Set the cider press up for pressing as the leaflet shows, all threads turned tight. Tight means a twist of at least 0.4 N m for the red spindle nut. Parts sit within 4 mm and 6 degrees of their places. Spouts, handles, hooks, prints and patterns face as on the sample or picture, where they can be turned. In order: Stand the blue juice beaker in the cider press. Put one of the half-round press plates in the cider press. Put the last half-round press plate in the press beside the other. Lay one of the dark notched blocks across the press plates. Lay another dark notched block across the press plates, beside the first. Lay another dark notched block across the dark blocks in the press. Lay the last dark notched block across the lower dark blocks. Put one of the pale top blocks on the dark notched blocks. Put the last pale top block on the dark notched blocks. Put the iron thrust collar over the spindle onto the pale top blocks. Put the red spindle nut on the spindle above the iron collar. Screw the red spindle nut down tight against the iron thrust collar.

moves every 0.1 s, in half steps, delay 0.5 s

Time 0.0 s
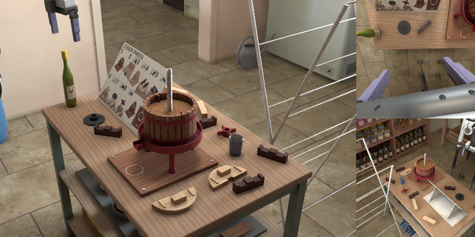C531 R412620579503600500573497432110e328577545

hold
R514500501504498498500
R538500501509494493500
R566500500515492487500e521500516
R588498500521490482500e533520533
R602498501526488480500e542520539
R608500501528490479500e547506534
R604502499528492479500e553516537
R598504499528492479500e553518536
R590508500528494479500
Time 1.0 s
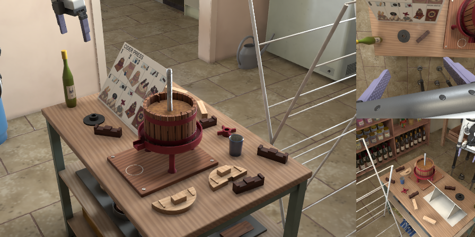C531 R422620580509599508576498435110e331577547

R580510499530494481500
R564512498525494484500
R546508498519496488500
R524506500511498493500
R510502499
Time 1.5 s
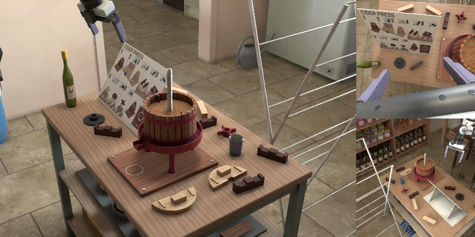C531 R449620580525591533581499442110e344581556

hold
hold
hold
B501502500
B503507500
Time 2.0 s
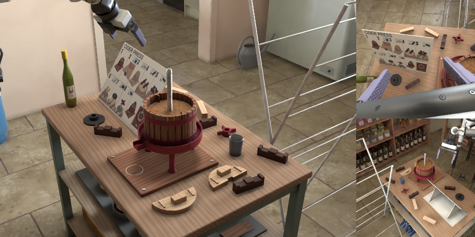C531 R462622579532581550583501445110e353579559

B505513500
B508520500
B511526500
B513532500
B515536500
B516539500
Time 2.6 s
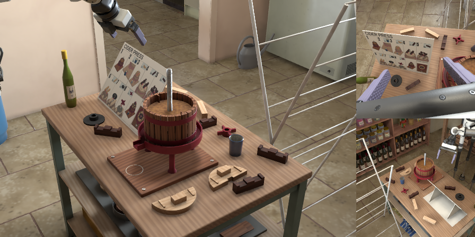C531 R462622581532581550583501445110e353579561

B517540500
B517541500
B517541500
B516540500
B515537500
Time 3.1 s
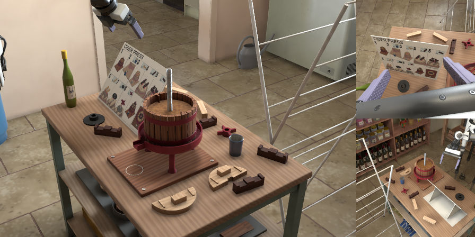C531 R458622598532581549583500445110e350579576

B514533500
B512529500
B510524500
B507517500
B504510500
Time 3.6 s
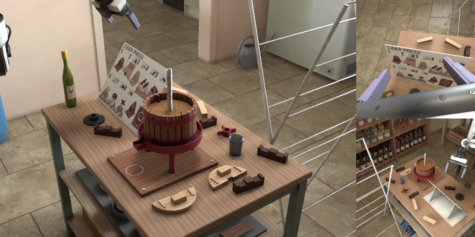C531 R453622621532581549583500445110e345579599

hold
hold
R504500498500502500460
R523510488500510500460
R548520476500518500460
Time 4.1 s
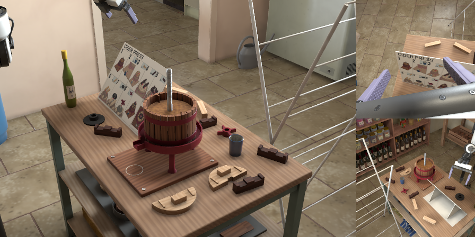C531 R450622634532581549583500445110e342579614

R573530462498528500500
R590536452498536502468
R598538449500538502500
R600540447500540500500
R598542445498540500500
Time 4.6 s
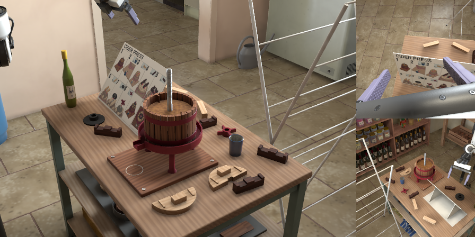C531 R453624633535581548580500441106e343580615

R598540447498540500500
R598540447500540500500
R596542447500540498500
R596542445500540498500
R596542445500538500500
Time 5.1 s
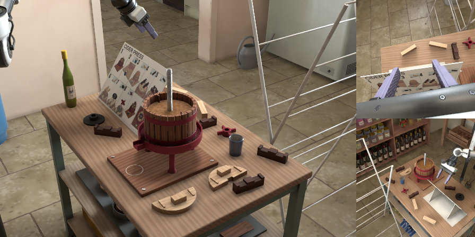C531 R478633620547582533557501418067e360586621

R594544446500538500500
R594544448500540498500
R590544446500540496500
R583542443500540496500
R575542437500540498500
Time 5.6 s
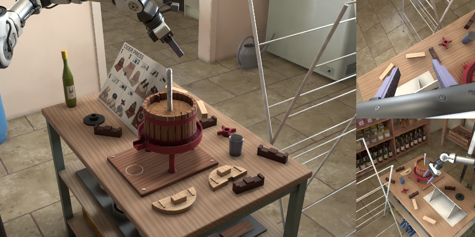C531 R503645606556582514524500403067e382595623

R569540434500538500500
R560538431500538500500
R552538425500540498500
R543536422500540500500
R535534417500538500500
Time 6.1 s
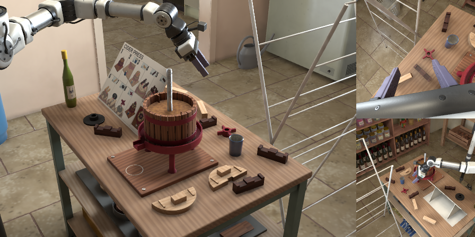C531 R527656591558581493488500401067e404607619

R530538411500538500500
R528550411500538500500
R529564419500532502500
R528572431500526502500
R522566452500516500500
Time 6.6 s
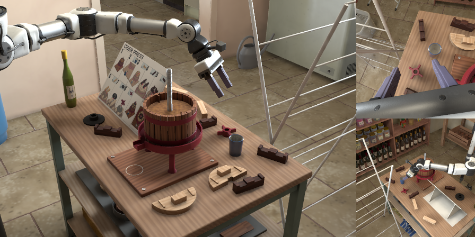C531 R541667571551582473453500412067e421617609

R516550473
R509526489
R502508496500500500500
R500500502
hold
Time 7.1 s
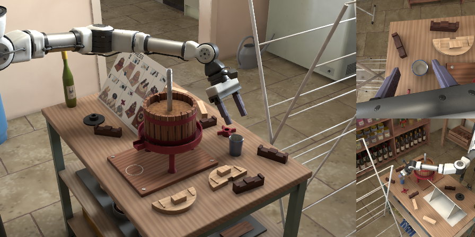C531 R548682550540582460430500429067e436627595

R500502500
R498518502
R498536502
R500550502
R502554498
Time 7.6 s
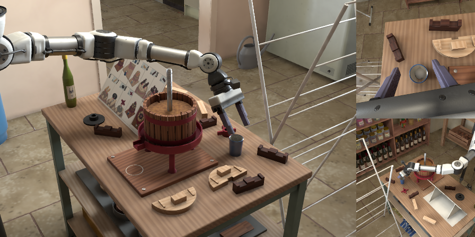C531 R550687548540582459429500430067e438630591

R502548500
R500536498
R500528500
R502522500
R502514500
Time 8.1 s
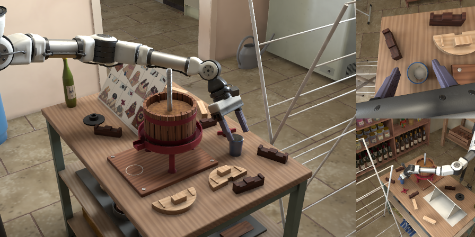C531 R550695548540582459429500430067e438633589

hold
hold
R500500500500500500497
hold
hold
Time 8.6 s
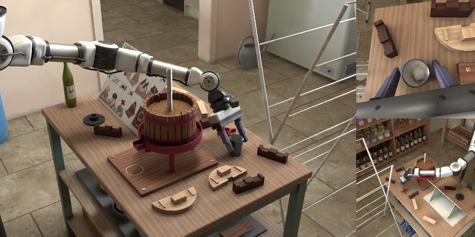C531 R550704548540582459429500430067e439638587

hold
R500498500500500500497
hold
R500500500500500500497
hold
R500500500500500500497
hold
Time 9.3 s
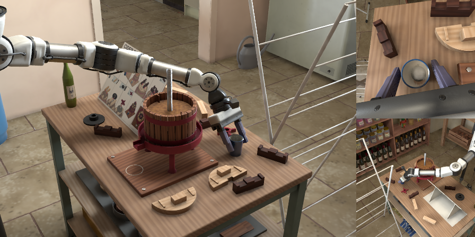C531 R550704548540582459429500430064e439639586

R500500500500500500497
hold
R500500500500500500497
hold
R500500500500500500497
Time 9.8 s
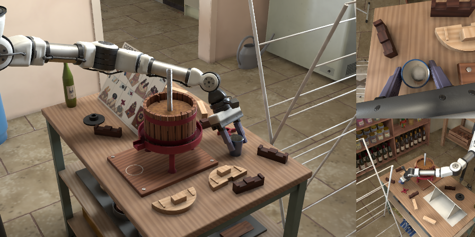C531 R550704548540582459429500430055e439638586

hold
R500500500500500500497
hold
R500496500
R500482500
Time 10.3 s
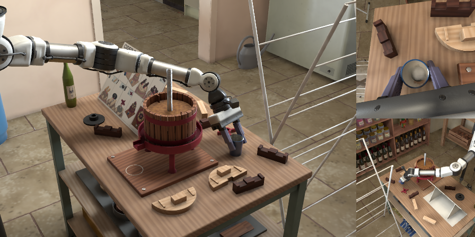C531 R550704548540582459429500430049e439638586

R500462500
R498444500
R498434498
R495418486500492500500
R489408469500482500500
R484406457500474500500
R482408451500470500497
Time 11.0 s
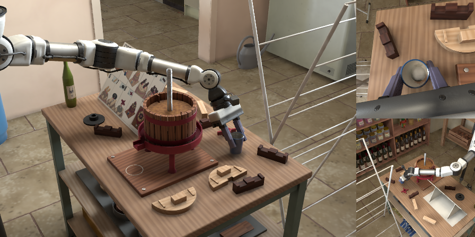C531 R550700548540582459429500430046e439637588

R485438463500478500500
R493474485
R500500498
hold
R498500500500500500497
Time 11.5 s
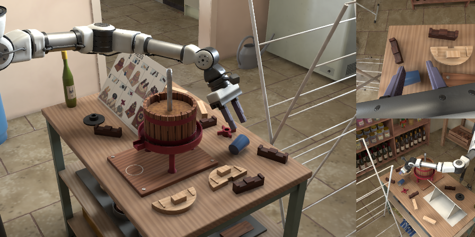C531 R548678542545582464437500422044e437624594

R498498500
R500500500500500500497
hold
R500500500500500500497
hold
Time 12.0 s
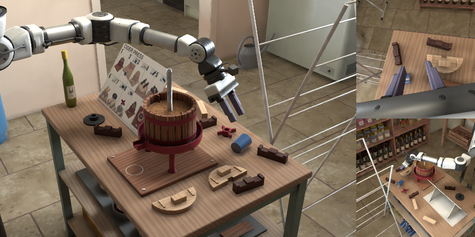C531 R546671538548582469445500416041e437617595

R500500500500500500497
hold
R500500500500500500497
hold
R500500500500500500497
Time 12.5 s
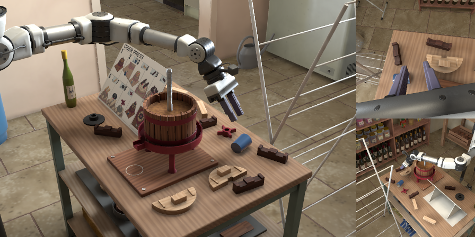C531 R546670537548582469445500416032e437617595

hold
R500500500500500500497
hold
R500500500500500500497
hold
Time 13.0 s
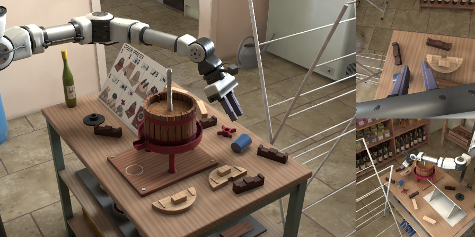C531 R546670538548582469445500416026e437617595

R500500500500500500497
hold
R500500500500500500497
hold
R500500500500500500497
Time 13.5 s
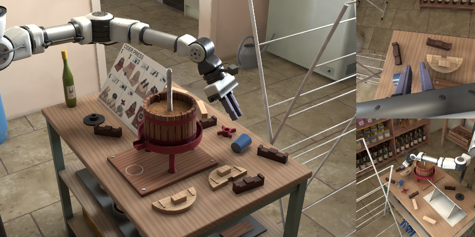C531 R546670538548582469445500416017e437617595

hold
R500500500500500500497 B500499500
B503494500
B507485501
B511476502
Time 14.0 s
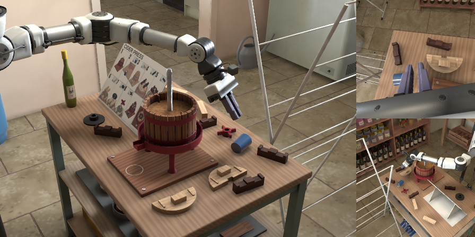C531 R546670537548582469445500416011e437617595

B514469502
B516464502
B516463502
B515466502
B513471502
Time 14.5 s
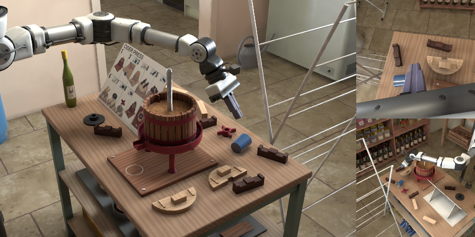C531 R548670536549582469446500416000e439617594

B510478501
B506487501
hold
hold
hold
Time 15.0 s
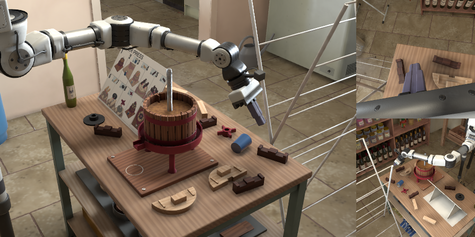C531 R565671527548582469446500416000e455617584

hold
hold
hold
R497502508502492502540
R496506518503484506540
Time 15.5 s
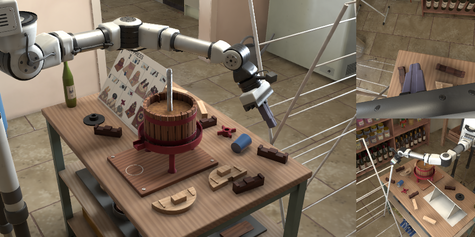C531 R571670525549582469446500416000e461617581

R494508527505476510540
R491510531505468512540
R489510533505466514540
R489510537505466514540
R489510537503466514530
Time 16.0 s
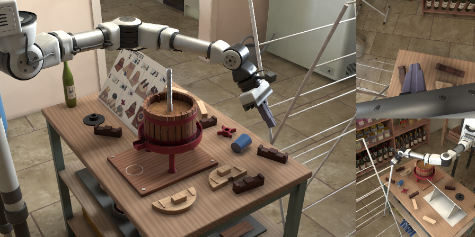C531 R571671525549582471448500414000e460616582

R487512537503466514500
R487512537503466516500
R487512539501466516500
R485510539499466516500
R483512538499466516500
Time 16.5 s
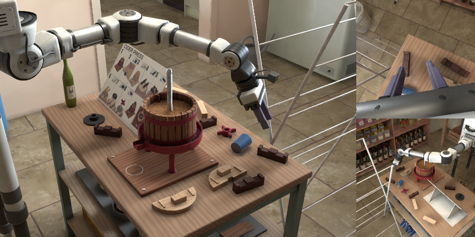C531 R568673534545588487473500404052e461611581

R485510535499466514500
R487510533497466514500
R487510531497466514500
R488510527495466514500
R490508523495466514500
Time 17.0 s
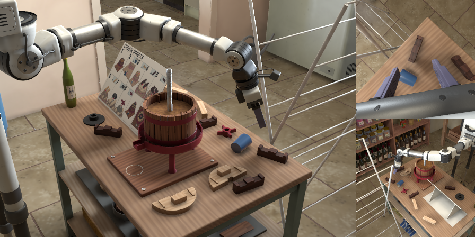C531 R565676544534594501504500400068e463608579

R490506521493466513500
R490508521493466513500
R490508519493466513500
R491514517493466511500
R492522519491466509500
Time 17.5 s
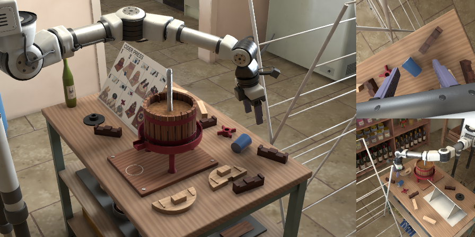C531 R561679553519598508538500408068e465609576

R489542517491468509500
R491560515493472509500
R495560508495482506500
R498548502496490502500
R498528500
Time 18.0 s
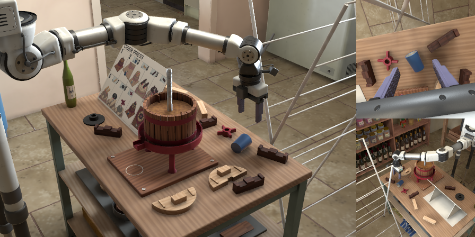C531 R558681558507600505563500422068e467611574

hold
R500500500
hold
R500502498
R493518489500502500500
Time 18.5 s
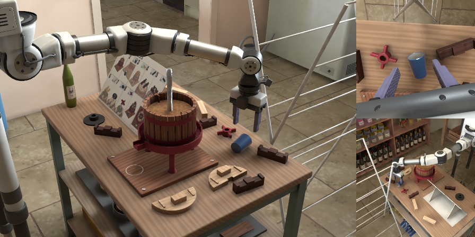C531 R557694561500600500578500437068e468619571

R488536481502504500500
R491550487
R500552496
R502546502
R502534502
R500518502
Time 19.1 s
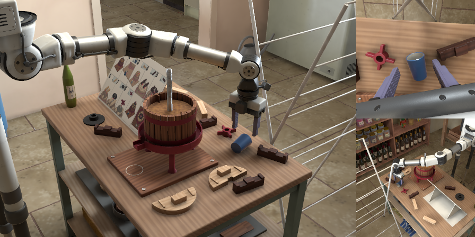C531 R556698559500600500577500437068e468620572

hold
hold
R500498500500500500497
hold
hold
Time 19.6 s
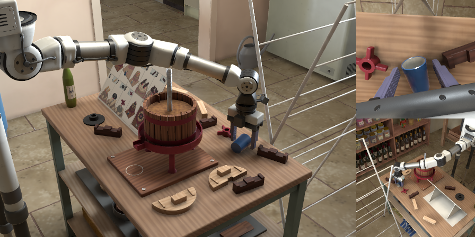C531 R555709558500600501577500436068e469626570

R500500500500500500497
hold
R500500500500500500497
hold
R500500500500500500497
hold
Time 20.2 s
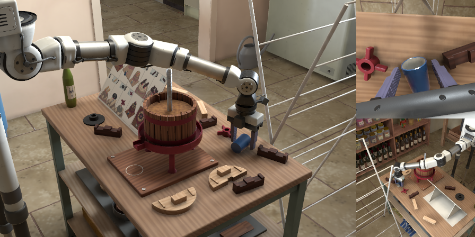C531 R555709558500600501577500436063e469626570

R500500500500500500497
hold
R500500500500500500497
hold
R500500500500500500497
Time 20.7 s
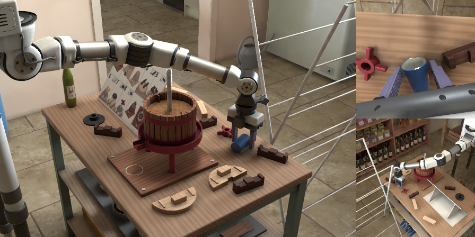C531 R555709558500600501577500436057e469626570

hold
R500500500500500500497
hold
R500500500500500500497
hold
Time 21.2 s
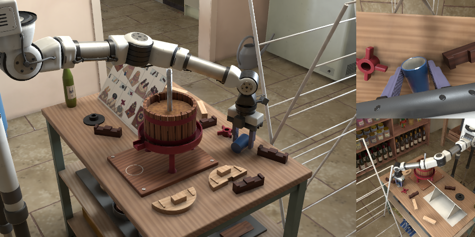C531 R555709558500600501577500436048e469626570

hold
R500498500
R500482500
R500460500
R500440500
R498428498500502500500
R491412491502508498500
R481400484505516494500
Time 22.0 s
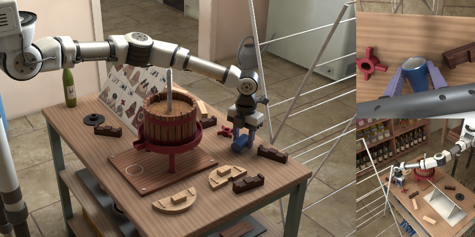C531 R555709558500600501577500436046e469626570

R472396476509524491500
R467398471511528489500
R465398467511530489500
R465398467511530487500
R465398467511530487500
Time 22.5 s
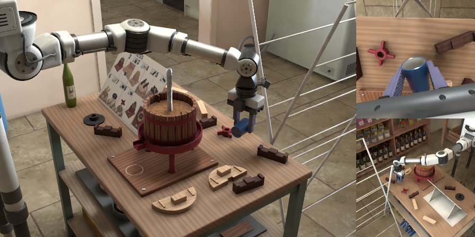C531 R554690557502600502574500433046e467617574

R467400465509530487500
R467400465507530485500
R467400465507530485500
R467400465507530485500
R469406465505528486500e463464513
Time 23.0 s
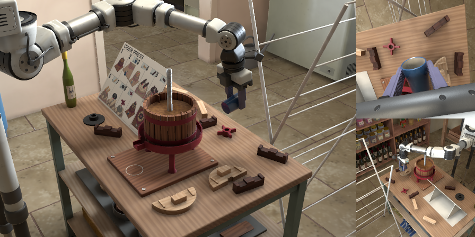C531 R545663549515598510555500416046e457598584

R473424472503522488500e475490514
R482448481501516492500e489512513
R491474493e499516508
R498492498e500506502
hold
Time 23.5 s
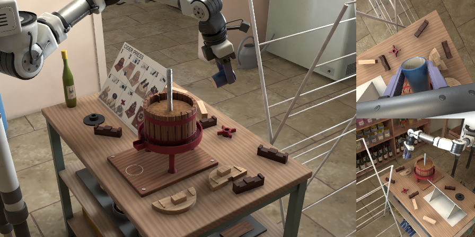C531 R536634539533594510527501404046e445581588

hold
B499500500
B493501500
B482501500
B468501500
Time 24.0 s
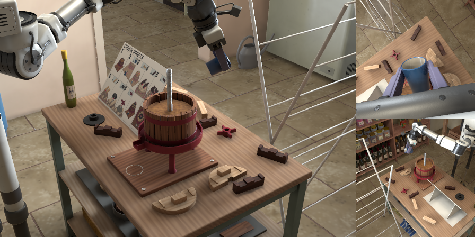C531 R533626537537593508520500402046e443583590

B455501500
B446501500
B439501500
B436502500
B436502500
B439502500
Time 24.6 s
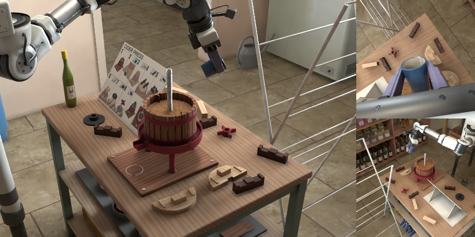C531 R528627533536593508521500402046e438583587

B444501500
B453501500
B464501500
B477501500
B490500500
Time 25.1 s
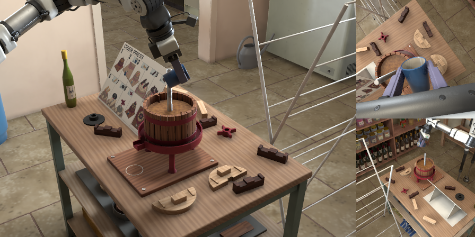C531 R501626515537593508521500402046e411583569

hold
hold
hold
hold
hold
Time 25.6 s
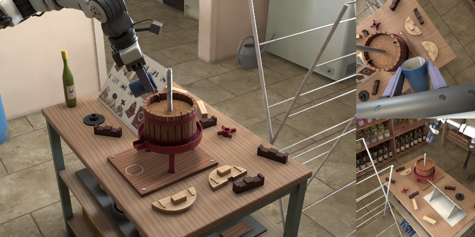C531 R481626503537593508521500402046e392583556

hold
R505516488497504494500
R510534473493510487500
R511552461488516481500
R510560453486520477500
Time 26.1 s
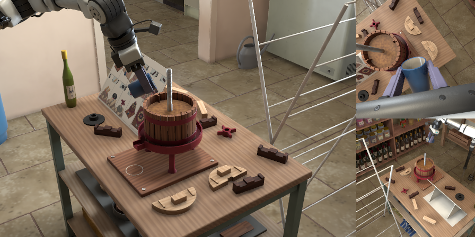C531 R482626503537593508521500402046e392583556

R505560447482522475500
R501558448480524478500
R498556452478524480500
R496556456478524480500
R495554462476522480500
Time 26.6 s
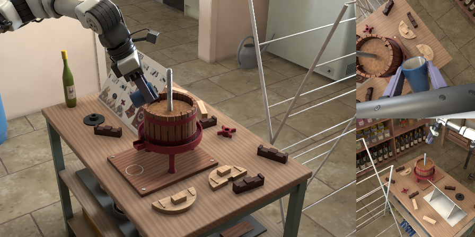C531 R483633498544590501514494401046e391588558

R491554471476522480500
R492556481474520480500
R493562491474518478500
R494570505476516476500
R493574515478514474500
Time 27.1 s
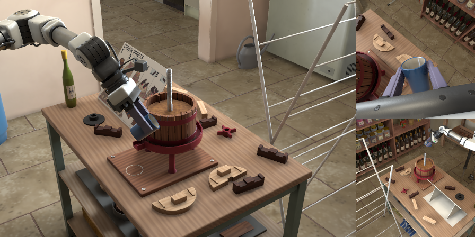C531 R484649484559577475490476403046e387608565

R485570511476514474500e438562501
R478560500474512476500e450536502
R475544492474506478500e457540496
R477528488472502480500e452572480
R485512489472494482500e447594466
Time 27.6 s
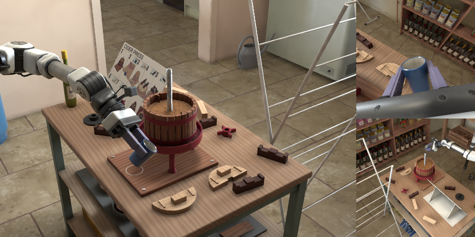C531 R482667481566553447465459416046e370639568

R495502490471488486500e452594456
R505498492475482492500e497512494
R512496499482478496500e551414536
R513498509490474499500e576378544
R512504523496470496500e560412523
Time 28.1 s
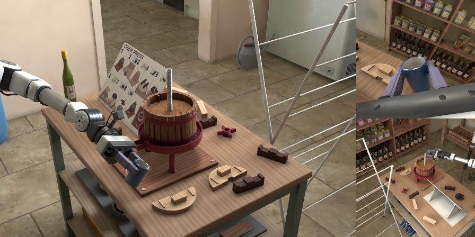C531 R476679480570527434452450428046e360650567

R511514535503466494500e535458507
R503518540509464491500e516486501
R498520542513466491500e508500497
R492520545517468492500
R486520545519468492500
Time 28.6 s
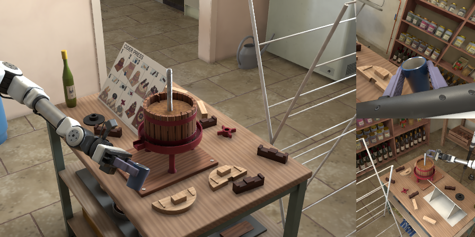C531 R477679479582509444460439431046e363646568

R482520544522468494500
R478518542522470496500
R474518542524470498500
R472518543524470498500
R467516541524472500500
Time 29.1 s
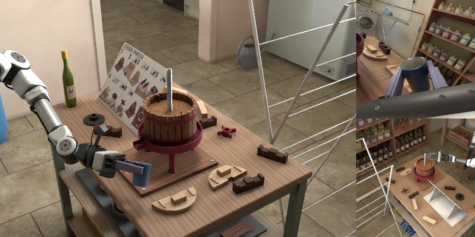C531 R478684490596507472479449417046e368641568

R465514537524472502500
R463512535524472502500
R461512536524472502500
R461510534522474504500
R462506527520478504500
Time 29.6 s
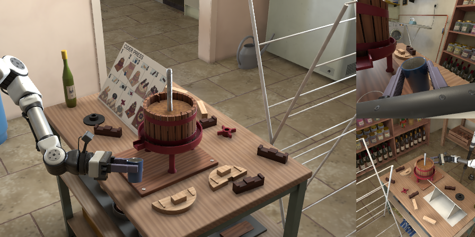C531 R471689501600506501503468405046e365646567

R468504523516482505500
R475504516512486503500
R487502509506492501500
R496500502
R500500500
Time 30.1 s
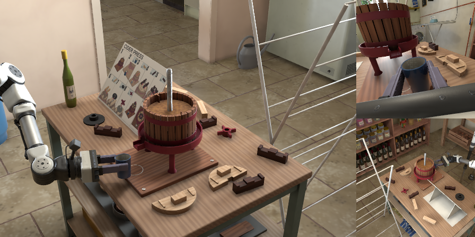C531 R461692511596506527527490404046e362651566

hold
R504502504
R519508512
R534514521
R543518528502500500500
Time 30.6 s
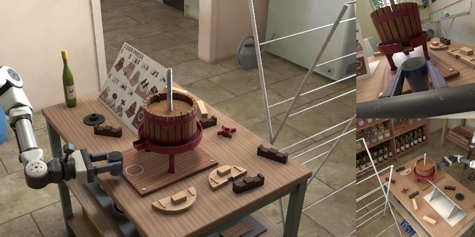C531 R456693515593505537537500407046e361653565

R545516530
R541510529
R532504521
R517502511
R504500504
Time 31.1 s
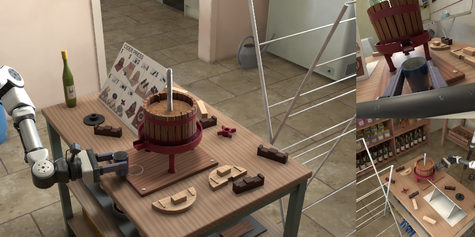C531 R461695518593505537537500407046e362653565

R500500500
R500500500500500498500
hold
hold
hold
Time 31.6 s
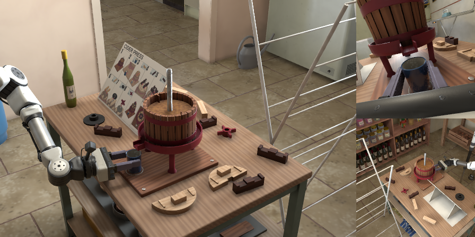C531 R469697523593505537537500407046e365652565

R500504500
R500506500
R500500500
hold
hold
hold
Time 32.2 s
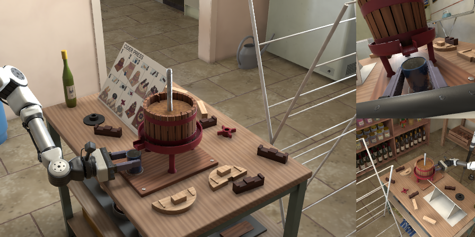C531 R469697523593504537537500407046e365652564

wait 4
R500500500500500500516
hold
hold
hold
R494500499
R475498490
R454494478500500502500
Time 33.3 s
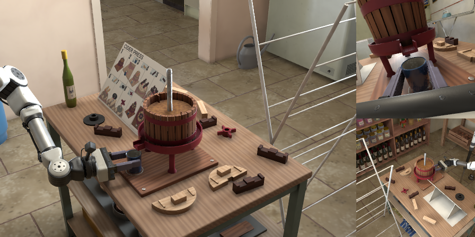C531 R469697523593504537537500407046e365652564

R441482467496504500500
R446470459492510497497
R480470450487518493500
R513476445481526492500
R531482443479532494497
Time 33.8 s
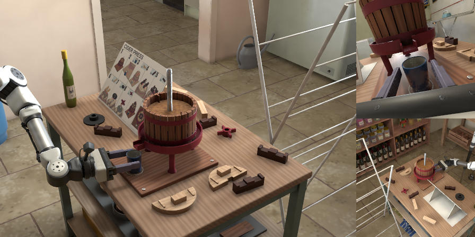C531 R467697522593504537537500407062e364652565

R533484443479532494500
R531488441480532496497
R529488439478534498500
R527488441480534502497
R523490442480534504500
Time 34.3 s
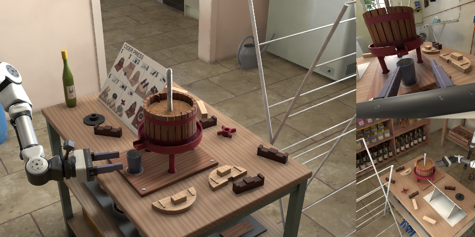C531 R459691511597504525525490404059e360650567

R521490442480534504497
R517490442480532506500
R515490446483532508497
R516488450483534510500e522472502
R514484457485534511500
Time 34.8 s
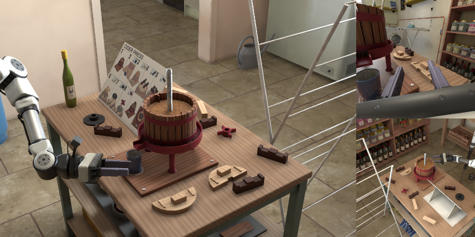C531 R467687495600503495496471404050e366645567

R515480463485534513500
R522474476487534517500
R529468487492532519500
R539464505500526520500
R543460514504522522500
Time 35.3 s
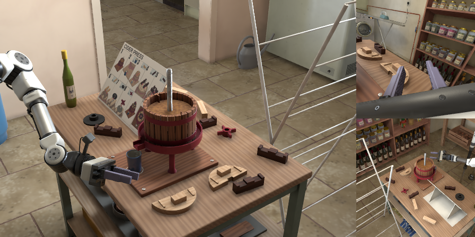C531 R472685481593505465471454416044e371640568

R550462516510516525500
R553472507516510527500
R551476490520508524500
R548482480520502522500
R548484476520498520500
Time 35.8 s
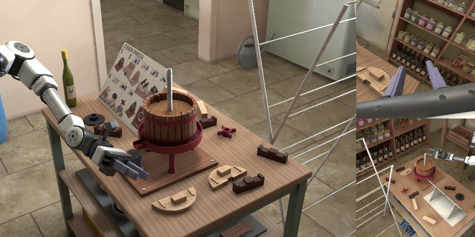C531 R479677475578514439457441431044e373632569

R544496474522494518500
R536516477526490520500
R529530483528484522500
R524538494528480520500e565390348
R518536502523478514500e547428369
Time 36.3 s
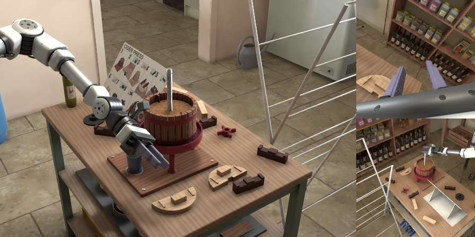C531 R492670475566539436464442427044e388610564

R511528507519482510500e528460409
R507520509515486507500e517482446
R505520508510486505500e512498471
R505520506510486505500e512506481
R505524508512484505500e513508483
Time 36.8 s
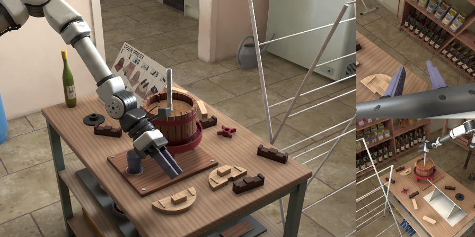C531 R501674470562563454482455413044e410573532

R505524514516482505500e514508481
R503526516518478504500e516512477
R502526520518474504500e516514475
R500526522520470502500e518520476
R498522524522468498500e519528486
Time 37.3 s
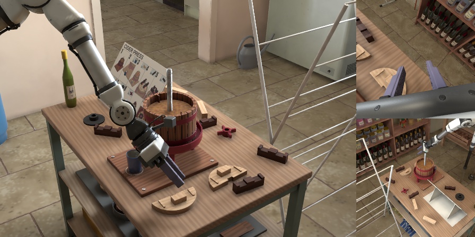C531 R504680472564572472497466406044e415569518

R496518522522468496500e520536496
R494512523520468494500e518540500
R492508521517470492500e514538505
R491504517513476493500e512536505
R493502515511480493500e511534507
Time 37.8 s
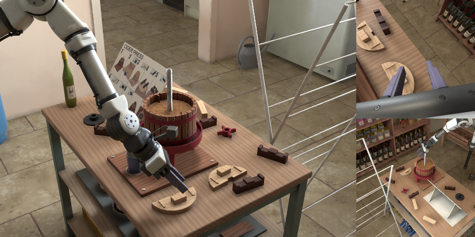C531 R504687477564577498518482403044e419573513

R493500515511482493500e509534509
R493502513509484493500e507534511
R497500506506490495500
hold
R500500498
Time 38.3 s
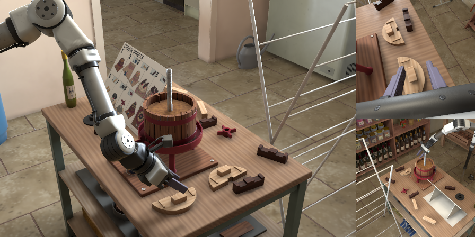C531 R502690482564571528543496410044e423582513

hold
hold
R500504500
R501522506498500502500e501526516
R501544512e503554530
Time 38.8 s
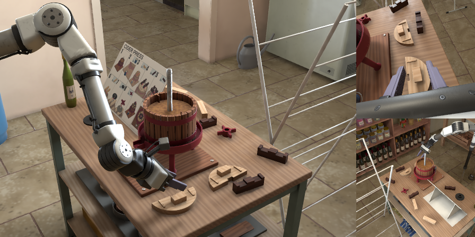C531 R501690485564566540553500415044e425588514

R503556512e503570532
R505556508e504572522
R502546502e500562520
R502532502e496552520
R500516500e497532512
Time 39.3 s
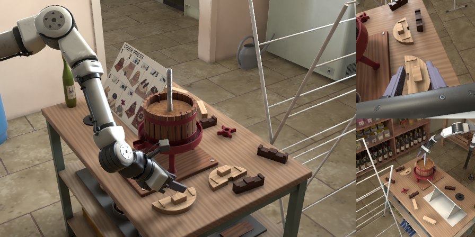C531 R501693485563567539553500415044e425590515

R500506500
hold
R500502500500500500491
R500500500
hold
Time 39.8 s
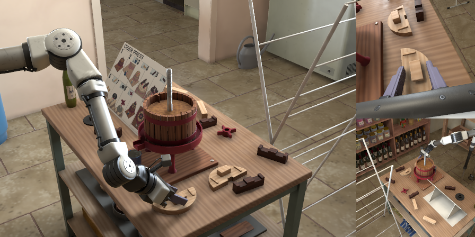C531 R502705487563567539553500415044e425607522

hold
R500500500500500500491
hold
R500500500500500500491
hold
R500500500500500500491
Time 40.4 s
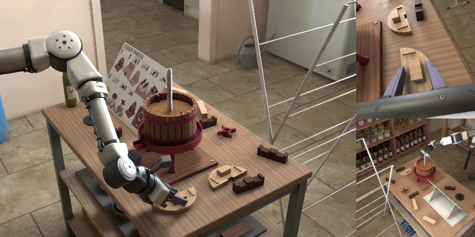C531 R502705487563567539553500415037e425609522

hold
R500496500
R500480500
R500462502
R500442502
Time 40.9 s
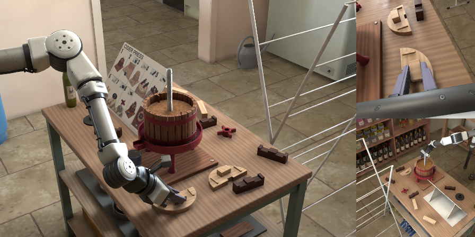C531 R502705487563567539553500415022e425609522

R502430500500502500500
R512414503502512498500e481436518
R523404506502524496500e469440537
R529402510503534494500e459456556
R533410511503536492500e458454550
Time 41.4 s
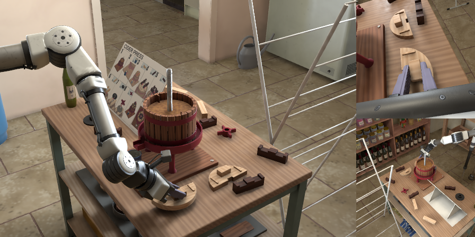C531 R502700487563567539553500415022e425606523

R533418513503538492500e459436532
R527422514501538492500e456436528
R518424521501538490500e447446539
R507424530501536488500e440456547
R492428541501536486500e427464559
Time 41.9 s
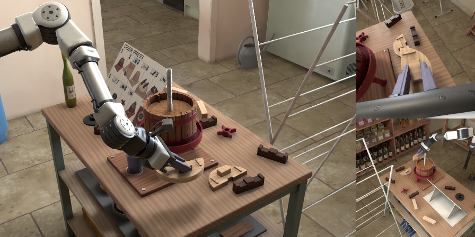C531 R507676488571565527536500407022e418593532

R476430552500534482500e414474568
R457438564498530482500e400494579
R446446569496528482500e389510584
R438456574497530486500
R436464574499534492500
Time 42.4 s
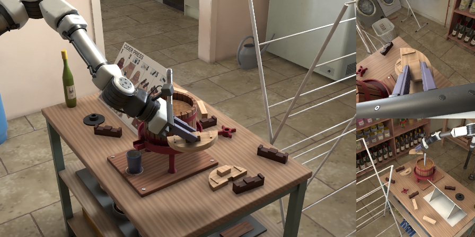C531 R512656494582557502503500400022e405578542

R442474567500536500500
R447482559500536504500
R454492550503536510500
R460496548507536511500
R464498543509536513500e491484493
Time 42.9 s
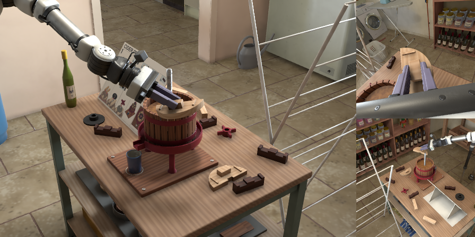C531 R499641511586545477474500403022e379575561

R465504539509534513500e496504502
R471510537511534513500e505520510
R481516534511534513500e517532513
R498528526513534513500e537546513
R516540517511530511500e553556509
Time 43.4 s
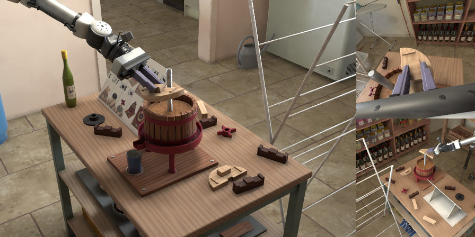C531 R486638526571551452444500417022e363569563

R529542506508518505500e551554506
R530536497504508502500e538544503
R520518494e520528502
R508506497
hold
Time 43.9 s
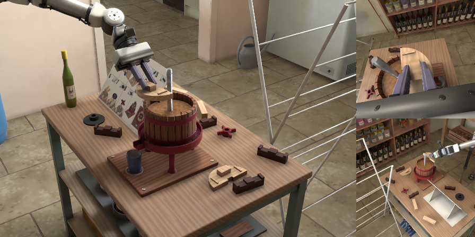C531 R481642534547564439421500438022e366575565

hold
hold
R504500504
R506502505
R508504505
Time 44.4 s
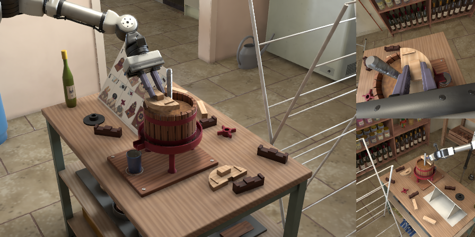C531 R486649534542567438418500443022e374585566

R506504503500498500500
R502506502
R500510502
R500512502
R500510500
R500510500
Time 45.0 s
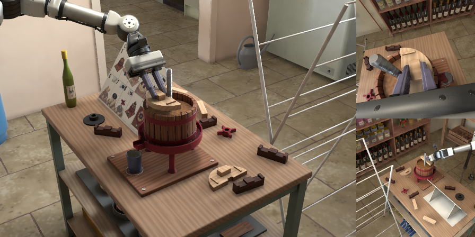C531 R487649535542567438418500443022e375586566

R498510500
R500512500
R500512500
R500512500
R498510500
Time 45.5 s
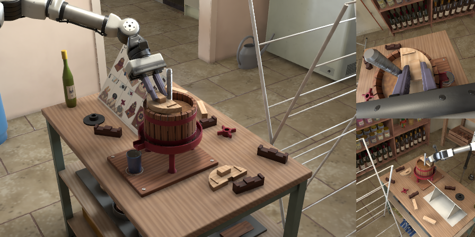C531 R488652535543567439418500443022e376587567

R500510500
R500510500
R500510500
R500510500
R500510500
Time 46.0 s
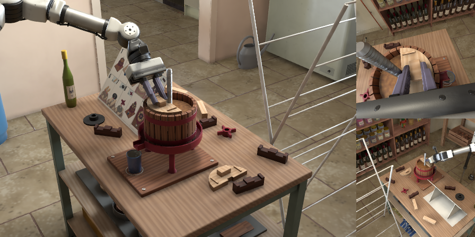C531 R488655535543567439418500443022e376589567

R500510500
R500510500
R500500500
hold
hold
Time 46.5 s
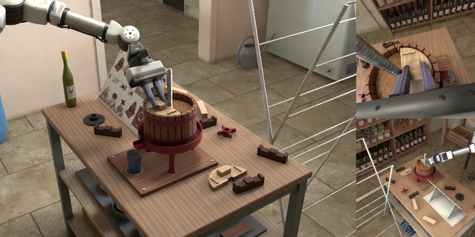C531 R487658535543567439418500443022e376591567

hold
hold
hold
R500500500500500500510
R500500500500500500509
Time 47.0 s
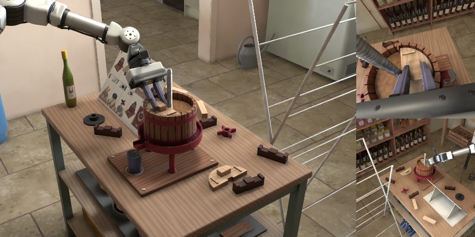C531 R487659535543567439418500443022e377591567

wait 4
R500496502
R496484504
R491468509
R485454509
R481444508
R476430500504498504500
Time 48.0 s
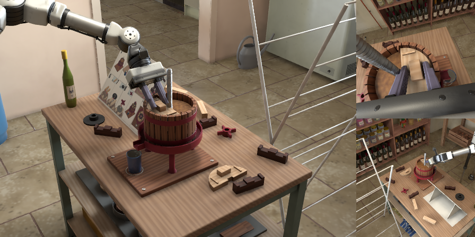C531 R487659535543567439418500443031e377591567

R475418494511492507500e465444491
R487408491515486511500e475446486
R510410495515482515500e496458482
R543426504513474513500e526476480
R569450510509468509500e547498482
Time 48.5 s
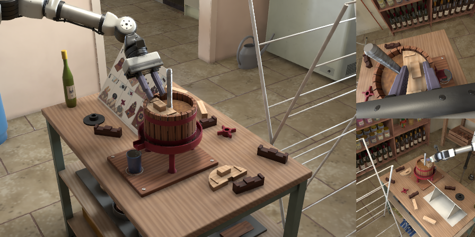C531 R485649537543567439418500442031e372586568

R581478505506468505500e559512483
R578502495505470506500e563518480
R559520485505476506500e551520484
R534526481504484504500e533518491
R515518487e514512499
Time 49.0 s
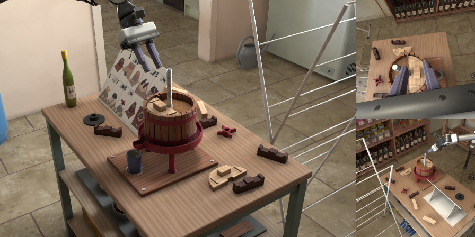C531 R487626537544578456430500429031e373574563

hold
R500502500500500500500
hold
hold
B505494500
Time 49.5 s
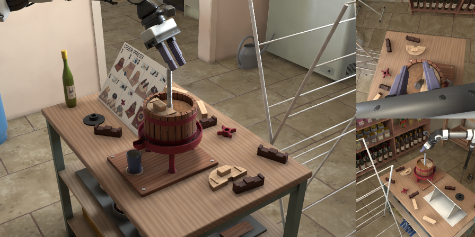C531 R502627535548582468445500416031e383578559

B512485501
B520476502
B523471502
B523471502
B518477501
B510488501
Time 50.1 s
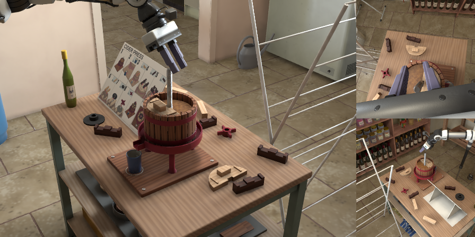C531 R503628534549582469446500416031e385579559

hold
hold
hold
hold
hold
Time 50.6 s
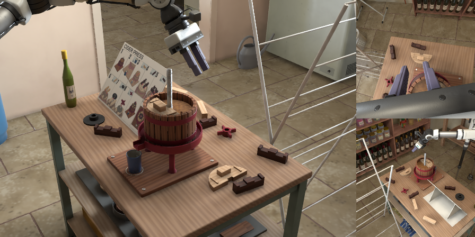C531 R520629530548582469447500416031e401579555

hold
hold
hold
R507510493500492500512e502508502
R515520487500482500500e506512501
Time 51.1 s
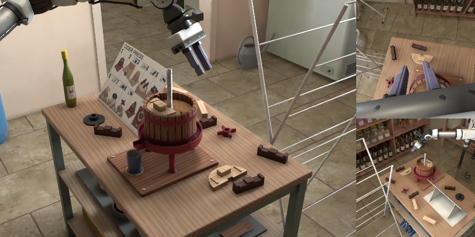C531 R520629530549582469447500415031e401579555

R522532478500474498500e512516501
R528540473500468498500e516510495
R532546471498464496500e523506488
R532548471498464496500e529508485
R531550469500464496500e535512483
R533554469500464496500e540514478
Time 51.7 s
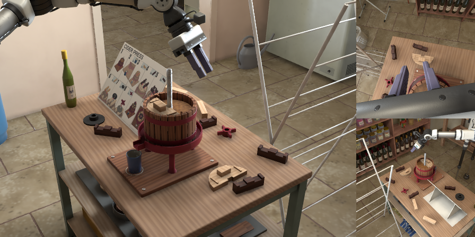C531 R521631529550582472452500412031e402580555

R535564467499462494500e546520474
R535570467499462492500
R528570471499464492500
R518564480501464492500
R507556487501464492500
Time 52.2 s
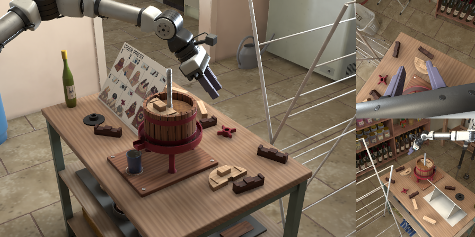C531 R529643522559580488481500402043e409583552

R499550494501464490500
R492544501503464490500
R488538505503464492500
R487542509503464492500
R489550509503464492500
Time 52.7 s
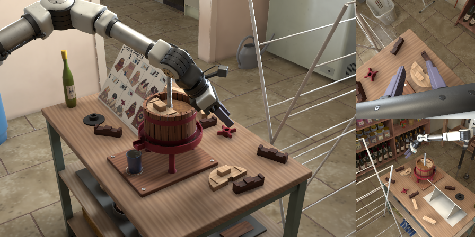C531 R537660514564576509514500401043e421588544

R493568515503468492500
R502578518503474494500e532556473
R507570515504484496500
R509548511502492498500
R505524506500498500500
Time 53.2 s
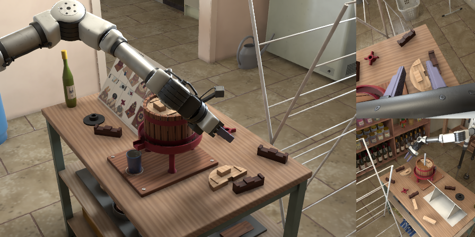C531 R535672514563571532545500410043e428594539

R502508502
hold
hold
R500524498
R500548498
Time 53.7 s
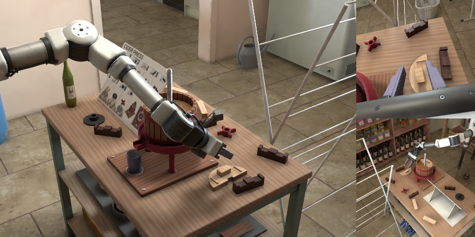C531 R536689518559567546561500421043e434607534

R500560500
R502554502
R502544502
R502532502
R500516502
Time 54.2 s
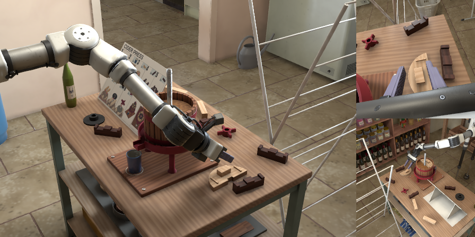C531 R536693518559567545561500421043e434609533

hold
hold
R500500500500500500491
hold
hold
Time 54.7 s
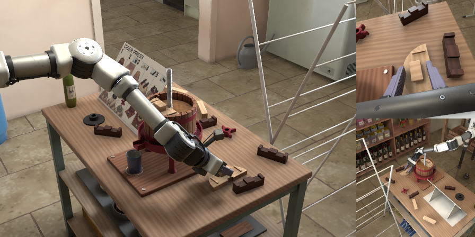C531 R536705518559567545561500421043e436618531

hold
hold
R500500500500500500491
hold
R500500500500500500491
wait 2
R500496500e502490498
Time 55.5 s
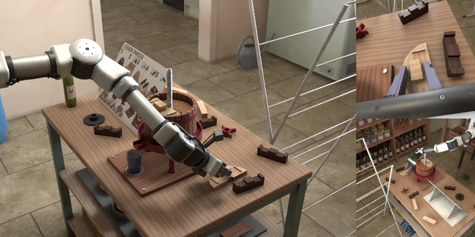C531 R536705518559567545561500421034e436618531

R500480500500500500491
R500462498
R500444500
R502432500500502500500
R510414501500512502500
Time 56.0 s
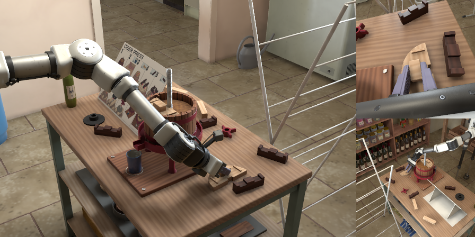C531 R536705518559567545561500421022e436618531

R520402498498522502500e480430520
R528402500498532504500e476430520
R532410499498536504500e475442518
R527416508498538504500e470450523
R519418516498538504500e466454525
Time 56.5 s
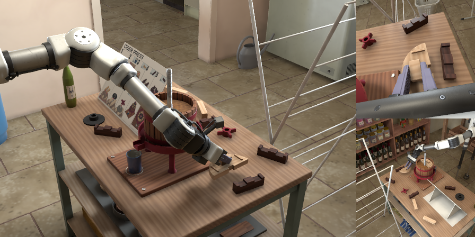C531 R536692518559567544560500420022e435611533

R509420529498538502500e460456530
R501422538500538500500
R490424551500538500500
R483426558500538500500
R476430564500538500500
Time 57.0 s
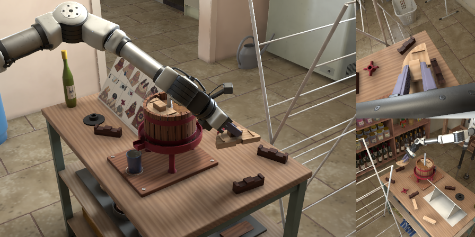C531 R543668519567570524533500406022e428594538

R469438563500540500500
R465450559500540498500
R461462554500540498500
R456472546500540498500
R451480542500540498500
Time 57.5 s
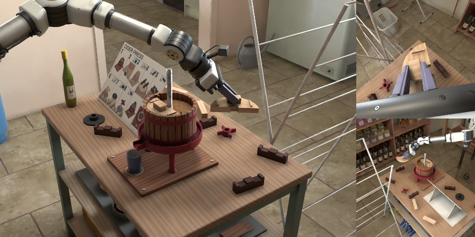C531 R542648531571570500500500400022e415586548

R447490537502538498500
R445498533500538498500
R444504529500538498500
R442510525500538498500
R439516519500538498500
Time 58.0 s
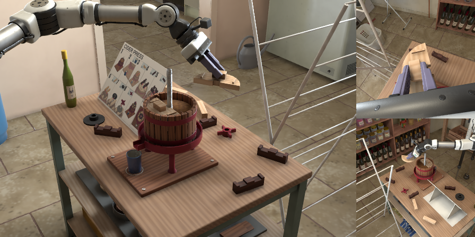C531 R531636545567569474465499406022e402597560

R439524511498538498500
R441538493498536500500
R447548472498532500500
R467546463500522500500
R485536467
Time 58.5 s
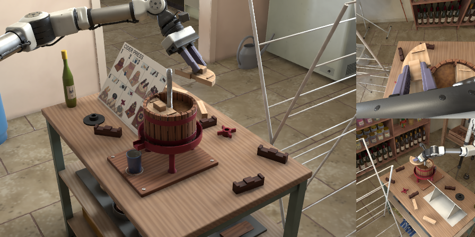C531 R516637554556568453435500424022e396608565

R496518478
hold
hold
hold
R500500498
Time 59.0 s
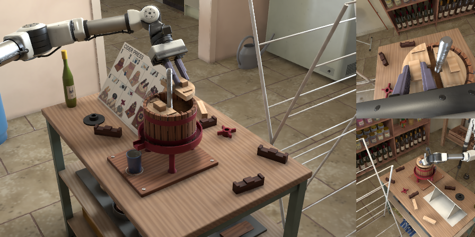C531 R504647549542567439418500443022e391617566

R497502494
R495504490
R493502491498500500500
R495504492
R498508496
R500510498
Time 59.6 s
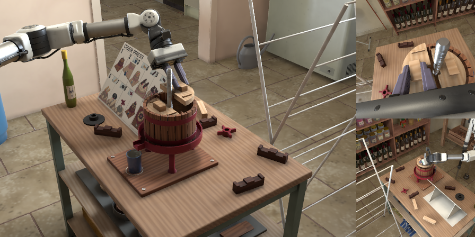C531 R504649547542567439418500443022e390618567

R500510500
R500510500
R500510500
R500510500
R500510500
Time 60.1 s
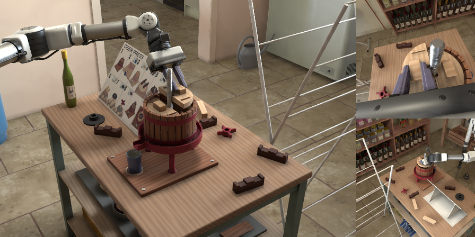C531 R502650545542566438418499443022e389619567

R500510500
R500510502
R500510502
R500510500
R500510500
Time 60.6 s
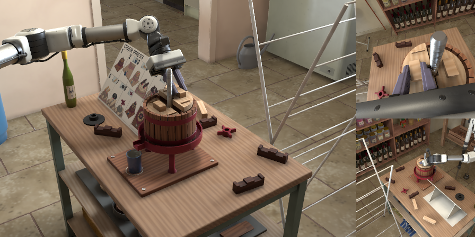C531 R503653545542566438418499443022e389621567

R500510500
R500510500
R500510500
R500510500
R500510500
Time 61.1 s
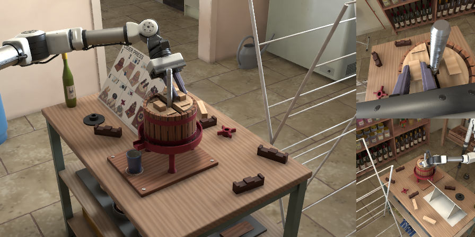C531 R503656545542566438418499443022e389622567

R500510500
R500510500
R500500500
hold
hold
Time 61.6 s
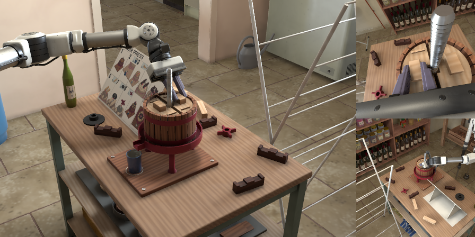C531 R503659545542566438418499443022e389624567

hold
hold
hold
R500500500500500500510
R500500500500500500509
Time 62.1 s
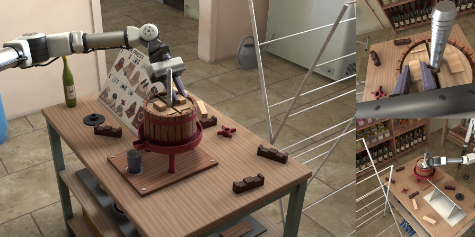C531 R503659545542566438418499443022e389624567

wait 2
R498492502
R495476506
R493458515
R496446520
R512440521502494500512
R541440514504482502500
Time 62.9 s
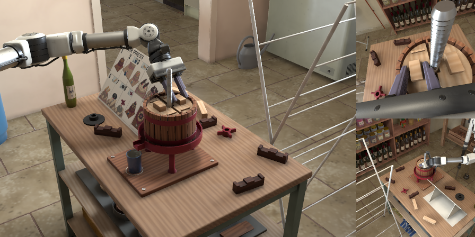C531 R503659545542566438418499443031e389624567

R561444505504472504500
R568452496505466506500
R565464490506462505500
R563474480506462505500
R560488473505462506500
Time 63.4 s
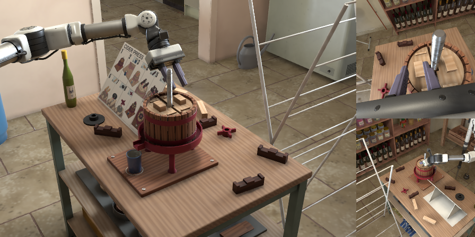C531 R502648549543567439419500442031e389618567

R559504463502462504500
R554524453502462502500
R549542444500464502500
R545556436500464502500
R540566432500462502500
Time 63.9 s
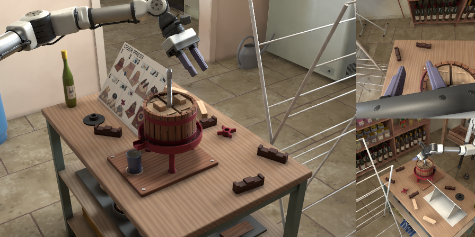C531 R519637548555572458440500420043e397605564

R534566435500462502500
R531564439500462504500
R527560443500462504500
R523558446501462506500
R520556448499462506500
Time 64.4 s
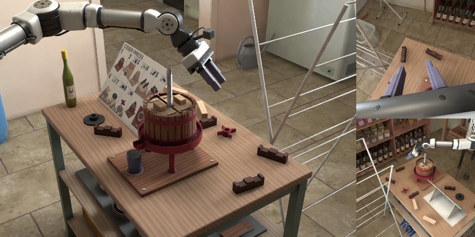C531 R533644535564574479469499405043e406597558

R518554450499462506500
R518560452499462508500
R520566454499462508500
R522576458497464506500
R525586468496470504500
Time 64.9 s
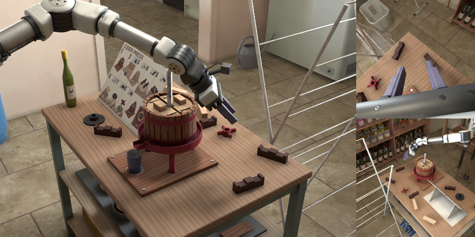C531 R541661518564577502503500400043e421589544

R524584480498478504500e541558438
R519566492500488502500e528548455
R514540499
R506518503500498500500
hold
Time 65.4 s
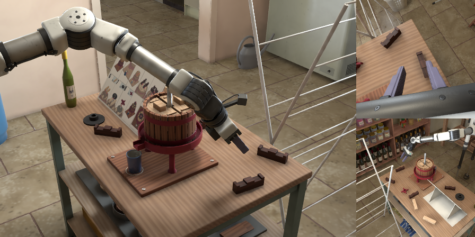C531 R546678506555581521536500407043e437597527

hold
R498524502
R500550504500502500500
R500562504
R502554504
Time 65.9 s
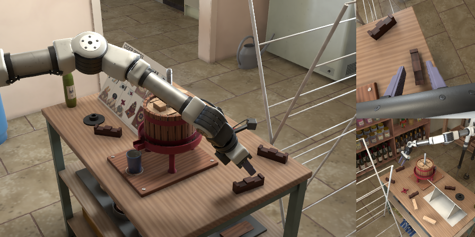C531 R551693504551582526546500411043e443608518

R502544502
R502534500
R502518500
hold
hold
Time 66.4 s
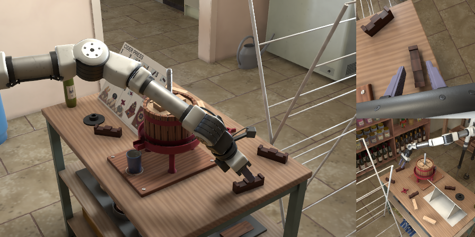C531 R551701504551582526545500411043e444614516

R500498500498500500460
R500500500498500500460
R500500502500500500460
hold
R500500500500500500473
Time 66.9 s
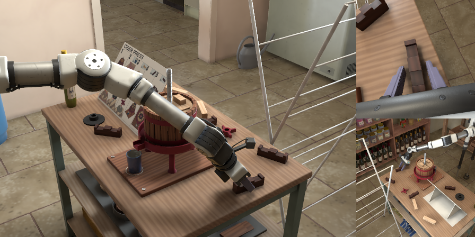C531 R551708504551582526545500411043e444619514

hold
R500496500
R500480500
R500458500
R498440500
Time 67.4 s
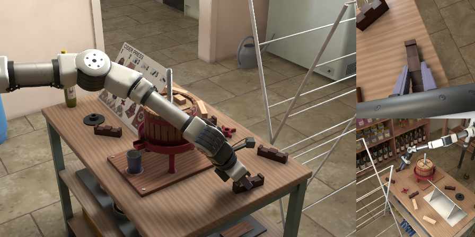C531 R551708505551582525545500411022e444619515

R494428499
R470418503
R444412505500502502500e464408553
R424414507498504502500
R416420505498506504500
R412426506e439426560
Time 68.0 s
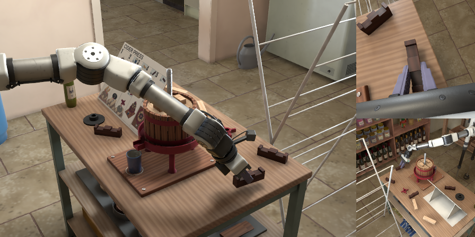C531 R551700505551582525545499411022e443614517

R412428506498504504500e433448564
R410430508498504504500e430474570
R409430510e424494575
R407432514e422508573
R407436518e421500563
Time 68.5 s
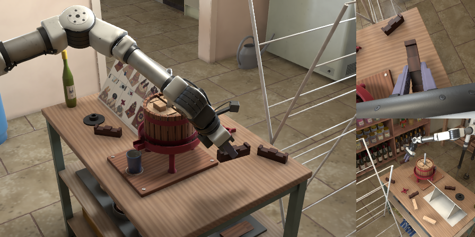C531 R537678506551583523543499410022e434592530

R406440524502496498500e419500557
R402444529502494496500e416496549
R401452537502490496500e410510550
R404456549504488496500e407506542
R413464564504486496500e403496535
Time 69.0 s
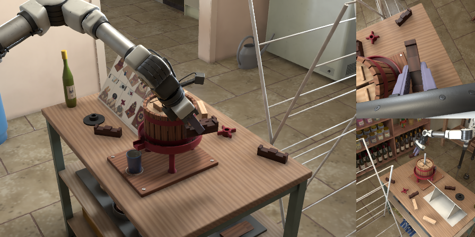C531 R513659508550584521540499409022e415585549

R425472579502486498500e398488527
R450488595500486502500
R483504604498488502500
R522526594498490502500
R547540576498494502500
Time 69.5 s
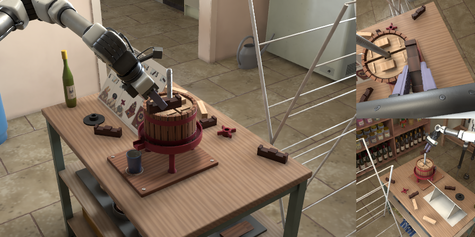C531 R487645516552582526546499411022e391585562

R553542550
R543532528500498500500
R525516512
hold
hold
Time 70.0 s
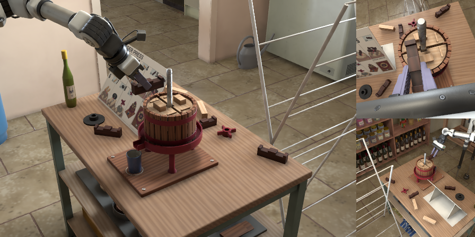C531 R478644540548582532556499417022e373587567

hold
R502500498
R506502495
R508502495
R506506497
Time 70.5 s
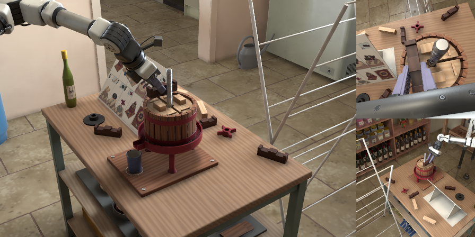C531 R487651548547582532557499418022e379592568

R502508498
R502510498
R500510500
R500512500
R500510500
R500510500
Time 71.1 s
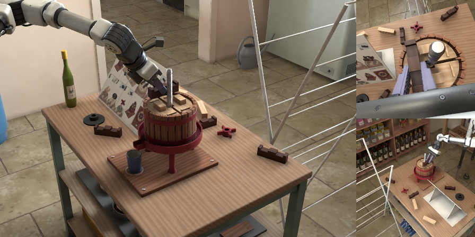C531 R488651547547582532557500418022e380592568

R500510500
R500510500
R500510500
R500510500
R500510500
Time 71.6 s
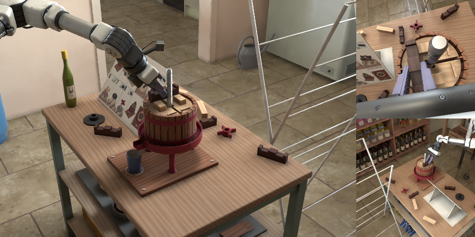C531 R488654547547582532557500418022e380594568

R500510500
R500510500
R500500500
hold
hold
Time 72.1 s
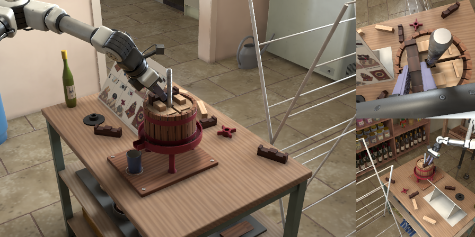C531 R488657547547582532557499418022e381595568

hold
hold
hold
R500500500500500500510
R500500500502500500506
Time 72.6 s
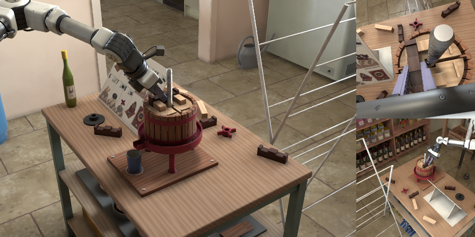C531 R488658547547582532557500418022e381596568

hold
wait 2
R496488496
R489470493
R481452492
R475444492500500500515
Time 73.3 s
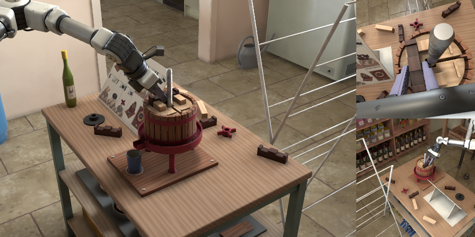C531 R488658547547582533557500418028e381595568

R457464508500510500500
R435498532500522500500
R422528547498530500500
R422544551498534500500
R424552553500536500500
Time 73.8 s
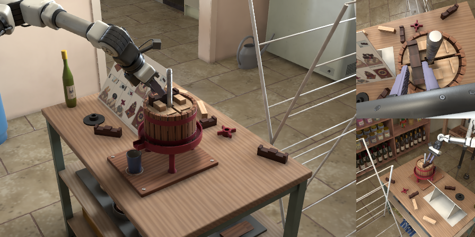C531 R485649545547582533557500418028e378591568

R424554553500536500500
R422554553500536500500
R422552553500536500500
R422552553500536502500
R422554553502536502500
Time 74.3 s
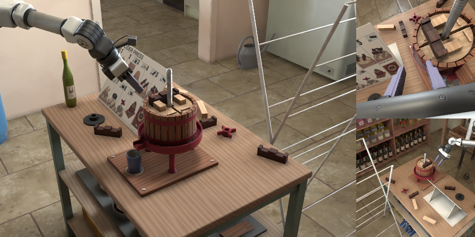C531 R466655556554582519534500406043e348598570

R424556551502536500500
R426558551500536500500
R443572541500530502500
R469586531500524500500
R489582517500516500500
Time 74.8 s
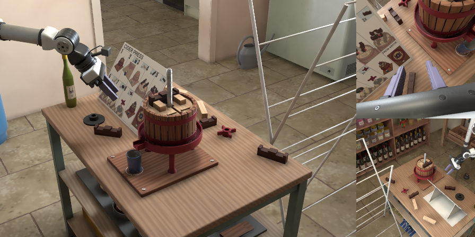C531 R447668569558582502505500400043e326606565

R505562506
R508534499502502502500
hold
R500502500
hold
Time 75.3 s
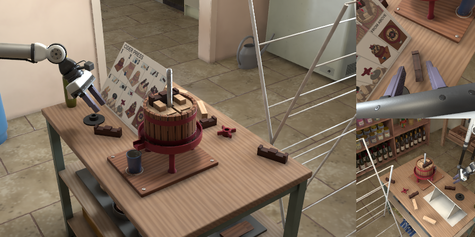C531 R433687580557581487479499402043e315621560

hold
R506516499
R510538499
R510554499
R506556499
R504546500
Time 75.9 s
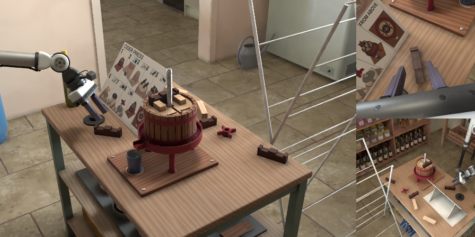C531 R434693580556582487477500403043e317626560

R502536500
R502522500
hold
hold
R500498500500500500460
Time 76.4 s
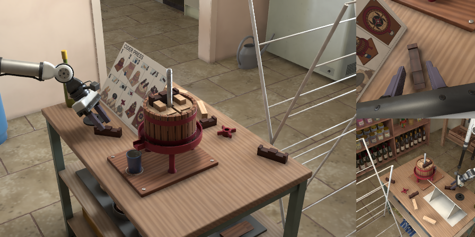C531 R436704579556582487477500403043e320631561

R500500500500500500460
R500500500500500500460
hold
R500500500500500500469
hold
hold
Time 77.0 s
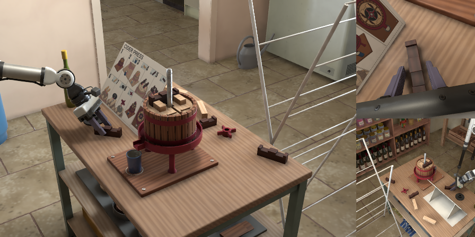C531 R436708579556582487477500403043e321634560

R500486500
R500468500
R498450500
R500440498
R505426488500496500500
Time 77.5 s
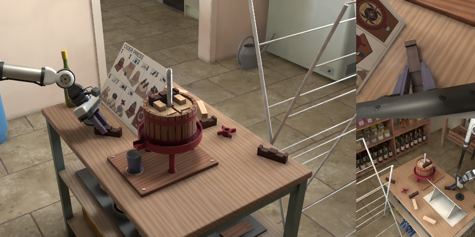C531 R436708579556582487477500403022e321634560

R514414471498488498500
R520410456500480498500
R525414444500476496500e492442501
R529420437500474496500
R530422435500474496500
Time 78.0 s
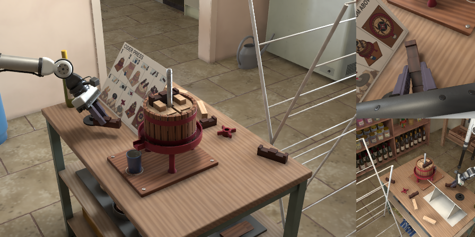C531 R436697579556582487477500403022e320628561

R532424435500474498500
R532422435498474498500
R535422437498474498500
R537424437500474498500
R541430436500474498500
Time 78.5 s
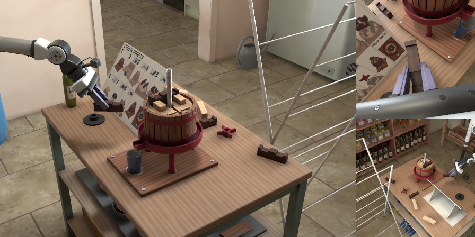C531 R442674566559581498497500400022e318613562

R549436436500474498500
R559444437500474500500
R571456438498474500500
R579470441498474502500e644454499
R585482444498476502500e647460487
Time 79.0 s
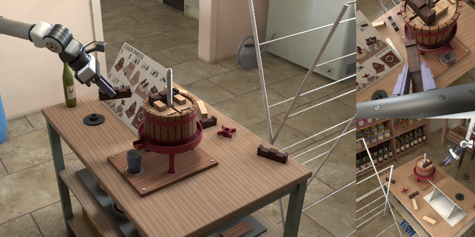C531 R451653549559580512520500402022e328600565

R592494454498478502500
R598506467498480502500
R595522490498482500500
R587536512498488500500
R567538528500494500500
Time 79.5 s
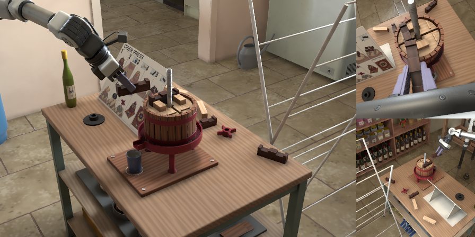C531 R469642533554581525543500410022e359588569

R545532530500498500500
R524520520
hold
hold
R498500502
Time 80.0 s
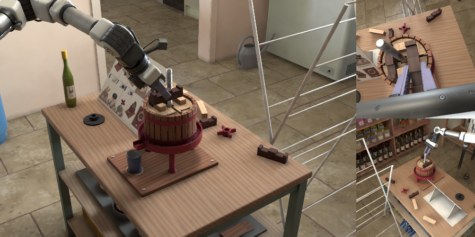C531 R493647529548582532556500417022e391587563

hold
hold
hold
R499502506500498500500
R499504510
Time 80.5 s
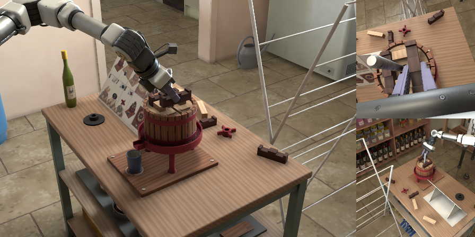C531 R498650532548582532556500417022e395590562

R499506508
R500508502
R500510500
R500510500
R500510500
R500510500
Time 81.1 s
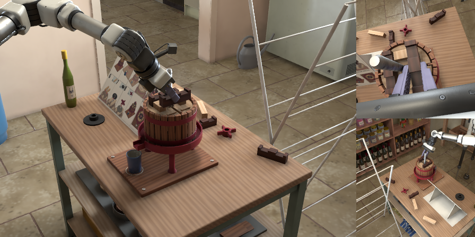C531 R497651534547582532557500418022e394591563

R500510500
R500510500
R500510500
R500510500
R500512500
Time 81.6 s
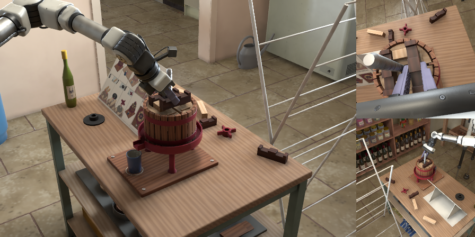C531 R497654534547582533557500418022e394592563

R500512500
R500510500
R500510500
hold
R500500500
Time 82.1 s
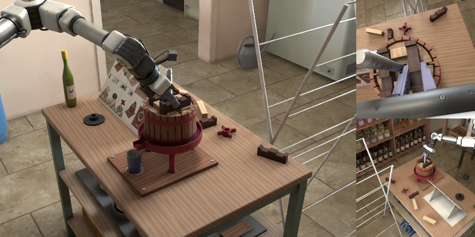C531 R497656534547582533557500418022e395593563

hold
hold
hold
hold
hold
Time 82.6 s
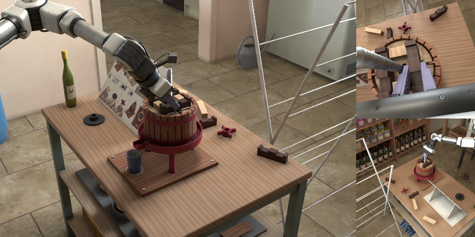C531 R497657534547582533557500418022e395594563

R500500500500500500510
R500500500500500500506
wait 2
R498496500
R492482497
R487468493
R485458489
R487448485
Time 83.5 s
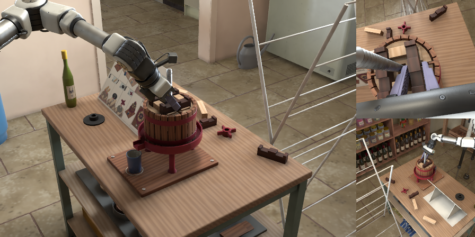C531 R498657534547582532557500418028e395594563

R492434483502502498500
R503422484504508496500
R516420495502514500500
R526428504498514504500
R525446510496506504500
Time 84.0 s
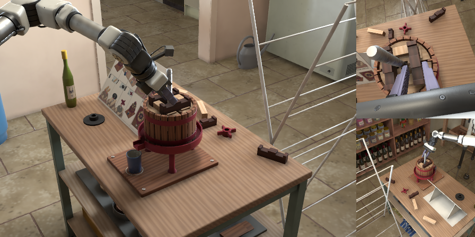C531 R495651532547582532557499418028e393591563

R517466509
R508484505
R502494502500500500500
R500500500
hold
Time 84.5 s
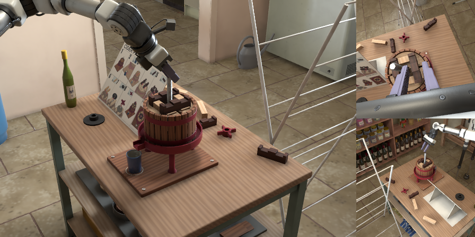C531 R498631530550582528550500413028e392583561

B501501500
B508504500
B520510499
B532517499
B543523499
B550526499
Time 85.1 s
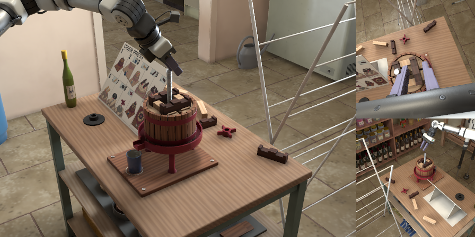C531 R500628531549582528550500414028e393582560

B554528498
B555529498
B554529498
B549526499
B541522499
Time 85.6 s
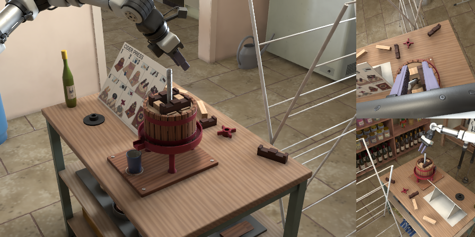C531 R506628543549582528550500413028e399582572

B531516499
B520510499
hold
hold
hold
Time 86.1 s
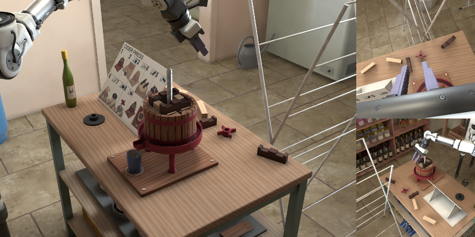C531 R521628571549582528550499413028e415582600

hold
hold
hold
hold
R501526506498500504515
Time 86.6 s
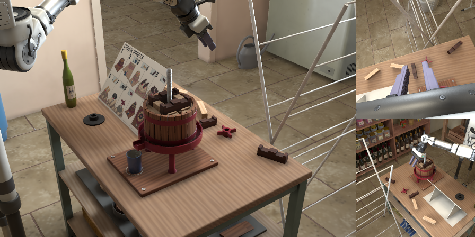C531 R526628579549582528549499413028e420582609

R503556514495498508500
R506584522491498513500
R506600526489498517500
R506608528490500521500
R506610526488502521500
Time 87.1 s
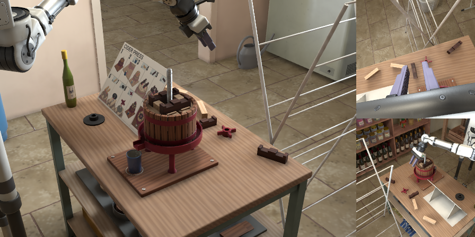C531 R526628579550582528549500413028e420582609

R504612524486504523500
R502610522486504525500
R490608521486502525500
R478608520488498523500
R473606514491496517500
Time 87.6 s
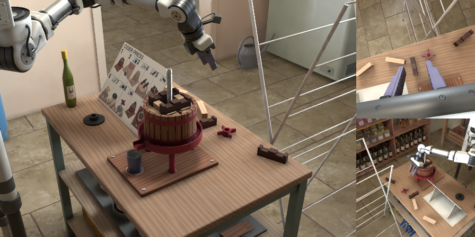C531 R527650585538590522550500414043e424593611

R474600506495496510500
R482582500496498504500
R488556499
R494528499
hold
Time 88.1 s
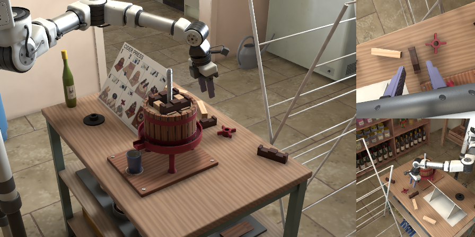C531 R526679590517598510549500413043e430608610

R500500500
hold
hold
Re512470497
R500500498
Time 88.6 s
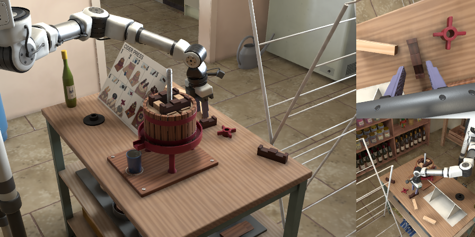C531 R521698591512599507550500414043e430618610

Re530406481
Re542378470
R502494504e535398467
Re537412461
Re536420457
R498500498e531440459
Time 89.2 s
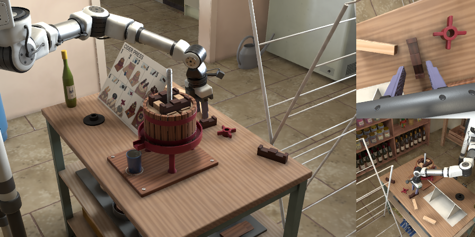C531 R521699590512599506550499414043e430617610

Re530446457
R500500500e521466470
Re511488487
hold
hold
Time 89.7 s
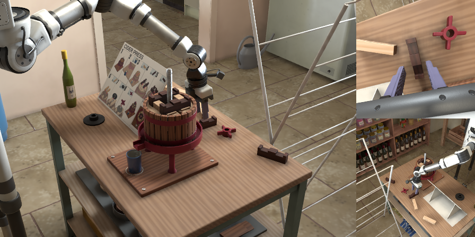C531 R521698591513599507551500414043e440589599

hold
R489514491500500502500e497510506
R481528484e493522515
R485536487e494536519
R498536496e496544518
R502534502e499542514
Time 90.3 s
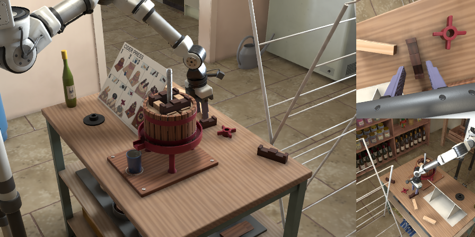C531 R521698591512599507551500414043e443584595

R502528502e499532510
R500516500
hold
hold
R500500500500500500460
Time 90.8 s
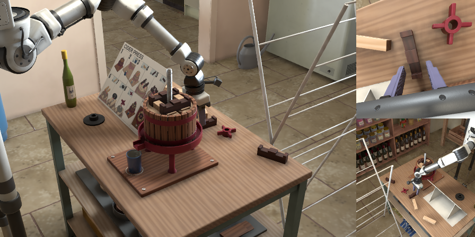C531 R519705588512599507551500414043e442591599

R500500500500500500460
R500500500500500500460
hold
R500500500500500500466
hold
R500496500
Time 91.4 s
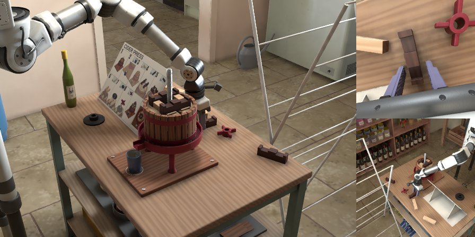C531 R519709589512599507551500414043e442595600

R500480500e489500509
R502460500e477496516
R500442500e470494521
R500426498500504500500e471482517
R500412496500516502500e473468510
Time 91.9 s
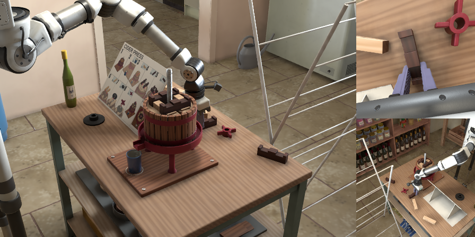C531 R519709589512599507551500414022e442595600

R501404490498528502500e474458504
R501410486498536502500
R499420486498538502500
R497428484498540502500e480480506
R491432485500540502500e475496514
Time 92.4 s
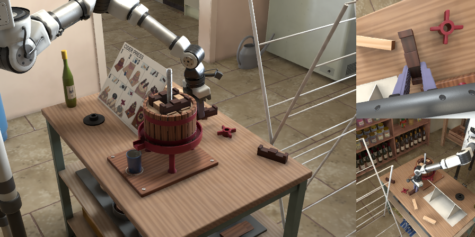C531 R519695588512599507549500413022e436593604

R482432481500540502500e469492515
R470434481500538500500e461494517
R458434478500538498500e450496522
R448438474500538496500e442510529
R437440473500538496500e434510530
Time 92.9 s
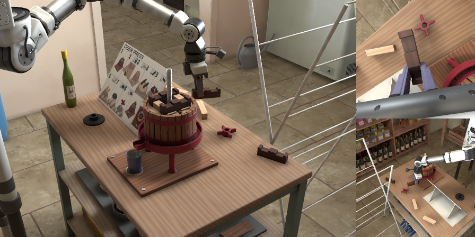C531 R519672585511599502517500401022e430584605

R427442470497538494500e426500525
R419442467497540494500
R414446463495540494500
R418452461496538496500
R424460458496538498500
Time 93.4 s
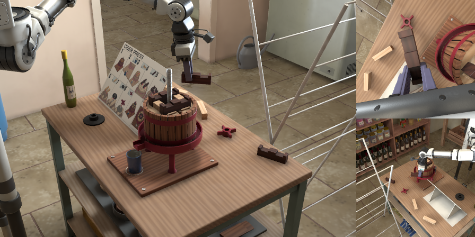C531 R509655579514599498481500402022e418583610

R434470452498538502500
R443480447500540504500
R460494437503540506500
R480512427505536506500
R509532421505528506500
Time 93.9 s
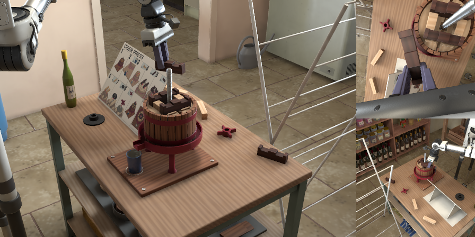C531 R487640570517598490448500415022e398582615

R531546423504520504500
R539544438502512502500
R531532459
R516516481
R506506495
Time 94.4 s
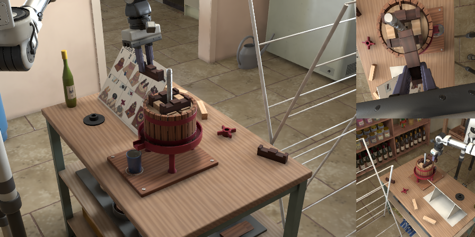C531 R478640551509599488421500439022e402581614

hold
hold
hold
R504500500
R508502501500502500500
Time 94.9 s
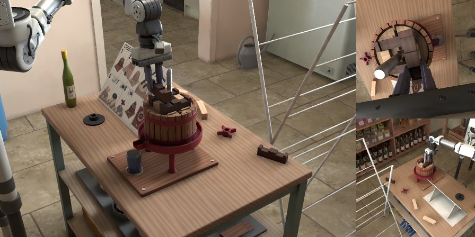C531 R484647542507599489418500443022e415582611

R510504501
R510504501
R506506499
R502508500
R500510500
R500510500
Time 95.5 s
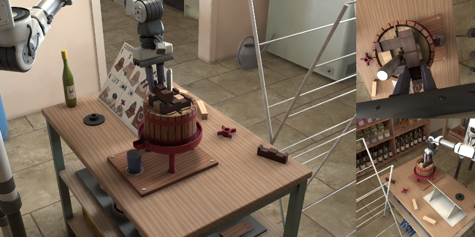C531 R485648542507599488417500444022e415582611

R500510498
R500510500
R500500500
hold
R500500500
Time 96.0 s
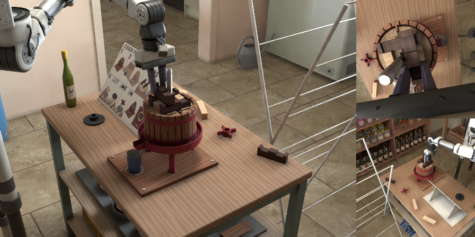C531 R486650542507599488417500444022e417583611

hold
hold
hold
hold
R498496498
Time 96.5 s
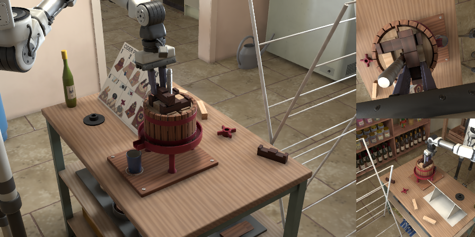C531 R486650542508599488417500444022e417584611

hold
R498502498
R500508500
R500510500
R500508500
R500508500
R500510500
R500510500
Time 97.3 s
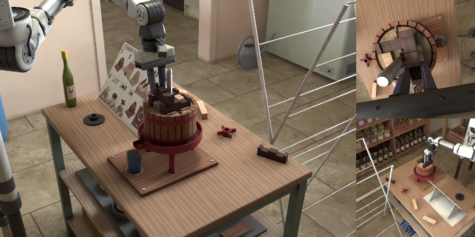C531 R486650542507599488417500444022e417583611

R500500500
hold
hold
hold
hold
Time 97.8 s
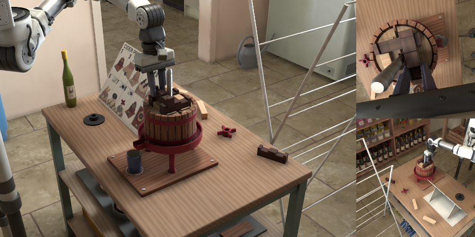C531 R486652542508599488417500444022e417584611

hold
R500500500500500500510
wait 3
R498494502
R495478508
R489460513
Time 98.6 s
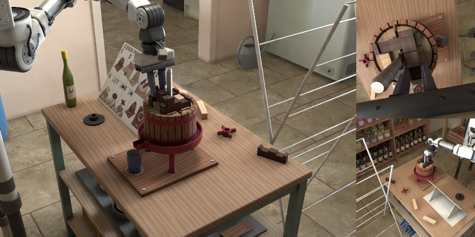C531 R486652542508599488417500444022e417584611

R483446518
R498450520498498498511e479504508
R539472531491492493500e493530513
R579500535485488489500
R599520533483486487500
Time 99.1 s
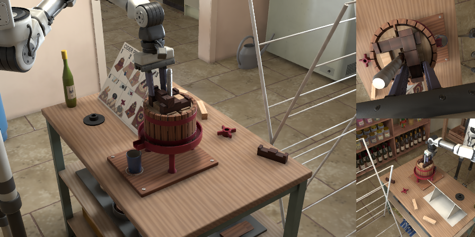C531 R485650542508599488417500444032e416584611

R605530525485484487500
R606536517487482489500
R607538509489480489500
R609540503491480489500
R606542499493478491500
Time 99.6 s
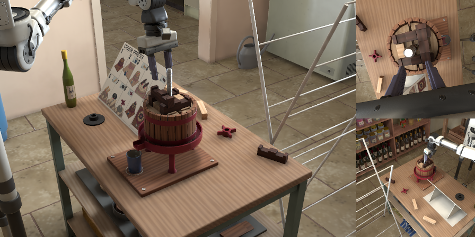C531 R494642550514597482421500439043e414589614

R604544495493480491500
R604548491493482489500
R602552491493484489500
R599556489493488487500
R597560487491490487500
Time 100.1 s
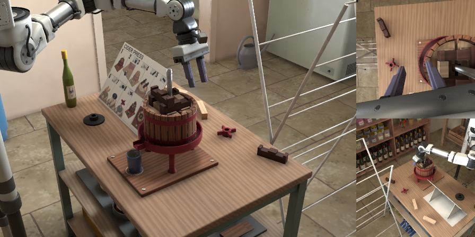C531 R520650553525593475431499428043e425597611

R593566488491492487500
R587570486493494487500
R579576485495496486500
R569580482495496488500
R555580483
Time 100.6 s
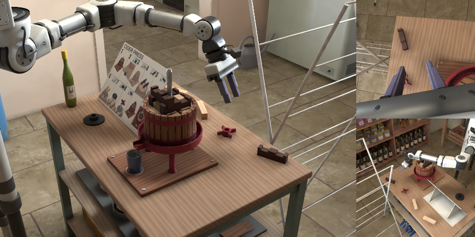C531 R546664552537589473442499418043e441608602

R537564485498498496500
R521544490
R510520495
hold
hold
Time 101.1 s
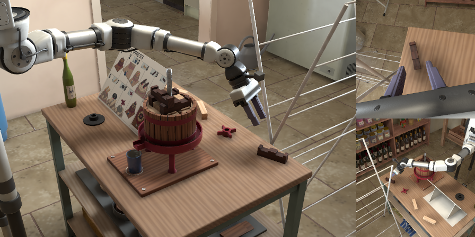C531 R569685548547583470447499415043e456625587

R500524498500502498500
R502550498500504498500
R502562498
R502554500
R502544498
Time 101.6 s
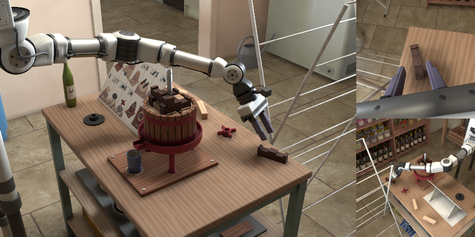C531 R573693546548582469447499415043e458629584

R502534498
R502518500
hold
hold
R500500498500500500460
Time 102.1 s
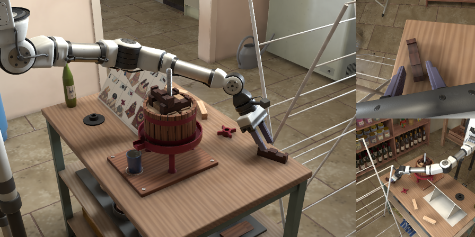C531 R573705546548582468446500416043e458636580

R500500498500500500460
R500500500500500500460
hold
R500500500500500500473
hold
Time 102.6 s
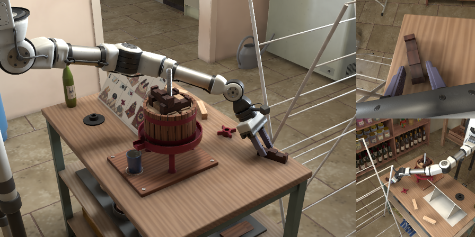C531 R574708546549582469446500416043e459638579

R500498500
R500482500
R500462500
R498444500
R494434503
R478422506502504502500
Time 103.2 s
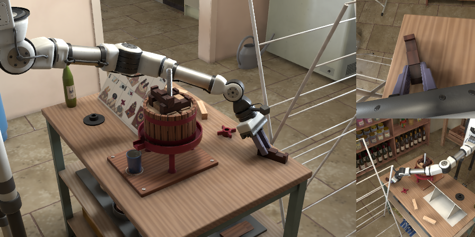C531 R574708545549582469446500416022e459638579

R457416510502508502500
R437418516502512504500
R423424519502514504500
R417430519502516504500
R413434520500518502500
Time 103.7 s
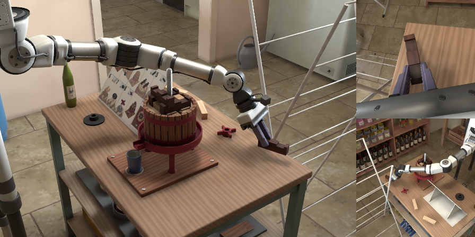C531 R573695546548582469446500416022e457629585

R409438518498520500500
R407440516498520500500
R407442516498520500500
R407442516498520500500
R407444516496518498500
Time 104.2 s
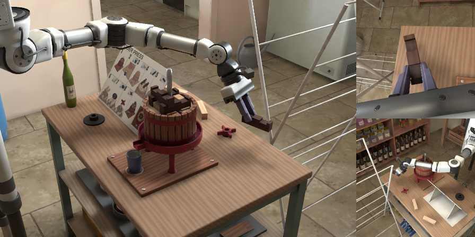C531 R557677549544583466438501422022e446620598

R407444518498514498500
R405444520498512500500
R405444520498510500500
R407446518498508500500
R409450512
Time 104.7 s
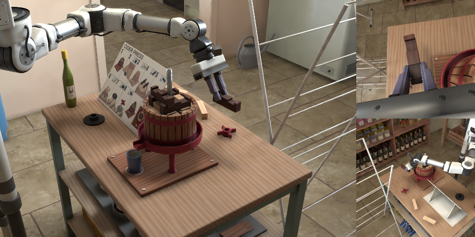C531 R533661554538583458425501434022e427614612

R422472485500504502500
R444496457500504500500
R476516450498504500500
R499522460
R506514477
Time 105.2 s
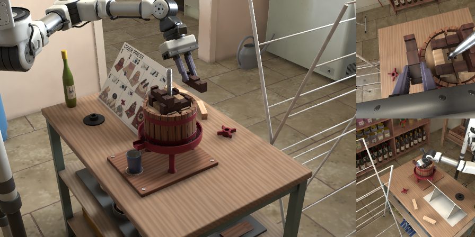C531 R508646559535582454419501441022e405610619

R503504492
hold
hold
R500502498
R501504494
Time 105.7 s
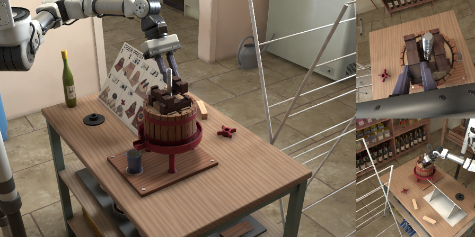C531 R497646550533582452418500443022e399609620

R501504490
R501506494
R502510498
R500510500
R500510500
R500510500
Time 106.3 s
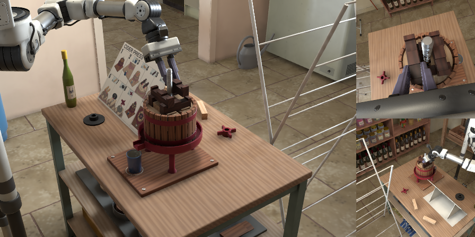C531 R497646549533582452418500443022e399609620

R500510500
R500510500
R500512502
R500512500
R500510500
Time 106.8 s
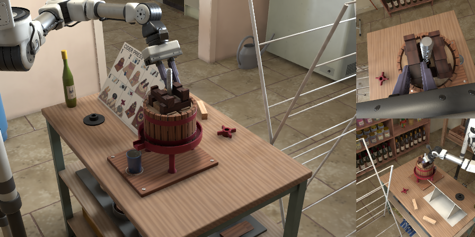C531 R497649548533582452418500443022e400610620

R500500500
hold
hold
hold
hold
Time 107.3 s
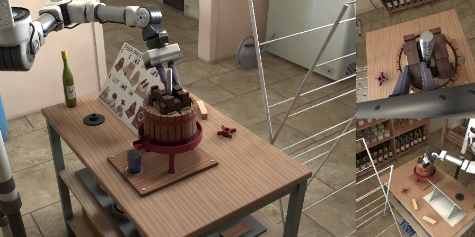C531 R497651548533581452418500443022e399612620

R500500500
R500500500500500502510
hold
hold
hold
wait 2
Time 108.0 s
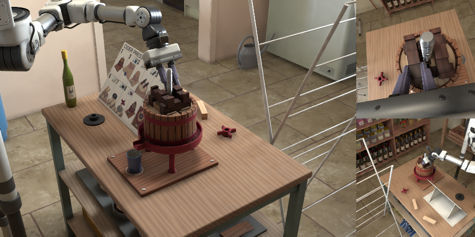C531 R497651548533581452418500443022e400611620

R496490504
R493474511
R491456517
R492440525
R498448548504496502511
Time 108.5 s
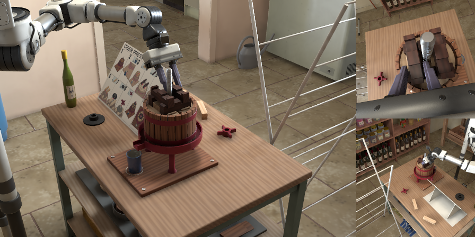C531 R497651548532582452418499443032e400611620

R509472582508490505500
R517496607513486509500
R522510615513486511500
R520518615513486511500
R518524615513486511500
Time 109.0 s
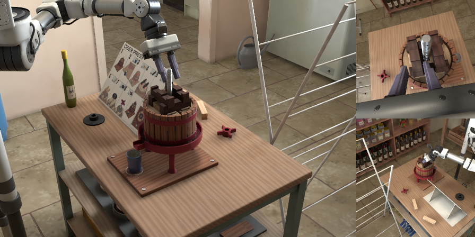C531 R496642552533582452418500443032e397608621

R514528613511488511500
R512532611511490509500
R510538610511492507500
R505542608509492507500
R501548606509492507500
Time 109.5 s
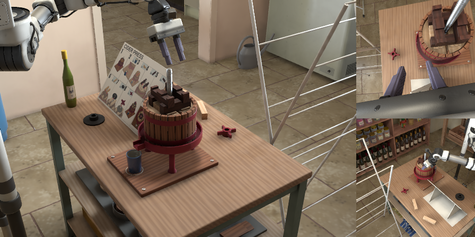C531 R500641578531588464424500434043e395602620

R499552604509492509500
R495558601509492509500
R492564597511492511500
R488568595513490513500
R488572591513490513500
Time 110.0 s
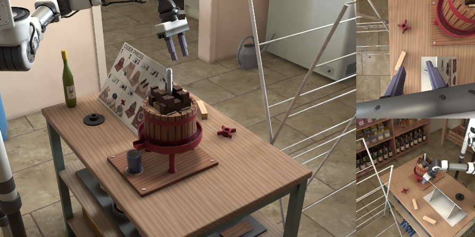C531 R503650608526593475431500428043e398603620

R484576588511490513500
R483580582511490513500
R482586574511490511500
R485592562509492509500
R486586545507494507500
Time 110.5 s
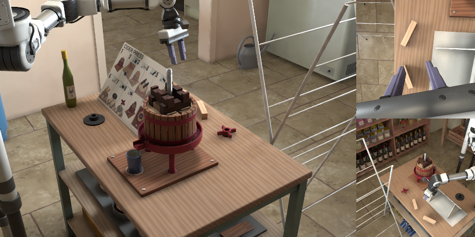C531 R501666634518597485436499423043e403608620

R490568527
R495542512
R498518504
hold
hold
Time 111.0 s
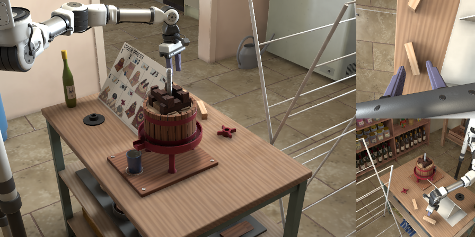C531 R496688655508600494443500418043e412616618

hold
hold
hold
Re506486501
Re510470501
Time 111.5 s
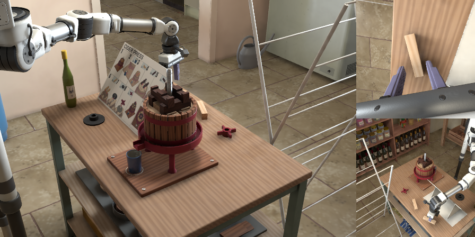C531 R495698659506600496444500417043e415622616

R500500500e512458499
Re516460495
R500500498
Re521460492
Re525454490
R500500502
Re527454490
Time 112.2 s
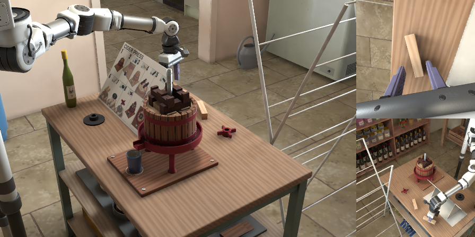C531 R495698659506600496444500417043e416616616

Re527454492
Re527452492
hold
hold
R498502500
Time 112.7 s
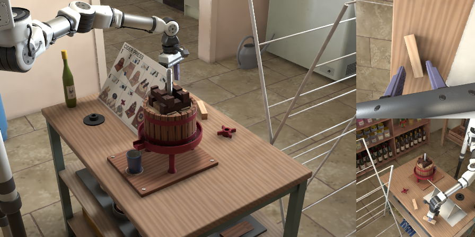C531 R495698659506600496444500417043e416615616

R491514507
R483528512500502502500
R487538509
R496542502
R502536500
R502528498
R502514498
hold
R500500500
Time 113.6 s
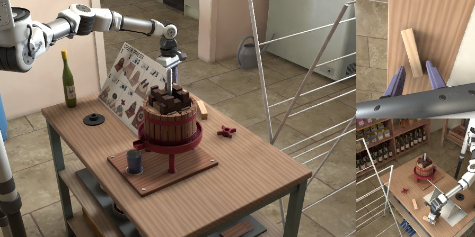C531 R492703660505600496443500418043e416618616

R500500500498500500460
R500500500498500500460
R500500500500500500460
hold
R500500500500500500468
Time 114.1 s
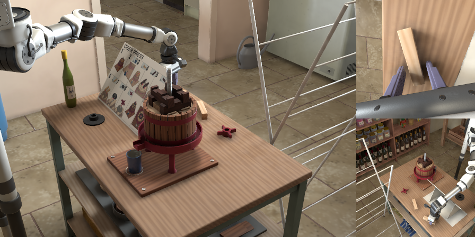C531 R492709660505600496443500418043e418621615

hold
R500498500
R500480500
R500460500
R500440500
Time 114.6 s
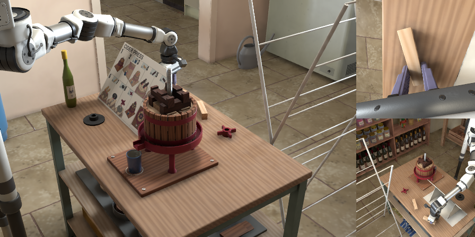C531 R492709660505600496443499418022e418622615

R501430494500498500500
R511422469500494498500
R521420440498488498500
R527424421498484500500
R529432415498482500500
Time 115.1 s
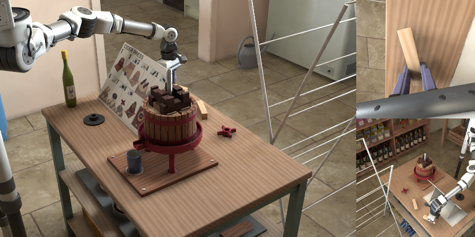C531 R492703660505600496443499418022e417619616

R531436413498484498500
R530436411498484498500
R530438409498482498500
R530440409500482498500
R530442407500482498500
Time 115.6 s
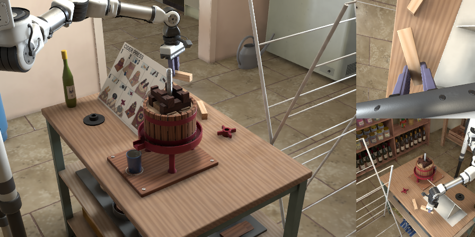C531 R497683647506600496451500413022e412605617

R528444405498480500500e518448478
R528446405498480500500e520462480
R526448403500478500500e521482486
R524452402500478502500e523496490
R522454402500478502500e531494487
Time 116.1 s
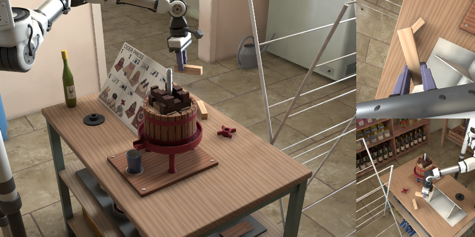C531 R505667623509600497466500406022e412591615

R519458398500476504500e537500485
R515460396500474504500e540498480
R513466394499474506500e546506480
R509468393499472506500e550498474
R503474391499472506500e550500472
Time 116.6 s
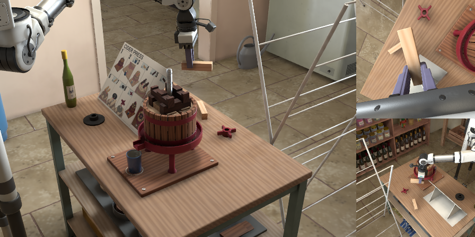C531 R512653598509600498485500401022e417583611

R494474390501472506500e548504472
R484474391499470506500
R473474394498470504500e530492475
R457474401500470502500e519496484
R444474409500472500500e509494491
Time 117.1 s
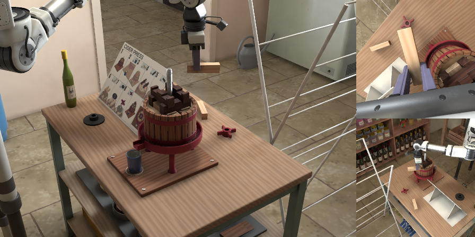C531 R515643570504600500509499400022e428583605

R431476418500474496500e502502500
R422484431502474496500e494498503
R430504454504474496500e486490505
R450522476504474496500e493506509
R482532502502482496500e501536516
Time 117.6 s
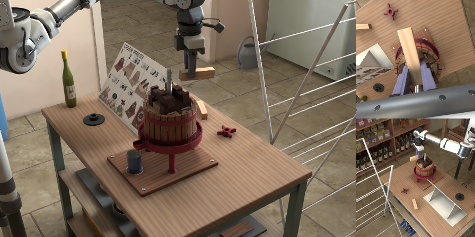C531 R507636540501600501538500407022e438581598

R510532519e501540516
R514520519
R507506507
hold
hold
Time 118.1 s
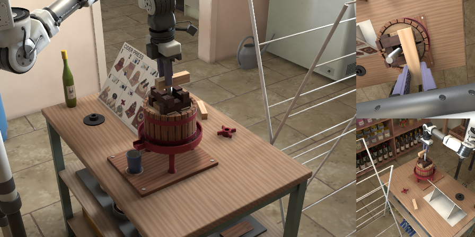C531 R492637529505600504556500417022e436581599

hold
R498502502
R498506504500500498500
R500508504
R500510502
R500510500
R500510500
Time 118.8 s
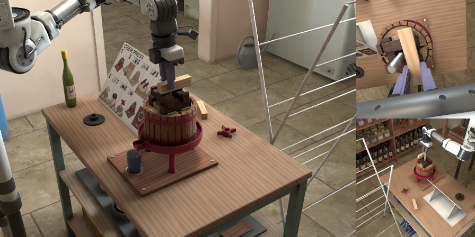C531 R494640531505600504557500418022e436586601

R500510500
R500510500
R500510500
R500510500
R500510500
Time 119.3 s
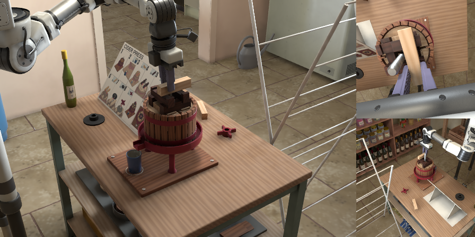C531 R494642532506600504557499418022e436587602

R500510500
R500510500
R500500500
hold
hold
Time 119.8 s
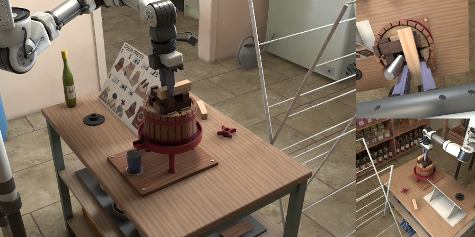C531 R494645532506600503557499418022e436588602

hold
hold
hold
R500500500500500500510
hold
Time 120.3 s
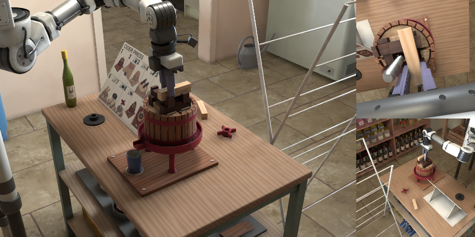C531 R494646532506600503557499418022e436589602

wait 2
R500498500
R496486496
R489468493
R485454487
R485448487502498500511
R499462514504490498500
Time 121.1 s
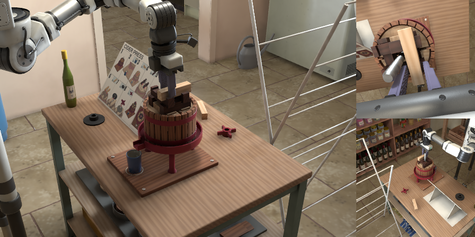C531 R494646532506600503557499418032e436589602

R517482553507478491500
R529506582509470489500
R536522593509468489500
R542532593511466489500
R546536590511466491500
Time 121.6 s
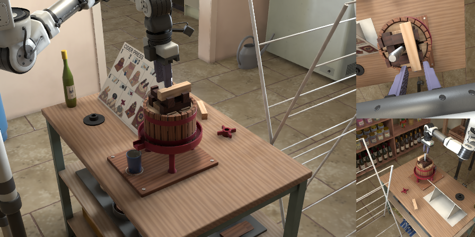C531 R491636530507600504558500418032e435584601

R548538586511466491500e499514506
R547538584513466491500
R547540582513468493500
R547540580514468495500
R545544578514466495500
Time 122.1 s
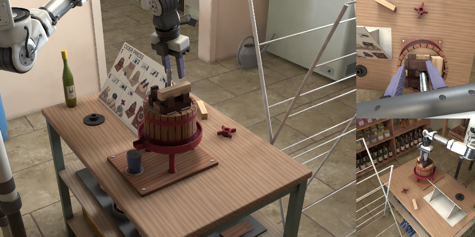C531 R500640552513598516578500438043e428582605

R543548579514466495500
R539554577512466495500
R537558575512466495500
R531564574514466497500
R526570572512466499500
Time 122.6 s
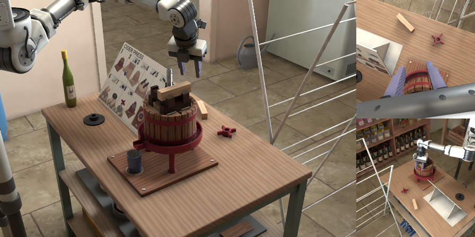C531 R512651574511595531593501464043e430585605

R520578569510470499500
R516582565510474499500
R511586557508478499500
R506586548506484499500
R503572534
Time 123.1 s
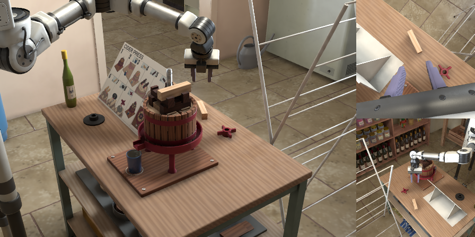C531 R521666595502590544600500495043e437593603

R500552520502498500500
R499526508
hold
R500500500
hold
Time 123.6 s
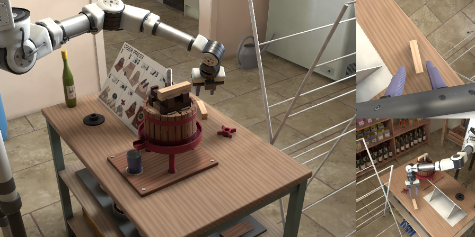C531 R524688610492587549599500516043e445606600

hold
R500502498e505480494
Re515460485
Re522448476
Re522446472
Re521450470
Re523452466
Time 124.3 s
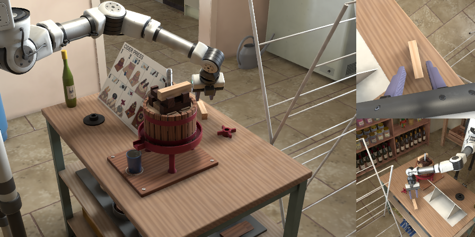C531 R524693612492587550599500516043e445611599

Re523456464
hold
hold
hold
hold
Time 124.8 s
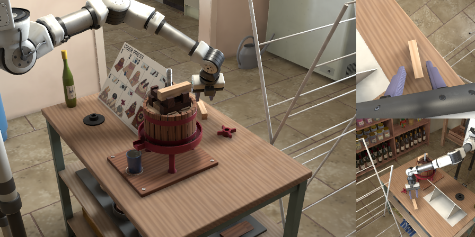C531 R524693612492586550599500516043e450598593

R498524502e499526510
R497548506e496554520
R497560508498500502500e496566520
R501554506e495560514
R500544502500500500500e497552510
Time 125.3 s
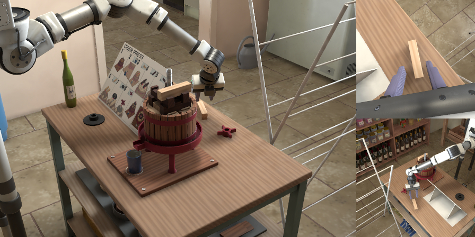C531 R524693612492587550599499516043e453593589

R500534502e495542508
R500518502e493522507
Re496512504
hold
R500500498500500500460
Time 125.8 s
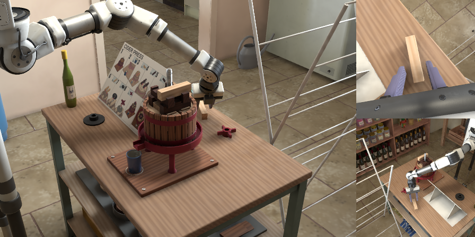C531 R524703613492587549599501516043e452605592

R500498500500500500460
R500500500500500500460
hold
R500502500500500500469
hold
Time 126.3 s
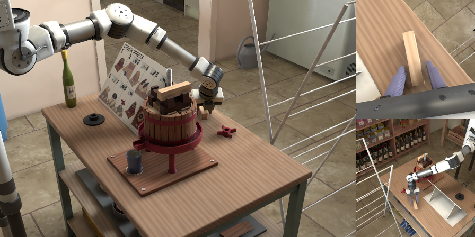C531 R524708613492587549599500516043e451611594

R500498500
R500482500
R500464500
R500446500
R500436498
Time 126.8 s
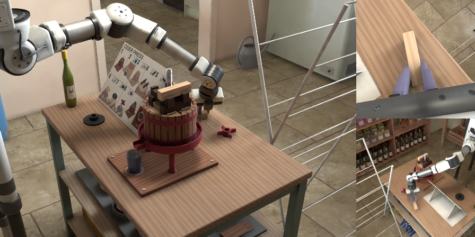C531 R524708613492587549599500516022e451611594

R499420486498508500500
R499408468494518499500
R498404454492524499500
R497408446490528501500
R497414440490530503500e467448511
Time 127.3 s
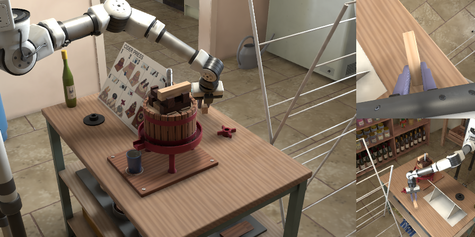C531 R524700613492587549599500516021e450606595

R497414438490532501500e465462515
R498416434490532501500e467478517
R498416434490530503500e473492516
R500418432492530503500e485500511
R498422428496528502500e490496505
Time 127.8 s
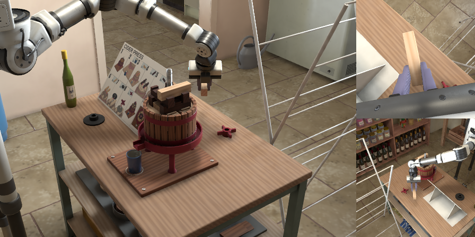C531 R523676603501590544600500497021e443589597

R487430425500526500500e494502505
R477436424502526500500e492494503
R457450425502526500500e482484506
R440458429504526498500e475496514
R426468434506526497500e470504521
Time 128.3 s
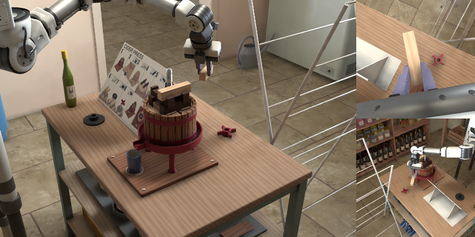C531 R523653585512593535595500468021e435584601

R420474439506526497500
R417478441506524497500
R415482443506524495500
R413486443506524495500
R417492445506526495500
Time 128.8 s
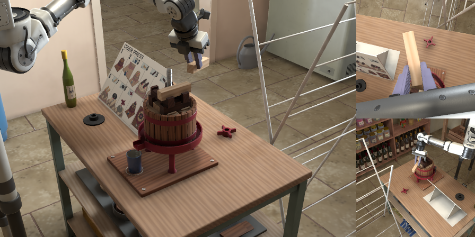C531 R512639565521592533584500446021e431582603

R433508450504528496500
R458524459504528496500
R492532481502518498500
R516530499500508500500
R519518506500502500500
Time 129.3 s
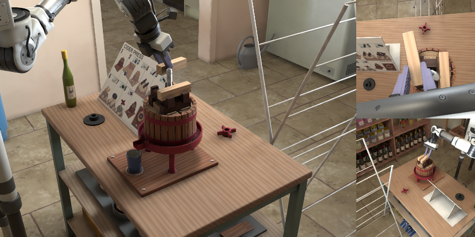C531 R490633550533589532570500428021e422578606

R508506503
hold
hold
R502502498
R506504497500502498500
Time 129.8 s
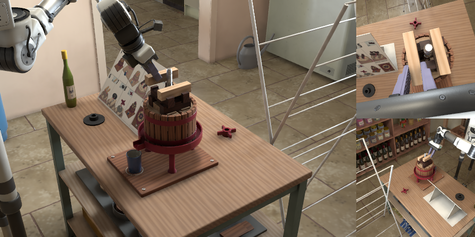C531 R485639544540587528557500418021e421579608

R508506497
R504508500
R502510500
R500510500
R500510498
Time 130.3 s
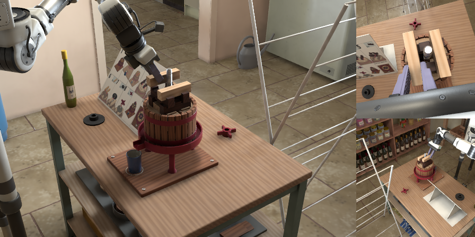C531 R486640544541587528557500418021e421579607

R500510500
R500510500
R500510500
R500510500
R500510500
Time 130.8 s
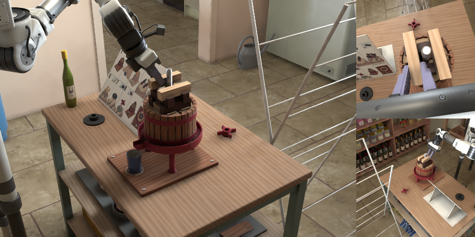C531 R487642543542587528556499417021e422581607

R500510500
R500510500
R500500500
hold
hold
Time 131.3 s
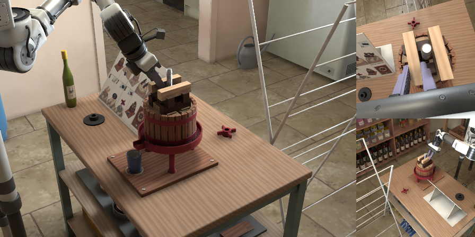C531 R487645543542587528556499417021e423582607

hold
hold
hold
R500500500500500500510
hold
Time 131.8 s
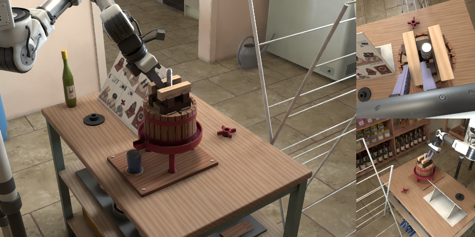C531 R487645543542587528556499417021e423582607

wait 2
R498494500
R492480497
R485464491e496490496
R479450490e500512504
R474450500500496500522e495516508
R467474531500482500500
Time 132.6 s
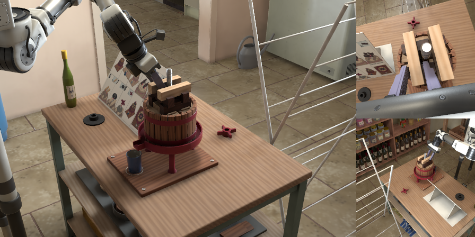C531 R487645543542587528556499417031e423582607

R463502559500470500500
R464524571500464502500
R468536573500462502500
R468540571500462500500
R468538569500462500500
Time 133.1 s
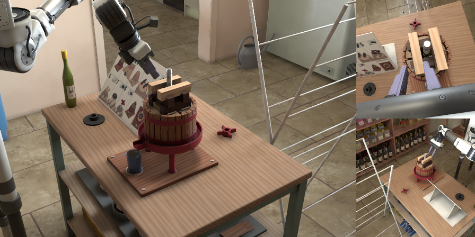C531 R482635543541586528558499419031e422582608

R468538567500462500500
R467538563500462500500
R465538559502464500500
R465538555504464500500
R464536551506464497500
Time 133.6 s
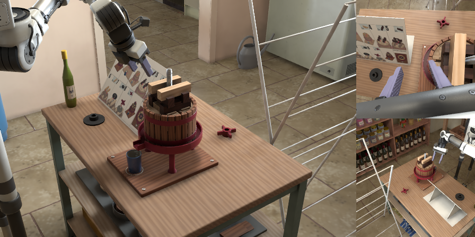C531 R472642561529587540582499442053e409584614

R462536549506462497500e476490500
R460536548504462500500e478478496
R460536544504464500500e480488498
R457536540504464500500e480506504
R455534536504462502500
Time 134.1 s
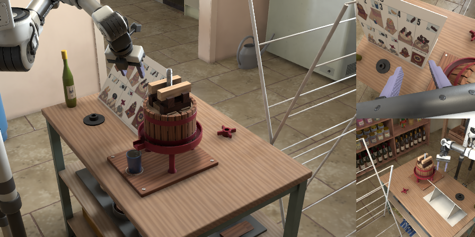C531 R463652577514586549596500473053e398588617

R453534532502462502500
R450534530502462500500
R448534527502464500500
R446534523502464502500
R443534519502462502500
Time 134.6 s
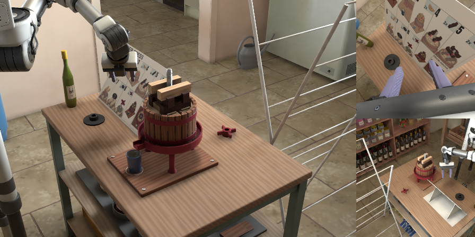C531 R452662589497584554600499507053e392586617

R443536519502462500500
R441544519500464500500
R440554521500464500500
R442568523500468500500
R450572522500476502500
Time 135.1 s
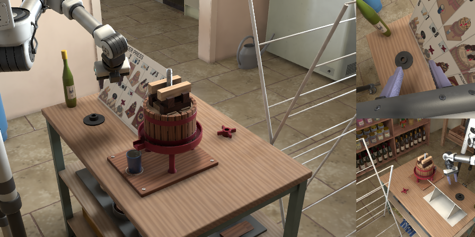C531 R439671596478583552592500540053e386591619

R465562517500486502500
R483544512500494500500
R493522507
R498506502
hold
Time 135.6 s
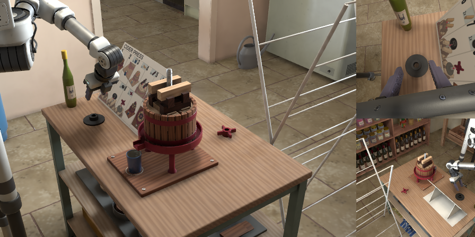C531 R423686602462582542574500567053e376599620

hold
hold
R500522502
R501544506
R501554506
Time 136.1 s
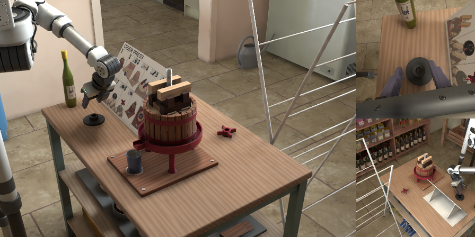C531 R419694604460582541571500570053e372605620

R498548504
R498540500
R500530500
R500516500
hold
hold
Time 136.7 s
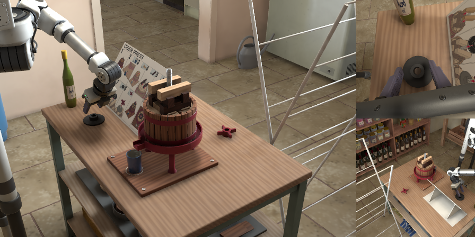C531 R419701605460582541571500570053e374609621

R500500500500500500460
R500500500500500500460
R500500500500500500460
hold
hold
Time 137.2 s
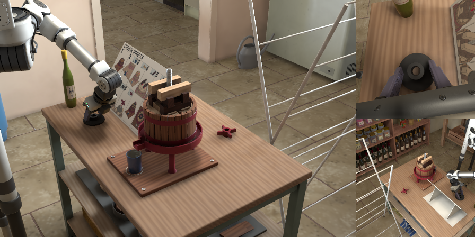C531 R419707605460582541572500570053e375613621

R500500500500500500460
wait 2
R500496500
R500480500
R500460500
R500440500
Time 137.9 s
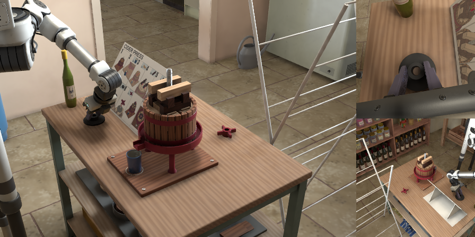C531 R419708605460582541572500570034e375613621

R504426498502502502500
R523416488500514500500
R544412476500526500500
R558416469500534500500
R563426466500538500500
R563432464500540500500
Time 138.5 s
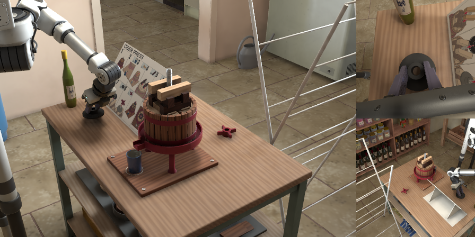C531 R419698605460582541572500570034e373608620

R565436464500540500500
R565438462500538500500
R563438462500538500500
R561438461502538500500
R561440459502538500500
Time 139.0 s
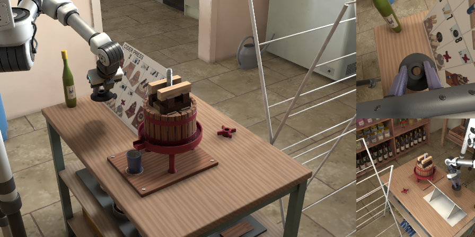C531 R432677598473583550588500548034e380595619

R560440455502540502500
R560440455504540500500e545476484
R560442453504538500500
R560442451504538500500
R560442449504538500500
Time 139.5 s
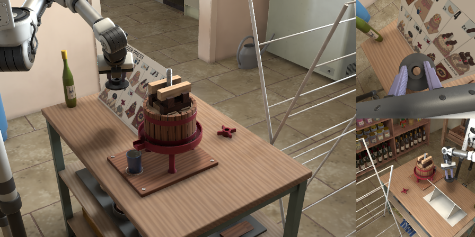C531 R449661588492582556599500514034e392586617

R558444447502538498500
R555444445502538498500
R553444441502540500500
R553446439500540500500
R553448437500538500500
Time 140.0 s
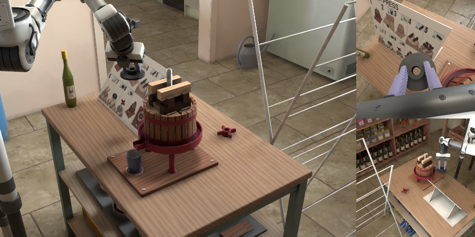C531 R465645575513581558598500478034e404579613

R549448436498538500500
R548452432498538502500
R549460436498538502500
R549470442498536502500
R541492458498528500500e532518493
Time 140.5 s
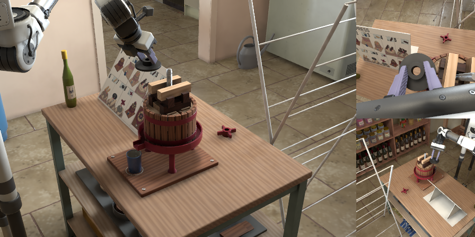C531 R480631560533580550584500445034e413573608

R532510477498518500500e530536503
R517512492e520530504
R506504499
hold
hold
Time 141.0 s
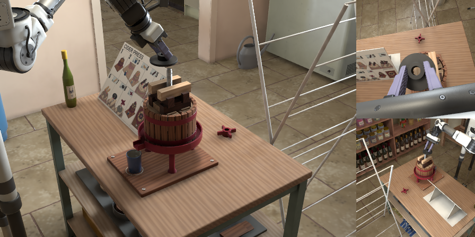C531 R493621543545582535561500421034e423571603

R498500500
R498502500502500498500
R498506500
R498508500
R498510500
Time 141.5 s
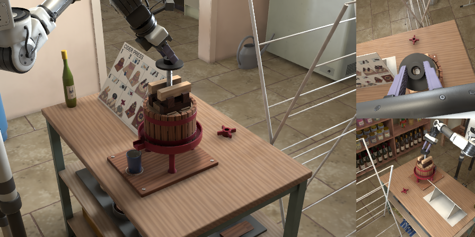C531 R496623542547582532557500418034e427577603

R500510500
R500508500
R500508498
R498508498
R498510500
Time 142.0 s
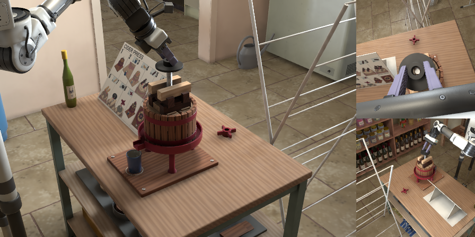C531 R496625542548581533557500418034e427577603

R500510500
R500510500
R500508500
R498508500
R498508500
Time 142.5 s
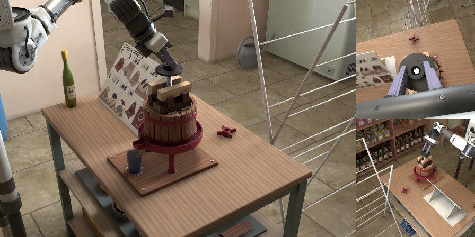C531 R496628542548581533557500418034e428578603

R500510500
R500510500
R500510498
R500508498
R500508500
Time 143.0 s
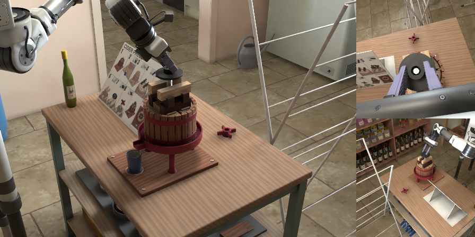C531 R496631542548581533557500418034e428579604

R498510500
R498510500
R500508500
R500508500
R500510500
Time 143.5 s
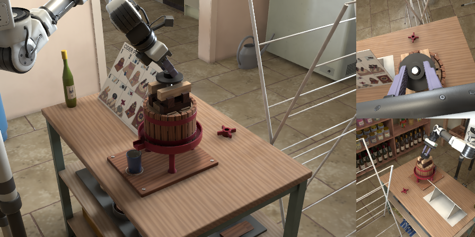C531 R496634542548581533557500418034e429580604

R498510500
R498508500
R500498500
hold
hold
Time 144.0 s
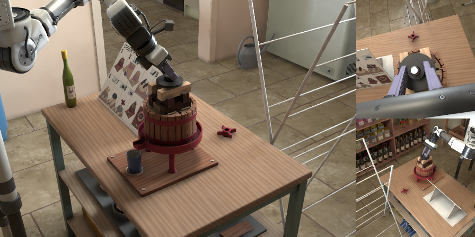C531 R496637542548581533557500418034e429581604

hold
hold
hold
R500500500500500500516
hold
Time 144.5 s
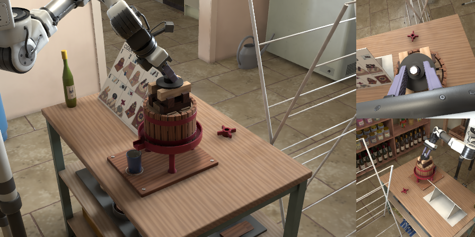C531 R496638542548581533557500418034e430582604

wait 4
R496496498
R487486491
R477472484
R468462479
R473462484498498502497
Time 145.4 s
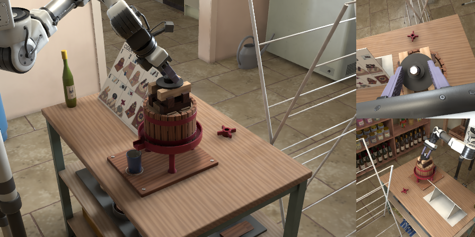C531 R496638542548581533557500418050e430582604

R509486513493492509500
R548514546489484515500
R570534562487482517500
R574540564487484515500
R574546562487486513500
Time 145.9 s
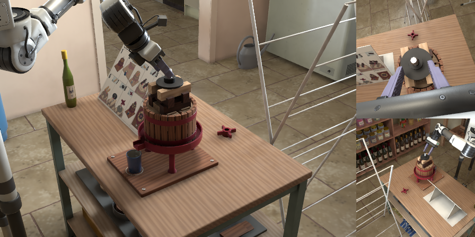C531 R491632538548581533557500418050e429579603

R571554558487488511500
R571560556487490511500
R571562554487490511500
R569566552487488511500
R566570548487486511500
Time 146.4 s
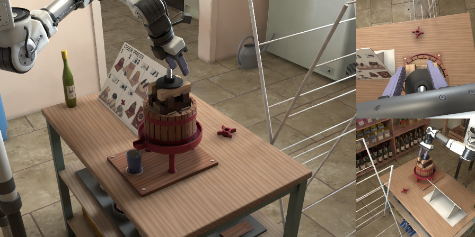C531 R504637551532590529567500426047e430584605

R562574547487486511500
R560578545487484511500
R560580543485482509500
R558582539483480510500
R553588537485480509500
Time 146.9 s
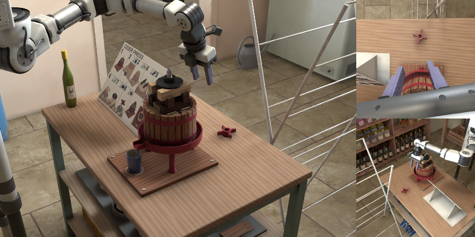C531 R522653565519596521575500434047e436596605

R549592532485482507500
R540596523486484505500
R529594514490488505500
R516578505496492502500
R506554499
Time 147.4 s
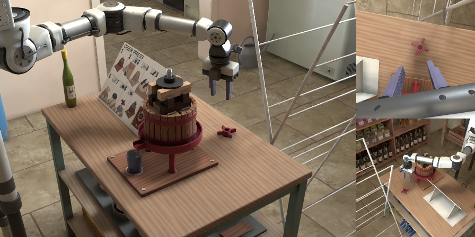C531 R538674577506599509585500447047e447609598

R502526498
hold
hold
hold
R489514485498502500500
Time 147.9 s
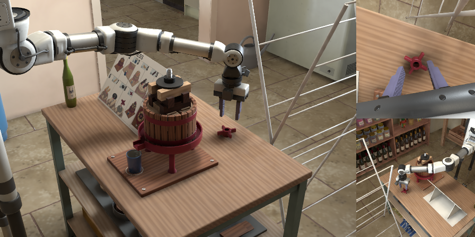C531 R545697581500600500590500457047e456623587

R479528472
R484544479
R496550496
R500548500
R500534502
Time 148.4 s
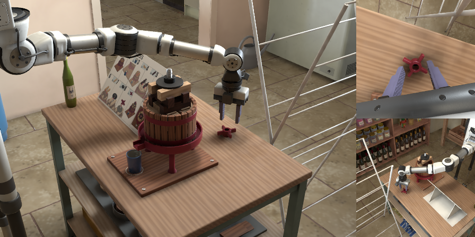C531 R545699581501600501590500457047e456625587

R500516502
R500506500
hold
R500500500500500500492
hold
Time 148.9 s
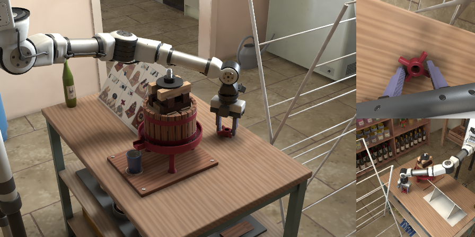C531 R543711577500600500590499456047e455631587

hold
R500500500500500500492
hold
R500500500500500500492
hold
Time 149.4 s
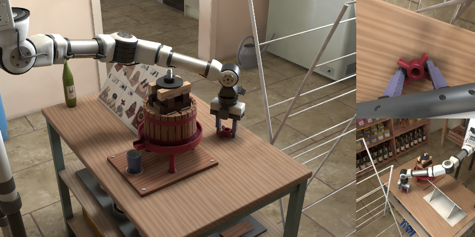C531 R543712577501600500590499456046e455631586

hold
R500496500
R500482500
R500462500
R500442500
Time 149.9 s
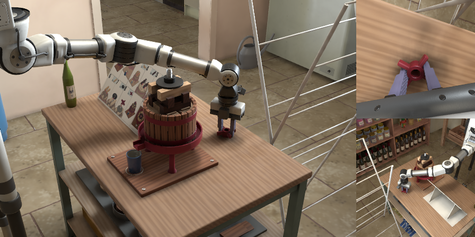C531 R543711577500600500590499456031e455631587

R498430498
R489414493e486466523
R481402486500502502500
R472396478500504502500
R466398473498506500500
R461402469
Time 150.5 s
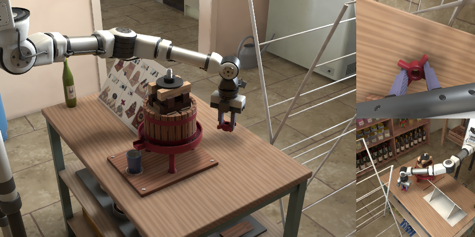C531 R543703577501600500590499456031e454628588

R461402467500502500500
R461402463
R460404461500502502500
R460406459500500502500
R460406457502500500500
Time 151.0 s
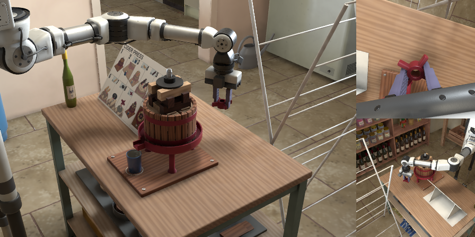C531 R536677572501600499589499454031e449617595

R458408453502498500500
R454412452
R445418451500498500500
R437426449500498500500
R429436446498496500500e480470506
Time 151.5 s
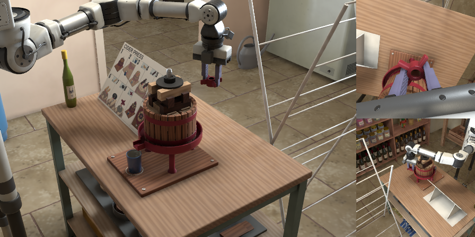C531 R525650561501600501588500453031e443601600

R423446444e479476508
R419458445498498502500e479478508
R419470449498498502500
R438494461498498502500
R462514477
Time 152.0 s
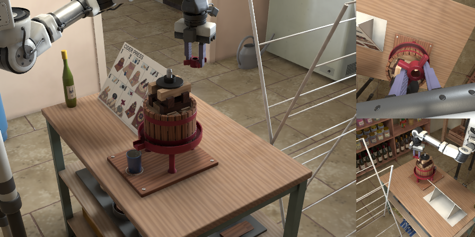C531 R512631550501600501589499455031e440591601

R485516489
hold
R500498498
hold
hold
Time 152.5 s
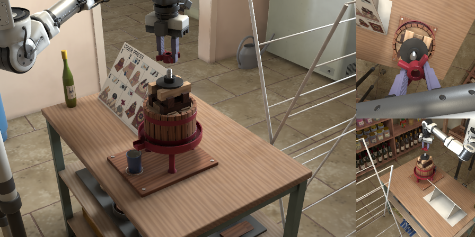C531 R492624537501600500590499457031e434586603

R502502504
R503504508
R505504510
R505502510
R505504508
R505504510
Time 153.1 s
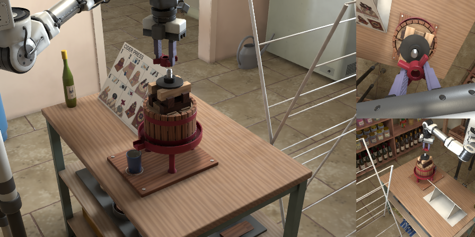C531 R492625537500600500590500457031e434586603

R507504509
R507504509
R505506508
R502506504
R500508502
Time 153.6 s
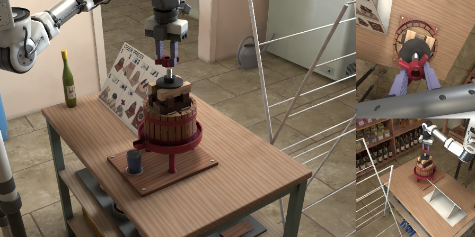C531 R493627539500600500590500457031e433587604

R500508500
R500508500
R500508500
R500510500
R500508500
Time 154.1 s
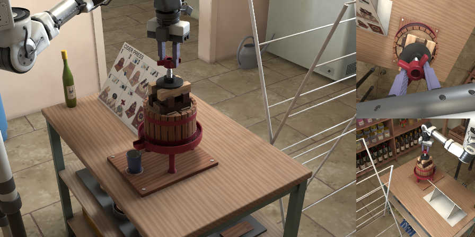C531 R494628541500600500590500457031e433588605

R500508500
R500508500
R500510500
R500510500
R500498500
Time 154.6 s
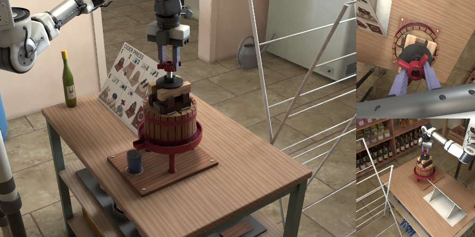C531 R494631541500600500590500457031e433589605

hold
hold
hold
hold
hold
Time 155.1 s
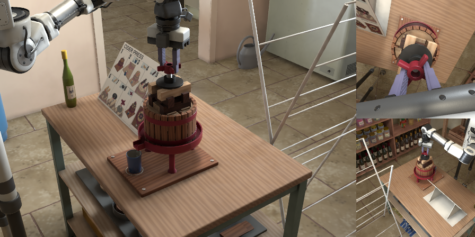C531 R494632541500600500590500457031e433590605

R500500500500514500500
R500500500500530500500
R498500500500544500500e494484499
R498500500500554500500
R498500500500558500500
R500502500500556502540
R500502500500536502540
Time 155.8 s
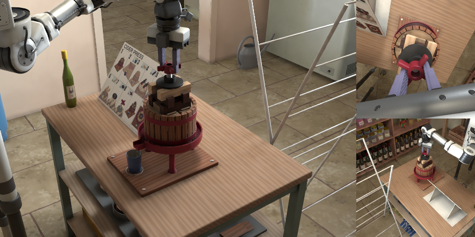C531 R494632541500600500587500451031e433591605

R500502500500512500540
R498502500500502500540
R498502500500500500540
R498502500500500500540
R500502500500500500540
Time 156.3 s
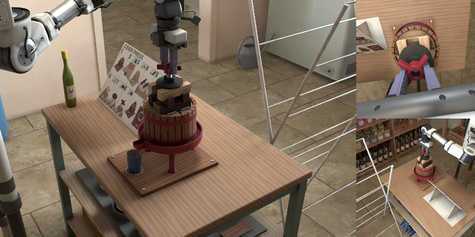C531 R494633541500600499558500419031e433591605

R500502500500500500540
R500500500500498500534
hold
hold
hold
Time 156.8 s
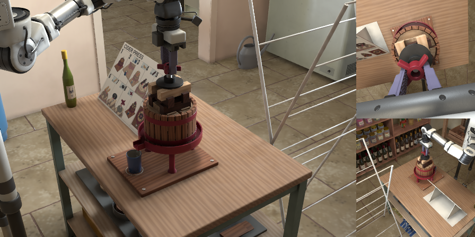C531 R494633541500600500553500415039e433591605

R500500502
R495498508
R485496515
R469498509
R456500498
R450500504
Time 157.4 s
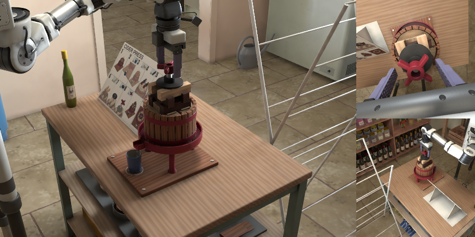C531 R494633541500600500554500416081e433591605

R451500518
R461502534e446486521
R474502544e441476517
R491502553e453486514
R509500553
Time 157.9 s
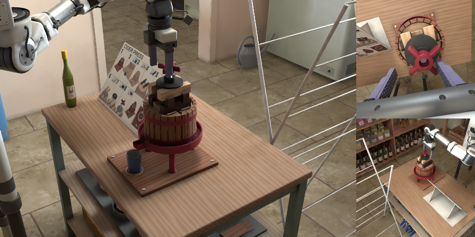C531 R487632542500600499554499416081e428591608

R528500546
R541502533
R552502516
R554500499
R549500482
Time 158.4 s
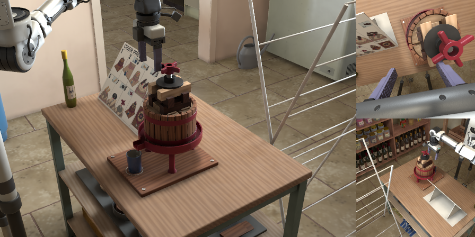C531 R480633553500600499553499415081e415588613

R539500466
R526500454
R512500449
R491502449
R474502454
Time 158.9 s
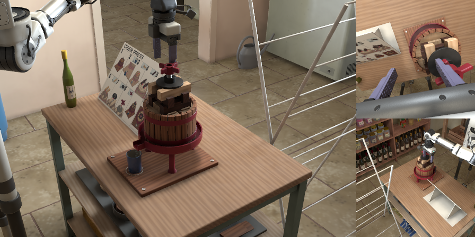C531 R492633558500600499554500416080e419589612

R459500465
R450500480
R448502501e468508519
R449502516
R459502534
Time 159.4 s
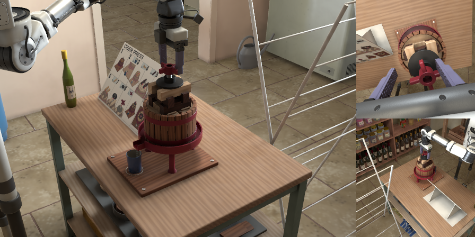C531 R495633546500600500554500416080e429587607

R472500545
R490500551
R507502554
R524502548
R539502537
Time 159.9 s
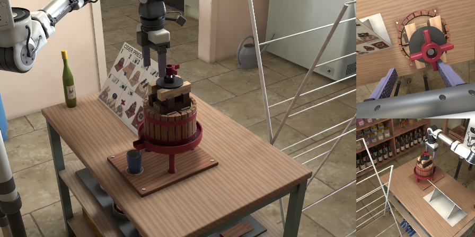C531 R482633545501600500554499416081e423587610

R550500518
R552500501
R551500484
R543500468
R528500455
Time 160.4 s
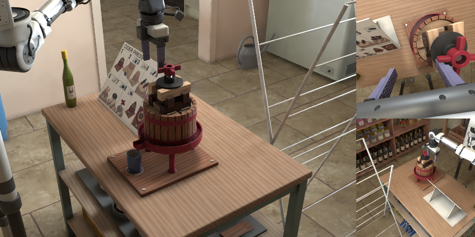C531 R485634558500600499553499415081e415590614

R514500449
R493502448e525498486
R476502452e513502493
R461502465
R452500478
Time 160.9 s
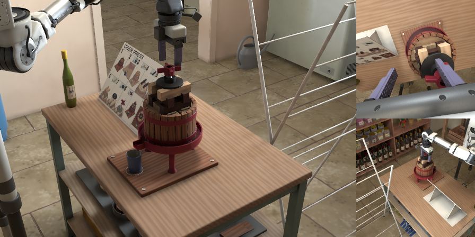C531 R495634554500600499553500415080e424589610

R448500497
R449500512
R459502532
R470502543
R486502551
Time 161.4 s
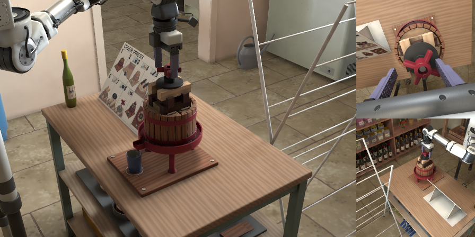C531 R491634543500600500554500416080e429588607

R503502554
R522502548
R538500539
R548500522
R553500505
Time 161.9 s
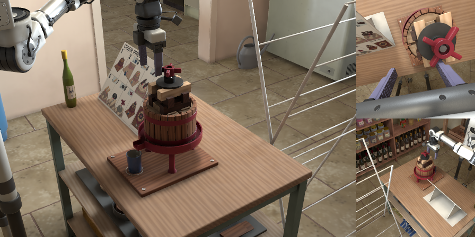C531 R480634550500600499553499416081e416589613

R551502486
R546500470
R530500457e546500478
R516500450
R497502448
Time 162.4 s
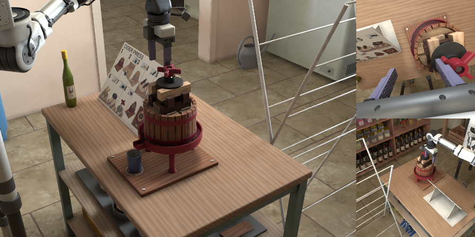C531 R490635559500600499553499415080e418591612

R480502450
R462500461
R460500473
R493502485
R527502490
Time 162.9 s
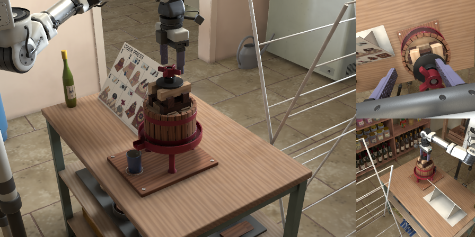C531 R496635549500600500554500416080e428590608

R530502493
hold
hold
hold
R502494500500510500500
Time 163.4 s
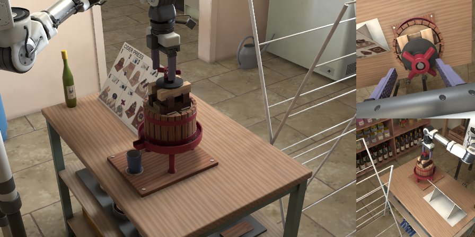C531 R491635541500600500554500416081e429588607

R502488502500516500500
R495490510500512500500
R487494517
R471498511
R454500502
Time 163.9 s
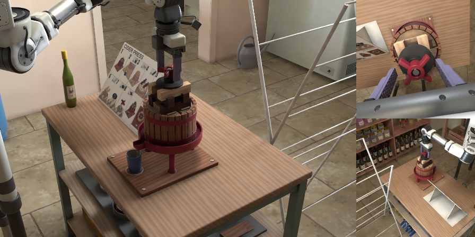C531 R494635541500600500551500414081e432588605

R449502509
R452502522
R463502539e454514524
R475500540e462514519
R476500506e483504508
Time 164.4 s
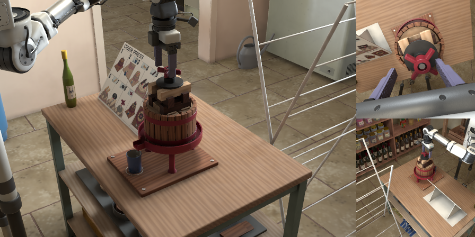C531 R490633543500600499547499412081e429588607

R477500464e509490493
R501500446502500500500e538486481
R530500449
R551500463
R558500479
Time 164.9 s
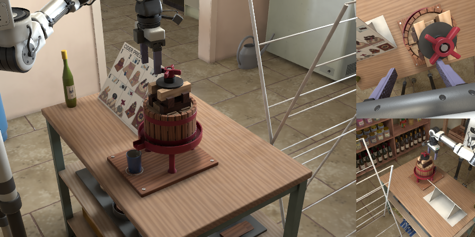C531 R479634549500600499547499412081e417590613

R560500501
R554500519
R532500519
R511502507
hold
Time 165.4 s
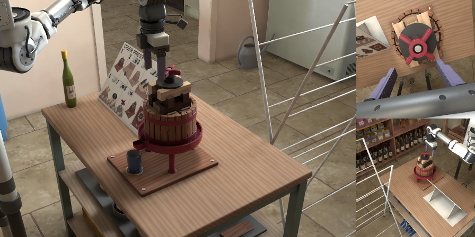C531 R485634539500600500547500412081e427588608

R500500500
hold
R500504500500506500500
R500508500498510500492
R500506500498508500500
R500502500
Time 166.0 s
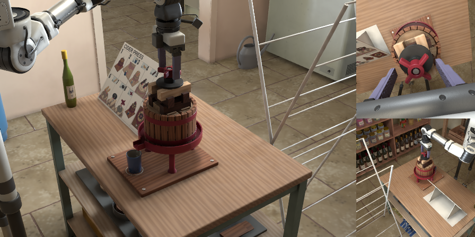C531 R494634541500600500547500412081e432588605

R500500498500500500492
hold
R500500500500500500492
hold
R500500500500500500492
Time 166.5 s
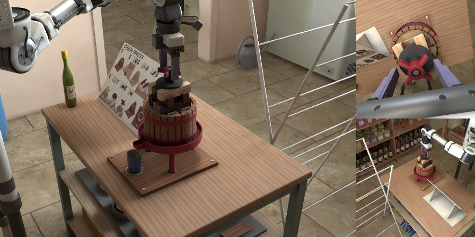C531 R494635541500600499542499409073e432589605

R500500500
R500500500500500500492
hold
R500500500500500500492
hold
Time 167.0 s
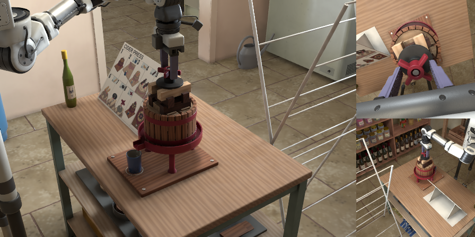C531 R494635541500600499543499409048e432589605

R500500500500500500492
hold
hold
hold
R500500500500500500492
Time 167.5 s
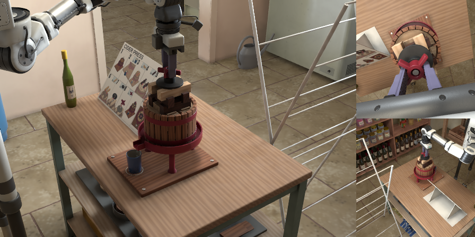C531 R494635541500600499543499409032e432589605

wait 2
R500500502500514500500
R500500502500534500500
R500500502502560500500
R500500500502582500500e502508502
R500500500502592500500e498496500
R500500500502594500500
R500500502502594498500e502504500
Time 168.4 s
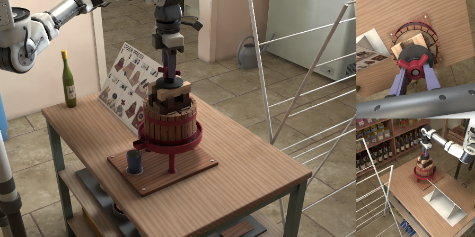C531 R494635541500600499532499405031e432590605

R500500502502594498500e496490500
R500500502502594498500
R500500502502594498500e502506500
R500500500502596498500e496488498
R500500500502596498500
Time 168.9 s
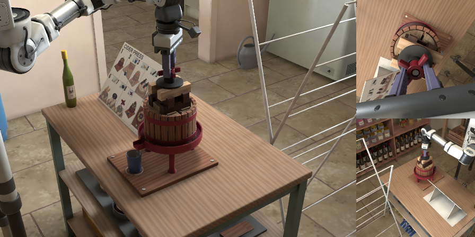C531 R494635541500600499461499408031e433592605

R500500502502594498500
R500500502502594498500e500506502
R500500502502594498500e494488501
R500500500500592498500
R500500502500576498500
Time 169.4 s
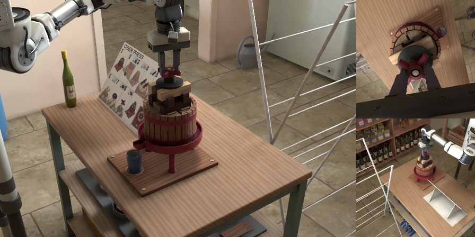C531 R494635541499600499405499470031e433591605

R500500500500558498500e496498502
R500500500500550498500e490478501
R500500500500548498500
R500500502500546498500
R500500502500546498500
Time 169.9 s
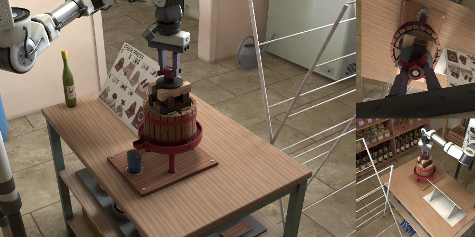C531 R494635541499600499414500551031e433592605

R500500500500548498500
R500500500500548498500
R500500500500548498500e492484501
R500500500500546498500e488476501
R500500502500546498500
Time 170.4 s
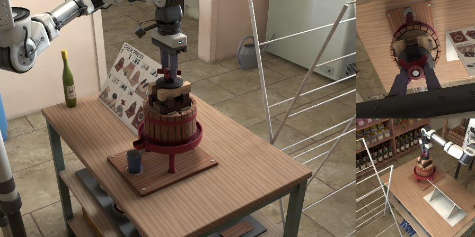C531 R494635541499600500445500584031e433591605

R500500502500548498500
R500500500500548498500
R500498500500546498500
R500498500500546498500
R500498502500548498500
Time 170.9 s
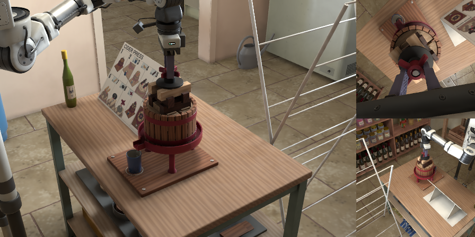C531 R494636541499600500486500599031e433590605

R500500500500490500500
hold
hold
hold
hold
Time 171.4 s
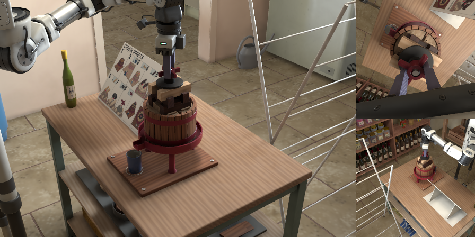C531 R494636541500600500526500597031e434593606

R500500500500508500500
R500500500502520500500
R500500500502528500500
R500500500502530500500
R500500500502524500500
hold
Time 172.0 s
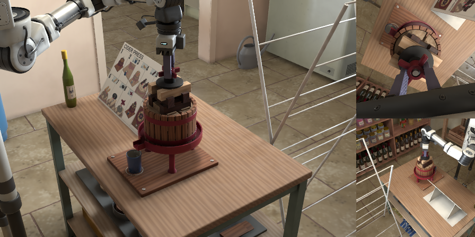C531 R494636541500600500520500598031e434593606

hold
R500500500502512500525
hold
hold
hold
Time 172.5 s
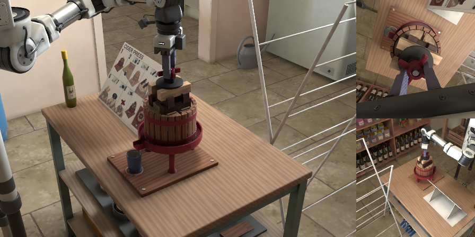C531 R494636541500600500531500595031e434594606

hold
R500500500500504500500
R500496500
R500482500
R500466500
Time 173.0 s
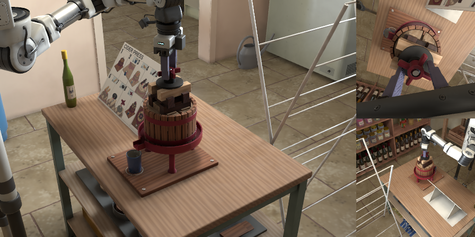C531 R494636541500600500535500594055e434594605

R500454500
R496448500500500502500
R478436500505500510500
R460424497508500519500
R448424499510500525500
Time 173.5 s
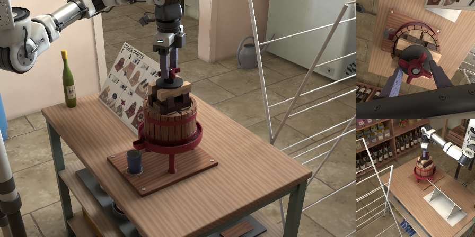C531 R494633541500600500537500593056e434594605

R446434499510500527500
R456450498510500523500e494448478
R470466499507498515500e486446481
R484482501503498508500e487466489
R494494501500500504500e496488496
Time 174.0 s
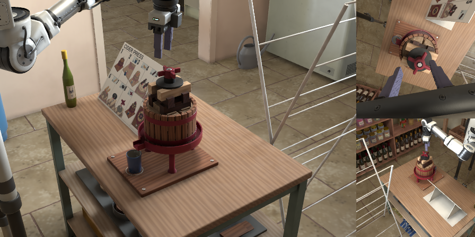C531 R489616541491599504537500593056e435585602

hold
hold
hold
hold
hold
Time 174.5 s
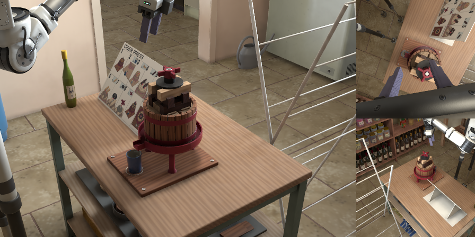C531 R480606541476597510536500593056e433573597

hold
hold
hold
hold
hold
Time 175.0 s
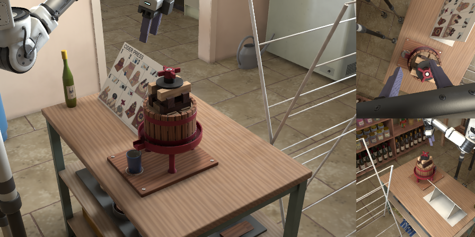C531 R480606540476597510537500593056e433572597

hold
hold
hold
hold
hold
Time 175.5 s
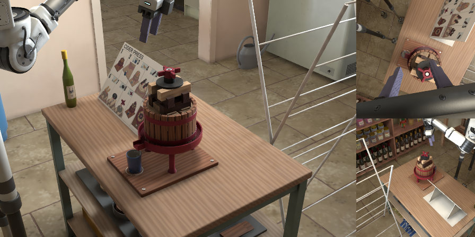C531 R480606540476597510537500593056e433572597

done
